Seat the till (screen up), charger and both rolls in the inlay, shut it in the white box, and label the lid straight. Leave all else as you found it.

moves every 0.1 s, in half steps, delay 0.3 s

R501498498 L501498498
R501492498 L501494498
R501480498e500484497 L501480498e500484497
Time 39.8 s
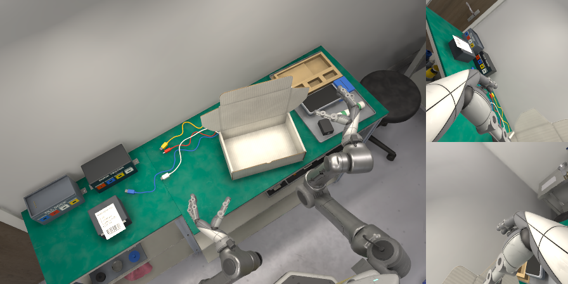C563 R587764422432504573573497568104t509490633i525612635m507613635r489613631e581847367 L482793346513502599598482488104t509510633i525388635m506387635r489387631e463858261

R502464497e501470496 L500464497e501466496
R502450494e500456500 L501450496e500454500
R501446496e498452503 L502448497e498454506
R500452500e497456500 L501452498e500456503
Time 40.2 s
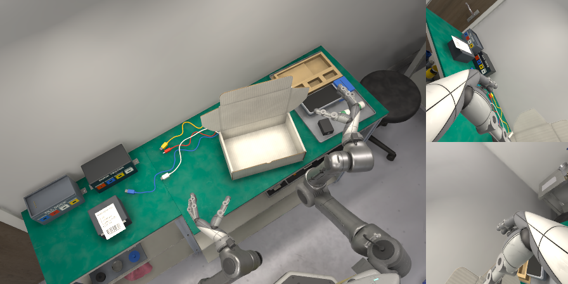C563 R587761422432504573573497568104t509490633i525612635m507613635r489613631e581845368 L482790346513502599598482488104t509510633i525388635m506387635r489387631e463857261

R500456500e500462497 L501456498e500458500
R501458498e501464496 L501458498e500460497
R502468497e503474492 L501466498e501468488
R502484497e503490490 Le502484487
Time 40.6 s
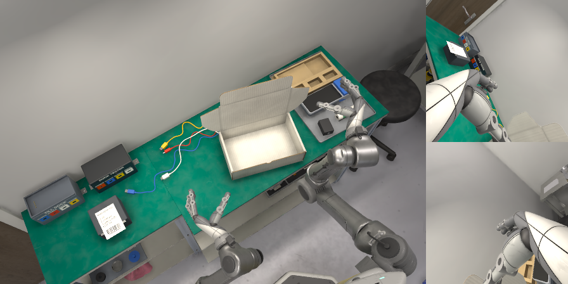C563 R587750422432504573573497568104t509490633i525612635m507613635r489613631e581835368 L482780346513502599598482488104t509510633i525388635m506387635r489387631e463846262

Re502502494
hold
hold
hold
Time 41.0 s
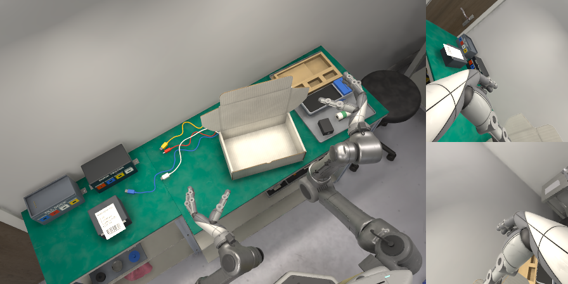C563 R587745422432504573573497568104t509490633i525612635m507613635r489613631e581829367 L483775346513502599598482488104t509510633i525388635m506387635r489387631e463840261

hold
L501496498500500503500
L499494504499502509500
L499490512498504520500e486490492
L499486522497508532500e482486487
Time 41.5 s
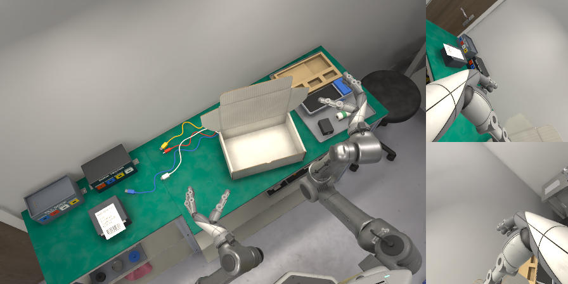C563 R587745422432504573573497568104t509490633i525612635m507613635r489613631e581829367 L482775346513502599598482488104t509510633i525388635m506387635r489387631e463840261

L498484528493510544500e476480483
L494484533492510556500e467474477
L492484536490510566500e462468473
L488486538490510576500e459460468
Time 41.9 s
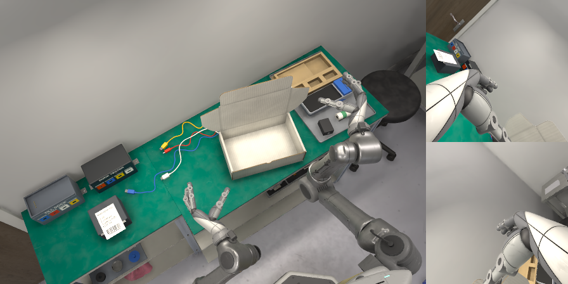C563 R587745422432504573573497568104t509490633i525612635m507613635r489613631e581829368 L482773349515506599599497485104t509510633i525388635m506387635r489387631e460837259

L483490542487512587500e456454462
L474494540486512596500e455450456
L465498536485510604500e455444453
L455502529486508610500e455438449
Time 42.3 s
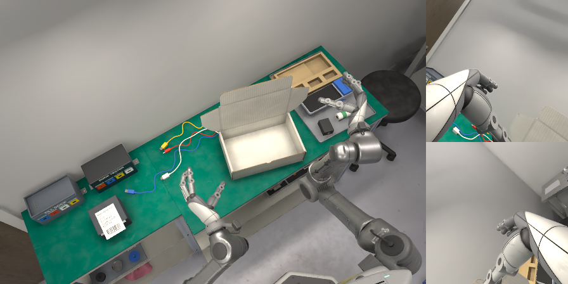C563 R587745422432504573573497568104t509490633i525612635m507613635r489613631e581829368 L480771358515522596588542477104t509510633i525388635m506387635r489387631e452830254

L442506523485508614500e459434444
L430510512484510619500e463430442
L418510501485510622500e467428440
L408508488486510620500e472426439
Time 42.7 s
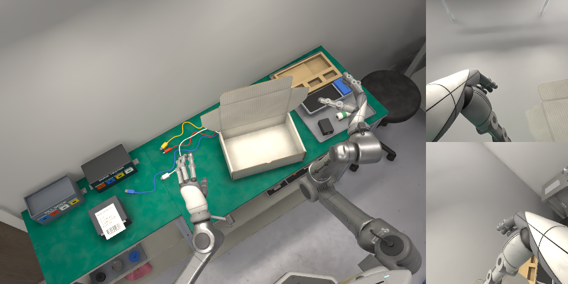C563 R587745422432504573573497568104t509490633i525612635m507613635r489613631e581829368 L472772366497539592533587464104t509510633i525388635m506387635r489387631e443817245

L403506475487512618500e478422438
L399504460487514616500e485426435
L396500446487516611500e491430437
L395496433488518604500e495428438
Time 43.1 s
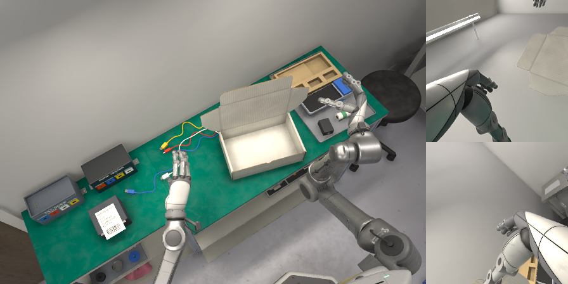C563 R587745422432504573573497568104t509490633i525612635m507613635r489613631e581829368 L453774367467534588452574454104t509510633i525388635m506387635r489387631e435801231

L402492423487520594500e501428440
L413486416489522585500e503434443
L422484413490522576500e508444451
L432482410490522566500e510452455
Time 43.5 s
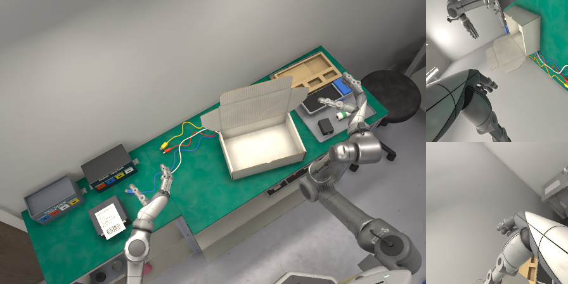C563 R587745421432504573573497568104t509490633i525612635m507613635r489613631e581829368 L430774356459509591409508458104t509510633i525388635m506387635r489387631e433786216

L442482412489520556500e512452459
L455482419491518547500e512460466
L466482427492518539500e510468475
L474486440494514530500
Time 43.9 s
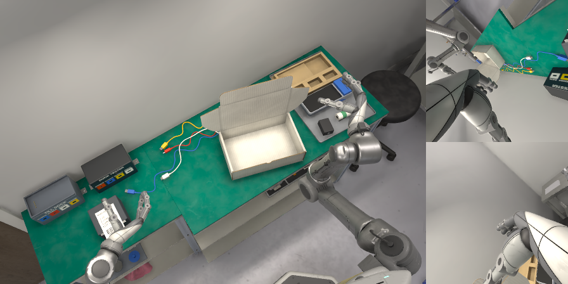C563 R587745421432504573573497568104t509490633i525612635m507613635r489613631e581829368 L413771337474496597416452475104t509510633i525388635m506387635r489387631e435774204

L484488454497510522500
L492492470498506513500
L498494486498502506500
hold
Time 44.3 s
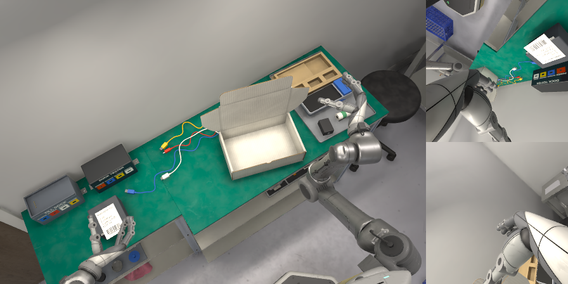C563 R587745421432504573573497568104t509490633i525612635m507613635r489613631e581829368 L405767321489495599432428489104t509510633i525388635m506387635r489387631e438766196

hold
hold
hold
hold
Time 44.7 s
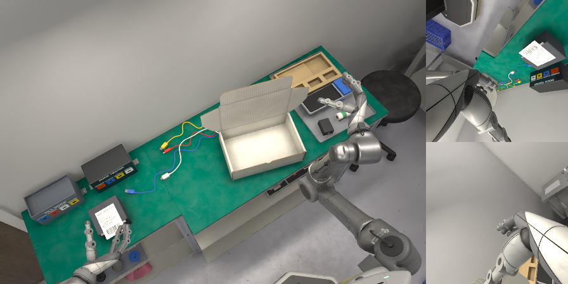C563 R587745421432504573573497568104t509490633i525612635m507613635r489613631e581829368 L404766317492496600436423492104t509510633i525388635m506387635r489387631e438765195

hold
L506496499
L507496500
L506496499
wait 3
Ri499500500m500495500r500499500
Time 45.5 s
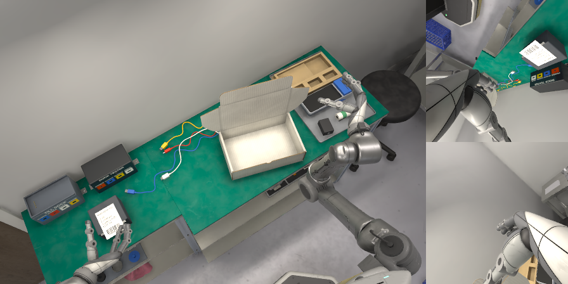C563 R587745421432504573573497568104t509490633i525612635m507613635r489613631e581829368 L404766317492496600436423492104t509510633i525388635m506387635r489387631e438765195

Ri496500500m499469495r499481501
Ri494500500m499443473r499449488
Ri493500499m500447455r500435456
Ri497500500m500472455r501456447
Ri498502499m501492478r502485461
Ri499503499m501498492
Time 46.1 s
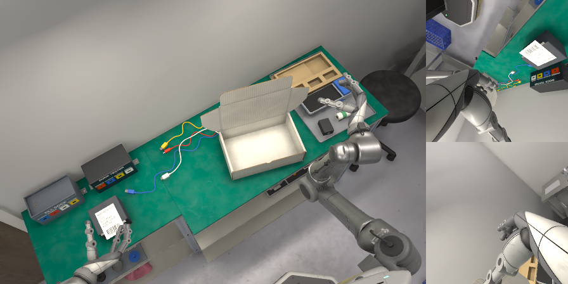C563 R587745421432504573573497568088t509490633i521612635m506576627r488586631e581829368 L404766317492496600436423492104t509510633i525388635m506387635r489387631e438765195

Rm501499495r501500493
Rr500501495
Rm500500498 B503499492
B509497478
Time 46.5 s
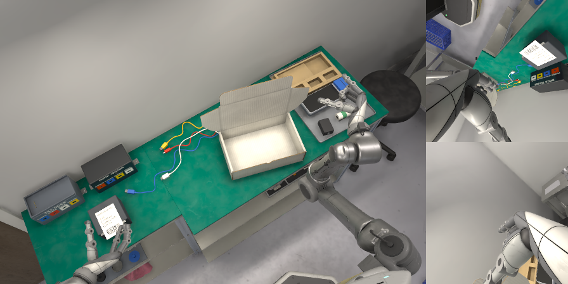C563 R587745421432504573573497568072t509490633i517610635m506548585r489543576e581829368 L404766317492496600436423492104t509510633i525388635m506387635r489387631e438765195

B515495462
B520493449
B524492439
B527491434
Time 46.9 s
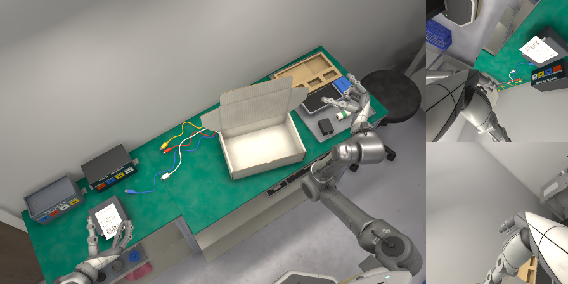C563 R592744422434503575575497566073t509490633i517612634m507547580r489544571e584829369 L406766323495495600436423493104t509510633i525388635m506387635r489387631e437765201

B527491433
B525491436
B522492444
B517494456
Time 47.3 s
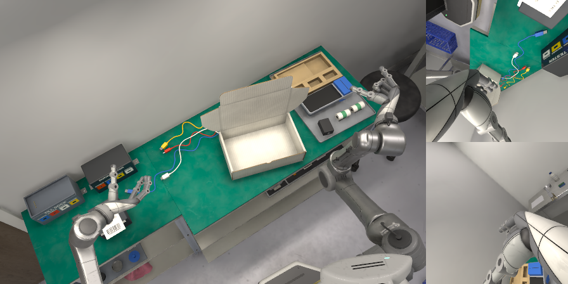C563 R620745430449504586586497551073t509490633i517612634m507547580r489544571e604829378 L420766366512496599436423505104t509510633i525388635m506387635r489387631e428765238

B511496471
B505498487
hold
hold
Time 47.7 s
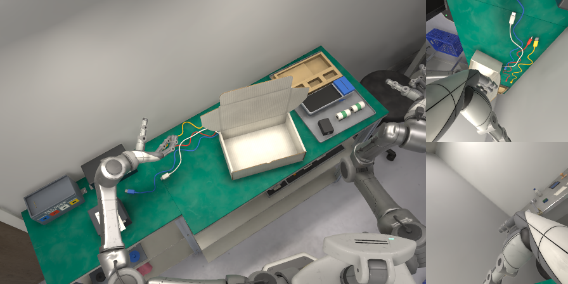C563 R649746432464504593593497536073t509490633i517612634m507547580r489544571e624828384 L441766402529496596438423516104t509510633i525388635m506387635r489387631e427765275

hold
R503502502
hold
hold
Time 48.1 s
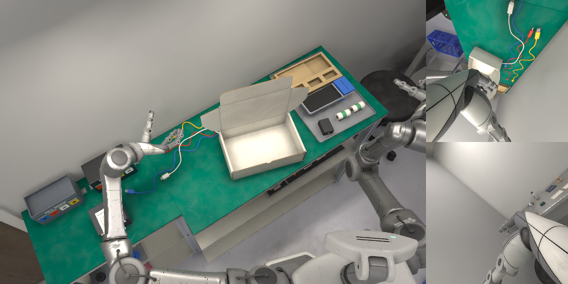C563 R653745431466504594594497534073t509490633i517612634m507547580r489544571e626828384 L444766406531496595438423517104t509510633i525388635m506387635r489387631e428764280

hold
R498506503500496497500t501503501i500499501
R490514515497490493500t501507501i500495501
R482526529496482488500t502510501i500493501
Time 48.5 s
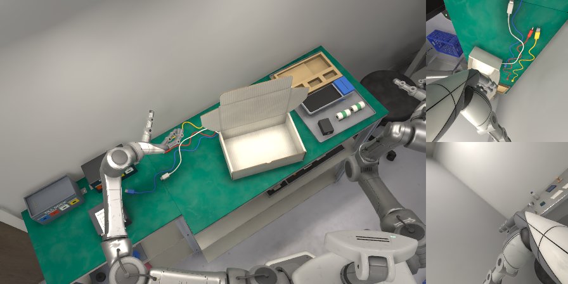C563 R653745432466504594594497534073t509490633i517612634m507547580r489544571e626829384 L444766407531496595438423517104t509510633i525388635m506387635r489387631e428765280

R473536538496476482500t502510500i500491501
R469542544496472478500t501509500i499490500
R465544546495470477500t501509500i499490500
R464546548495470477500t502510500i500490500
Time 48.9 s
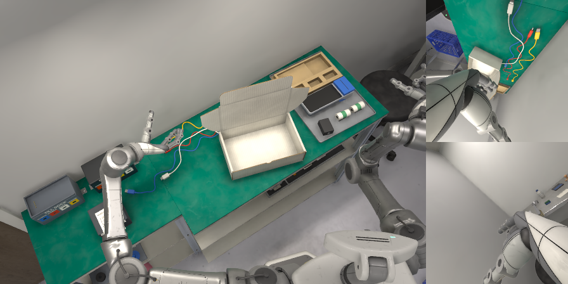C563 R649748435459507591591493541063t510497634i517606635m507547580r489544571e627832382 L444766406531496595438423517104t509510633i525388635m506387635r489387631e428765280

R464546548495470477500t501510500i500490500
R465544549495470477500t501509500i500490500e538520485
R465542549495470477500t502509500i500490500
R464544548495470477500t501508500i500490500
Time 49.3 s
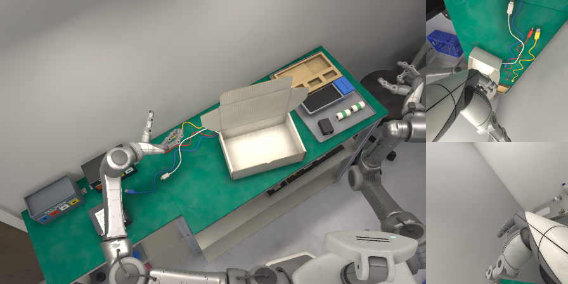C563 R640759445443519580577480560045t512509634i516593636m507547580r489544571e632839377 L444766406531496595438423517104t509510633i525388635m506387635r489387631e428765280

R464544548495470477500t501507500i500494500
R462544549493470478500t501507500i500494500
R462544549493470478500t500501499i501493499
R461542548495470477500t501515496i502479495m500500497r500500498
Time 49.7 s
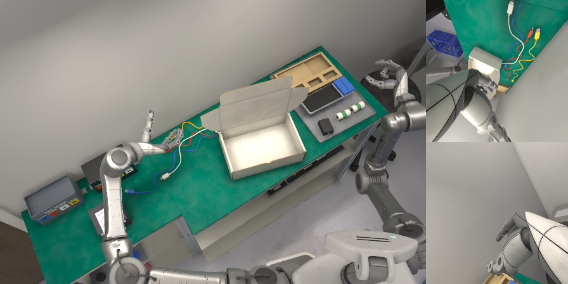C563 R631769455432534564557471576027t514521634i516580636m507547580r489544571e639842375 L444766406531496595438423517104t509510633i525388635m506387635r489387631e428765280

R461542548495470477500t500501500i499498500m499500500r499500500
R460542550495470477500t500503500i500498500m499500500r499500500
R461544551495470477500t499496502i499509502m500500501r500500501
R460542550496470478500
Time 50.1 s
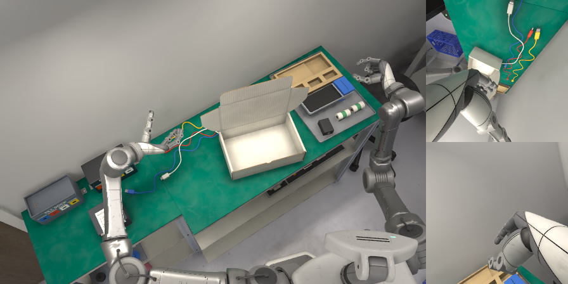C563 R622780466426549546533467588013t515528633i517568634m507547580r489544571e646840376 L444766406531496595438423517104t509510633i525388635m506387635r489387631e428765280

R460542550496470478500
R459542551495470477500
R459542551495472477500
R458542549495472477500
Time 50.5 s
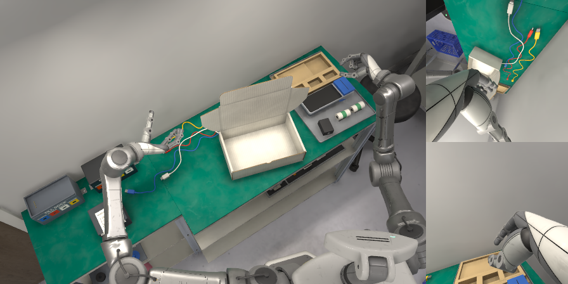C563 R613790476428564526506467594014t515529634i517571635m507547580r489544571e650833381 L444766406531496595438423517104t509510633i525388635m506387635r489387631e428765280

R458542549496470475500
R459544547496472475500
R462546544496476478500
R471552534497480483500
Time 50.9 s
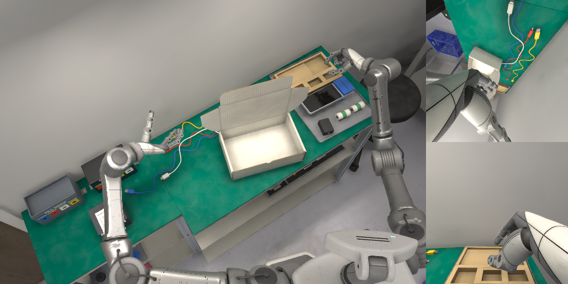C563 R603801487436577507479473594015t515529634i516572635m507547580r489544571e649820388 L444766406531496595438423517104t509510633i525388635m506387635r489387631e428765280

R483558520500488490500
R494556508500494493500
R499546502
R501524498
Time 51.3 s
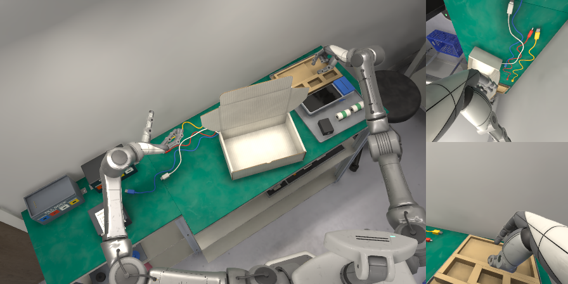C563 R595812496449585493457481588015t515529634i516572635m507547580r489544571e641803395 L444766406531496595438423517104t509510633i525388635m506387635r489387631e428765280

R502508497
hold
hold
hold
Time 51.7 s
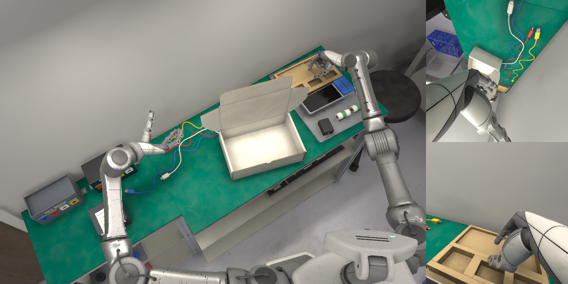C563 R594822497451587491454483587015t515529634i516572635m507547580r489544571e639803395 L444766406531496595438423517104t509510633i525388635m506387635r489387631e428764280

hold
R503496495
R505494493
hold
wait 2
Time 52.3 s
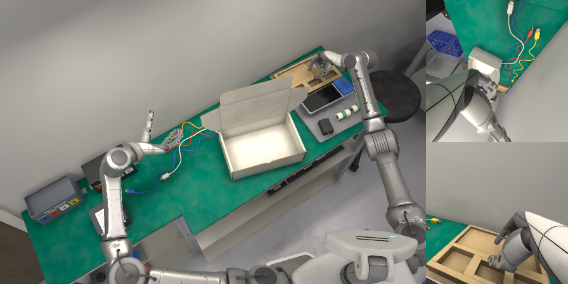C563 R594822497452587492454483587015t515529634i516572635m507547580r489544571e639803395 L444766406531496595438423517104t509510633i525388635m506387635r489387631e428765280

R501506498
R502514497
R501526496
R501534496
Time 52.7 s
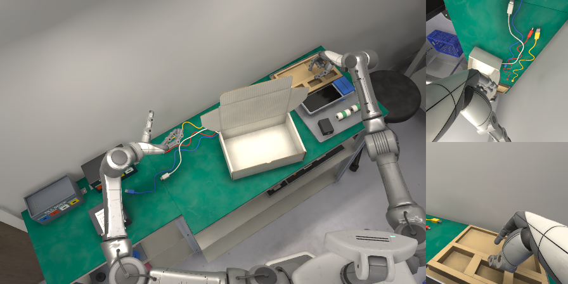C563 R594822497452587492454483587015t515529634i516572635m507547580r489544571e640804395 L444766406531496595438423517104t509510633i525388635m506387635r489387631e428765280

R502536497
R501530498
R500520497
R501512496t501503500i500498500
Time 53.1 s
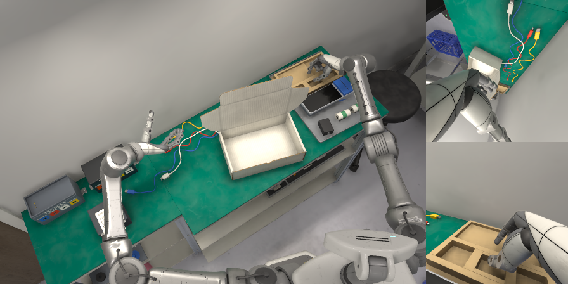C563 R594829497452587491454483587015t515529634i516572635m507547580r489544571e639806395 L444766406531496595438423517104t509510633i525388635m506387635r489387631e428765280

R502506497t501507500i500495500
R502504497
Rt501505500i500495500
R502502497t500500499i500494500
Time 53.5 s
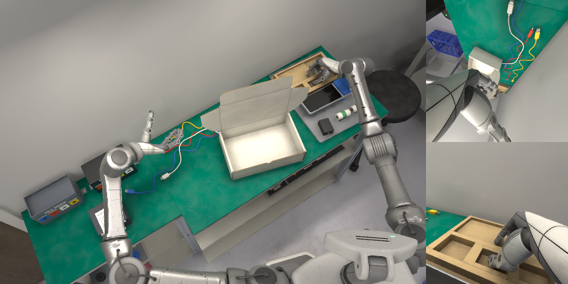C563 R594833497452587492454483587013t515530634i517571635m507547580r489544571e639808394 L444766406531496595438423517104t509510633i525388635m506387635r489387631e428765280

Ri501493500
Ri501492499
Rt500500501i501491499
Ri501491499
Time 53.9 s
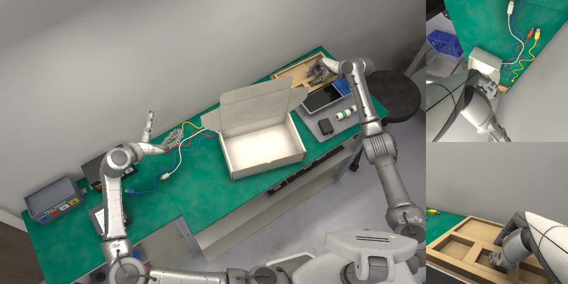C563 R594833497451587492454482587008t516533634i516568637m507547580r489544571e639808394 L444766406531496595438423517104t509510633i525388635m506387635r489387631e428765280

Rt500501500i501491499
R503496495500500500500t501506498i501493497
R502484497t502513496i502487495m500500498r500500498
R502452497t502520494i502484493m500500496r500500497
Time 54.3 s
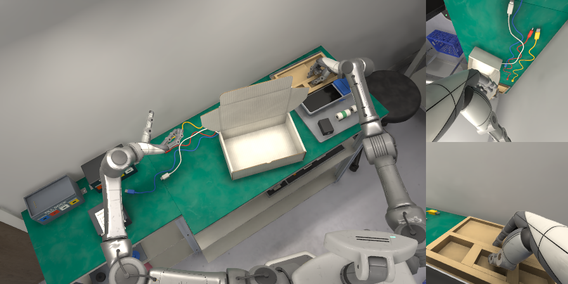C563 R594833497451587492454482587008t515531635i517563637m507547580r489544571e639808394 L444766406531496595438423517104t509510633i525388635m506387635r489387631e428765280

R502420497t501513497i501489496r500500497
R503400495t501510498i502490497m500500497r500500497
R511398495t501512497i502488496m500500497r500500497
R531418498t501514496i502486495m500500497r500500497
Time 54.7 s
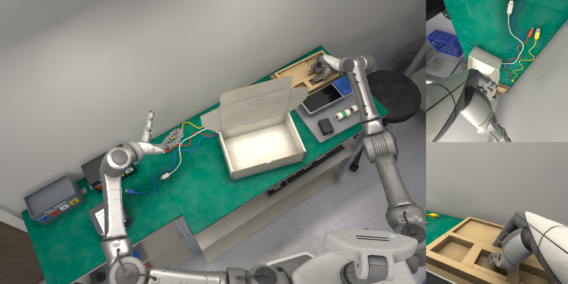C563 R594826497451587492454483587006t516532634i517562636m507547577r489544569e639807394 L444766407531496595438423517104t509510633i525388635m506387635r489387631e428765280

R556444498500502500500t501515496i502484495m500500497r500501497
R575472487t502517495i503483494m500500497r500501497
R581490469499504502500t502519495i504481493m500500497r500501497
R564498440t502520494m500500497r500501497
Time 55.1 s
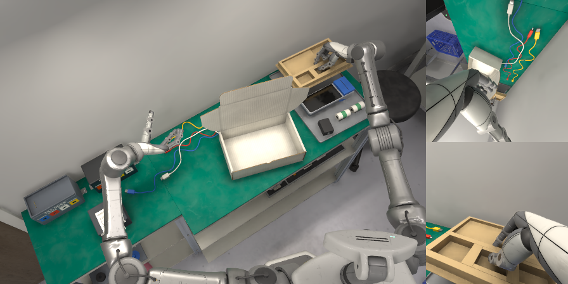C563 R598808497452587492454483587006t516533634i517562636m507547573r489544565e640797397 L444766406531496595438423517104t509510633i525388635m506387635r489387631e428764280

R545498412500502500500t502519494m500501497
R534500397500502500500t502519494i501480492r500501499
R529500393499504502500t502519494r500501499
R529500393t502518494
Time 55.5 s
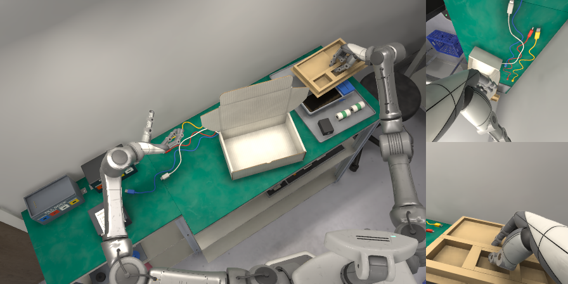C563 R613805488451587494457482588005t516533634i520562637m507548569r489545561e652804394 L444766407531496595438423517104t509510633i525388635m506387635r489387631e428765280

R529500393497502500500
R528500392
R528500392497500500500e525554454
R525500395499502502500e540544450
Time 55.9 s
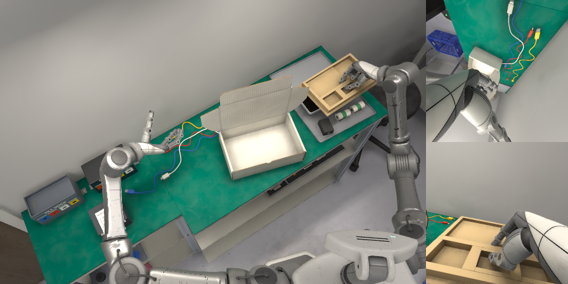C563 R619805466451587496460481590005t516533634i521562637m507549568r489546560e663824383 L444766406531496595438423517104t509510633i525388635m506387635r489387631e428765280

R517500400e557530447
R502500408497502500500e551520455
R482500418e545512464
R457500433496502502500e521510478
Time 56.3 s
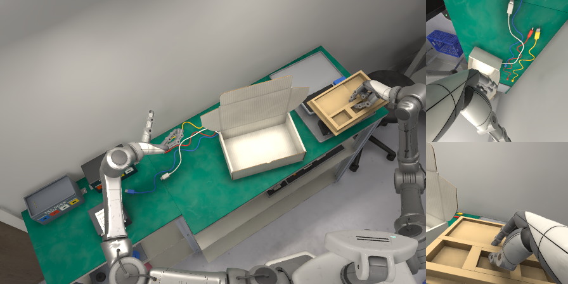C563 R625805443451587498463481591005t516533634i521562637m507549568r489546560e672836372 L444766406531496595438423517104t509510633i525388635m506387635r489387631e428765280

R438498446t505519495
R420498458499502502500t505519495
R404500466500502500500t505519494
R398498471499502502500t506519494
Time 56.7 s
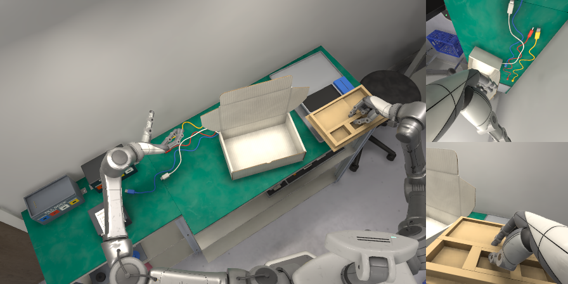C563 R619805427451587498465482592005t516533634i521562637m507549568r489546560e681839364 L444766406531496595438423517104t509510633i525388635m506387635r489387631e428765280

R396498470499502502500t506519494e431504532
R398498471500504500500t506519494e425504530
R396498473t506519494
R396498473499502502500t507519494
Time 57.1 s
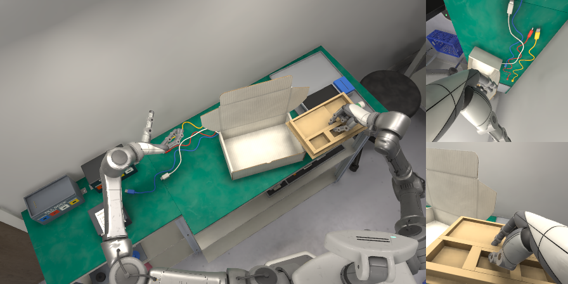C563 R598805420451587499467482593005t516534634i521562637m507549568r489546560e672841368 L444766406531496595438423517104t509510633i525388635m506387635r489387631e428765280

R398498471500504503500t507519494
R398498471t507519494
R398498471500502500500t507519494
R399498473500504500500t508519494
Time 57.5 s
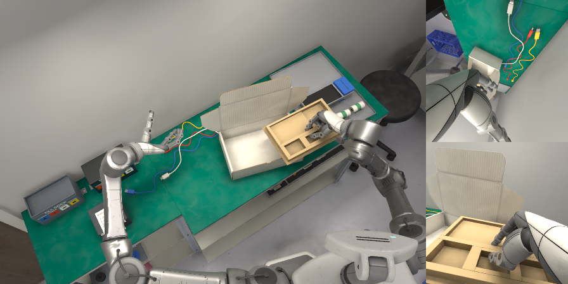C563 R575805414451587500469483594005t516534634i521562637m507549568r489546560e655841374 L444766406531496595438423517104t509510633i525388635m506387635r489387631e428765280

R399498473t508519494
R401500474502502501500t508519494
R409504480502502501500t508519494
R442516496t508519494
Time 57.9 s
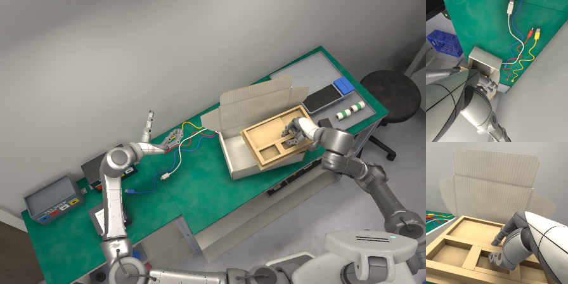C563 R552806408451587502472483594005t516534634i521562637m507549568r489546560e637839378 L444766406531496595438423517104t509510633i525388635m506387635r489387631e428765280

R475524507499502502500t509519494
R497518508t509519494
R503506502t509519494
R503500500502498501500t509519494
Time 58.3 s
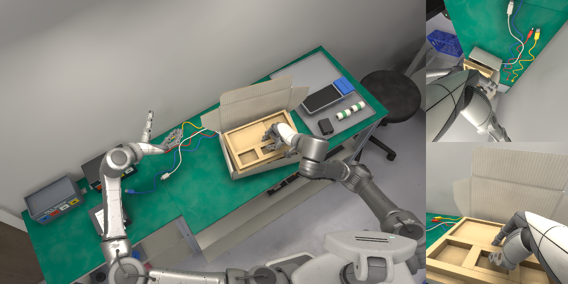C563 R535808406451587503474482595005t516534634i521562637m507549568r489546560e623837378 L443766406531496595438424517104t509510633i525388635m506387635r489387631e428764280

R503498500t509519494
Rt509519494
Rt509519494
Rt509519494
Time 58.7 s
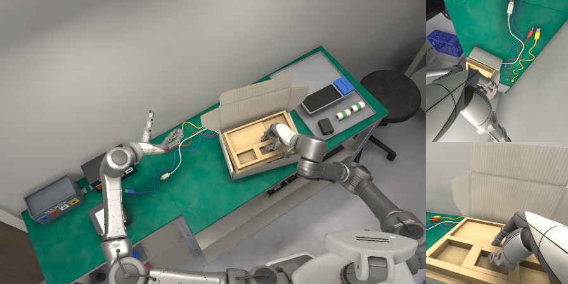C563 R534810407451587503474482595005t516534634i520562637m507549568r489546560e624838377 L444766406531496595438423517104t509510633i525388635m506387635r489387631e428764280

R503498500t509519494
Rt509519494
Rt509519494
R503498500t509519494
Rt509519494
Rt509519494
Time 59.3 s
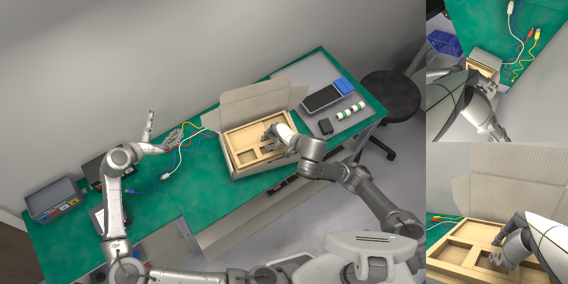C563 R535810407451587503474482595005t516534634i521562637m507549568r489546560e624838377 L444766406531496595438423517104t509510633i525388635m506387635r489387631e428764280

R503498500t509519494
R502498501499502502500t509519494
R502498504495504504500t509519494
R504498505493506507500t509519494
R504498505494506505500t509519494
R502498504495506504500t509519494
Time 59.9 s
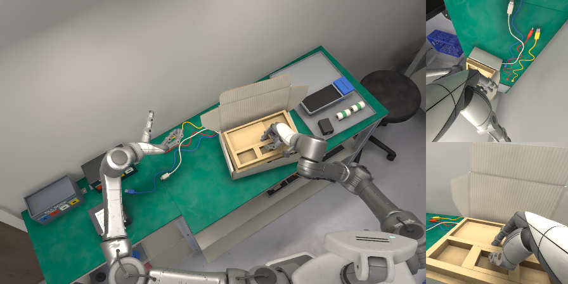C563 R535810407450586502475483595005t516534634i521562637m507549568r489546560e624838377 L444766406531496595438423517104t509510633i525388635m506387635r489387631e428764280

R502496501t509519494
Rt509519494
Rt509519494
R503498500499500502500t509519494
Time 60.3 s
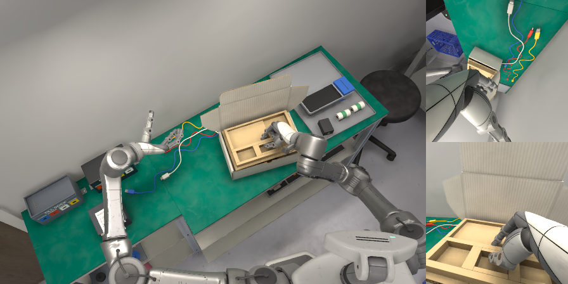C563 R535810409447585501480487597005t516534634i521562637m507549568r489546560e622839376 L444766406531496595438423517104t509510633i525388635m506387635r489387631e428764280

Rt509519494
Rt509519494
Rt509519494
R502500497t509519494e511494508
R501502498498502503500t509519494e520492509
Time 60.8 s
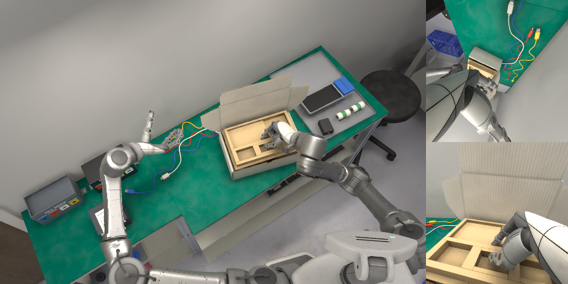C563 R535810409447585500481487597005t516534634i521562637m507549568r489546560e622839376 L444766406531496595438423517104t509510633i525388635m506387635r489387631e428764280

R503504500498502506500t509519494e520496507
R503510500t509519494e517504500
R504516498499500502500t509519494e512510494
R504524498t508516495i499482493e510514490
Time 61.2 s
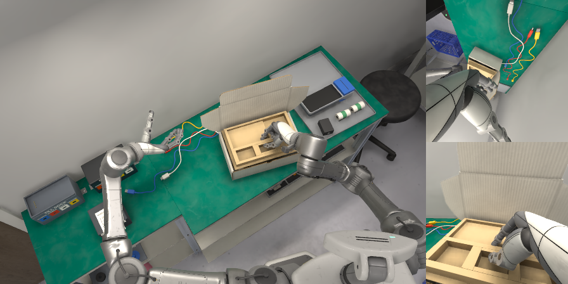C563 R534810409445584500482488598005t516534634i521562637m507549568r489546560e624838377 L444766406531496595438423517104t509510633i525388635m506387635r489387631e428765280

R503532500t509518494i500481492e513520485
R501540498t506513496i500486495e514524480
R502546497t505511497i502489496e516528477
R504548498t505509498i501490497e516528477
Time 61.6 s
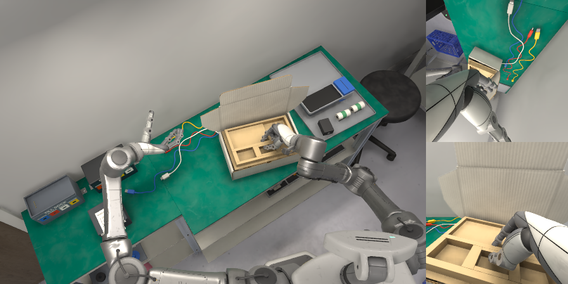C563 R535815409445583500482488598006t516533634i518562636m507549568r489546560e627840376 L444766406531496595438423517104t509510633i525388635m506387635r489387631e428765280

R503548500t505511497i502488496e516526477
R503544500t505513497i502486495e515522479
R501534498t505515496i502484494
R502522497t504509498i501490497
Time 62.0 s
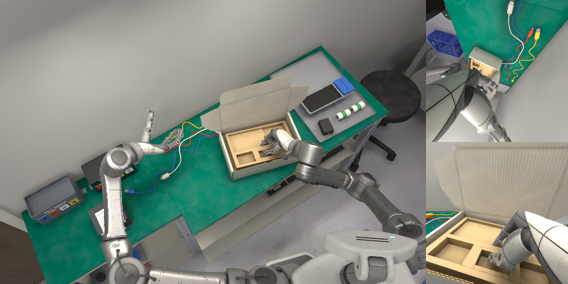C563 R535825409445583500482488598006t516533634i517563637m507549568r489546560e631846372 L444766406531496595438423517104t509510633i525388635m506387635r489387631e428765280

R504514498t505512497i502489496
R503508500t505514497i502487496
Rt505516496i502486495
Rt505519494i502484494
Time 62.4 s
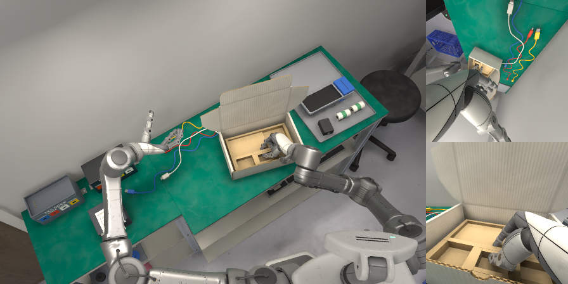C563 R534832408445583500482488598007t515532635i517562636m507549568r489546560e634850368 L444766406531496595438423517104t509510633i525388635m506387635r489387631e428764280

Rt506520494i503483494
Rt506521493i503482493
Rt503510497i501491497
R501498498t500499500i499500500
R503496500i499501500
R503494500t500499500
R503486500i500501500
R501472498t500499500i500501500
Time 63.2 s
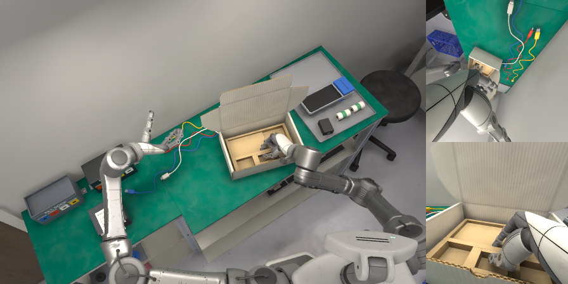C563 R534833409444583500482488598007t515531635i518561636m507549568r489546560e634851367 L444766406531496595438423517104t509510633i525388635m506387635r489387631e428765280

R502448497t500498500i500503500
R506420499t499495500i499508499m500499503r500499503
R518410503t499494499i499511499m500498505r500499506e482448546
R536422508501498496500t499492499i499512499m500499508r500499506
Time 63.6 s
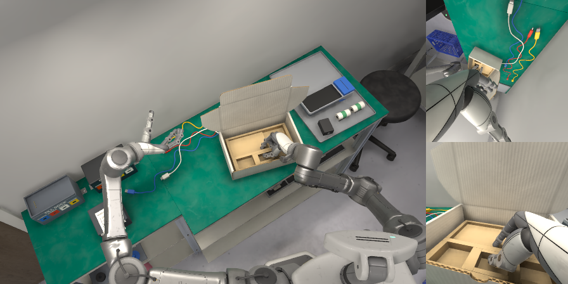C563 R534830409445583500482488598010t515530635i517563636m507549568r489546560e633849369 L444766406531496595438423517104t509510633i525388635m506387635r489387631e428765280

R559444517500496493500t499491500i500511500r500499506
R583470525500494493500t499490500i500511500m500500505r500499505
R600486529499492492500t499490500i500510500r500499504
R606494531500492490500t499490500i500510500m500500503r500499502
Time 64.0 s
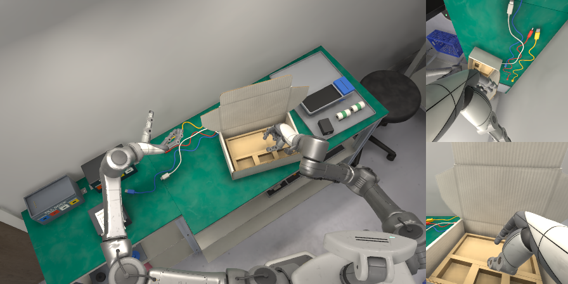C563 R538813410446584500482488598021t514523634i516574635m507547573r489545565e630840377 L444766406531496595438423517104t509510633i525388635m506387635r489387631e428765280

R606496534500492490500t499490500i500510500
R606496534500492490500t498489500i500511500
R606496534500492490500t498489500i500511500
R603496534501490488500t498489500i500511500
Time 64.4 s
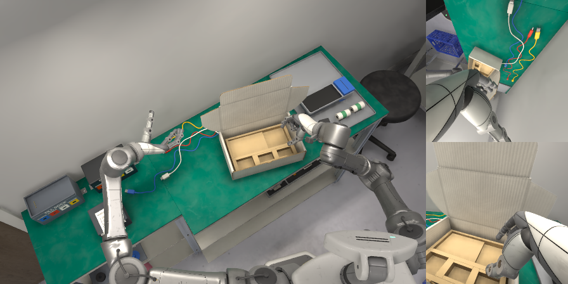C563 R558810416451587497476490596040t512510634i516588635m507547579r489544571e644837379 L444766406531496595438423517104t509510633i525388635m506387635r489387631e428765280

R596498544499492487500
R585496553500492490500t500498500
R573496567500492490500t500502500
R562498578500492490500
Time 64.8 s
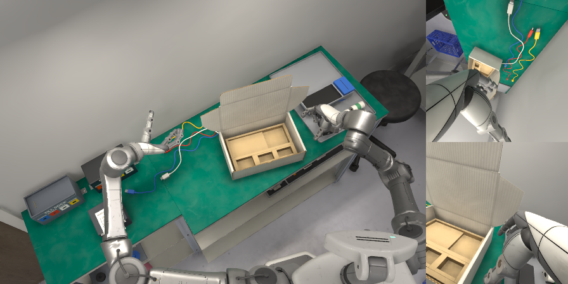C563 R581809424458591494468492595063t510496634i516603636m507547580r489543571e662833378 L444766406531496595438423517104t509510633i525388635m506387635r489387631e428765280

R551496588501492488500t500502500
R542496596501494488500
R535496603503494490500
R534498605503492490500
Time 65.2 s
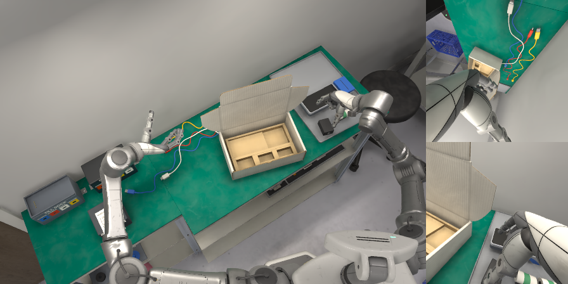C563 R597809438466594491462495592065t510495634i516606635m507547580r489543571e672826379 L444766406531496595438423517104t509510633i525388635m506387635r489387631e428765280

R528508591501494491500
R522524569503496492500
R513538544503498495500
R506546519
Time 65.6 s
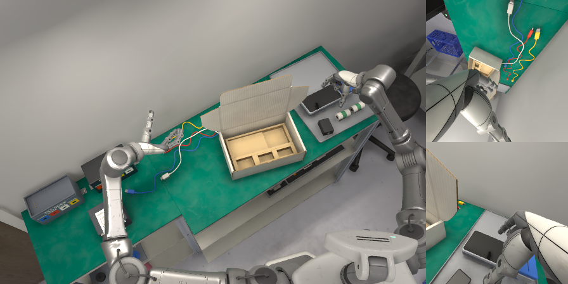C563 R606809460475596488455499589064t510496634i516606635m507547580r489543571e670814386 L444766406531496595438423517104t509510633i525388635m506387635r489387631e428765280

R502538504
R501518498
hold
hold
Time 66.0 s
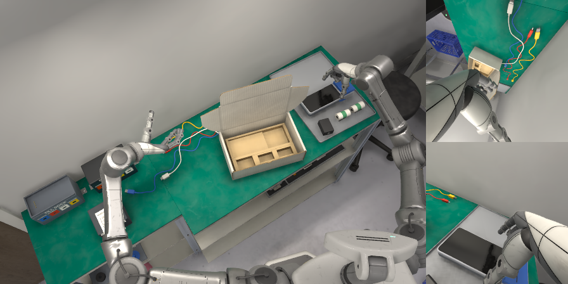C563 R609816471478597488453500588064t510496634i516606635m507547580r489543571e667812388 L444766406531496595438423517104t509510633i525388635m506387635r489387631e428765280

hold
hold
R501508498
R501520498
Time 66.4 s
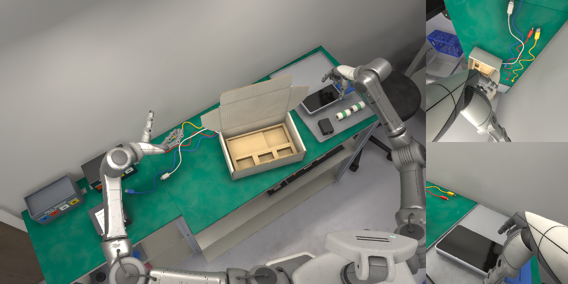C563 R609819471478597489453500589064t510496634i516606635m507547580r489543571e667813387 L444766406531496595438423517104t509510633i525388635m506387635r489387631e428765280

R503534500
R503540500
R501532498
R502518497i500498500
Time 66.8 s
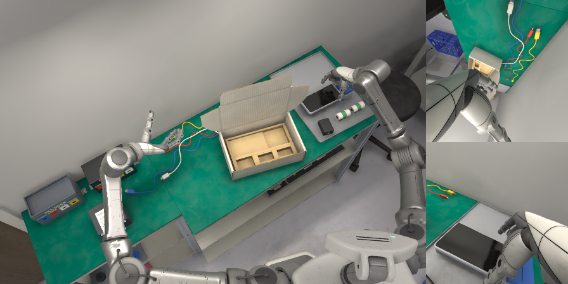C563 R609822472478597489453500589064t510496634i516606635m507547580r489543571e667815386 L444766406531496595438423517104t509510633i525388635m506387635r489387631e428765280

R502510497t501503500i500495500
R501504498t501507500i500492500
Rt502509500i500491500
R501500498t502509500i500496500
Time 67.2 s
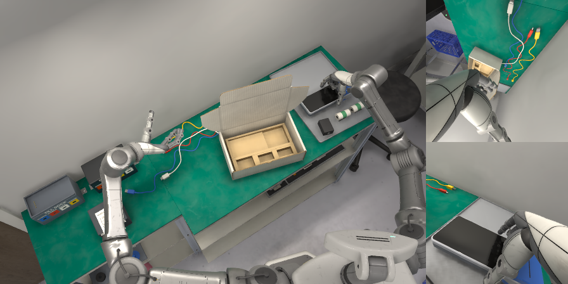C563 R609828472478597489454500589063t510496634i516604636m507547580r489543571e667818385 L444766406531496595438423517104t509510633i525388635m506387635r489387631e428765280

Rt500505500i500493500
Rt500521500i501476499m500500497r500500498
Rt502537496i503460495r500500497
Rt503543494i504457493m500500496r500500497
Rt503546492i504455491m500500497r500500497
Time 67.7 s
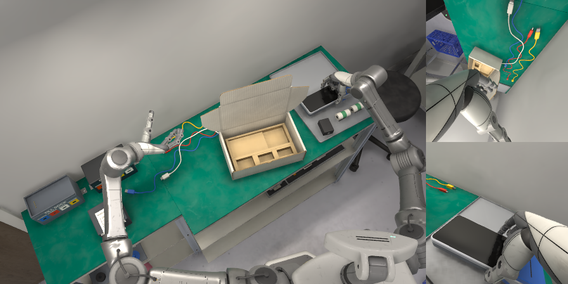C563 R609829472478597489454500589053t511503634i516598635m507547580r489543571e667819384 L444766406531496595438423517104t509510633i525388635m506387635r489387631e428765280

Rt503546492m500500497r500500497
Rt503545492m500500497r500500497
R501500498t503545492m500500497r500501497
Rt503545492m500500497r500501497
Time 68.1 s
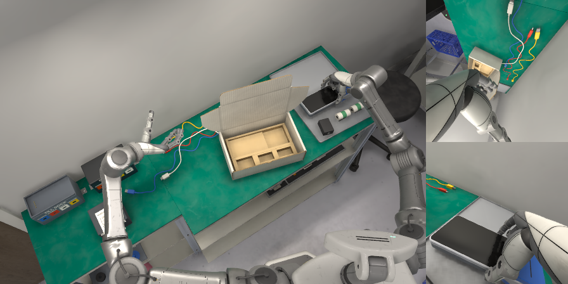C563 R609829472478597489454500589051t511504634i517595636m507547575r489543567e667819384 L444766406531496595438423517104t509510633i525388635m506387635r489387631e428765280

Rt503544493i503456491m500500497r500501497
Rt503542493i503457492m500500497
Rt503542494i503458493m500501498r500501498
R502492497t503541494i503459493m500501498
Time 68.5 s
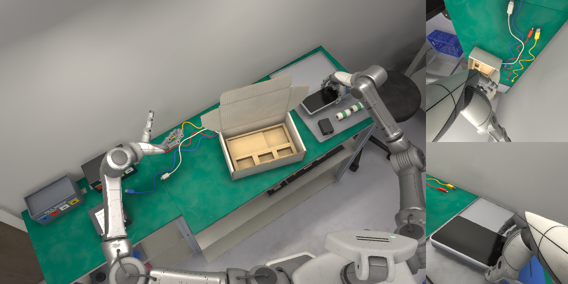C563 R609829472478597489454500589050t511505634i517596636m507547572r489544563e667819384 L444766406531496595438423517104t509510633i525388635m506387635r489387631e428765280

R502482497t503541494m500501499r500502499
R501454498t503541494
R501418498t503542494
R506394495t503542494
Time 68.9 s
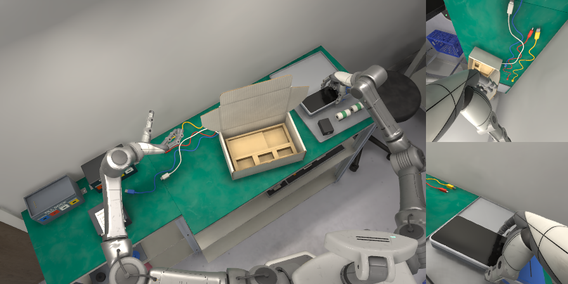C563 R609828471478597488454500589051t511504634i518595636m507548568r489545560e667819384 L444766406531496595438423517104t509510633i525388635m506387635r489387631e428765280

R510390493t503542494
R520416472500502500500t504542494i502458492
R534456436500504500500t504542494
R540486409500504500500t504542493
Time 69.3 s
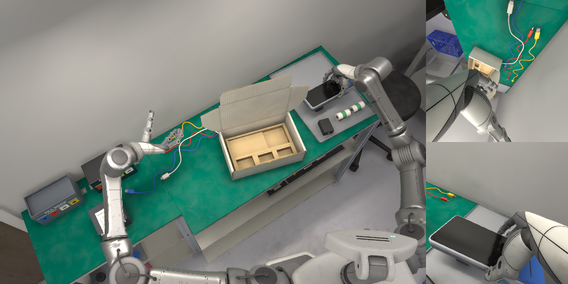C563 R609814471478597489454500589051t511504634i518596636m507548568r489547560e667811388 L444766406531496595438423517104t509510633i525388635m506387635r489387631e428765280

R539496397499504502500t504542494
R526498398497504500500t504542494
R508500405497506500500t504541494i502459492
R489498419497506500500t504541494e539506473
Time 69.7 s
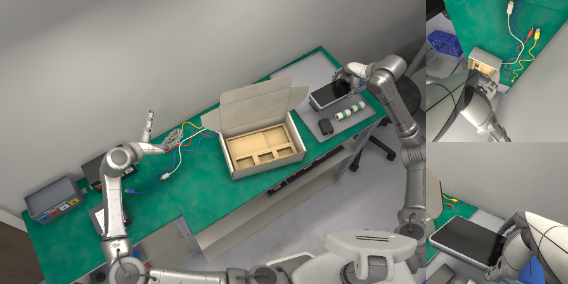C563 R615803460478597490456499590051t511504634i518595636m507548568r489547560e675810385 L444766407531496595438423517104t509510633i525388635m506387635r489387631e428765280

R470498432497504500500t504541494e524494487
R446498445498504499500t504541494i502459493e497494505
R423500460498504499500t504541494i502460493e484482518
R406498470499504502500t504540494e466478530
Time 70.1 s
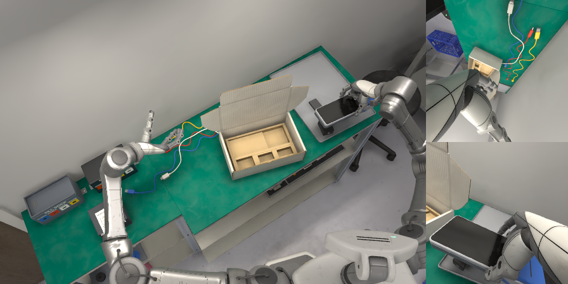C563 R617803440477597491460499592051t511504634i517595636m507548568r489547560e685815377 L444766406531496595438423517104t509510633i525388635m506387635r489387631e428765280

R399496477499504502500t504540494e438490539
R395496479499504502500t504540494
R395494479500506500500t504540494e427478541
R395494479500506500500t504540495i503461494e433466539
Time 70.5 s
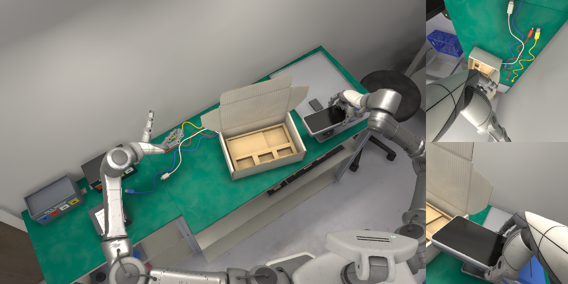C563 R601803431477597492464500593051t511504634i516595635m507548568r489547560e682812380 L444766406531496595438423517104t509510633i525388635m506387635r489387631e428765280

R396494480500504503500t504540495e425476533
R396496480500504503500t504540495
R396496480502506501500t504540494
R393496481502506501500t504541494i503460493
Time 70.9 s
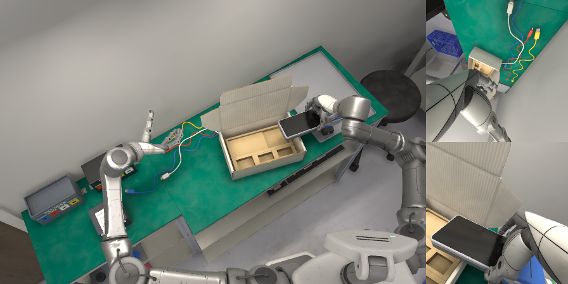C563 R578802426478597492468500595051t511504634i516595635m507548568r489547560e666808389 L444766407531496595438423517104t509510633i525388635m506387635r489387631e428765280

R393496481502506501500t504541494
R403500481t504540494
R417508483500504503500t504540495
R441524490t504540495i504461494
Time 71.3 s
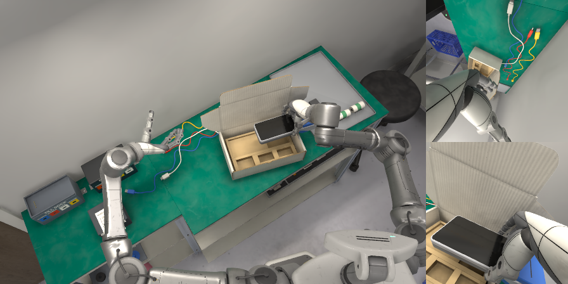C563 R554802423477597493471500596051t511504634i516595635m507548568r489547560e646805394 L444766406531496595438423517104t509510633i525388635m506387635r489387631e428764280

R468542497t503539495
R489556502t503540495
R499560502t503540494e510534490
R503552502t503541494i503460493
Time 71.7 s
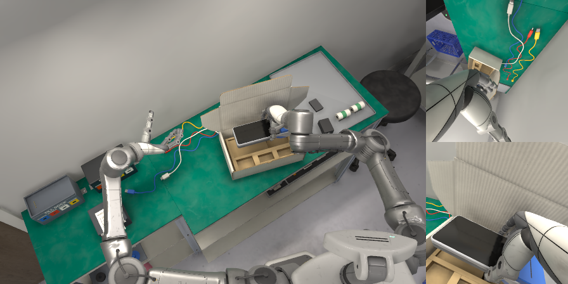C563 R535805419476597494474500597051t511504634i516595635m507548568r489547560e629804395 L444766406531496595438423517104t509510633i525388635m506387635r489387631e428764280

R504534501t503541494
R503516500t503540494
Rt503540495i504461494
R502498497t503539495
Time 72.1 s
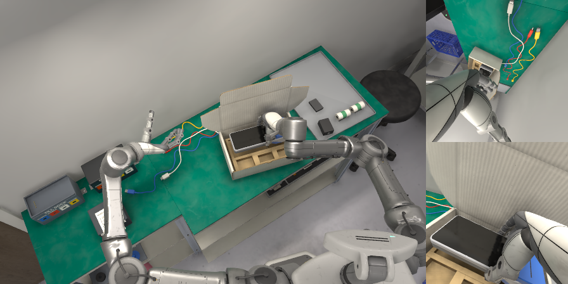C563 R533818420476597494474500597051t511504634i516595635m507548568r489547560e631811393 L444766407531496595438423517104t509510633i525388635m506387635r489387631e428764280

Rt503539495
Rt503540494
R503496500t503541494i502460493
R502496501t503541494
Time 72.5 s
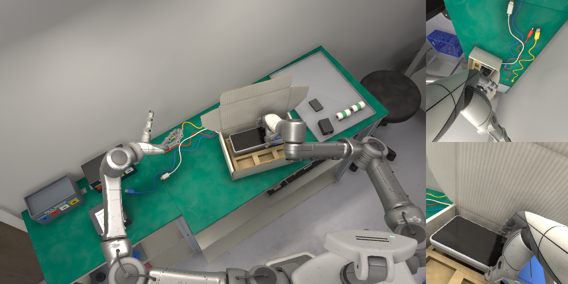C563 R533821420476597494474500597051t511504634i517595636m507548568r489547560e631813392 L444766406531496595438423517104t509510633i525388635m506387635r489387631e428764280

R502500501t503541494
R502504501499500502500t503540494
R502510501t503540495i503461494
R503516500500498503500t503540495
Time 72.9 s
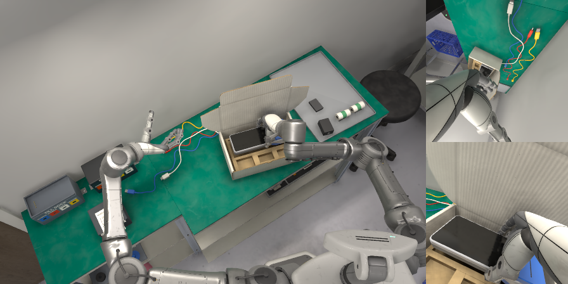C563 R533821420476597494474500597051t511504634i517595636m507548568r489547560e631813392 L444766406531496595438423517104t509510633i525388635m506387635r489387631e428764280

R503520500t503540495
R504518498t503541494i502460493
R502514497t503541494
R501508498t503541494
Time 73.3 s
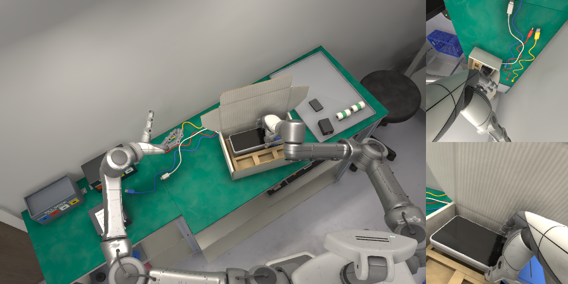C563 R533824421475597493474500597051t511504634i517595636m507548568r489547560e632815391 L444766406531496595438423517104t509510633i525388635m506387635r489387631e428764280

R503502500t503541494i504460493
Rt503540495
Rt503540495i504461494
Rt503539495
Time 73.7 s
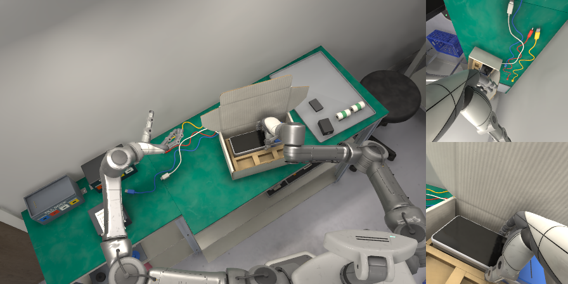C563 R533828421474596493474500596051t511504634i515595635m507548568r489547560e633818390 L444766406531496595438423517104t509510633i525388635m506387635r489387631e428764280

Rt503540495
R501500498t501520499i502480499
R501498498t500501500i499500500
Rt500499500i500501500
R501494498
R504486498t500500501i500500501
R504472498t500500501i500501500
R507450493501500498500t499496500i500504500m500500501
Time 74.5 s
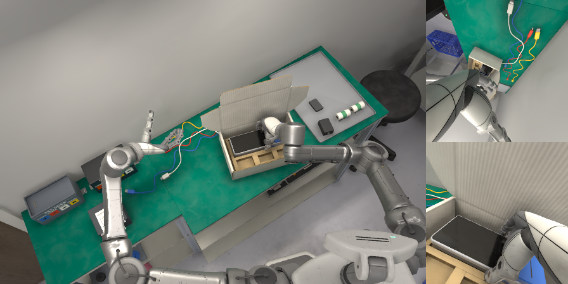C563 R533828421474596493474500596055t511502634i516597635m507548568r489547560e633818390 L444766406531496595438423517104t509510633i525388635m506387635r489387631e428764280

R514428488t499497499i500505499m500499506r500498505
R533426489502502494500t500501499i500498500m500499512r500496511e506450519
R558444494504502488500r500497510e529448518
R583466505506500482500t501505500i501495500e562440517
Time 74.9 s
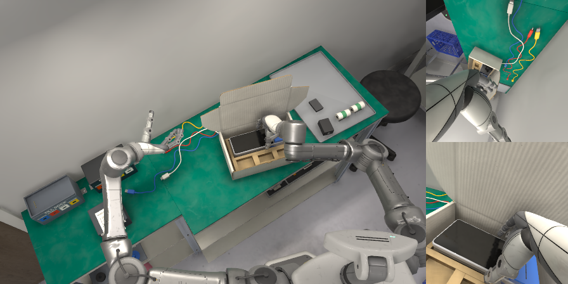C563 R533822420475597494474499596057t510500634i516599636m507548568r489547560e632815391 L444766406531496595438423517104t509510633i525388635m506387635r489387631e428764280

R601486510506500477500t500502500i500499500e588428514
R610498514507502476500t501512501i501489501m500500499r500500499e597432505
R612498515507502476500t500502500i500499500m500500501r500500501e596430497
R610498514506500475500t500505500i500496500m500499500r500501500e586442490
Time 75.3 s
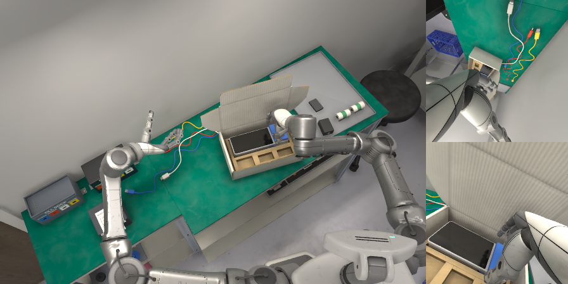C563 R545810420483598497474498597054t511502634i516597635m507547580r489543571e639804395 L444766406531496595438423517104t509510633i525388635m506387635r489387631e428764280

R610500514506500475500t500497499i500505499m500500501r500500501e578460484
R609500516507502476500t500498500
R609500516507502476500i500503500
R599504526507502476500
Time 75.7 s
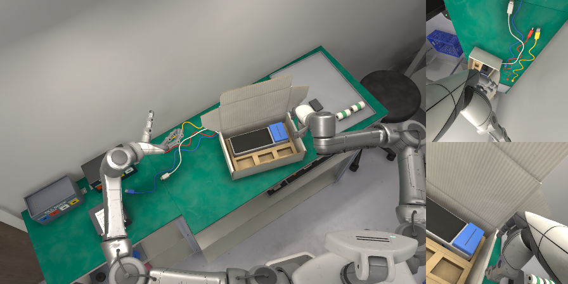C563 R569810424501600503475497597046t512508634i516593636m507547580r489543571e660789395 L444766406531496595438423517104t509510633i525388635m506387635r489387631e428764280

R584510545506502477500
R558524546506502482500
R531548529503502490500
R510556510501500496500
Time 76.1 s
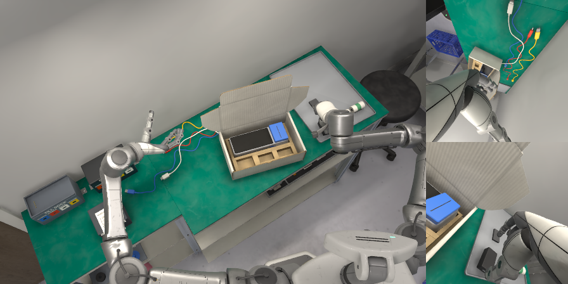C563 R593811428518598509475496597050t511506634i516596636m507547581r489543572e676785390 L444766406531496595438423517104t509510633i525388635m506387635r489387631e428765280

R503542500
R502522497
R502506497
hold
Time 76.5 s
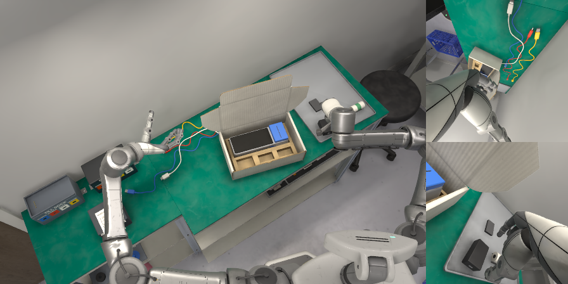C563 R601819436527596511476496597049t511506634i516596636m507547581r489543572e680788388 L444766407531496595438423517104t509510633i525388635m506387635r489387631e428765280

R501500498
hold
hold
R503508500
R503520500
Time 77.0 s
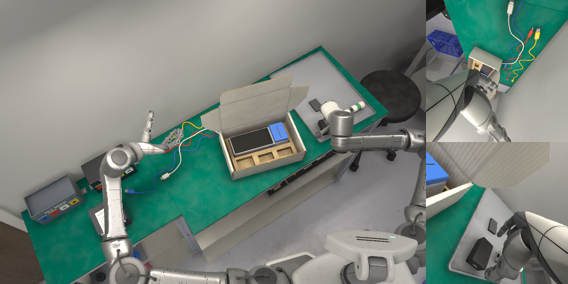C563 R601822435527596511475496597049t511506634i516596636m507547581r489543572e680790387 L444766406531496595438423517104t509510633i525388635m506387635r489387631e428765280

R504532498e502512497
R502538497
R501530498
R503520500t500501500i500499500
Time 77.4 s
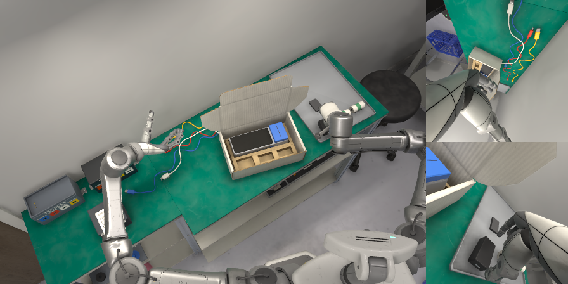C563 R601826436527596511475496597049t511506634i516596636m507547581r489543572e680791387 L444766406531496595438423517104t509510633i525388635m506387635r489387631e428765280

R503510500t501504500i500496500
R501504498t501507500i500492500
R501502498t501504500i500496500
Rt501504500i500496500
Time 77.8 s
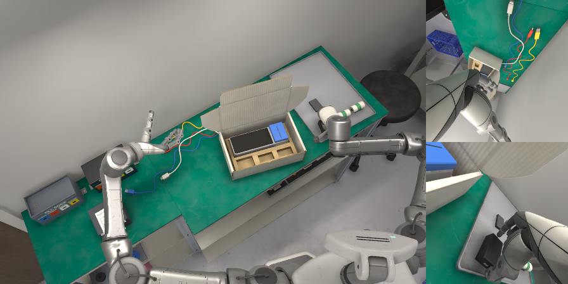C563 R601832436527596511476496597049t511506634i517595636m507547581r489543572e681794386 L444766406531496595438423517104t509510633i525388635m506387635r489387631e428765280

Rt501503500i499500500
Rt500505500i500494500m500500499r500500499
Rt501521498i502477497m500500497r500500497
Rt502537492i504462491m500500496r500500497
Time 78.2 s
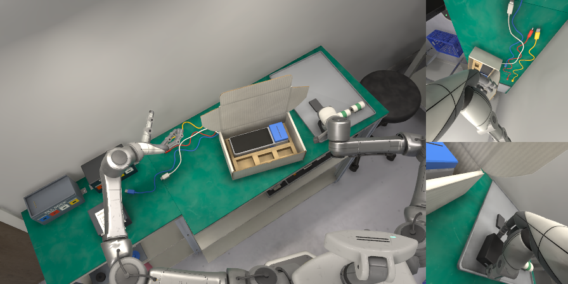C563 R601832436527596511475496597041t512511634i516590636m507547581r489543572e681795386 L444766406531496595438423517104t509510633i525388635m506387635r489387631e428765280

Rt504542489i505459488r500500497
R502486497t504543488i505459487m500500497r500500497
R502468497500496500500t503540490i504461489m500500497r500500497
R502434497500484500500t503536491i502463490m500500497r500500497
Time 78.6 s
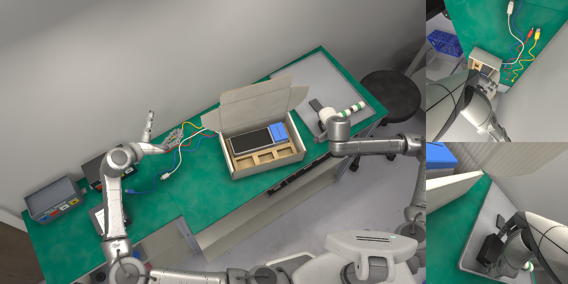C563 R601832436527596511475496597037t512513634i516587636m507547577r489543569e681795386 L444766406531496595438423517104t509510633i525388635m506387635r489387631e428765280

R502404497500474500500t502531494i501468493m500500497r500501497
R498398489502468501500t502525496i500474495m500500497r500501497
R491408481500464500500t501520497i500479496m500500497r500501497e521446491
R471440465500464500500t501517498i500483498m500500497e506460499
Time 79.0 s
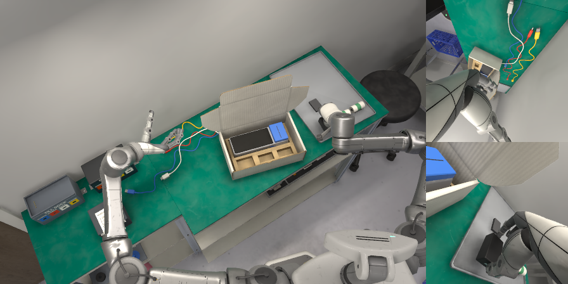C563 R601823435527596513468496595037t513514634i518587636m507547573r489543565e682791386 L444766407531496595438423517104t509510633i525388635m506387635r489387631e428765280

R449472447499464502500t501515498i500485498m500501497r500501498
R432490447499462502500t501518498i501482498
R422494457500462500500t502524496i502477496r500502499
R417498461500462500500t502527495i503474495
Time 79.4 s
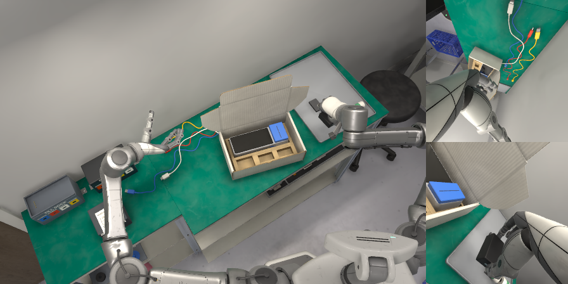C563 R596807430522595520444496583038t512513634i516587636m507548569r489545562e685780385 L444766406531496595438423517104t509510633i525388635m506387635r489387631e428765280

R416498463499462502500t502528495i503473495
R419498462499462502500t502528496
R419498462499462502500t502527496
R418496464500462503500t502527496
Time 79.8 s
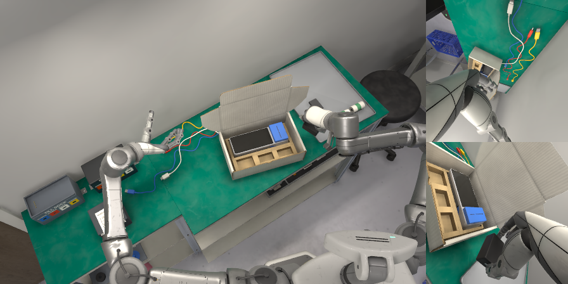C563 R578806421516595526423496563038t512513634i517587636m507548568r489547560e678780389 L444766406531496595438423517104t509510633i525388635m506387635r489387631e428765280

R418496464500462503500t502527496i502474495
R418498464499460502500t502527496
R418496464500462500500t502527495
R419498462500462500500t502527495
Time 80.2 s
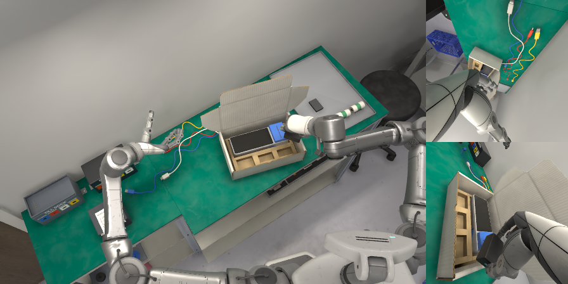C563 R559806413508595529408496538038t512513634i517587636m507548568r489547560e666782394 L444766406531496595438423517104t509510633i525388635m506387635r489387631e428765280

R419498462499462502500t502527495
R419496465500462503500t502527496e433496509
R418496467500462503500t502527496e432496506
R423500467498464503500t502526496e436502504
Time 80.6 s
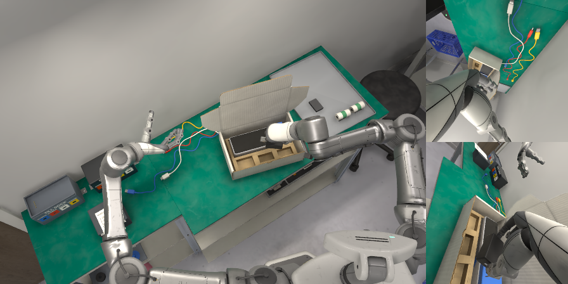C563 R540806405500596530401497510038t512513634i517587636m507548568r489547560e652782397 L444766406531496595438423517104t509510633i525388635m506387635r489387631e428765280

R432510471495468504500t502526496
R452526481488476506500t502526496
R474542491483486510500t502526496i502475495
R493556500477494511500t502526496
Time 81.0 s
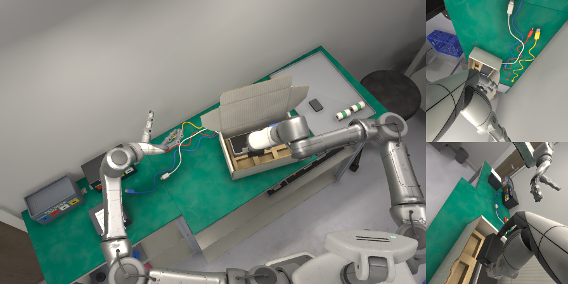C563 R522807398491596527402496482038t512513634i517587636m507548568r489547560e637781399 L444767406531496595438423517104t509510633i525388635m506387635r489387631e428764280

R501558506477498511500t502526495
R502546504483498507500t502526496
R502530501489500505500t502526496
R503512500t502526496
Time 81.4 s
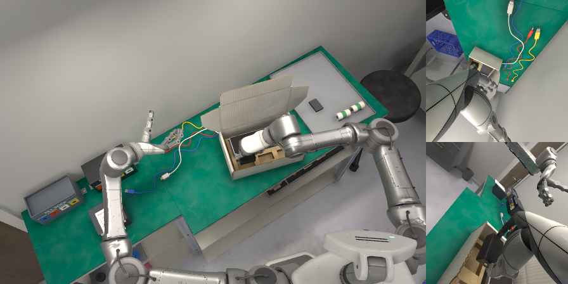C563 R516817396483598513404487474038t512513634i517587635m507548568r489547560e633790398 L444766406531496595438423517104t509510633i525388635m506387635r489387631e428765280

R503500500499500502500t502526496
Rt502526496
Rt502526496
Rt502526496
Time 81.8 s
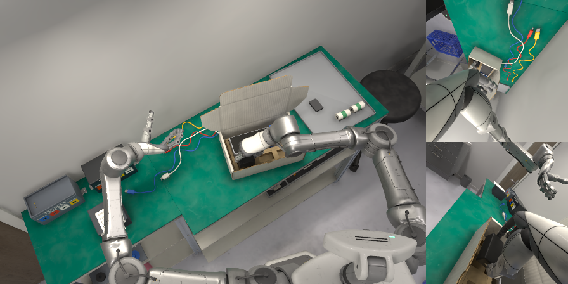C563 R516823396480598506405482475038t512513634i517587635m507548568r489547560e635797397 L444766406531496595438423517104t509510633i525388635m506387635r489387631e428765280

Rt502527496
R503498500498500499500t502527496
R503498500498502499500t502527496
R502498501t502527495
R502504501t503527495i502474495
R503510500t503528495
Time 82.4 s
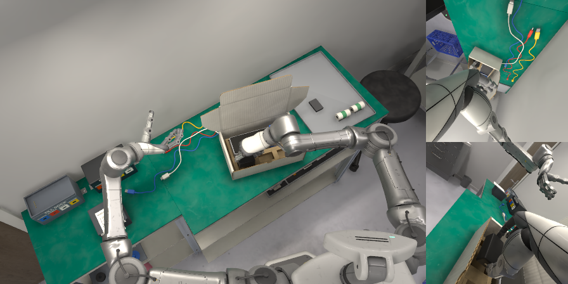C563 R516823396480598505405482475038t512513634i517587635m507548568r489547560e635797397 L444766406531496595438423517104t509510633i525388635m506387635r489387631e428765280

R506510502t503527495
R507510505503500500500t503527496
R504510501508502496500t503526496i501475495
R500512493515502493500t503526496
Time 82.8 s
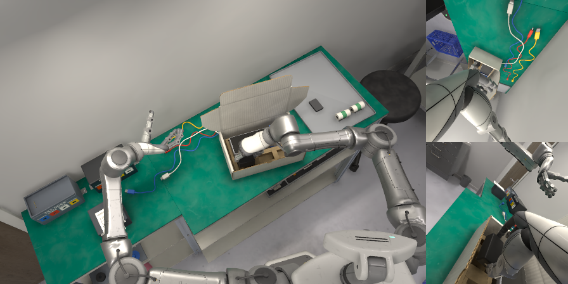C563 R516824397480598505405482476038t512513634i517587636m507548568r489547560e635798397 L444766406531496595438423517104t509510633i525388635m506387635r489387631e428765280

R496514488523500492500t503526496
R498516486526500491500t503526496
R498510489522502493500t503525496i502476496
R499504492513502495500t502525496
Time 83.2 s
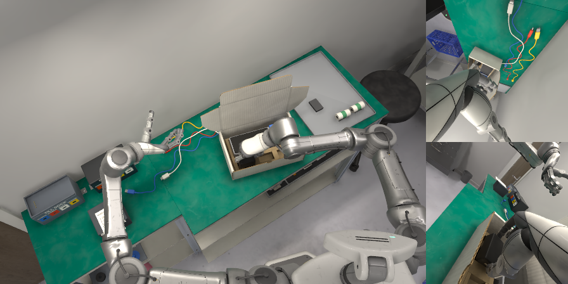C563 R516827397483598511404486475038t512513634i516587635m507548568r489547560e634798397 L444766406531496595438423517104t509510633i525388635m506387635r489387631e428765280

R500502493507500497500t502525496i502477496
Rt502525496
Rt502524496
Rt502524496
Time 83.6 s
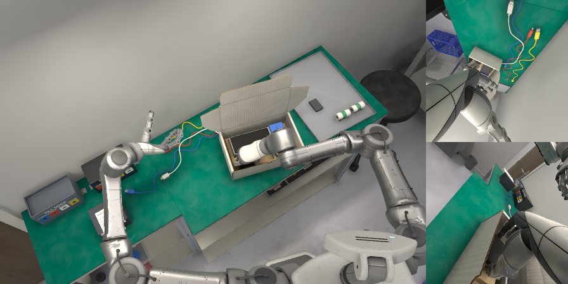C563 R515830396489596526403495475038t512513634i516587635m507548568r489547560e631797397 L444766406531496595438423517104t509510633i525388635m506387635r489387631e428765280

Rt502518498i502483498
Rt500506500i500494500
R503498500t500499500i500501500
R503496500
R503492500t500499500
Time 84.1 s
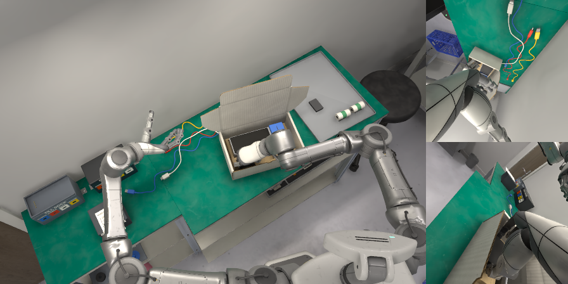C563 R515830396489596527403496474039t512512634i517587636m507548568r489547560e631797397 L444766406531496595438423517104t509510633i525388635m506387635r489387631e428765280

R504480498i499500500
R504466498t500497500i500503500m500500501r500499501
R510442500i500505500m500499506r500498505
R521422505t500500501i500502500m500498508r500497507
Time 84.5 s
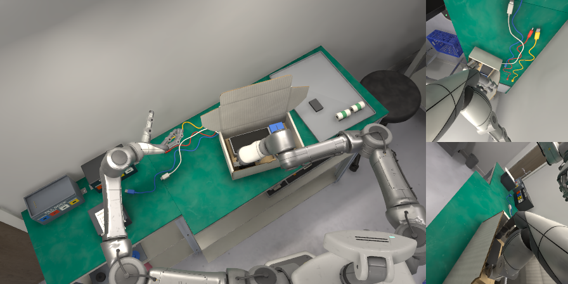C563 R515829396489596527403496475041t512511634i516588635m507548568r489547560e631797397 L444766406531496595438423517104t509510633i525388635m506387635r489387631e428765280

R538426512502498501500t500501500m500499508r500498507
R556444518504498501500m500500506r500499505
R576468527507496500500r500500504
R590484532509496501500
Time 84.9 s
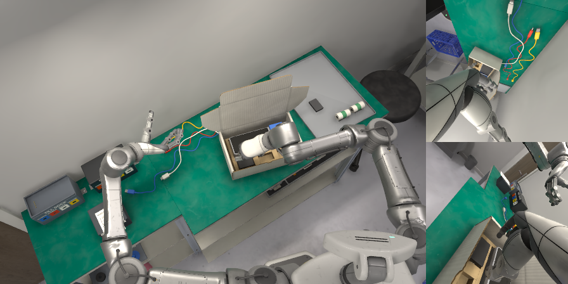C563 R518816397489596527403496474044t512509634i516592635m507547575r489544566e632789398 L444766406531496595438423517104t509510633i525388635m506387635r489387631e428765280

R598496535509496501500m500500501e592494487
R601500537507496500500
R602502536507494500500
R602502536509496501500
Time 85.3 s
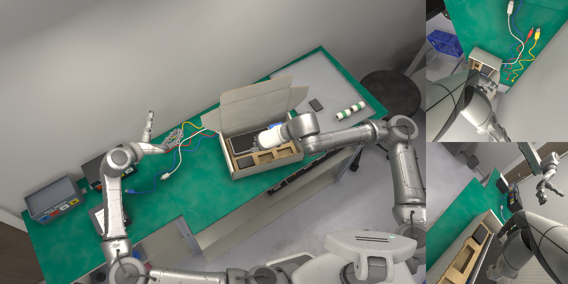C563 R535810403487594532404496472043t512510634i516592636m507547579r489544571e647785398 L444766406531496595438423517104t509510633i525388635m506387635r489387631e428765280

R601500537509496501500
R601500537510496500500
R601500537510496500500
R601502537509496501500
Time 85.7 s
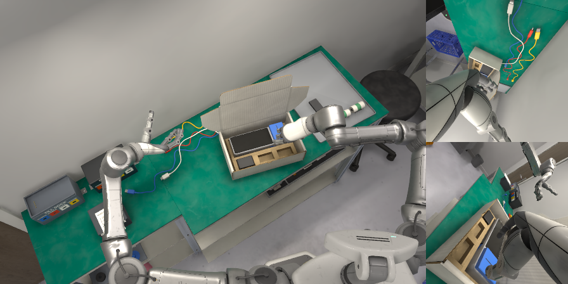C563 R557810412484591538405497468043t512510634i516592636m507547580r489544571e670784392 L444766406531496595438423517104t509510633i525388635m506387635r489387631e428764280

R601502537507496500500
R600500539507496500500
R598500542510496500500
R595502546510494500500
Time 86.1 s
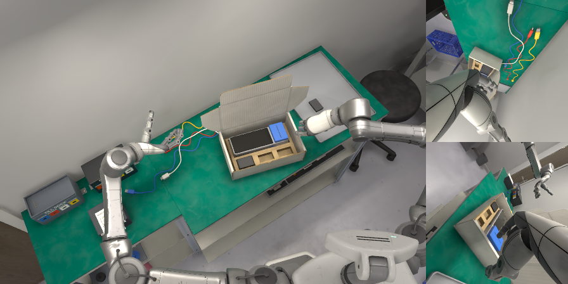C563 R578810421482588544406498465043t512510634i516592636m507547580r489544571e689782382 L444766406531496595438423517104t509510633i525388635m506387635r489387631e428764280

R595502550509496501500
R593500552509496501500
R592500553510496500500e523492475
R590500556510496500500e518492478
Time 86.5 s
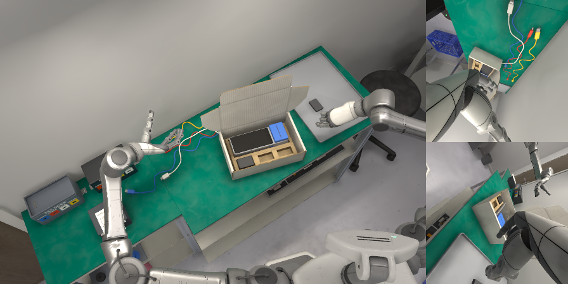C563 R599810431479585549408500461043t512510634i516592636m507547580r489544571e702780372 L444766406531496595438423517104t509510633i525388635m506387635r489387631e428764280

R590500556510496500500e511504491
R588502555510496500500e506512492
R583508552507496500500e503512500
R572514547507496500500
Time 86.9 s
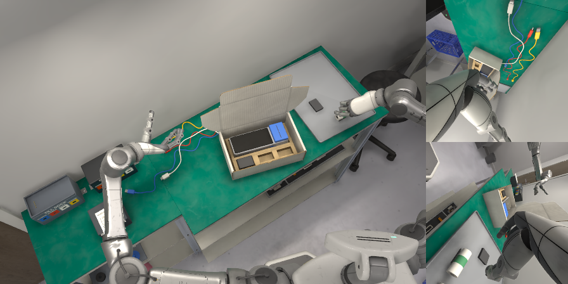C563 R619811443476581554409501458043t512510634i516592636m507547580r489544571e709778365 L444766406531496595438423517104t509510633i525388635m506387635r489387631e428765280

R553532533507498500500
R533546519
R517548507
R504540501
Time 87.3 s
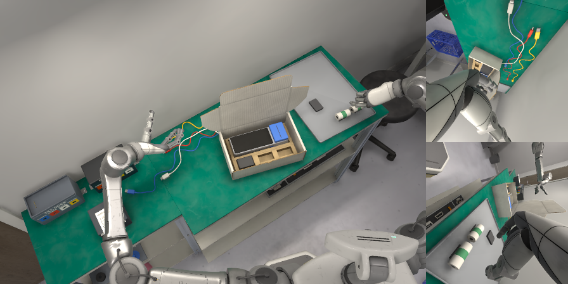C563 R636813455473577558411503455043t512510634i516591636m507547580r489544571e710781363 L444766406531496595438423517104t509510633i525388635m506387635r489387631e428764280

R501522498
hold
R500498497
hold
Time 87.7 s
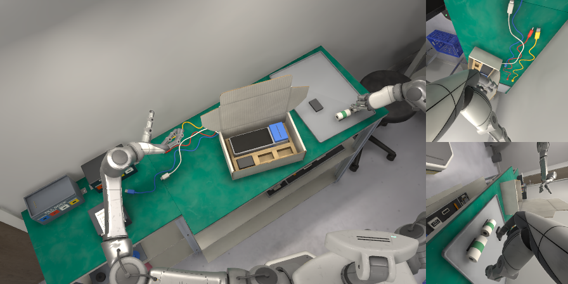C563 R639823457473577559411504455043t512510634i516592636m507547580r489544571e711786363 L444766406531496595438423517104t509510633i525388635m506387635r489387631e428765280

hold
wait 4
R501508498
R503518500
R504528501
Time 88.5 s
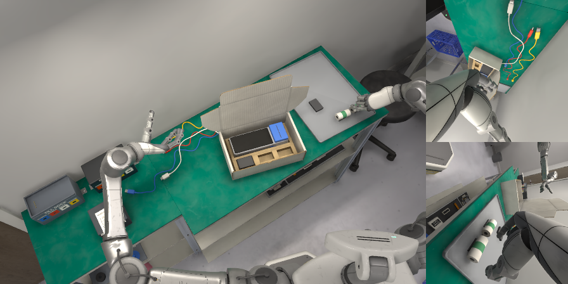C563 R639823457474577559411504455043t512510634i516592636m507547580r489544571e711786363 L444766406531496595438423517104t509510633i525388635m506387635r489387631e428765280

R504534501
R503532500e497514500
R503524500i500499500e496508502
R503512500t500503500i500495500e497502505
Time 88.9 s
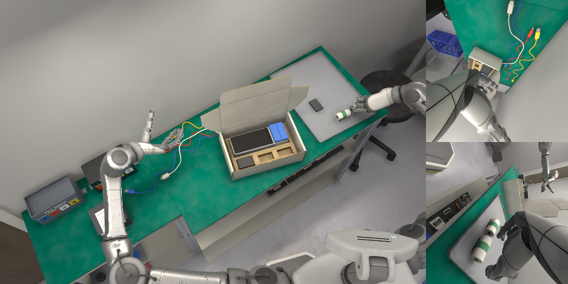C563 R639827457474577559411504455043t512510634i516592636m507547580r489544571e710788363 L444766406531496595438423517104t509510633i525388635m506387635r489387631e428765280

R502504497t501507500e497504505
R502502497t501508500i500495500
Rt500502500i500496500
Rt499497500i500499500
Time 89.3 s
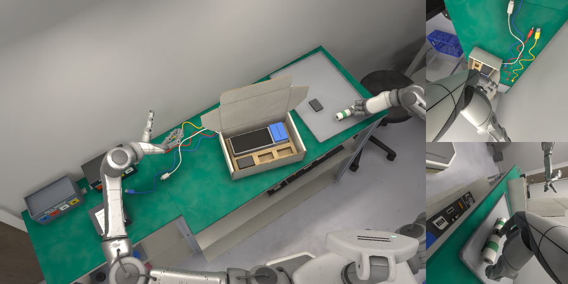C563 R640833457474577559411504455042t512510634i516590636m507547580r489544571e710789363 L444766406531496595438423517104t509510633i525388635m506387635r489387631e428764280

Rt500513499i502484498m500500498r500500498
Rt502530494i504469493m500500496r500500497
Rt503542488i505460487r500500497
R501496498t503536491i504465490m500500497r500500497
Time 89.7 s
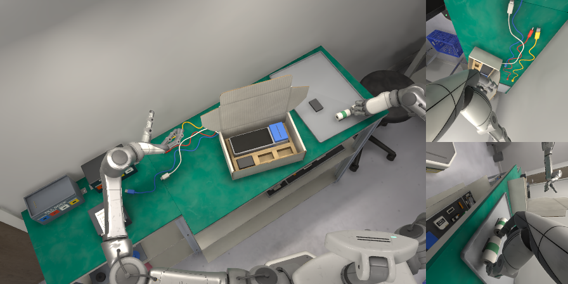C563 R640833457474577559411504455036t513514634i516586636m507547580r489544571e710790363 L444766406531496595438423517104t509510633i525388635m506387635r489387631e428765280

R501486498t503534492i505466491m500500497r500500497
R500468497t502527494i505472493m500500497r500500497
R496438495t501520497i502479496m500500497r500501497
R491414491t500514498i500485498m500500497r500501497
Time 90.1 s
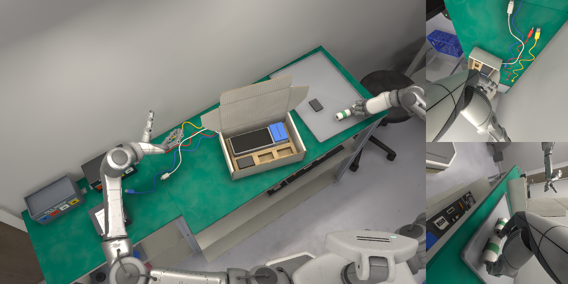C563 R640833457474577559411504455032t513516634i515583635m507547576r489544568e710790363 L444766406531496595438423517104t509510633i525388635m506387635r489387631e428765280

R480412483498502499500t500510499i500489499m500500497r500501497
R467426477494504498500t500508499i500491499m500500497r500501497e496462509
R451444465492504497500t500506499i500492499m500501498
R438460456492504497500t501509499i501490499
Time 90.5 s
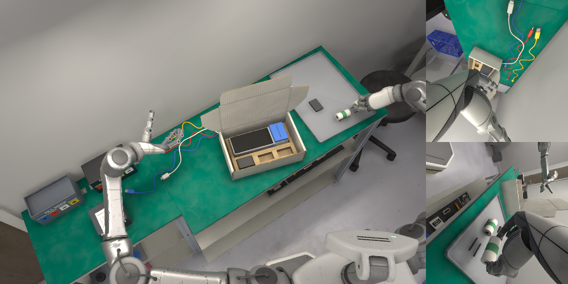C563 R639821457474577559411504455033t513516634i517583636m507547572r489545564e711785363 L444766406531496595438423517104t509510633i525388635m506387635r489387631e428765280

R423476446490504497500t501514499i501486498r500501500
R414488439490506497500t501519498i502482497
R409494438490508497500t502519497i502481496m500501499
R409494438488508496500t501518498i502482497e471494531
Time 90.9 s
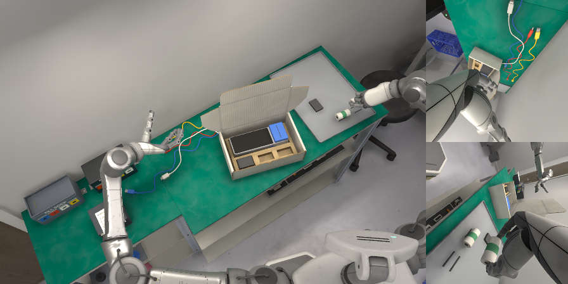C563 R629809450478580556409504458035t513515634i516584636m507548569r489546561e710778364 L444766406531496595438423517104t509510633i525388635m506387635r489387631e428765280

R408494437488506496500t501517498i501483497e465494536 Le500502507
R406494438488506496500t501516498r500500499e457500543
R407494441487506498500t501516498i501485498
R405498444487506498500t501515498i502486498
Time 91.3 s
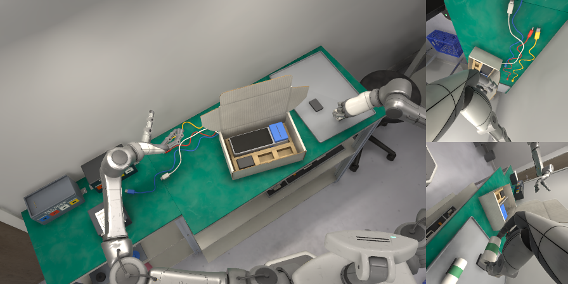C563 R609807436484585550407504463034t513515634i517583635m507549568r489546561e706776368 L444766406531496595438423517104t509510633i525388635m506387635r489387631e428765280

R402494448488508496500t501514498i502487498
R401494449488508496500t501513498
R401494449488506496500t501514498
R404496452488506496500t501515498i501485497
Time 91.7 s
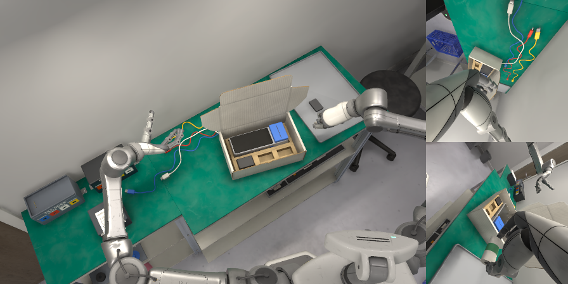C563 R589807423489590542406503467034t513515634i516583636m507549568r489546560e695776378 L444766406531496595438423517104t509510633i525388635m506387635r489387631e428765280

R411502456491506496500t501517498i501484497
R423512463492506494500t501518498i501483497
R450530474496504492500t501518497
R476548485500502493500t502518497e465516512
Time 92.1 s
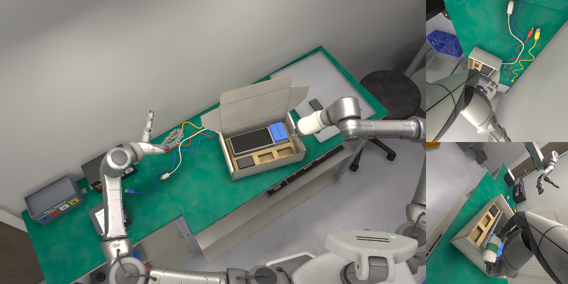C563 R567806412495594534404505472034t513515634i517583635m507549568r489546560e677777389 L444766406531496595438423517104t509510633i525388635m506387635r489387631e428765280

R495560494503500490500t502517498
R504560498503500490500t502517498i502484497
R503546500503500492500t502516498
R501528498503500495500t501516498
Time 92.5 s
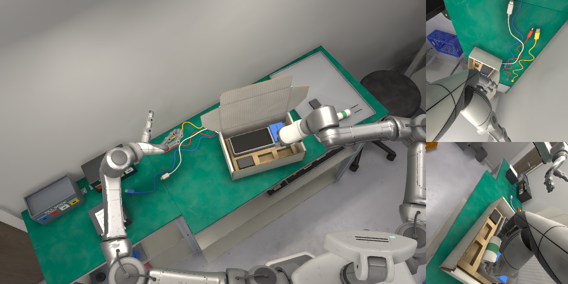C563 R555813406502595531404510475034t513515634i516583635m507549568r489546560e664779395 L444766406531496595438423517104t509510633i525388635m506387635r489387631e428765280

R502512497t502517498
Rt502518497i501483497
Rt502519497
Rt502519497
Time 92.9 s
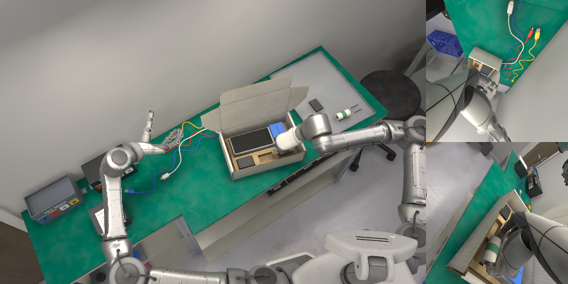C563 R555823407508594532404517476034t513515634i517583635m507549568r489546560e661783395 L444766406531496595438423517104t509510633i525388635m506387635r489387631e428765280

R503498500t502518498
Rt502517498
R503498500
R503500500499502502500
R502502501
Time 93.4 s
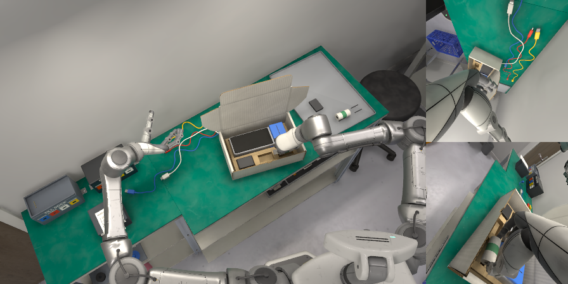C563 R555824406508594533404517476034t513515634i516583635m507549568r489546560e661783395 L444766406531496595438423517104t509510633i525388635m506387635r489387631e428765280

R500506500t502517498i502484498
R500510497
R498512496500500503500
R498510496
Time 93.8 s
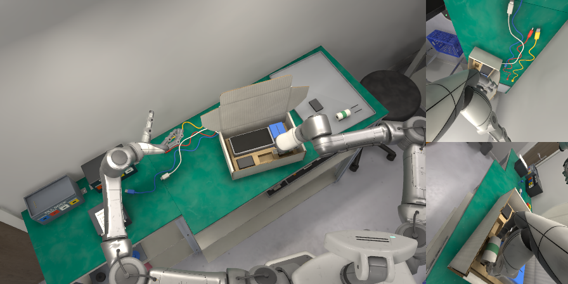C563 R555825407508594532404516476034t513515634i516583635m507549568r489546560e661784395 L444766406531496595438423517104t509510633i525388635m506387635r489387631e428765280

R503510500500500507500t502516498i501484497
R507510500496500512500t502515498i501485497
R510510500497500515500t502515498
R510508500497500515500i501486498
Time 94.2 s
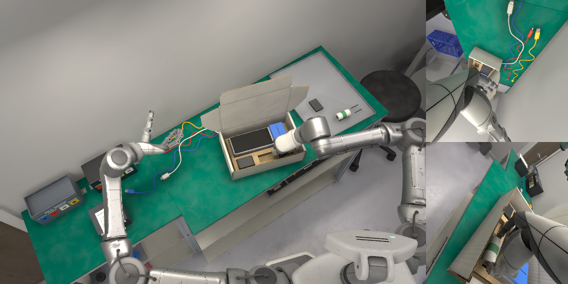C563 R554827407507594532404515477034t513515634i517583636m507549568r489546560e661786395 L444766406531496595438423517104t509510633i525388635m506387635r489387631e428765280

R507506500t502517498i501484498
Rt502518498i501482497
R503502500500500500500t502518498
Rt502517498
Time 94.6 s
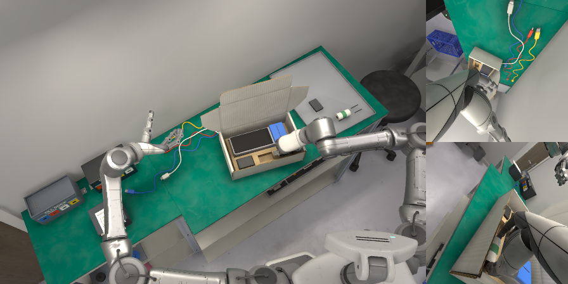C563 R555829407497595530403504476034t513516634i516584635m507549568r489546560e667791393 L444766406531496595438423517104t509510633i525388635m506387635r489387631e428765280

Rt502513498i502487498
Rt501504500i501496500
R503500500t500499500i500501500
R503498500
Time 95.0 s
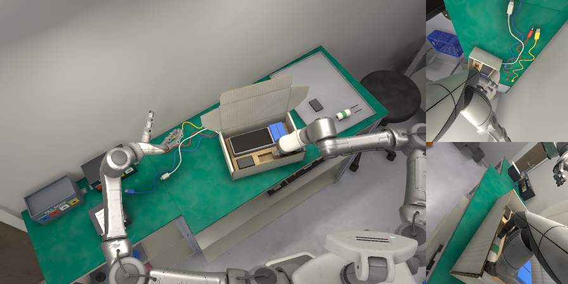C563 R555829407496595530403503476034t513515634i516583635m507549568r489546560e668791392 L444766406531496595438423517104t509510633i525388635m506387635r489387631e428765280

R503494500i500501500
R501482498t500499500i500501500
R501464498t500497500i500503500
R501438498t499496500i500504500
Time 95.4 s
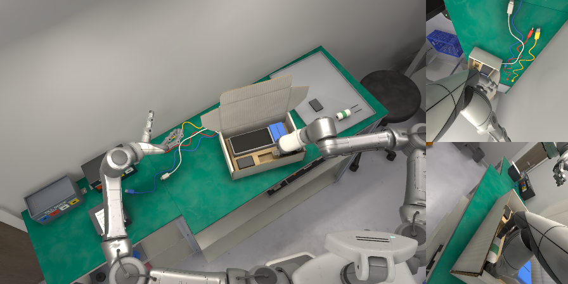C563 R555829407496595529403503476037t512513634i516585635m507549568r489546560e668791392 L444766406531496595438423517104t509510633i525388635m506387635r489387631e428765280

R504420501t500499500m500499504r500499504
R523428509503498502500t500498500i500504500m500499506r500497506
R545446520508496503500t500499500m500500506r500498508
R571470531511496505500m500500506r500499506
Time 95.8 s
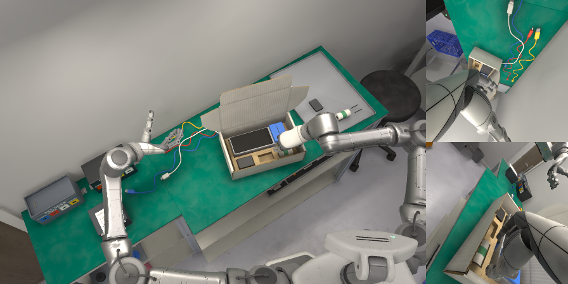C563 R555819407496595530403504476042t512510634i516589635m507549568r489546560e667786393 L444766406531496595438423517104t509510633i525388635m506387635r489387631e428765280

R589488541513494506500m500499506r500500505
R598500545513494506500
R600502546514494505500t500501500
R598502548514494505500m500500501e574488447
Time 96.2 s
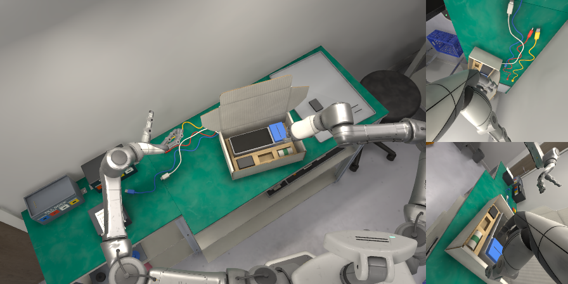C563 R566810413492593536404502474044t512510634i516592635m507548576r489544569e676779390 L444766406531496595438423517104t509510633i525388635m506387635r489387631e428765280

R597502549515494506500
R596502551515494506500
R595502553514494505500
R593502559514494505500
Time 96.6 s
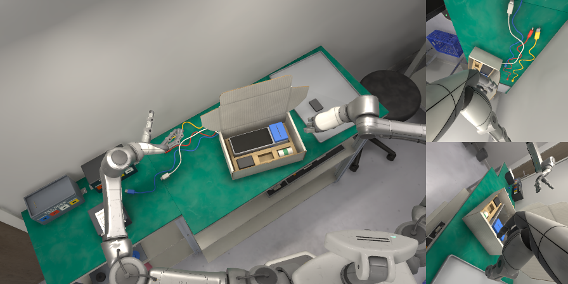C563 R587810424486588545405501469043t512510634i516592635m507547580r489544571e694778379 L444766406531496595438423517104t509510633i525388635m506387635r489387631e428765280

R590504559514494505500
R584508557514494505500
R575516550514494505500
R557532538510496503500
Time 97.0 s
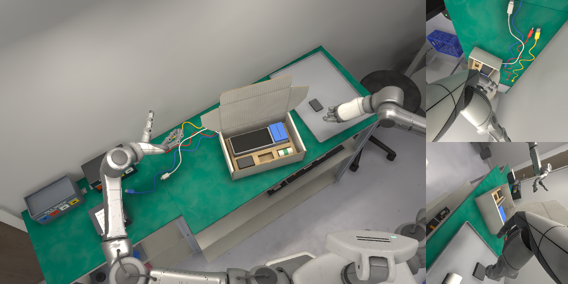C563 R607811437480582553407500464043t512510634i516592635m507547580r489544571e706777368 L444766406531496595438423517104t509510633i525388635m506387635r489387631e428765280

R535546523
R515548510503500500500e500518500
R504540501
R500522497
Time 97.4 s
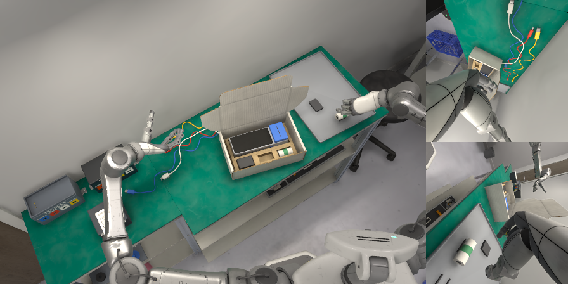C563 R621816447475577558408500461043t512510634i516592635m507547580r489544571e711780363 L444766406531496595438423517104t509510633i525388635m506387635r489387631e428765280

hold
hold
hold
R501508498
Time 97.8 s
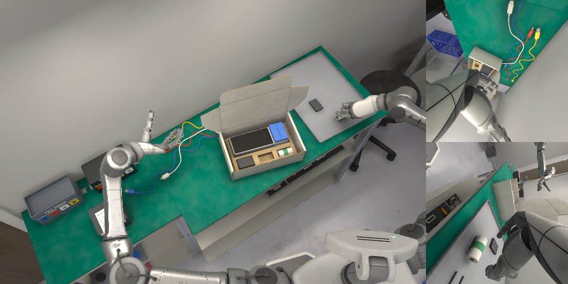C563 R622823448475577559408500461043t512510634i516592635m507547580r489544571e711783362 L444766406531496595438423517104t509510633i525388635m506387635r489387631e428765280

R502520497
R501532498
R500538497
R500532497500498500500
R502520497t500499500i501498500
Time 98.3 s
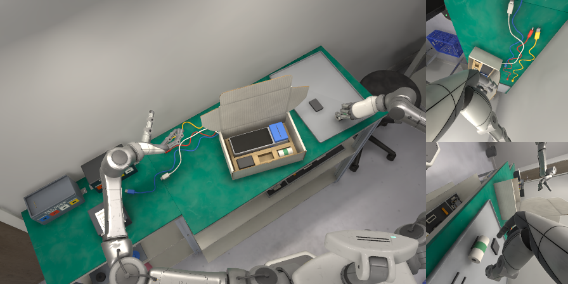C563 R622825448475577559408500461043t512510634i516592635m507547580r489544571e711784362 L444766406531496595438423517104t509510633i525388635m506387635r489387631e428765280

R501510498t500503500i500495500
Rt501506500i500495500
R501500498t501508500i500495500
R501500498t500501500i501496500
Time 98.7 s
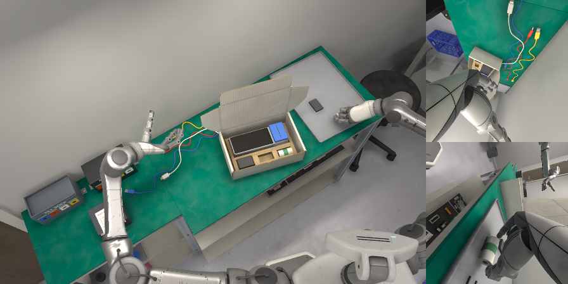C563 R622832448474577559408500460043t512510634i516591635m507547580r489544571e711788362 L444766407531496595438423517104t509510633i525388635m506387635r489387631e428765280

Rt501514498i502482497m500500498r500500498
Rt502530494i504467492m500500496r500500497
R501500498t504541488i505460487r500500497
Rt503539489i504462488m500500497r500500497
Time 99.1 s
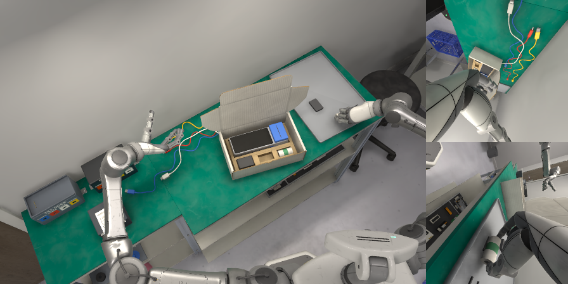C563 R622833448474577559408500460035t513515634i516586635m507547580r489544571e711788362 L444766406531496595438423517104t509510633i525388635m506387635r489387631e428765280

R502498497t503536491i502465490m500500497r500500497
R501490498t503531492i501468491m500500497r500500497
R500472500t502525495i502474494m500500497r500501497
R500438497t502517497i500481496m500500497r500501497
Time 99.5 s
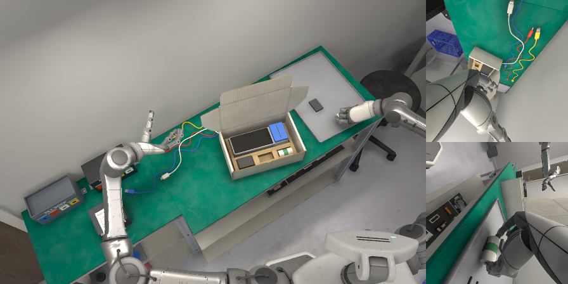C563 R622833448474576559408500460032t513517634i519583635m507547576r489544567e711788362 L444766406531496595438423517104t509510633i525388635m506387635r489387631e428765280

R496412492t501512498i499486498m500500497r500501497e499458504
R484410484498500499500t501509499i500490499m500500497r500501497
R471424475496502499500t501507500i500492500m500501497
R455442463493504500500t501510499i501490499r500501499
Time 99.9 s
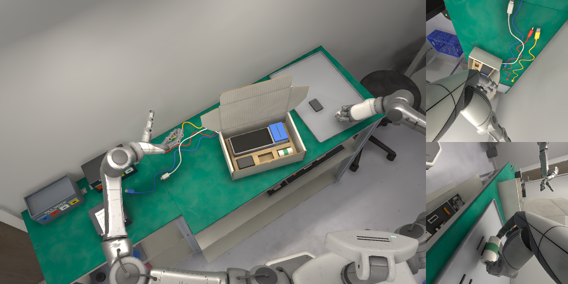C563 R622826448474577559408500460033t513516634i517583635m507547572r489545563e711786362 L444766407531496595438423517104t509510633i525388635m506387635r489387631e428765280

R443460452492504497500t502516498i502486498m500501499
R430476440491504496500t502516498
R417488434488504496500t502516498i502485497
R410492436487504498500t502517498i501484497
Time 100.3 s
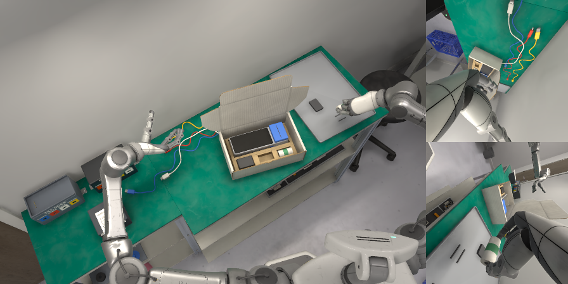C563 R616810443476579557408500462035t513515634i516583636m507548568r489546560e710777364 L444766406531496595438423517104t509510633i525388635m506387635r489387631e428765280

R407494441487504498500t502518498e451500548
R405496444488504496500t502519497i501483497e442504554
R404494449488506496500t502519497e428510559
R400494454488506496500t502517498e420508561
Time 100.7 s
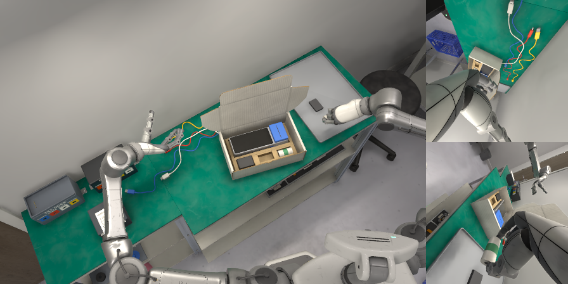C563 R598807429481584551406500465034t513515634i516583635m507548568r489546560e704776370 L444766406531496595438423517104t509510633i525388635m506387635r489387631e428765280

R398496457488504496500t502516498i502484497
R397494459487504498500t502515498i502485498
R400496458487506498500t502515498i502486498
R400496458490506497500t502515499
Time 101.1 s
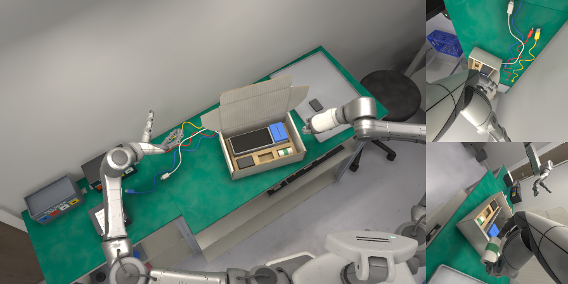C563 R577807418486589543405500469034t513515634i516583635m507548568r489546560e689777382 L444766406531496595438423517104t509510633i525388635m506387635r489387631e428765280

R401496459490504497500t502516498
R410502461488504499500
R423512467492504501500t502517498i501484498
R452530478494502505500
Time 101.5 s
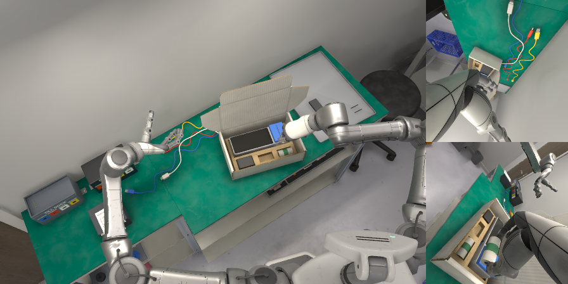C563 R554806409491593535404501473034t513515634i517583635m507548568r489546560e668777393 L444766406531496595438423517104t509510633i525388635m506387635r489387631e428765280

R479550488495500511500
R498562496495500514500t502514498i501485497
R506560499496500512500t502512499i501487498
R506546499497500510500t502511499i501488498
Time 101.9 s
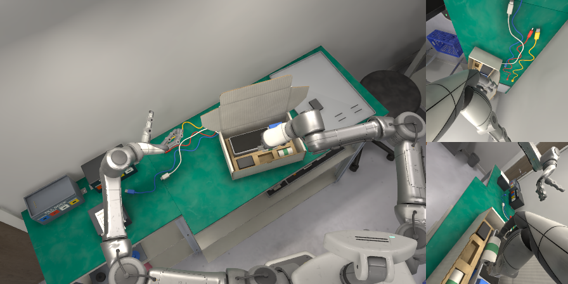C563 R537810402492596529403499475034t513516634i516583636m507548568r489546560e651780397 L443766406531496595438424517104t509510633i525388635m506387635r489387631e428765280

R503528500500500507500
R501512498t502514498
R502504497t502515498i501487498
Rt502516498i501486498
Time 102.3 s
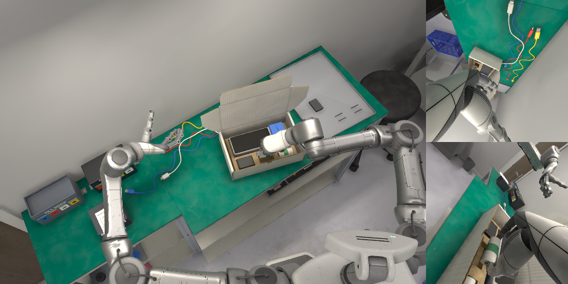C563 R536822402484595525403490476034t513515634i516583636m507548568r489546560e655793396 L444766406531496595438423517104t509510633i525388635m506387635r489387631e428765280

Rt502516498i501484497
Rt502516498
Rt502515498
R503496500i502485498
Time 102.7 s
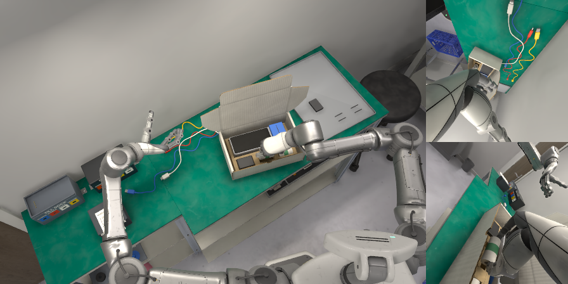C563 R536824401483595526404489476034t513515634i516583635m507548568r489546560e655795395 L444766406531496595438423517104t509510633i525388635m506387635r489387631e428765280

R504498501
hold
hold
hold
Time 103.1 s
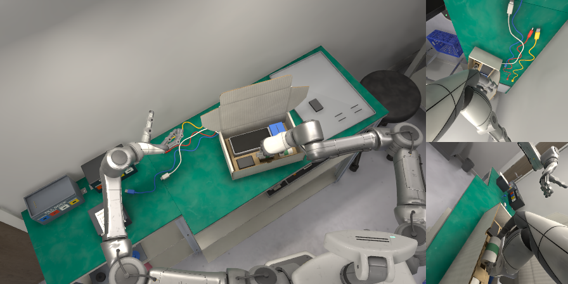C563 R536824402483595526404489476034t513515634i516583635m507548568r489546560e655795395 L444766406531496595438423517104t509510633i525388635m506387635r489387631e428765280

hold
R501500498
R501504498
R502508497499498502500
R506508499
R507508500
R506508499501500498500
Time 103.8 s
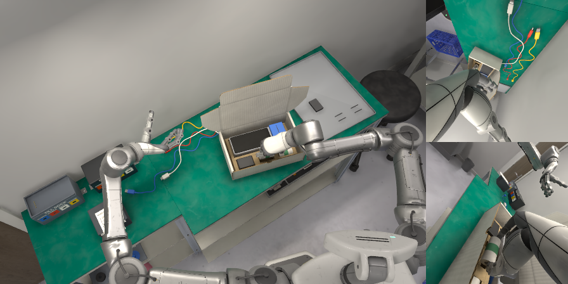C563 R536825402483595526404489476034t513515634i516583635m507548568r489546560e655795395 L444766406531496595438423517104t509510633i525388635m506387635r489387631e428765280

R504508498503500495500
R498510496504500491500
R495512497503500485500
R495508497503500485500
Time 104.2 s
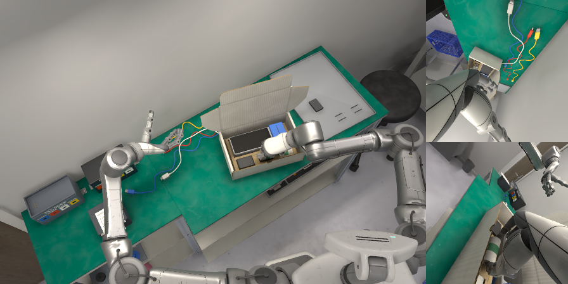C563 R537827402482595525404489475034t513515634i516583635m507548568r489546560e656796395 L444766406531496595438423517104t509510633i525388635m506387635r489387631e428765280

R497504498504500491500
hold
Rt502514499
hold
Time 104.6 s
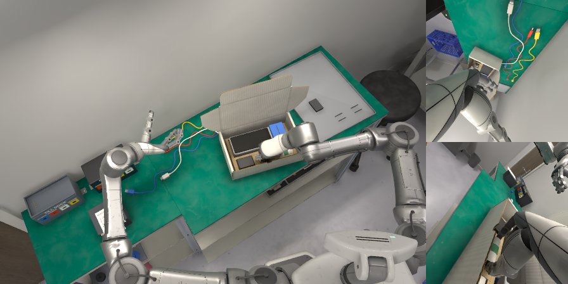C563 R536829402491596528403498475034t513515634i516583635m507548568r489546560e651794396 L444766406531496595438423517104t509510633i525388635m506387635r489387631e428765280

hold
Rt502515498i502486498 Lm500501500
Li497500500m499516499r500509501
Li494500500m498543486r499540495
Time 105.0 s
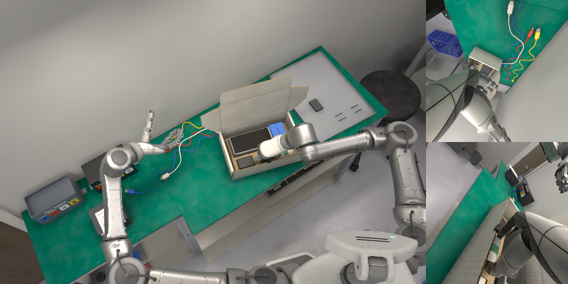C563 R536830402492595529403500475034t513515634i516583635m507548568r489546560e651794396 L444766406531496595438423517104t509510633i525388635m506387635r489387631e428765280

Li493500500m500557462r500565467
Li495500500m502543450r500553446
Lm502519463r502524453
Lr501504477
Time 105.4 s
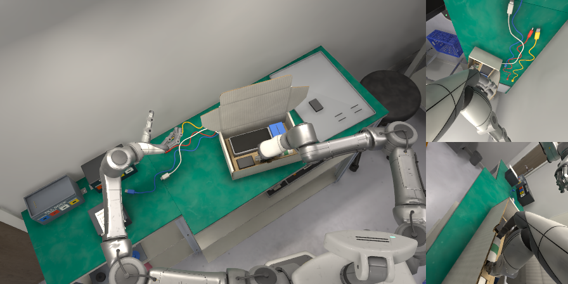C563 R536830402492595529403500475034t513516634i516583636m507548568r489546560e651794396 L444766406531496595438423517095t509510633i522388635m505410632r488404632e428765280

Lm500501495r501501493
Lr500500495
hold
Rt501510499i501489499 L506498499t501496501i500506501
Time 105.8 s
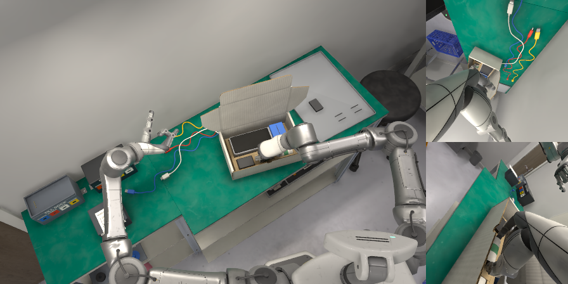C563 R536830402492595529403500475034t513516634i516583636m507548568r489546560e651794396 L444766406531496595438423517074t509510633i517388634m507453582r489457576e428765280

Rt500503500i500497500 L510498503500506503500t501493501i499510501
R502498497t500499500i500501500 L517498507502512504500t501490501i499511501
R501496498 L530498514503520507500t502490500i500510500
R501490498i500501500 L541498519503528510500t501491500i500510500
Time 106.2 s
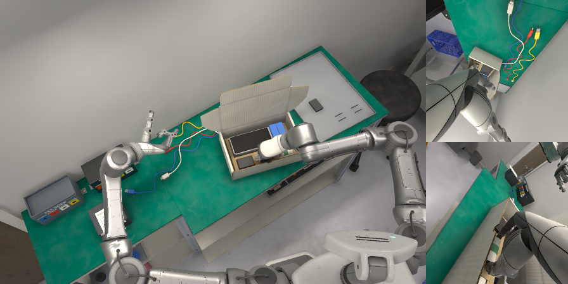C563 R536830402492595529403500475034t513515634i516583636m507548568r489546560e651794396 L444766406531496595438423517071t509509633i517390635m507453580r489457571e428765280

R501478498t500499500i500501500 L547500524504532512500t501491500i500510500
R503464500t499497500i500503500 L549498525504532512500t502491500i500504500
R507436500t499496500i500504500 L550498523504534512500t501492500i500504500
R514416500502498501500t500502500i500497500m500499513r500497511 L551498524504534512500t500492499i501511499m500500499r500500499
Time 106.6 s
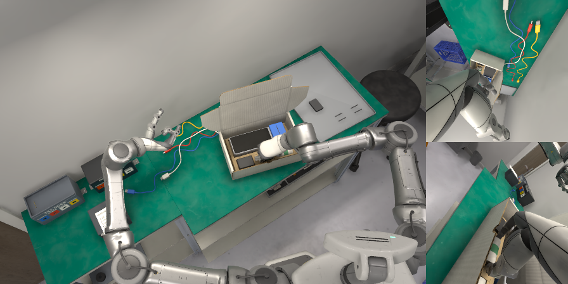C563 R536829401493596529403500475037t513514634i516585636m507548568r489546560e650793396 L450767409545496589445420524051t511496634i516405635m507453580r489457571e428767288

R531416508505492503500t501507500i500492500e526444499 L550498526504534512500t500502500i500501500m500500501r500499500
R550426516507488507500t502510500i500489500e552456493 L550498526504534512500t500501500i500498500m500500501
R573442522512482511500t501509500i500489500e577474481 L553498525504534512500t500501500r500500501e541496583
R590456529515478513500t501508500i500494500 L555500527504532512500
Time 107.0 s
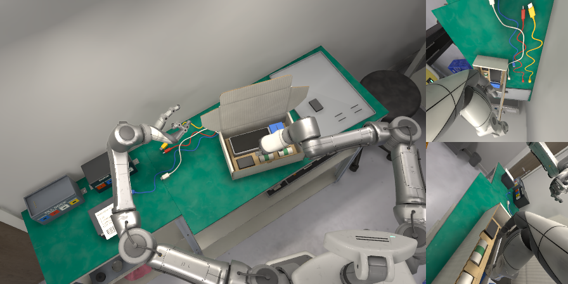C563 R537817402492595529403500474040t512511634i516588636m507547571r489545563e651785397 L461767414566499575460415535036t513486634i516414635m507453580r489457571e432768304

R597458532515478513500t501508500i500494500 L554494524504528512500
R600462532515478513500t500502500i500497500 L552498520503524510500
R597462532517476514500t501509498i502485497m500500498r500500499 L551498519503516507500
R596464534518476513500t500501500i500498500m499500500r500501500 L548500515500510503500
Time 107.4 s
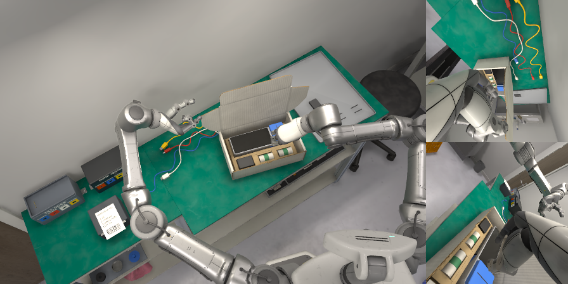C563 R551803407481591536408496462022t514523634i516575636m507547580r489543571e668778393 L472767420583504555478411540038t513486634i516412635m507453581r489456572e440766321

R595464536518476513500t500503500r500500501 L539498511
R584468533514478512500t500507498i500496498m500500499r500500499 L527498504
R549482520507486507500t500502500i499502500m500499500r500499500 L514498500
R515494506t500499501r500500501
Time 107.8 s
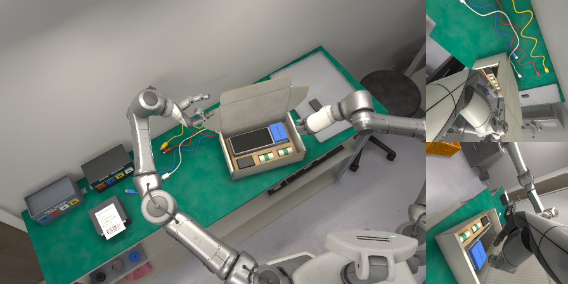C563 R571795415464583542417492446010t515530633i517565635m507547579r489543571e688777383 L483768424590508543488410541037t513486634i516412635m507453581r489457572e447765330

R500500500501500498500m500500501r500500501
hold
L501498496502500501500
Ri500501500
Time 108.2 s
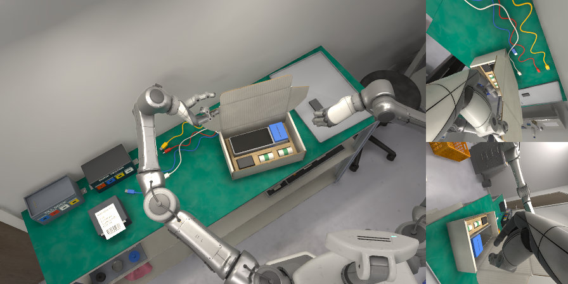C563 R582790420455578544424491436009t515532634i516568635m507547580r489543571e696779378 L487767425590508543488410542037t513486634i516412635m507453581r489457572e447765332

L502498497
hold
hold
R500500497 L500498497
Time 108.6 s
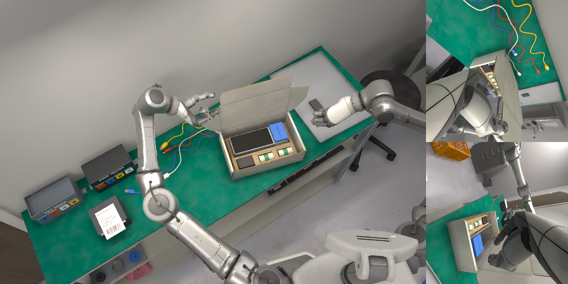C563 R582790420455578544423492436012t515530634i516570635m507547581r489543572e696778378 L487768425590508543489410541037t513486634i516412635m507453581r489457572e447765331

R498500496 L500498497
hold
hold
R506496502
R526486519507490507500 L506498499
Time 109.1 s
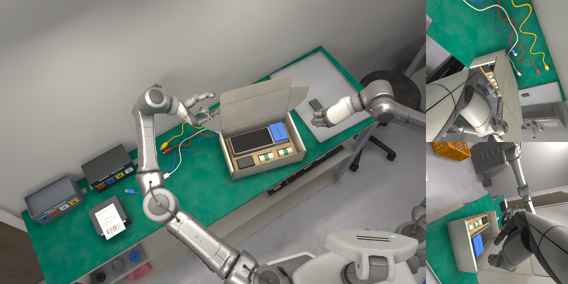C563 R582791420455578544423492436012t515530634i516570635m507547581r489543572e696779378 L487768425590508543489410541037t513486634i516412635m507453581r489457572e447765331

R545478537515480513500 L514498500
R543478550517476514500e495522504 L529498504
R527480556518474513500e477522518 L535498505
R507482559520474514500e459528530 L531500505506500502500
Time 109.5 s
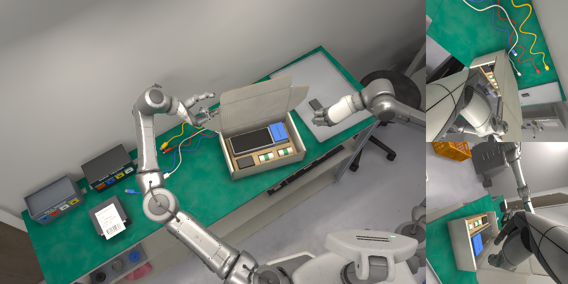C563 R584789422452576544425492434012t515530634i516570635m507547581r489543572e696779377 L487768425590508543489410541037t513486634i516412635m507453581r489457572e447765331

R495484563518474516500e442528540 L524500505514500505500
R488486562518476516500e435518542 L513500495523500506500
R487488557518478513500 L506504487531498508500
R490490542516484509500 L504502481536498508500
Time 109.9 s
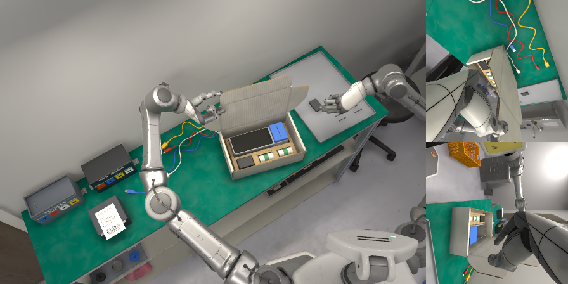C563 R590785434436564543440494420012t515530634i516570635m507547581r489543572e693785380 L494768427590508543489409540037t513486634i516412635m507453581r489457572e448766332

R493494524509490504500 L503500475536498511500
R496496509503496502500 L506500475536498511500t500499500
R500496500502500501500 L505502479537496509500i501501500
R501498498 L503506482537496509500
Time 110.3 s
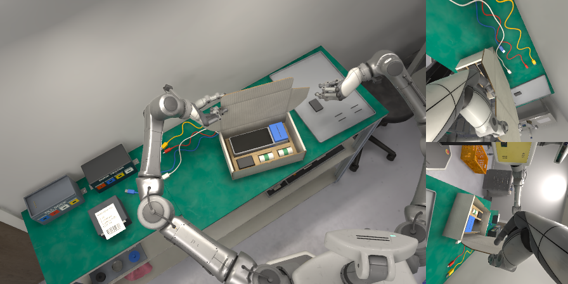C563 R587782446423551538455499410012t515530634i516570635m507547581r489543572e681788387 L496768426589504545494402519038t512487634i516412635m507453581r489457572e442767325

L503508485536496511500i502502500
L502510487537496509500t500494500i502507500m500500498r500500498
L501512488537496509500t501488499i503512499m500500496r500500497
L501516488537496509500t501486499i503513499r500500497e485524465
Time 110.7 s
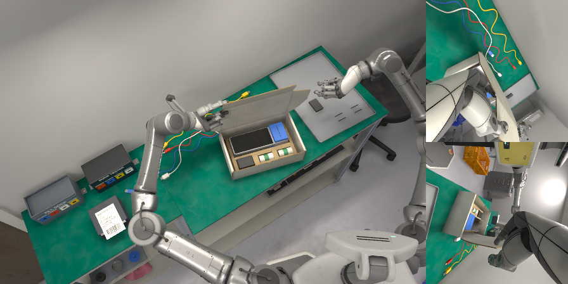C563 R586782447422550537457500410012t515530634i516570635m507547581r489543572e679788388 L497769421588498548502400492038t513486634i514412635m507453581r489457572e436771314

L501518488539496508500t500489499i502507500m500500497r500500497e485526462
L501524488539496508500t500494499i501500500m500500497r500500497e486538468
L501530488537494509500t500497500i501496501m500500497r500500497
L501538491533494506500t500498500i500493501m500500497r500499497
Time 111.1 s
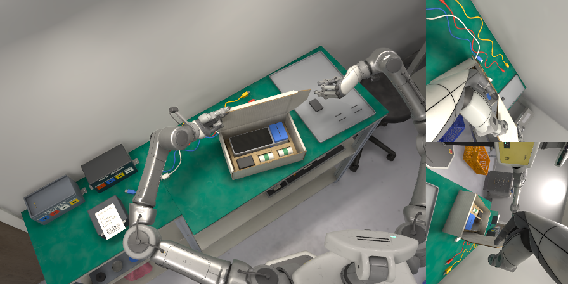C563 R586782447422550537457500410012t515530634i516570635m507547581r489543572e679788388 L498771419587491549509406467031t513484634i515420634m507453577r489457569e432775305

L501544496523496502500t500494500i500498501
L499546502508498499500t501494500i500499500m500499500r500499500
L498544506495498497500m500500502r500500502
L498538506488500496500t501493500i500499500m500500503r500500503
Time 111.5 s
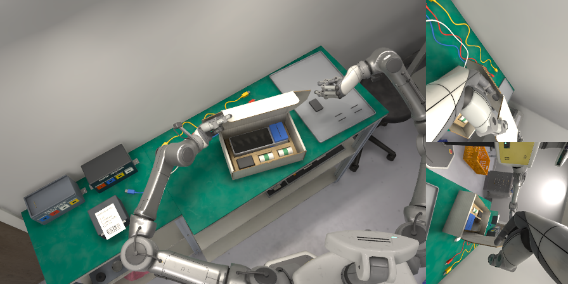C563 R586782447422550537457500410012t515530634i516570635m507547581r489543572e679788388 L498775416586484549516419444031t513485634i517422635m507453573r489456565e430782298

L499528504485500497500t501497500i500493500m500500506r500501506
L500502500491500499500t501498499i500492500m500500506
L501476496500500500500t501496499
L499458494497502500500
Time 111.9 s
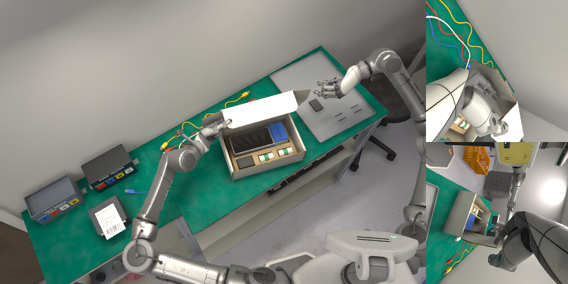C563 R586782448422550537457500410012t515530634i516570635m507547581r489543572e679788388 L498784417585482550515418445034t512487634i516421635m507453575r489456566e430787297

L493452493490502500500t501494500i500499500
L480460491487502508500
L468476487488502516500t500499500i500502500
L458490483497500525500t500502500i500506500
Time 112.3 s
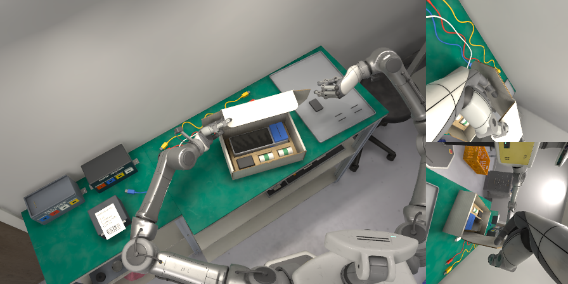C563 R586782448422550537457500410012t515530634i516570635m507547581r489543572e679788388 L498780417585483550515416448039t512488634i516413635m507453580r489456571e430784298

L458498480504498532500i500509500
L460502484508498537500i500510500
L466500488509498539500t500501500i500510500
L471502489509498539500t500495500i500503499m500500499
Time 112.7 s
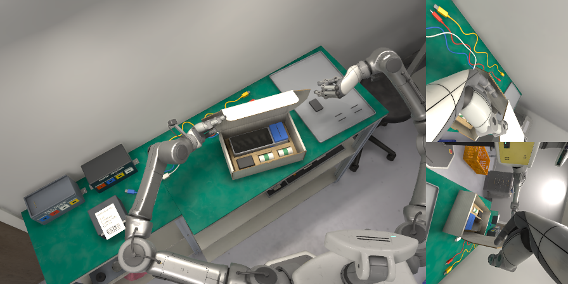C563 R586782448422550537457500410012t515530634i516570635m507547581r489543572e679788388 L491775415586496551524415454035t513486634i516415635m507453580r489456571e429775296

L471502489511498537500t502480498i502514496m500500497r500500498
L471504489509498536500t500498500i499501500m499500500r500500501
L471502492508498537500t500501501i499499502m500500501r500500501
L472502498509498539500t500502501i499497502
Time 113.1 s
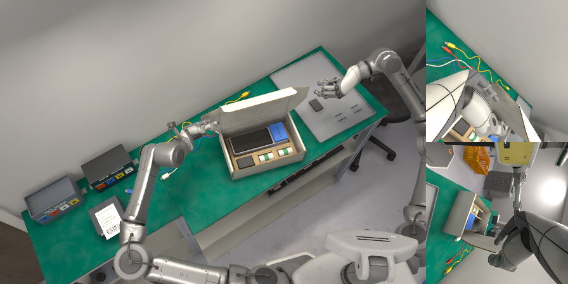C563 R586782448422550537457500410012t515530634i516570635m507547581r489543572e679788388 L483777412583517552547428449030t513486634i517426635m507453580r489456571e429769291

L474504501509498539500t501494500
L477504505508498537500t501493500
L479502509508496537500t501494500
L479502509509496536500t501495500e505484511
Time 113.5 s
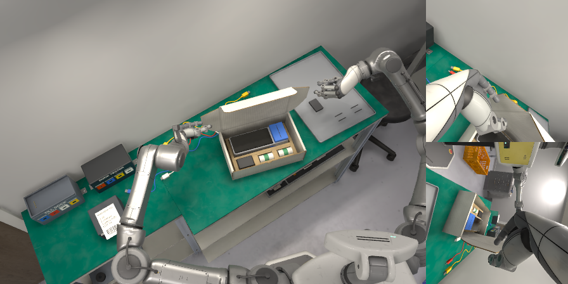C563 R586782448422550537457500410012t515530634i516570635m507547581r489543572e679788388 L476779411575536555565448445023t514480634i516428636m507453580r489456571e429764287

L481502509508498533500t500496499i500504499
L487502505507498525500t501483495i502518494m500500498r500500497
L490502503504498515500t500500501i500499500m500500501r501500500
L496500499501500508500t499500501i500499501m500500501
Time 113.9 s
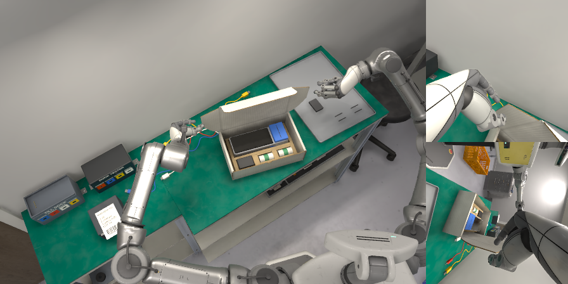C563 R586782448422550537457500410012t515530634i516570635m507547581r489543572e679788388 L470780413562552559578472444015t515472634i517429635m507453580r489456572e429761288

Lt499507502i499490503r500500501
Li499495501
hold
L501498498
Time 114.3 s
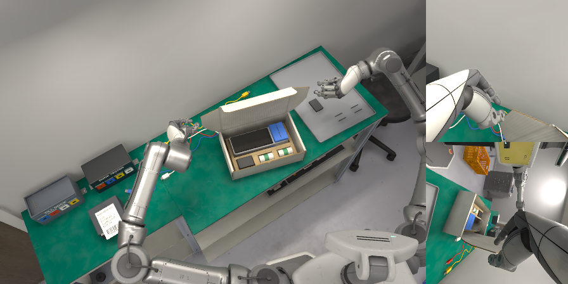C563 R586782448422550537457500410012t515530634i516570635m507547581r489543572e679788388 L467781414554557561581484443007t516466634i517434634m507453580r490456571e429760288

hold
hold
R502498497
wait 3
R494500505 L504500508
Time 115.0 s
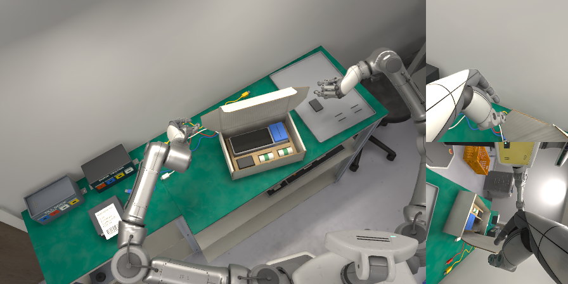C563 R586782447422550537457500410012t515530634i516570635m507547581r489543572e679788388 L467781414554558561581484443012t515469634i516429635m507453580r489456571e429760288

R486500512 L507502517
R475506507 L518506520
R465510497 L532508518
R464508492 L538508512
R466508488 L539508511
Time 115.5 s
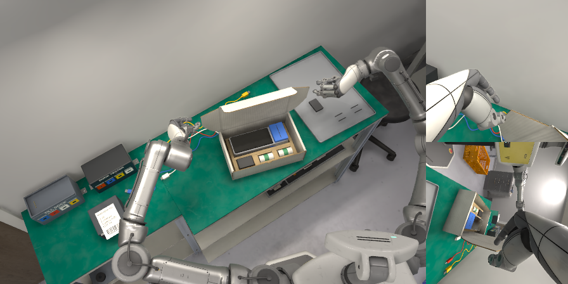C563 R585782449422550537457500410012t515530634i516570635m507547581r489543572e677787389 L468782416554558561581484443012t515469634i516429635m507453580r489456571e430760290

R473506490 L531506508
R480504493t500502500i500499500 L519504504t500498500i500501500
R490502493t501506500i500495500 L513502499t501495500i501504500
R496500492 L510500497
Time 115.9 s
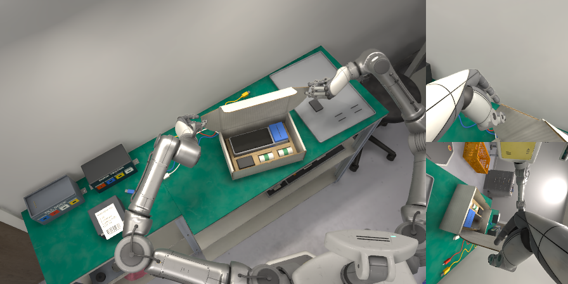C563 R577784448422550537457500410012t515530634i516570635m507547581r489543572e673789390 L475784420554557561581484443012t515469634i516429635m507453580r489456571e431762297

R500498493t501505500i501495500e500498500 L506498495500500503500t501496500i500505500
R503498492t500500499i501495500e503494500 L505496493t501497500i500504500
R504498491t500499500i501495500 L504496491500500503500t500497500i500505500
R504498488502500501500i500495500 L505498486502500504500t500497500i500505500
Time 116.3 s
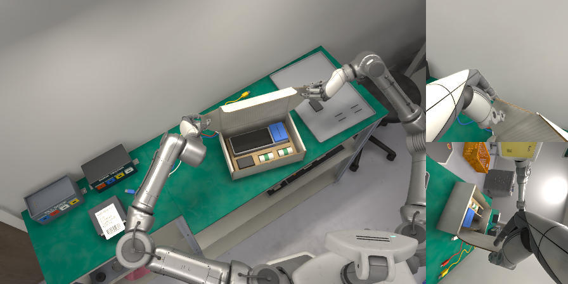C563 R574785447422550537457500410005t516535634i517566635m507547580r489543572e672790391 L478785421554557561581484444006t516465634i517433635m507453580r489456571e431762299

R503500482500500503500i500495500 L509498484501502506500t500497500i500505500
R503500478500500503500i500495500 L513498482500500507500t500497501i500499500
R500498476500506503500t501507498i501496498m500500499r500500499 L517496480500494510500t501497500
R495498472502514504500t502516495i502489495m500500497r500500497 L521496478502488511500t501496500i500499499
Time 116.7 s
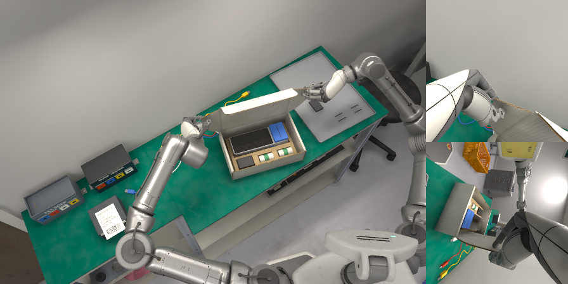C563 R574785446422550537457500410003t516534634i518561636m507547580r489543572e674790390 L479785419553558562581487443000t517462634i517437636m507453580r489456571e431761298

R492498467503518502500t502523492i503484492m500500496r500500497 L525498476502484511500t500499499i500504499
R488498465503520502500t502521492i503484492r500500497 L529498476501480513500t501492497i502513496m500500498r500500499
R484498467502522504500t501519493m500500497r500500497 L532498479499478512500t501485494i503520493m500500496r500500497
R480498469502522504500t502519493m500500497r500500497 L536498484500478507500t501481493i504523491r500500497
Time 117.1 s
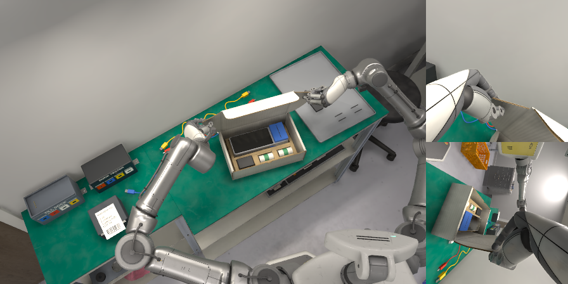C563 R574785441423548542452500412000t516536634i518556635m507547579r489543570e679792387 L481785416546561564584493447000t517458634i517435636m507453580r489456571e431760298

R476498471502522504500t501519493i502487494m500500497r500500497e520490489 L543500488499478504500t501485494i505524490m500500497r500500497
R475498473502522504500t501518493m500500497r500501497e515482493 L545500492499478502500t500488495i504524491m500500497r500500497
R475498477504522505500t501517494m500500497r500501497e507486497 L546498498499478502500t500489495m500500497r500500497
R472496480505520503500t501516494i503485493m500500497r500501497e498494503 L543498501499480502500t500489495i505524490m500500497r500500497e536492570
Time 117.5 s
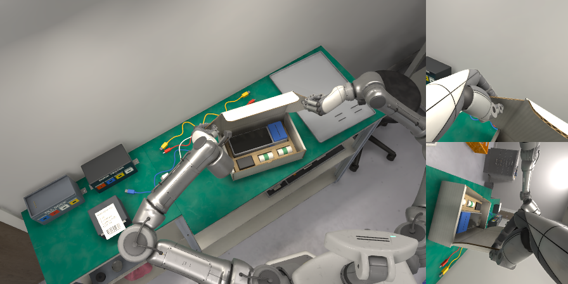C563 R571786435430546555439500421000t517539633i519553633m507547575r489543566e686792383 L486785412530564571592499461000t518451632i517436636m507452577r489456568e434758304

R473498483503512502500t501516495m500500497r500501498 L537496504t500487494m500500497r500499497e532490552
R473498486t501516495m500501497r500501498 L531496505t500486494i504522491m500500497r500499497
R477498491t501515495r500501499 L525498503498500499500t500485494m500500497
R482498494t501516494r500502499 L519496504t500485494m500499497r500499498
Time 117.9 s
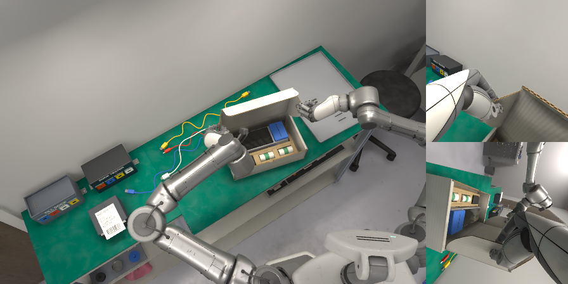C563 R566786431439543566426500432000t517541632i518554634m507547571r489544562e689788382 L493785411517564575597500477000t518452633i517439636m507452572r489456565e440757318

R488498496t501517494 Lt501485493
Rt501518494 Lt500485494r500499499
R493498495502498501500t501518494 Lt500486494r500499499
Rt501518494 Lt500486494
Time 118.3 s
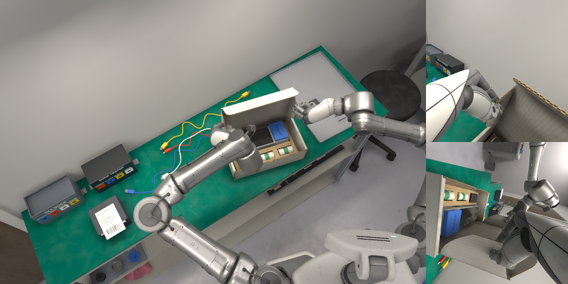C563 R562786430441543568425500434000t517539633i518555634m507549568r489546560e687789383 L497785412515565575598500480000t518453633i518437636m507452568r489455561e444756323

Rt501518494 Lt500486494
Rt501518494 L510498500t500486494
R497502490500492500500t501518494 L515500496503500500500t500486494
R499504484502486501500t501518494 L520504489503494500500t500486494
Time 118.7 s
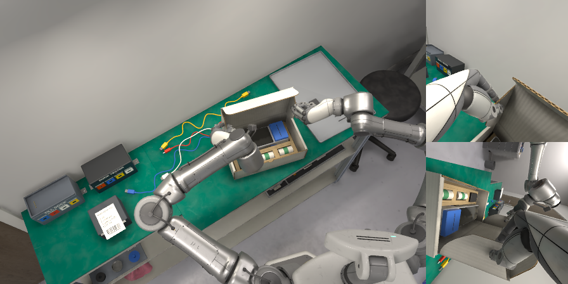C563 R561785430441542569424500435000t517539633i518555634m507549568r489547560e686789384 L498785412515565575598500480000t518453633i518437636m507451568r489454560e444756324

R502510477503484502500t501518494 L526508481504494501500t500486494
R504514471506486502500t501519494 L527514475506496502500t500486494i503524490
R503520465509490501500t501519493i503484493 L524520470509498501500t500487494e510502514
R502524462512494501500t501520493 L522522466509502501500t501487495i500526489e507488505
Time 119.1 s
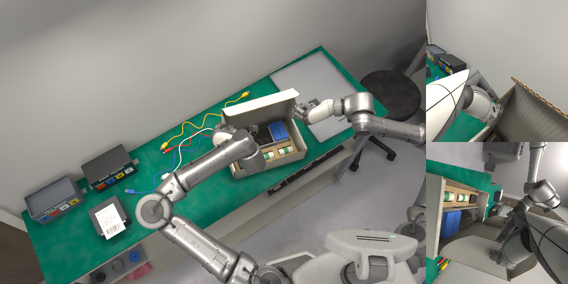C563 R562786429439542567426500432000t517538633i518555634m507549568r489547560e687790383 L498786411512564576599501484000t518453633i518437636m507451568r489454560e445756326

R502528462513496502500t502522492i503485493 L522522466510506503500t502485494i494527488e507480500
R503532465512496504500t502522492i503486494 L519526469511506505500e508484503
R505530469510496503500t502522493 L514528470509504504500t502486494i504525490e508488506
R502530472510496500500t502522492 L511528474506504502500t502489496i504519493e508488506
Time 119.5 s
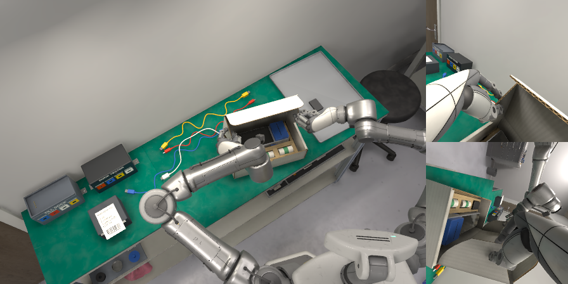C563 R563790423435537567429504429000t516535634i518554634m507549568r489547560e692793380 L501790406507560580599503489000t518454633i525435637m507451568r489454560e447755328

R501526478508498499500t502522493i498485493 L506522477503512500500t501496499i500507498e494494488
R503522482506502499500t503522493 L506514482500520500500t500501500i496501499e479498471
R505518486504504501500 L499514480492524501500i498500500
R508516489504504501500t503522492 L495520477484526501500i499501499
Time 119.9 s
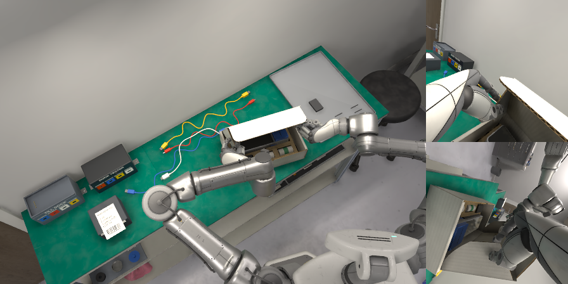C563 R565795417434529570430509430000t516536634i523555635m507548568r489547560e695799375 L504796400506554584599507488000t518454633i522435637m507451567r489454560e449751329

R507514490503506500500 L492522477482528502500t500501500i499502499
R504512491503506500500 L489522475480530501500t499503500i499500499
R504514491506504499500 L475524470477530501500t498510500i499497499m500501503r500501503
R504518488507500500500 L457524467474528499500t498513500i500495498m500501505r500501506
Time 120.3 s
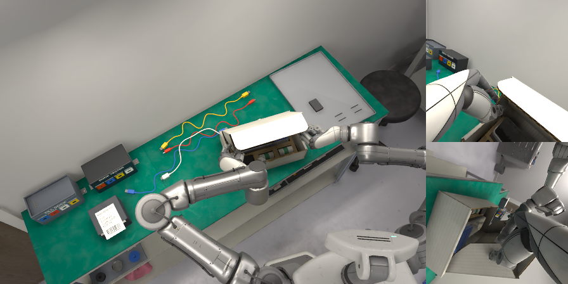C563 R567799414437525573427512433000t516537634i519554634m507548568r489547560e697805372 L504799396519558579596507472000t518455633i517432637m507451567r489454560e444750320

R502520487507500500500 L440520467472518495500t498510501i500497499m499501508r500501506
R501520488506500499500t503521492i502487494 L430508470476506493500i500499500r500501506
R501518491503500500500 L456468476i500502501m499499504r500501505
R502514494 L488428482500502497500m500500502r500501504
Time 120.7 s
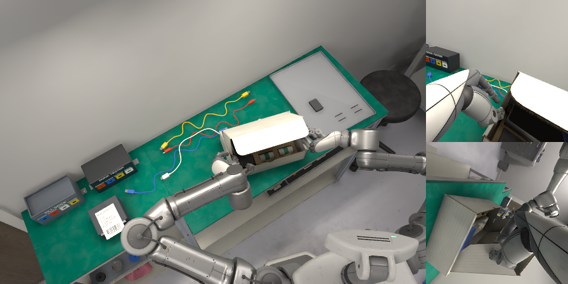C563 R569802413439522576425514435000t517538634i519554634m507548568r489547560e697811370 L500806389534570563588501452007t516464633i516429635m507452570r489455563e435750301

R502510497 L506406485506502499500i500502500m500500502e505470465
R501504498501500498500 L510400483508502499500m500500502e508472469
L514404483508502499500m500500502e506476475
R500502497 L519414487508500499500m500500502
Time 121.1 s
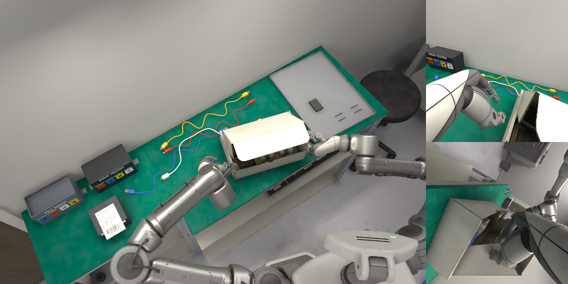C563 R569806411439519577425515436000t517538633i518554634m507548568r489547560e698815367 L491800384538575554586492450013t515469634i516428636m507453577r489456570e432747285

L543442494507500500500m500500502
L569472500507502500500
L589494506506502499500
L598504511506500499500
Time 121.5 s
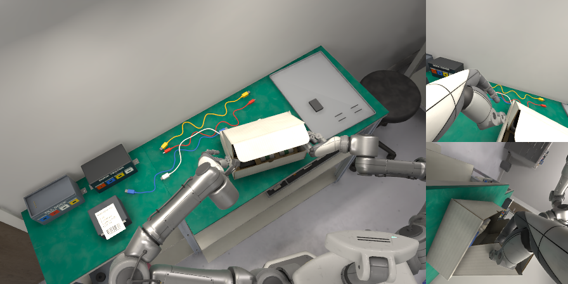C563 R569806411439519577425516436000t517538633i518554634m507548568r489547560e698816367 L494779381539571558586495449012t515469634i516429636m507453579r489456571e434741279

L602508511506500499500e552470620
L603508510506502499500e563468618
L602508509504502501500e571474617
L600510507504502501500e582480612
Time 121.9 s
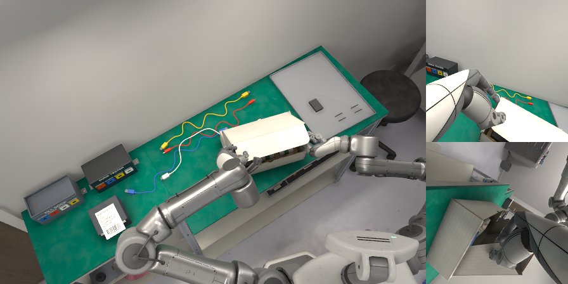C563 R569806411439519577425516436000t517538633i518554634m507548568r489547560e698816367 L512776383540569561585497448012t515469634i516429636m507453580r489456571e439737297

L597510508506500499500e588484604
L593508507506500499500e589488593
L571506507e571492565
L545504502
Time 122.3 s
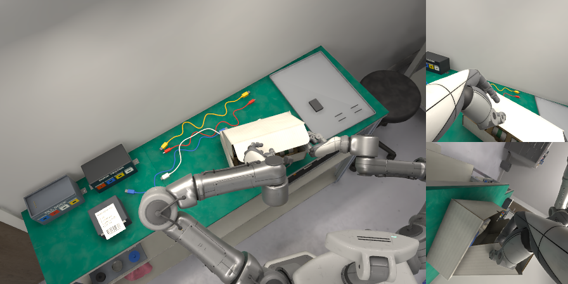C563 R569806411439519577425516436000t517538633i518554634m507548568r489547560e698816367 L534778385540566563585499447012t515469634i516429636m507453580r489456571e455730323

L518500498501502498500
hold
hold
hold
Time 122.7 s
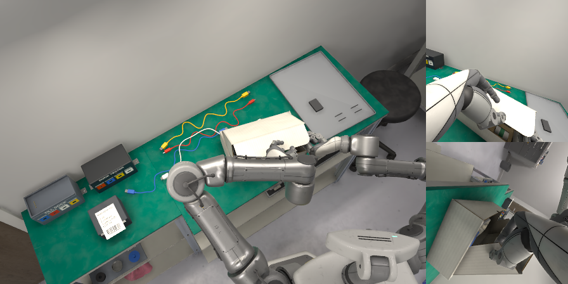C563 R569806411439519577425516436000t517539633i518554634m507548568r489547560e698816367 L550780388540565565585500447012t515469634i516429636m507453580r489456571e471728338

hold
hold
hold
L496498495
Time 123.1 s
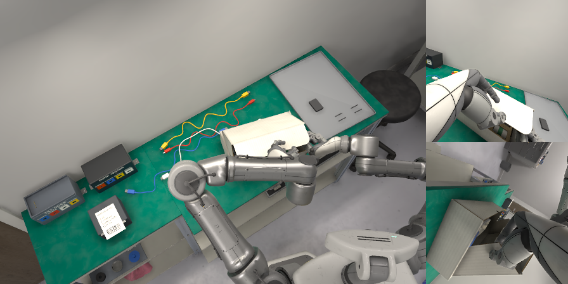C563 R569806411439519577425516436000t517538633i518554634m507548568r489547560e698816367 L551780388541564565584500446012t515469634i516429636m507453580r489456571e471728338

hold
hold
hold
L500516493
L500534490500498500500
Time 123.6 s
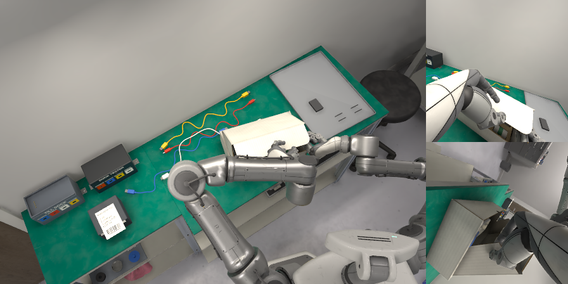C563 R569806411439519577425516436000t517538633i518554634m507548568r489547560e698816367 L551780387541564565584500446012t515469634i516429636m507453580r489456571e471728338

L499540494
Rt503516495i502491496 L498532499
Rt501505499i501497499 L498518499
R498500496t500499500i499500500 L497506498
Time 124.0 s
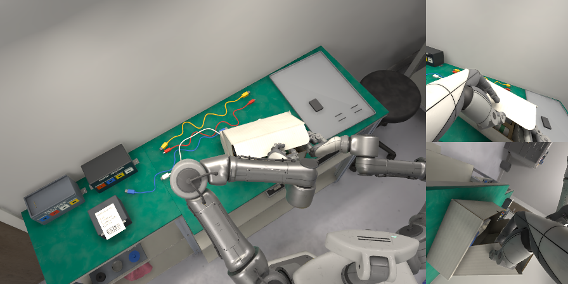C563 R569806411439519577425516436000t517538633i518554634m507548568r489547560e698816367 L551785387541564565585500447012t515469634i516429636m507453580r489456571e472729340

R500500493i499500500
R503500490498498499500t500500499i500500499 L498500496
R509496470496488499500t500501499i500501499 L500500497
R516490453492480497500t500499499i500504500 L500500497
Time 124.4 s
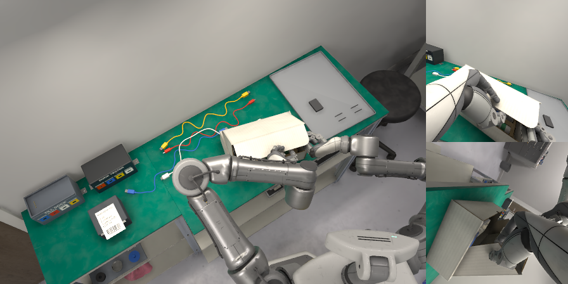C563 R569806410439519577425516436000t516536634i518555634m507548568r489547560e698816367 L551789387540564565585500447012t515469634i517430635m507453580r489456571e473732342

R528488464484480491500t499496500i498510501m500499503r500498503
R536486484476486485500t499495500i498511501m500498505r500497507 L500500497
R540480509474498484500t500497501i499508501m500499508r500497507 L497502498
R537476524478506487500t500500501i499505501r500499506 L497504498
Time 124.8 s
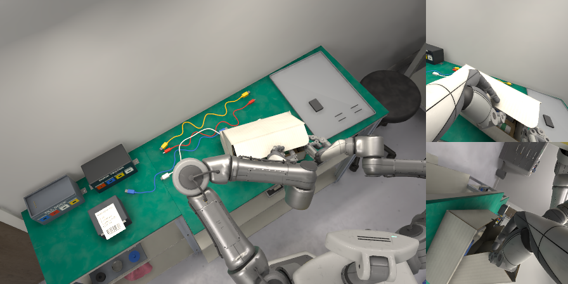C563 R572806403432524569432514428003t516534633i518557634m507548568r489547560e704807365 L551789387540565565585500447012t515469634i516429636m507453580r489456571e473732342

R534476529480510486500t500502501m500501504r500500504 L498504499i499500500
R530474534480512486500m500500502r500500503 L500504500
R515456555477514484500t500502500m500500502 L497506500
R496436575475514480500m500500502 L496508502
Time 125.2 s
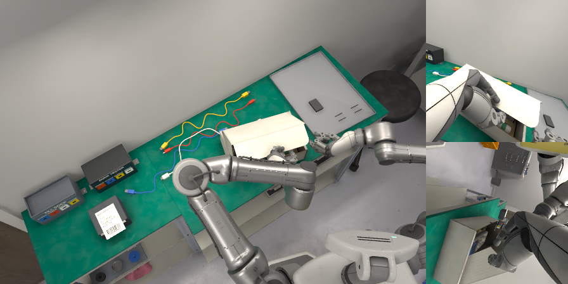C563 R581802406435542563433508426011t515530634i517568635m507547576r489544569e710784363 L551789387540565565585500447012t515469634i517430635m507453580r489456571e473733342

R471434585476512478500m500500502e419468580 L495512504
R449444579479510481500e404470584 L497512505
R420464546481508482500e394474580 L498510503i499499500
R399484511481506482500 L498508503i499498500
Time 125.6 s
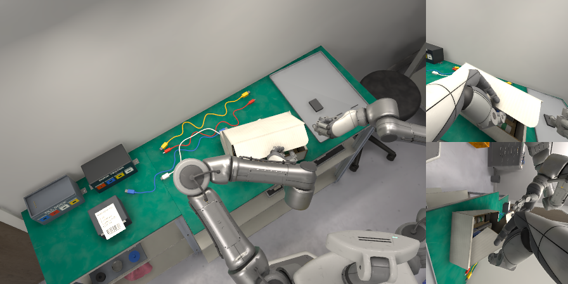C563 R583793419447560560427505432009t516532635i516569635m507547579r489544571e705777369 L551791387540565565585500447012t515469634i516430635m507453580r489456571e473734343

R390498488483506483500 L498508503
R391504477483508483500 L497508505
R410510475482508484500 L497508505i499497500
R430516477482508484500 L497508505
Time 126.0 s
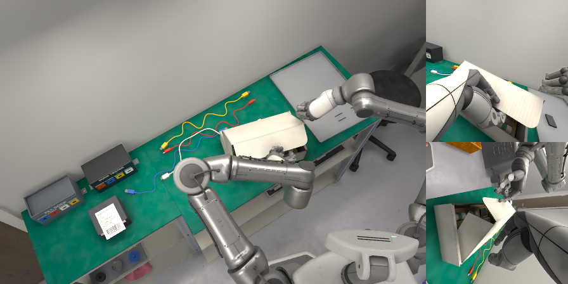C563 R566787427459576551425504434009t516532635i516569635m507547580r489544571e683771386 L550793389540565565585500447011t515469634i516431635m507453580r489456571e473735344

R464524475485506487500e454492514 L499510504i499495501
R495528469489502492500e490500503 L499512504
R507522473 L499518504
R507516483502498501500 L499524504i499495501
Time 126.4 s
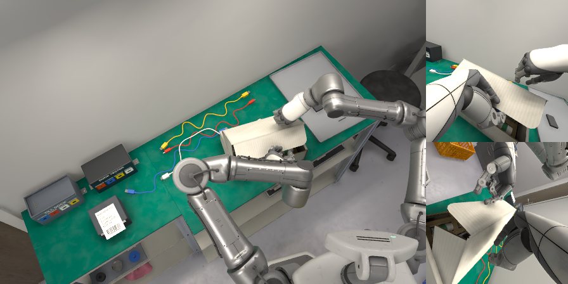C563 R549791422473587542422505438009t516532635i516569635m507547580r489544571e662767394 L549795390540564565585500447011t515469634i517432634m507453580r489456571e473737345

R503516485505496503500 L499528504i499494502
R504516483505496503500 L499530504
R504516483505496503500 L499530502i499493502
R505516486505496503500 L500526500i499493501
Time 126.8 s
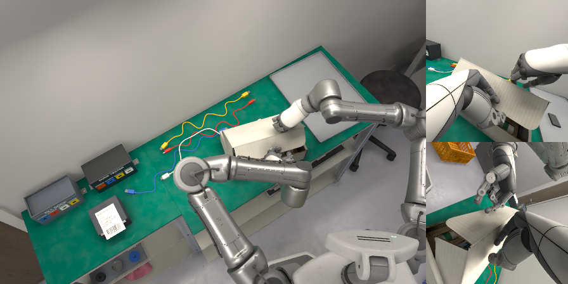C563 R549795418474588540422505438009t516532635i516569635m507547580r489544571e662767394 L549800391540565565585500447011t515469634i516432635m507453580r489456571e472739346

R503510490 L500514500
Li499492501
L499500502
hold
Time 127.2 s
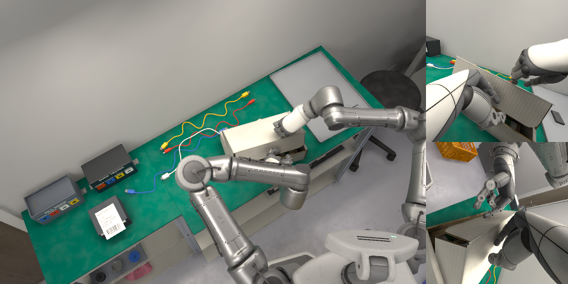C563 R550798415470586542423505436009t516532635i516568635m507547580r489544571e665770394 L549806392541565565585500447011t515469634i516431635m507453580r489456571e473744349

Ri500501501
Li499492501
R502506494502498501500 L498504499
R505514489503496502500i500502500 L498514499
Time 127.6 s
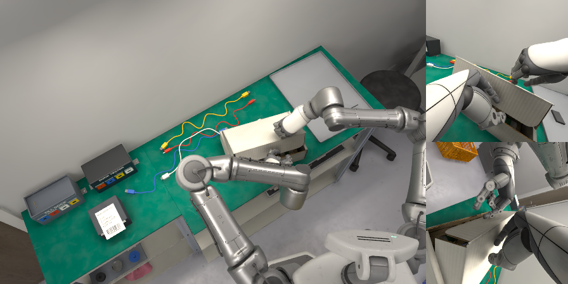C563 R550798415470586542423505436009t516532635i516568635m507547580r489544571e665770394 L549806392540565565585500447012t515469634i516430635m507453580r489456571e474745349

R505520486506494502500 L500520497
R505522486506494502500i500502500 L501520496
R505520486503496502500i500502500 L502518494i499492501
R504520488503496502500 L503516492i499492501
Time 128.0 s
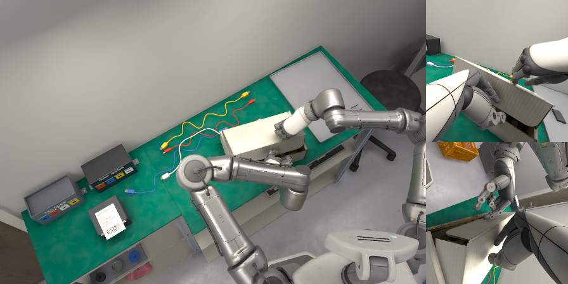C563 R551800414469584543424505435009t516533635i516568636m507547580r489544571e667771393 L549809391541565565585500447012t515469634i516430635m507453580r489456571e474746350

R503518490503496502500 L501512491
R504516491503496502500 L500508493e505502503
L501504496
R501504496
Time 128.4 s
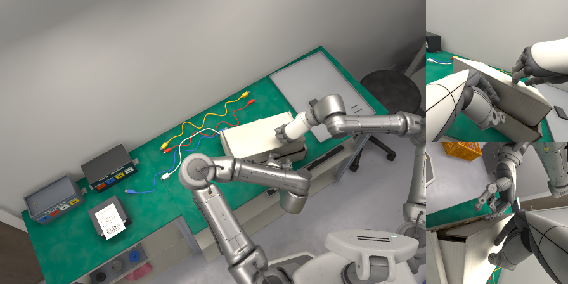C563 R551804413465582545426506433009t516533635i516568635m507547580r489544571e669774393 L550813390541565565585500447013t515469634i516428636m507453580r489456571e475749352

Li500495501
Li500496501
hold
R501504496 L498494496
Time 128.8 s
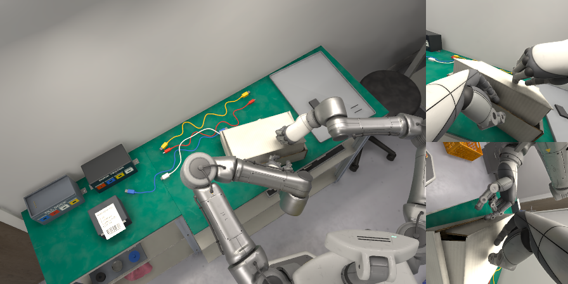C563 R551805412464581546426505432009t516533635i516569635m507547580r489544571e670776392 L550814389540565565585500447013t515469634i516427636m507453580r489456571e476749353

L497492490i500497500
R502508494503498500500i500502501 L496488485
R502512494504496501500 L493482475
R503518492503496502500 L487478476i500503500
R504524491505496503500 L483478486i500504500
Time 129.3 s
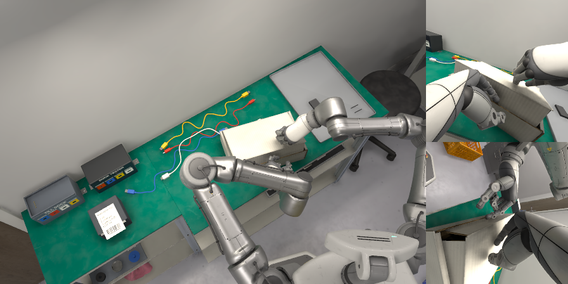C563 R551805412464581546427505432009t516533635i516569635m507547580r489544571e670776392 L549814388540565565585500447014t515469634i516426636m507453580r489456571e476749352

R503528492507494505500 L482480494
R501526491507494505500i500501500 L481482496
R501524491505496503500 L483484496
R503524492505496503500 L490488497
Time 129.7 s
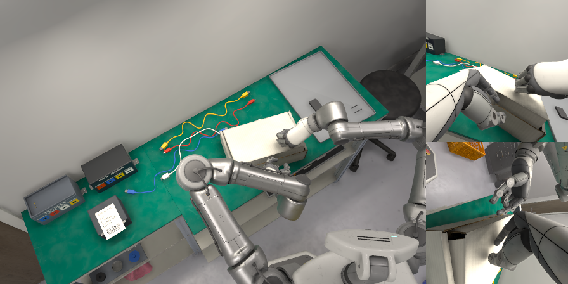C563 R552809411461579548428506431009t516533635i516569636m507547580r489544571e672779391 L547809384541564565585500447013t515469634i516428636m507453580r489456571e474746350

R502522494505496503500 L494494498
R502518497
R501516498503498500500
R500512497503498500500i500501500
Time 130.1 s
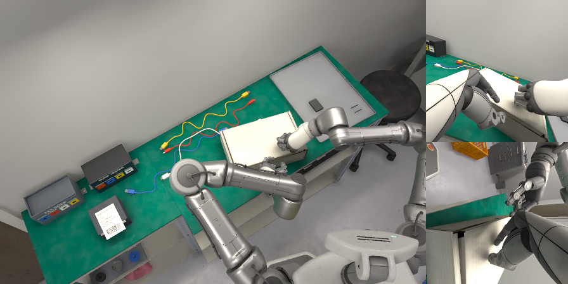C563 R552814410456575549430506429009t516533634i516569636m507547580r489544571e675783390 L544807384541564565585500447012t515469634i516429636m507453580r489456571e469743346

R500510497
hold
R501500498
R501486498
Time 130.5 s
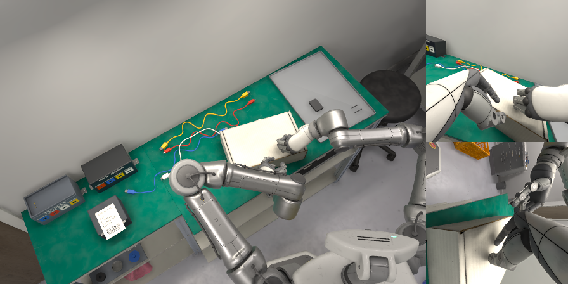C563 R552816410455574550431507428009t516533634i516568635m507547580r489544571e675785390 L543807384540564565585500447012t515469634i516429636m507453580r489456571e469743345

R506468502e502472501
R517454507503498500500
R536456518503496500500i500499500
R560462533502496497500
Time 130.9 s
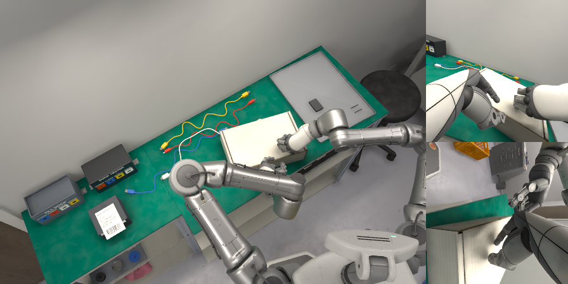C563 R552814410455575549431507428009t516533634i516569635m507547580r489544571e675785390 L543807384540565565585500447012t515469634i516429636m507453580r489456571e469743345

R576466544502494497500
R585468550503494495500
R589470551503494495500
R589470551503494495500
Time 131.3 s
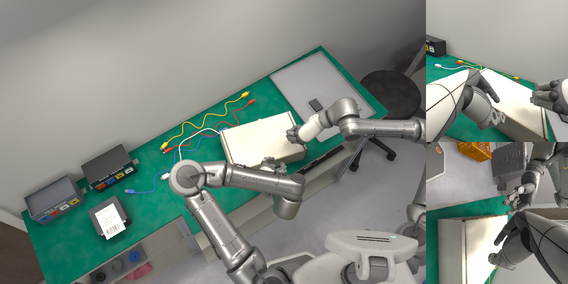C563 R562806415455574550433509426009t516533634i517569636m507547580r489544571e681778387 L543807384541564565585500447012t515469634i516429636m507453580r489456571e469743345

R586470549503494495500e526482481
R581472548505494493500
R564478538
R544486524501498496500
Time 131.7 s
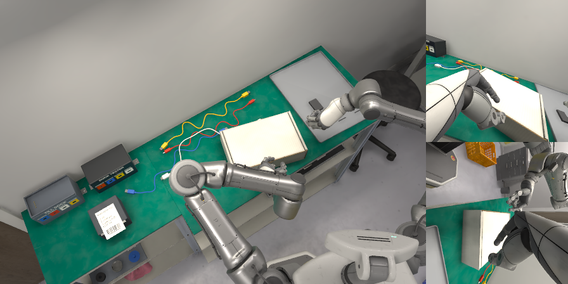C563 R582799427454574550437513423009t516533634i517568636m507547580r489544571e691775381 L544807384540565565585500447012t515469634i516429636m507453580r489456571e469743345

R524492512
R507494505501500498500
hold
hold
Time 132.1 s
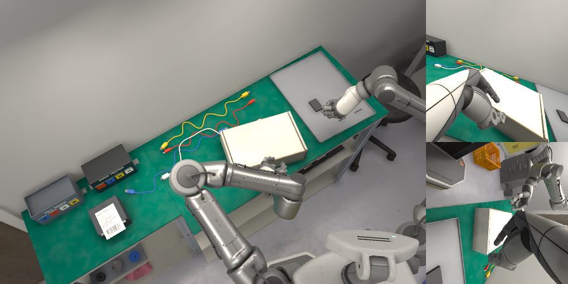C563 R594795434455574549440515422009t516533634i517568636m507547580r489544571e695772378 L544807384540565565585500447012t515469634i516429636m507453580r489456571e469743345

hold
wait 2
R495498497
hold
hold
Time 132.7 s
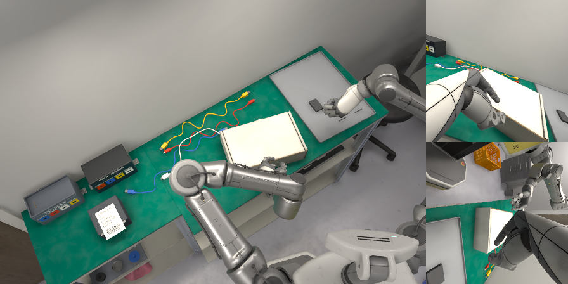C563 R595795435455574550440516422009t516533634i517568636m507547580r489544571e695772378 L544807384540565565585500447012t515469634i516429636m507453580r489456571e469743345

hold
B496504501
B487513504
B476523508
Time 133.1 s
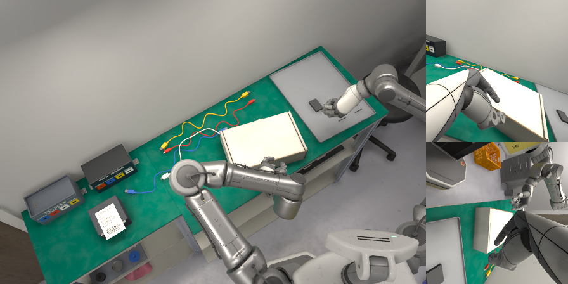C563 R594795435455574550440516422009t516533634i517568636m507547580r489544571e695772378 L544807384540565565585500447012t515469634i516429636m507453580r489456571e469743345

L494494488503500500500 B468531512
B465535513
B466534512
L502502504 B473527509
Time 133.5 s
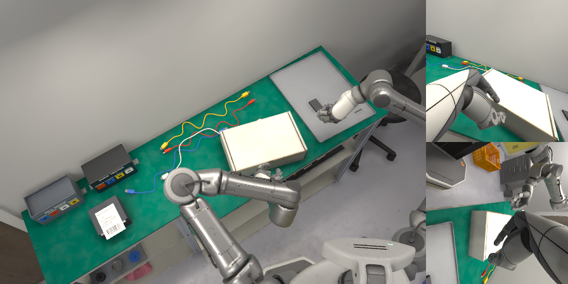C563 R587795427454574549441516421009t516533634i517568636m507547580r489544571e690772373 L537807376539565565586500449012t515469634i516429636m507453580r489456571e464743337

B484515506
hold
hold
hold
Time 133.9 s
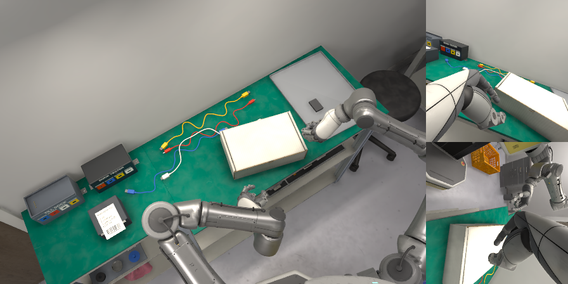C563 R571794409453574548444517419009t516533634i517568636m507547580r489544571e676772359 L523806356537564567587500451012t515469634i516429636m507453580r489456571e452744316

hold
hold
hold
hold
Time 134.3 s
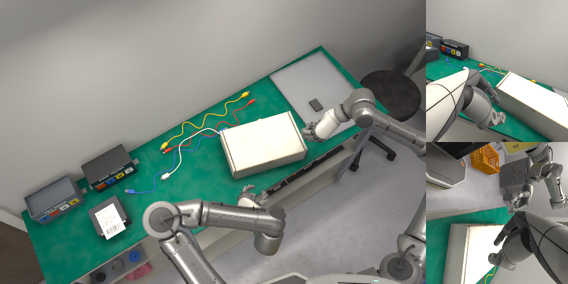C563 R572796411452574547444516419009t516533634i517568636m507547580r489544571e674772358 L524807357537565567588500452012t515469634i516429636m507453580r489456571e451744314

hold
L484498501502498497500
L466496503503494492500
L437496509506488485500
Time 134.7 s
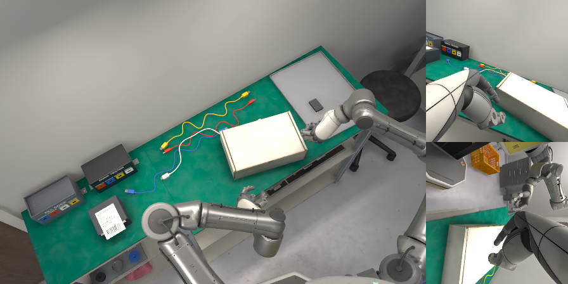C563 R572795410453574547444516419009t516533634i517568636m507547580r489544571e675772358 L524807357537564567588500452012t515469634i516429636m507453580r489456571e451743314

L412496516508482479500
L398494519510480475500
L396494519510478475500
L396494519509478474500e438518404
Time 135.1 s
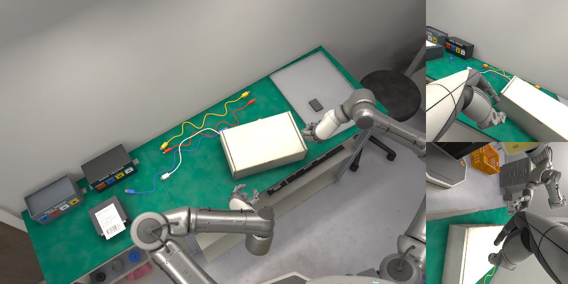C563 R572795410452574547444516419009t516533634i517568636m507547580r489544571e675772358 L514806359537559572590495457012t515469634i516429636m507453580r489456571e443745308

L400494517509478474500e448512407
L407496507510478475500e459514417
L412498496511476474500e466518424
L419500487511476474500e472514429
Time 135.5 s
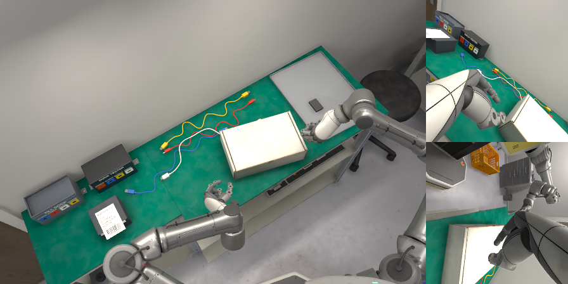C563 R571795410452574547444516419009t516533634i517568636m507547580r489544571e675772358 L491804364535547581594479471012t515469634i516429636m507453580r489456571e427750287

L429504476510478473500e480510432
L437506465510478473500
L442508457510476473500
L446508452509476474500
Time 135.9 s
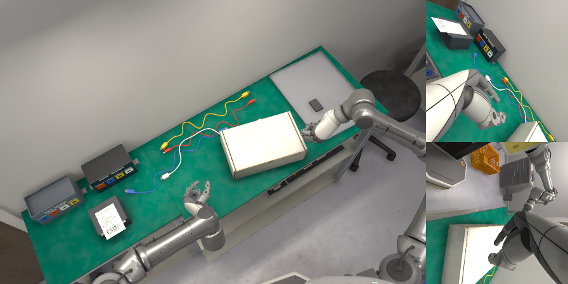C563 R571795410452574547444516419009t516533634i517568636m507547580r489544571e675772358 L472804363528533590591462485012t515469634i516429636m507453580r489456571e419753268

L448508453509476474500
L448508453511476474500
L448510453511476474500
L448508453510478473500
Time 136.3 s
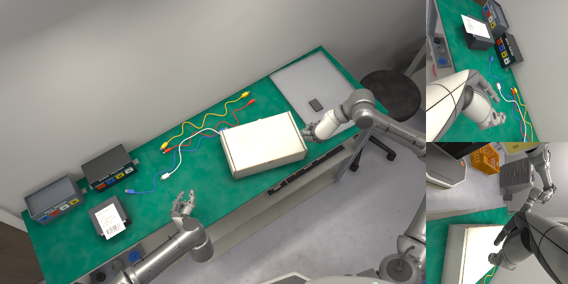C563 R571795410452574547444516419009t516533634i517568636m507547580r489544571e675772358 L459806354518522596583444497012t515469634i516429636m507453580r489456571e416754253

L448508453510478473500
L448508453510476473500
L448508453510476473500
R501498498 L448508453510478473500
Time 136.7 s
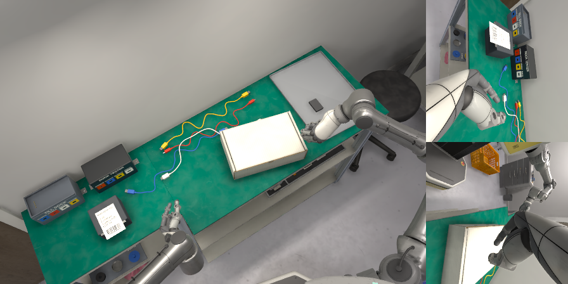C563 R571795410452574547444516419009t516533634i517568636m507547580r489544571e675772358 L446807345504511599569428505012t515469634i516429636m507453580r489456571e416754237

L448508453509478474500
L449506454509476474500
L449506454510476473500
L449506454510478473500
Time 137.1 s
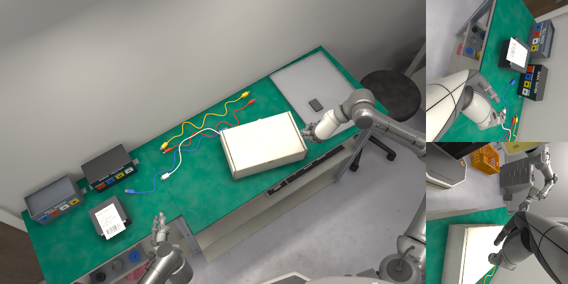C563 R571795410453574547444516419009t516533634i517568636m507547580r489544571e675772358 L434809334488504599551415510012t515469634i516429636m507453580r489456571e419751222

L448506453510478473500e525492451
L448506456510478473500e522496455
L448506456510476473500
L450508457509478474500
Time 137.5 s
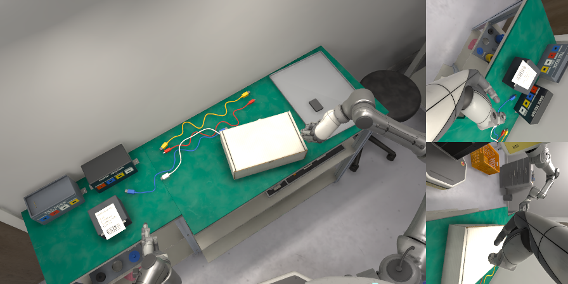C563 R571795410453574547444516419009t516533634i517568636m507547580r489544571e675772358 L422811324471501596531405510012t515469634i516429636m507453580r489456571e424747210

L451510462507480476500
L456514476507482480500
L461520489506486485500
L468528507504492491500
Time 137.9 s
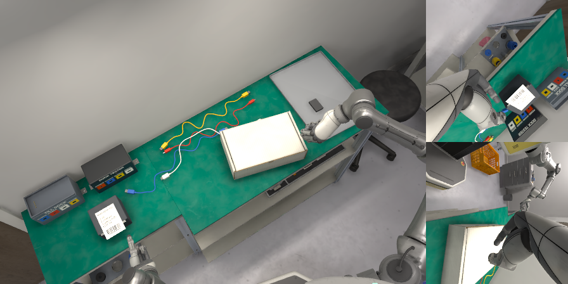C563 R571795409453574547444516419009t516533634i517568636m507547580r489544571e674772358 L410813315456502590509401507012t515469634i516429636m507453580r489456571e430745200

L474534519501496496500
L483528520
L490518515
L498508506
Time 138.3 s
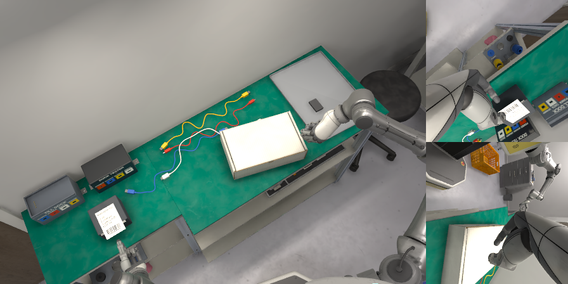C563 R571795410453574547444516419009t516533634i517568636m507547580r489544571e674772358 L401819314448503586499400503012t515469634i516429636m507453580r489456571e429745201

hold
hold
hold
hold
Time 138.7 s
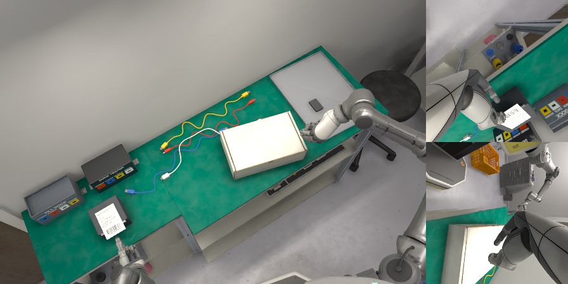C563 R571795410453574547444516419009t516533634i517568636m507547580r489544571e674772358 L399823317448504585499400503012t515469634i516429636m507453580r489456571e426747206

hold
hold
L503496500
hold
L503498500
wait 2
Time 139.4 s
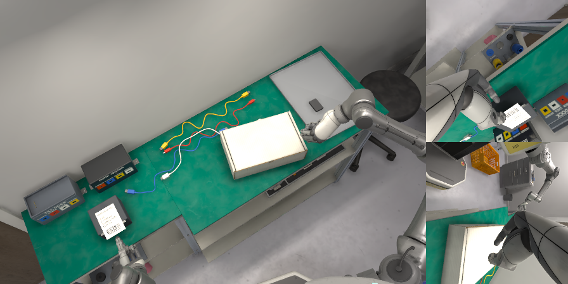C563 R571795410453574547444516419009t516533634i517568636m507547580r489544571e674772358 L399822317448504585499400503012t515469634i516429636m507453580r489456571e426747206

L498498506t500497500i500504500
L494498513t500494499i501509498m500500499
L491498520t500499500i500503499m499500500
L489498522t500500501m500500501
L489498519t500501501m500500501
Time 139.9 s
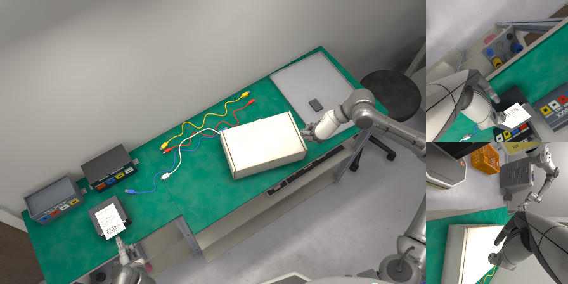C563 R571795409453574547444516419009t516533634i517568636m507547580r489544571e674772358 L398822318448504585499400503010t516468634i516431636m507453580r489456571e425748207

L491498516
L495496511t500500499
L498498506t501496499
L498498503t501494500i500503501
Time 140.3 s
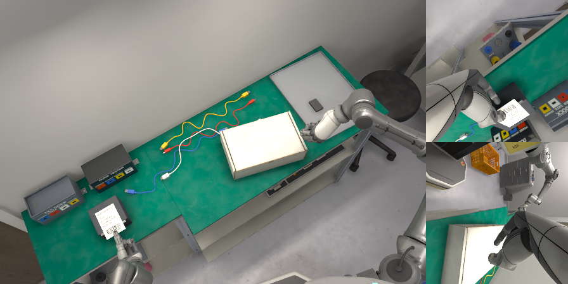C563 R571795410453574547444516419009t516533634i517568636m507547580r489544571e674772358 L396822323448504585498400503008t516467635i517433635m507453581r489456571e423749211

L498498503t501496500
Lt501496500i501505500
Lt501496500i501507500
Li501506500
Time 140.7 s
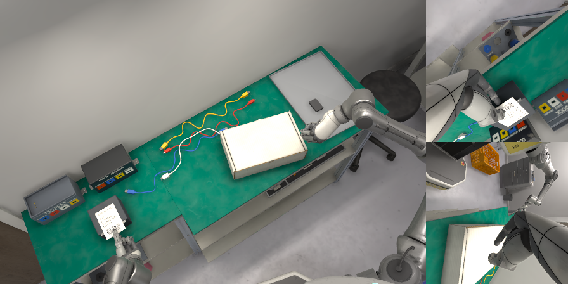C563 R571795410453574547444516419009t516533634i517568636m507547580r489544571e675772358 L395822325448504585499400503003t516462634i517434636m507453581r489456571e422749212

Lt501496500i501506499
Lt501496500i501505499
Lt500496498i500505498m500500499
L501496498t502482492i503519492m500500497r500500498
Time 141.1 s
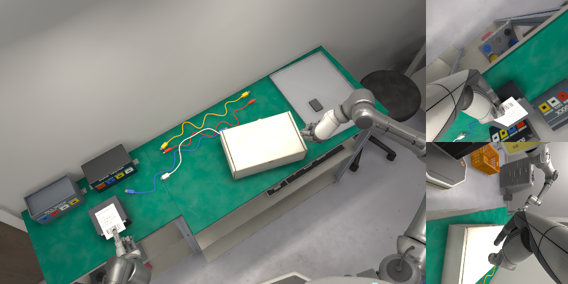C563 R571795410453574547444516419009t516533634i517568636m507547580r489544571e675772358 L394822325448504585499400503000t517459635i518441636m507453581r489456571e422749213

L502492497t504468484i507532482m500500496r500500497
L503488495t505461478i508538476r500500497
L506478492t505462479m500500497r500500497
L507466490t505463479i508536477m500500497r500500497
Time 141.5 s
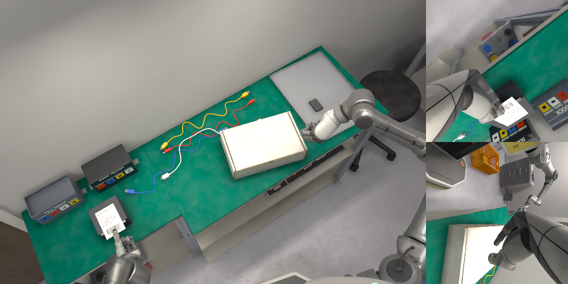C563 R571795410453574547444516419009t516533634i517568636m507547580r489544571e675772358 L394822325448504585498400503000t517457634i519444635m507453579r489456570e422749213

L511442488t505463479m500500497r500500497
L517422490t505463479m500500497r500499497
L533424499498502499500t505463479m500500497r500499497
L549438510497502498500t505463479m500500497r500499497
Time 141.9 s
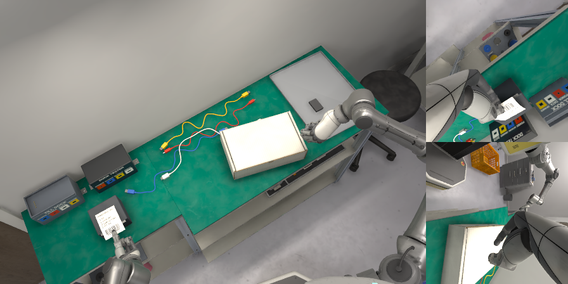C563 R571795410453574547444516419009t516533634i517568636m507547580r489544571e675772358 L395817323448504585498400504000t518455633i518446635m507453574r489456566e424748210

L565458529495504497500t505464479m500500497
L579476544493504495500t505464479m500499497r500499498
L587486550491504496500t504464479
L593490552491506496500t504464480r500499499
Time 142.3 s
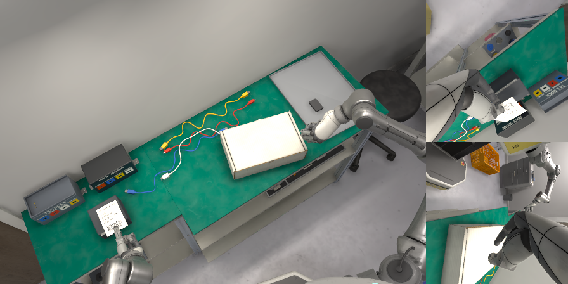C563 R571795409453574547444516419009t516533634i517568636m507547580r489544571e674772358 L404802324449506586497400506000t518455633i518446635m507453571r489455562e427746204

L595490553491506496500t504464480i508536476
L593492552491504496500t504464480
L592492553491504496500t504464480e479508615
L594492554491506496500t504464480
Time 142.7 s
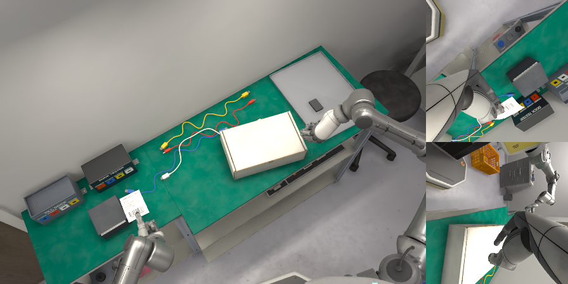C563 R571795410453574547444516419009t516533634i517568636m507547580r489544571e674772358 L423800336452514587494401513000t518455633i518446635m507452568r489454560e421748217

L595490553491506496500t504464480
L593492552492504494500t504464480
L592492553492504494500t504464480
L592492553491506496500t504464480
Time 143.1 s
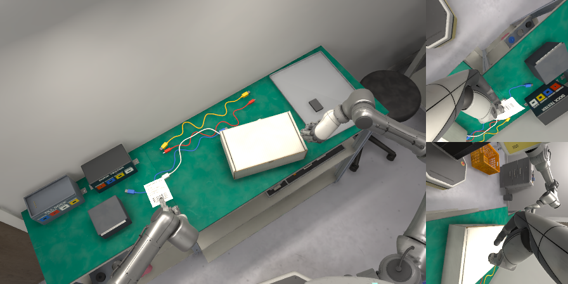C563 R571795410453574547444516419009t516533634i517568636m507547580r489544571e674772358 L443799348456523587491403521000t518455633i518446635m507452568r489454560e417750241

L593492552489506495500t504464480e536494619
L593492552492506494500t504464480e543492612
L593492552492506494500t504464480e552498610
L591492552491506496500t504464480e556498604
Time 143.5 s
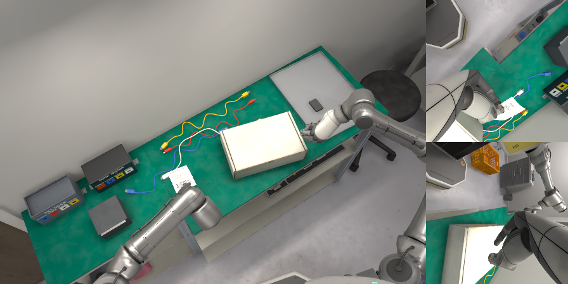C563 R571795410453574547444516419009t516533634i517568636m507547580r489544571e675772358 L464798360460531586488405529000t518455633i518446635m507452568r489454560e419751269

L591492552491506496500t504464480
L592492550492506494500t504464480
L592492550492504494500t504464480
L591492552492504494500t504464480
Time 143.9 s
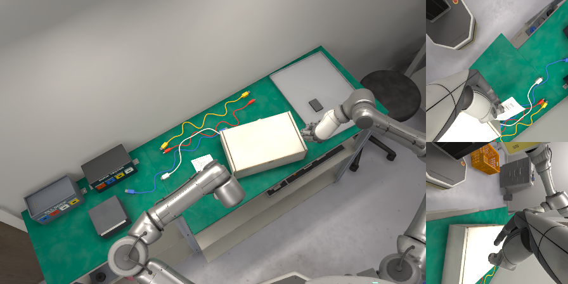C563 R571795410453574547444516419009t516533634i517568636m507547580r489544571e675772358 L484797372465539585486408536000t518455633i518446635m507452568r489454560e430749292

L592492553492506494500t504464480
L591492552491506496500t504464480i508537476
L590492549492506494500t504464480
L590492549492506494500t504464480
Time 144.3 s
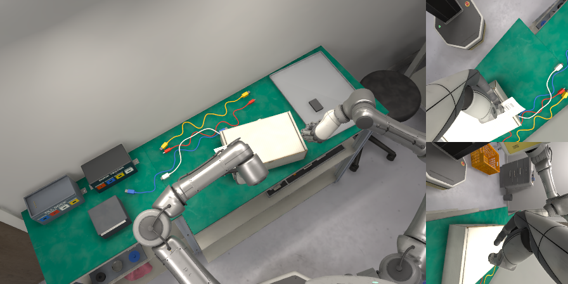C563 R572795410453574547444516419009t516533634i517568636m507547580r489544571e675772358 L505796384469546583484411543000t518455633i518446635m507452568r489454560e445749311

L586492549493506495500t504464480
L578492546493506495500t504464480
L557494533495506497500t504464480
L533496519t504464480
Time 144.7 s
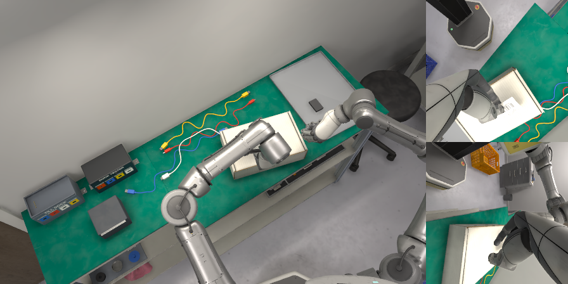C563 R572795410453574547444516419009t516533634i517568636m507547580r489544571e675772358 L525795396474554580482416551000t518455633i518446635m507452568r489454560e464750325

L513496506501502498500t504464480
Lt504464480
Lt504464480
Lt504464480
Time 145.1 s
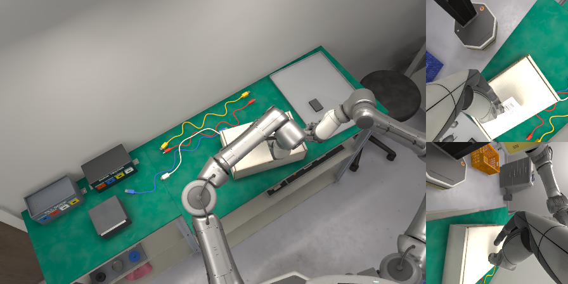C563 R572795410453574547444516419009t516533634i517568636m507547580r489544571e675772358 L537794402477557579482418555000t518455633i518446635m507452568r489454560e478750332

Lt504464480
Lt504464480
Lt504464480
L495498497t504464480
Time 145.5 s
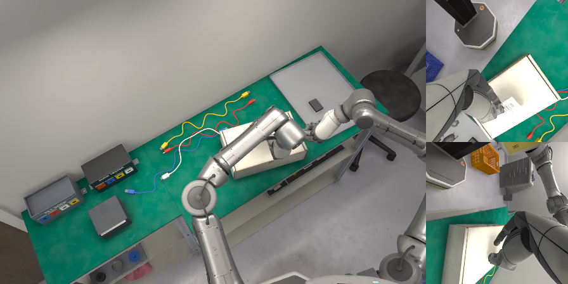C563 R572795410453574547444516419009t516533634i517568636m507547580r489544571e675772358 L537794402478557579482418554000t518455633i518446635m507452568r489454560e478751332

Lt504464480
Lt504464480
Lt504464480
Lt504464480
R493500500 L498506496501498498500t504464480
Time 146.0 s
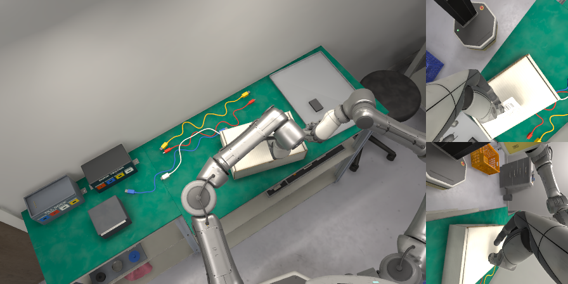C563 R572795410453574547444516419009t516533634i517568636m507547580r489544571e675772358 L536794402478557579482418554000t518455633i518446635m507452568r489454560e478751332

R481506506 L497518498501496496500t504464480
R463516518500502500500 L497530500t504465480
R442526530 L497540500501498496500t504465480
R426532538501504498500 L498542499t504465480
R415536543 L498540499t504465480
R414536542502504501500e416522539 L500536497t504465480i508537475
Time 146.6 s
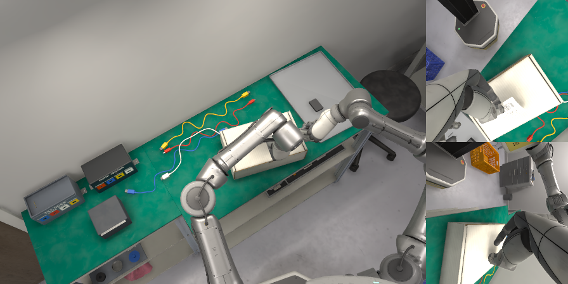C563 R568797412453574547444516419009t516533634i517568636m507547580r489544571e671773361 L536798403477557579480418554000t518455633i518446635m507452568r489454560e477753332

R417538541502506501500e416520531 L500534497t503465480
R428534535e423516526 L498528499t504465480
R444530524e438518518 L498518499t504464480
R463526511502502501500 L500510497t504464480
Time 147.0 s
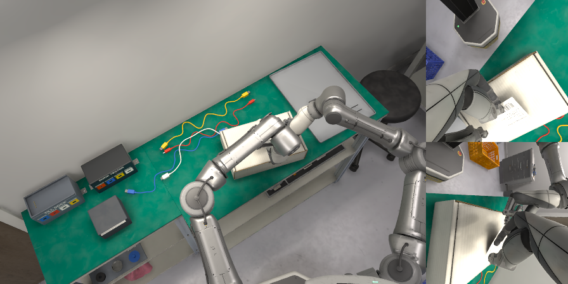C563 R550805421454575548442516420009t516533634i517568636m507547580r489544571e655778369 L536807403477558579478418554000t518455633i518446635m507452568r489454560e476758333

R481524499 Lt504465480
R492520494 Lt503465480
R495514494 Lt503465480
R496510495 Lt502481492i504520490
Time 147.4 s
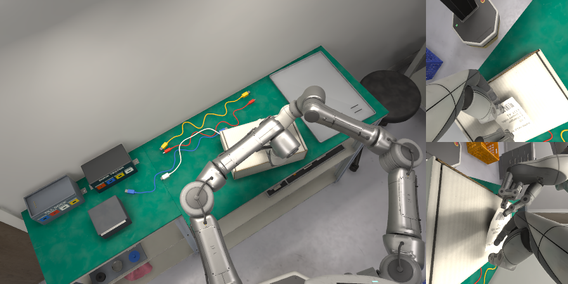C563 R538812428455575549440516421009t516533634i517568636m507547580r489544571e642781373 L536812403477558579478418554000t518455633i518446635m507452568r489454560e475760333

Lt500499500i500500501
Lt500501500i500499500
Ri500503501
Lt500500499i500499499
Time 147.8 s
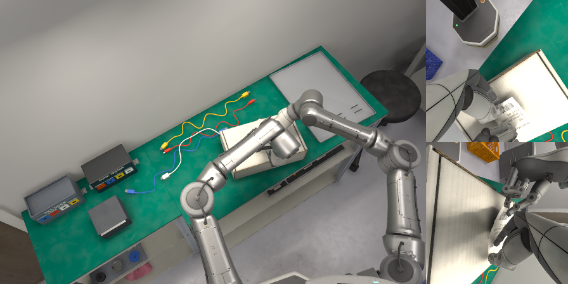C563 R537815427455574550440516422008t516533634i517567635m507547580r489544571e642784373 L536812403477557579478418554000t518456633i518446635m507452568r489454560e475761333

Ri499504501
Lt499504500i499495500m500500501r500500501
Lt499507500i499491500m500501505r500502505
Ri499505501 Lt499506501i499490500m500501504r500501506
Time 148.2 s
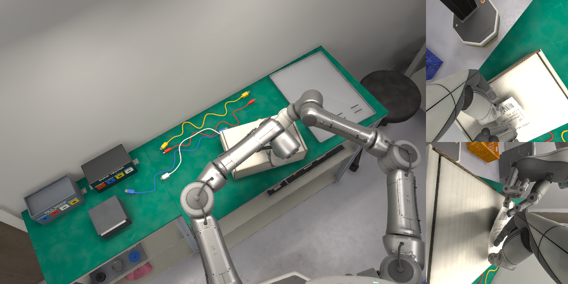C563 R537815427454574549440515422008t516533635i517567635m507547580r489544571e642784373 L536812403477558579478418554000t517458633i518444635m507452568r489454560e475761333

Li499492500m500501508r500501506
L499496494t500500501r500501506
Ri499505501 L500496490m500500506
Li499500500r500501503
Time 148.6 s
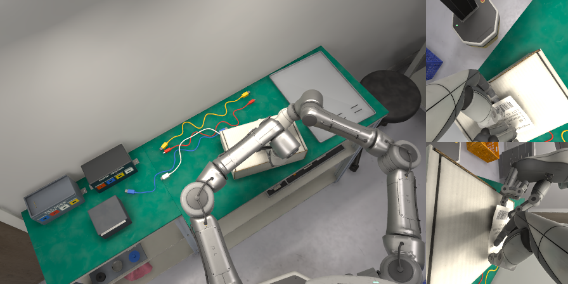C563 R537815427454574549440515422008t516533634i517567635m507547580r489544571e642784373 L536812403477558579478418554003t516464633i517435635m507453572r489455565e476761333

L501498491i499501501
L501498491i500502501
L501498491i500502500
L499498492i500502500
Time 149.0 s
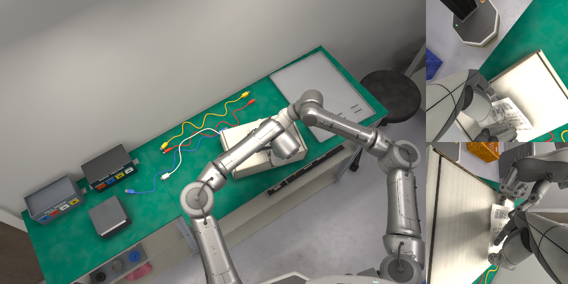C563 R537815427454574549440515421009t516533634i516569635m507547580r489544571e642784373 L536812403477557579478418553005t516464634i516431635m507453579r489456571e475761333

L500498490i500502500
L500496490
L501496488i500501499
L503498485
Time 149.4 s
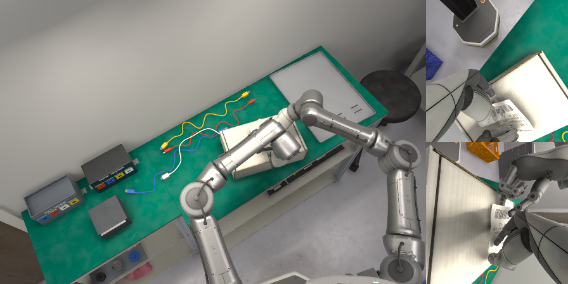C563 R537815427454574549440515421009t516533635i516569635m507547580r489544571e642784373 L536812402477557579478418553004t516464634i516433636m507453580r489457571e475760333

L504500481
L499494474
L487486466
R498502496 L469478461t499504500i499496500
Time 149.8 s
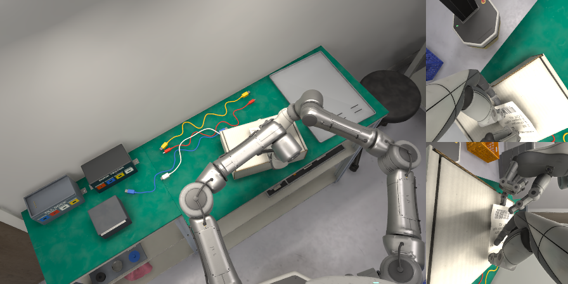C563 R537815427454574549440515421009t516533634i516569635m507547580r489544571e642784373 L537812400478557579478418553003t516464634i517436635m507453580r489457571e475760333

R499492494 L448468463t499507500i499492500
R500484483 L428462466t498510499i499490500
R504478463i500501500 L418458467t499510499i500489500
R508480444i500498500 L416454467t498511500i500489500
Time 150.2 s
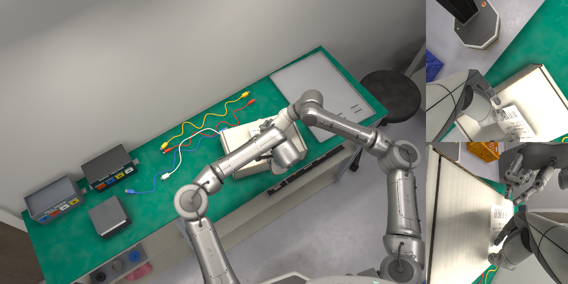C563 R537815427454574549440515422009t516533635i516569635m507547580r489544571e642784373 L535809393478557579479418553005t516464634i517435635m507453580r489457571e470758330

R510488434i500497500e537490489 L416452467t498511500i500489500
R508496440 L417456468t498510500i500490500e441480446
R506502450i500499499 L421460473
R504512466 L435466478
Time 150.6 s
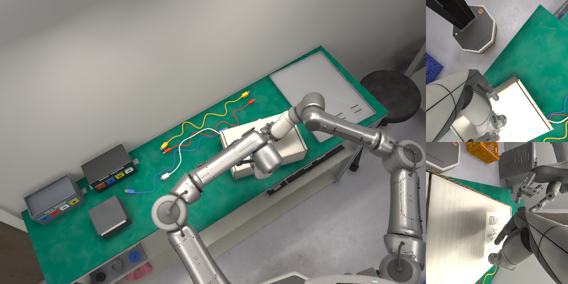C563 R538812420455574550440516422010t516533634i516571636m507547580r489544571e647782372 L518801386478557579478418553024t514477634i516421635m507453580r489457571e455754321

R503522482 L457478484
R502524494 L477488491
R502516497
R502504497
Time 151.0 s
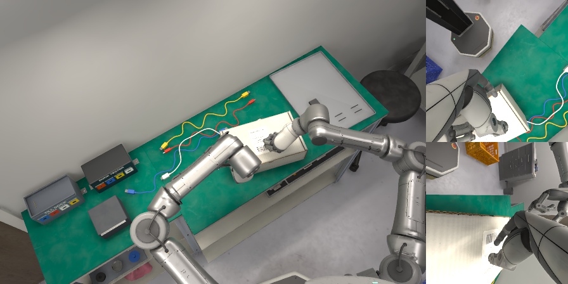C563 R539813409455574550440516422009t516533634i516569635m507547580r489544571e653781370 L502792380478557579478418554038t513487634i516412635m507453580r489457571e443750309

R501496498
R507478500t500496500i500505501
R514458500t499493500i500509501
R534448504t499490499i500510500
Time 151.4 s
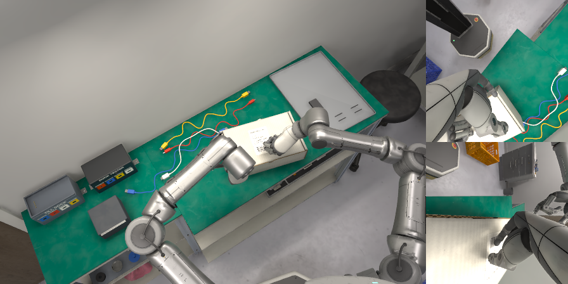C563 R539815409455574550440516422009t516533634i516568635m507547580r489544571e654783370 L499791379478558579478418554039t512487634i516411635m507453580r489457571e441750307

R556450511t499491500i500508500
R576452517
R588456518e545474478
R589458519e549474473
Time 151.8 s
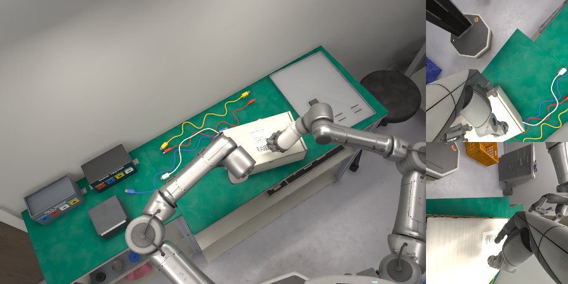C563 R543808409455574550440516422019t515526634i517576636m507547580r489544571e656779369 L499791379478558579478418554039t512487634i516411635m507453580r489457571e441750307

R585458519
R571466514
R550478509
R525486506
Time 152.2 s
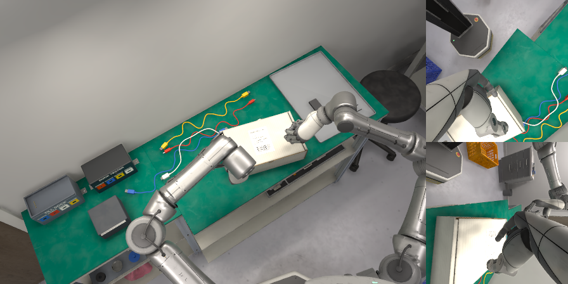C563 R561799414455574550440516422027t514520634i517581636m507547580r489544571e667774363 L499791379478558579478418554039t512487634i516411635m507453580r489457571e441750307

hold
hold
R500498497
hold
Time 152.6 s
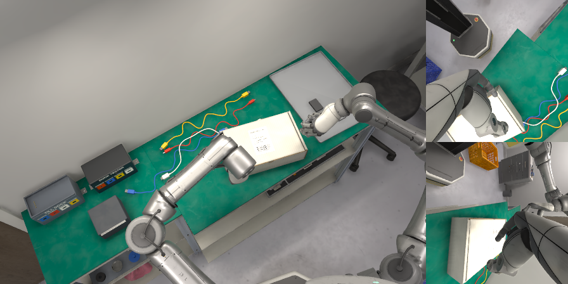C563 R573794416455574549440516421027t514520634i517581636m507547580r489544571e673772360 L499791379478558579478418554039t512487634i516411635m507453580r489457571e441749307

hold
hold
hold
hold
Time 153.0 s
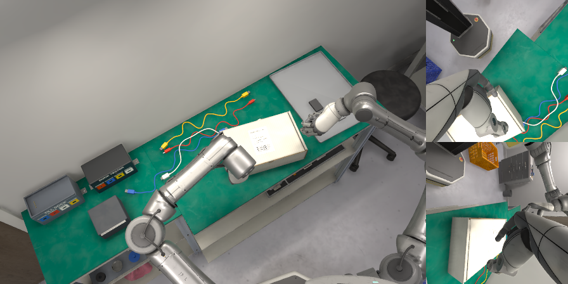C563 R573793417455574549440516421027t514520634i517581636m507547580r489544571e673772360 L499791379478558579478418554039t512487634i516411635m507453580r489457571e441749307

hold
hold
hold
hold
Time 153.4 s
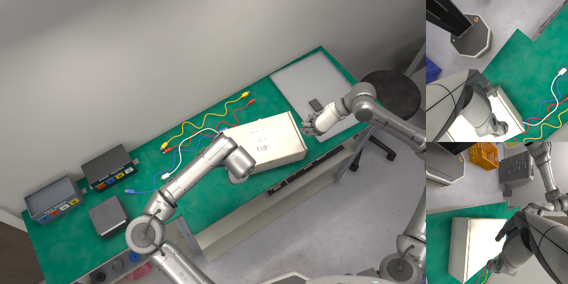C563 R573794417455574549440516421027t514520634i517581636m507547580r489544571e673772360 L499791379478558579478418554039t512487634i516411635m507453580r489457571e441749307

done
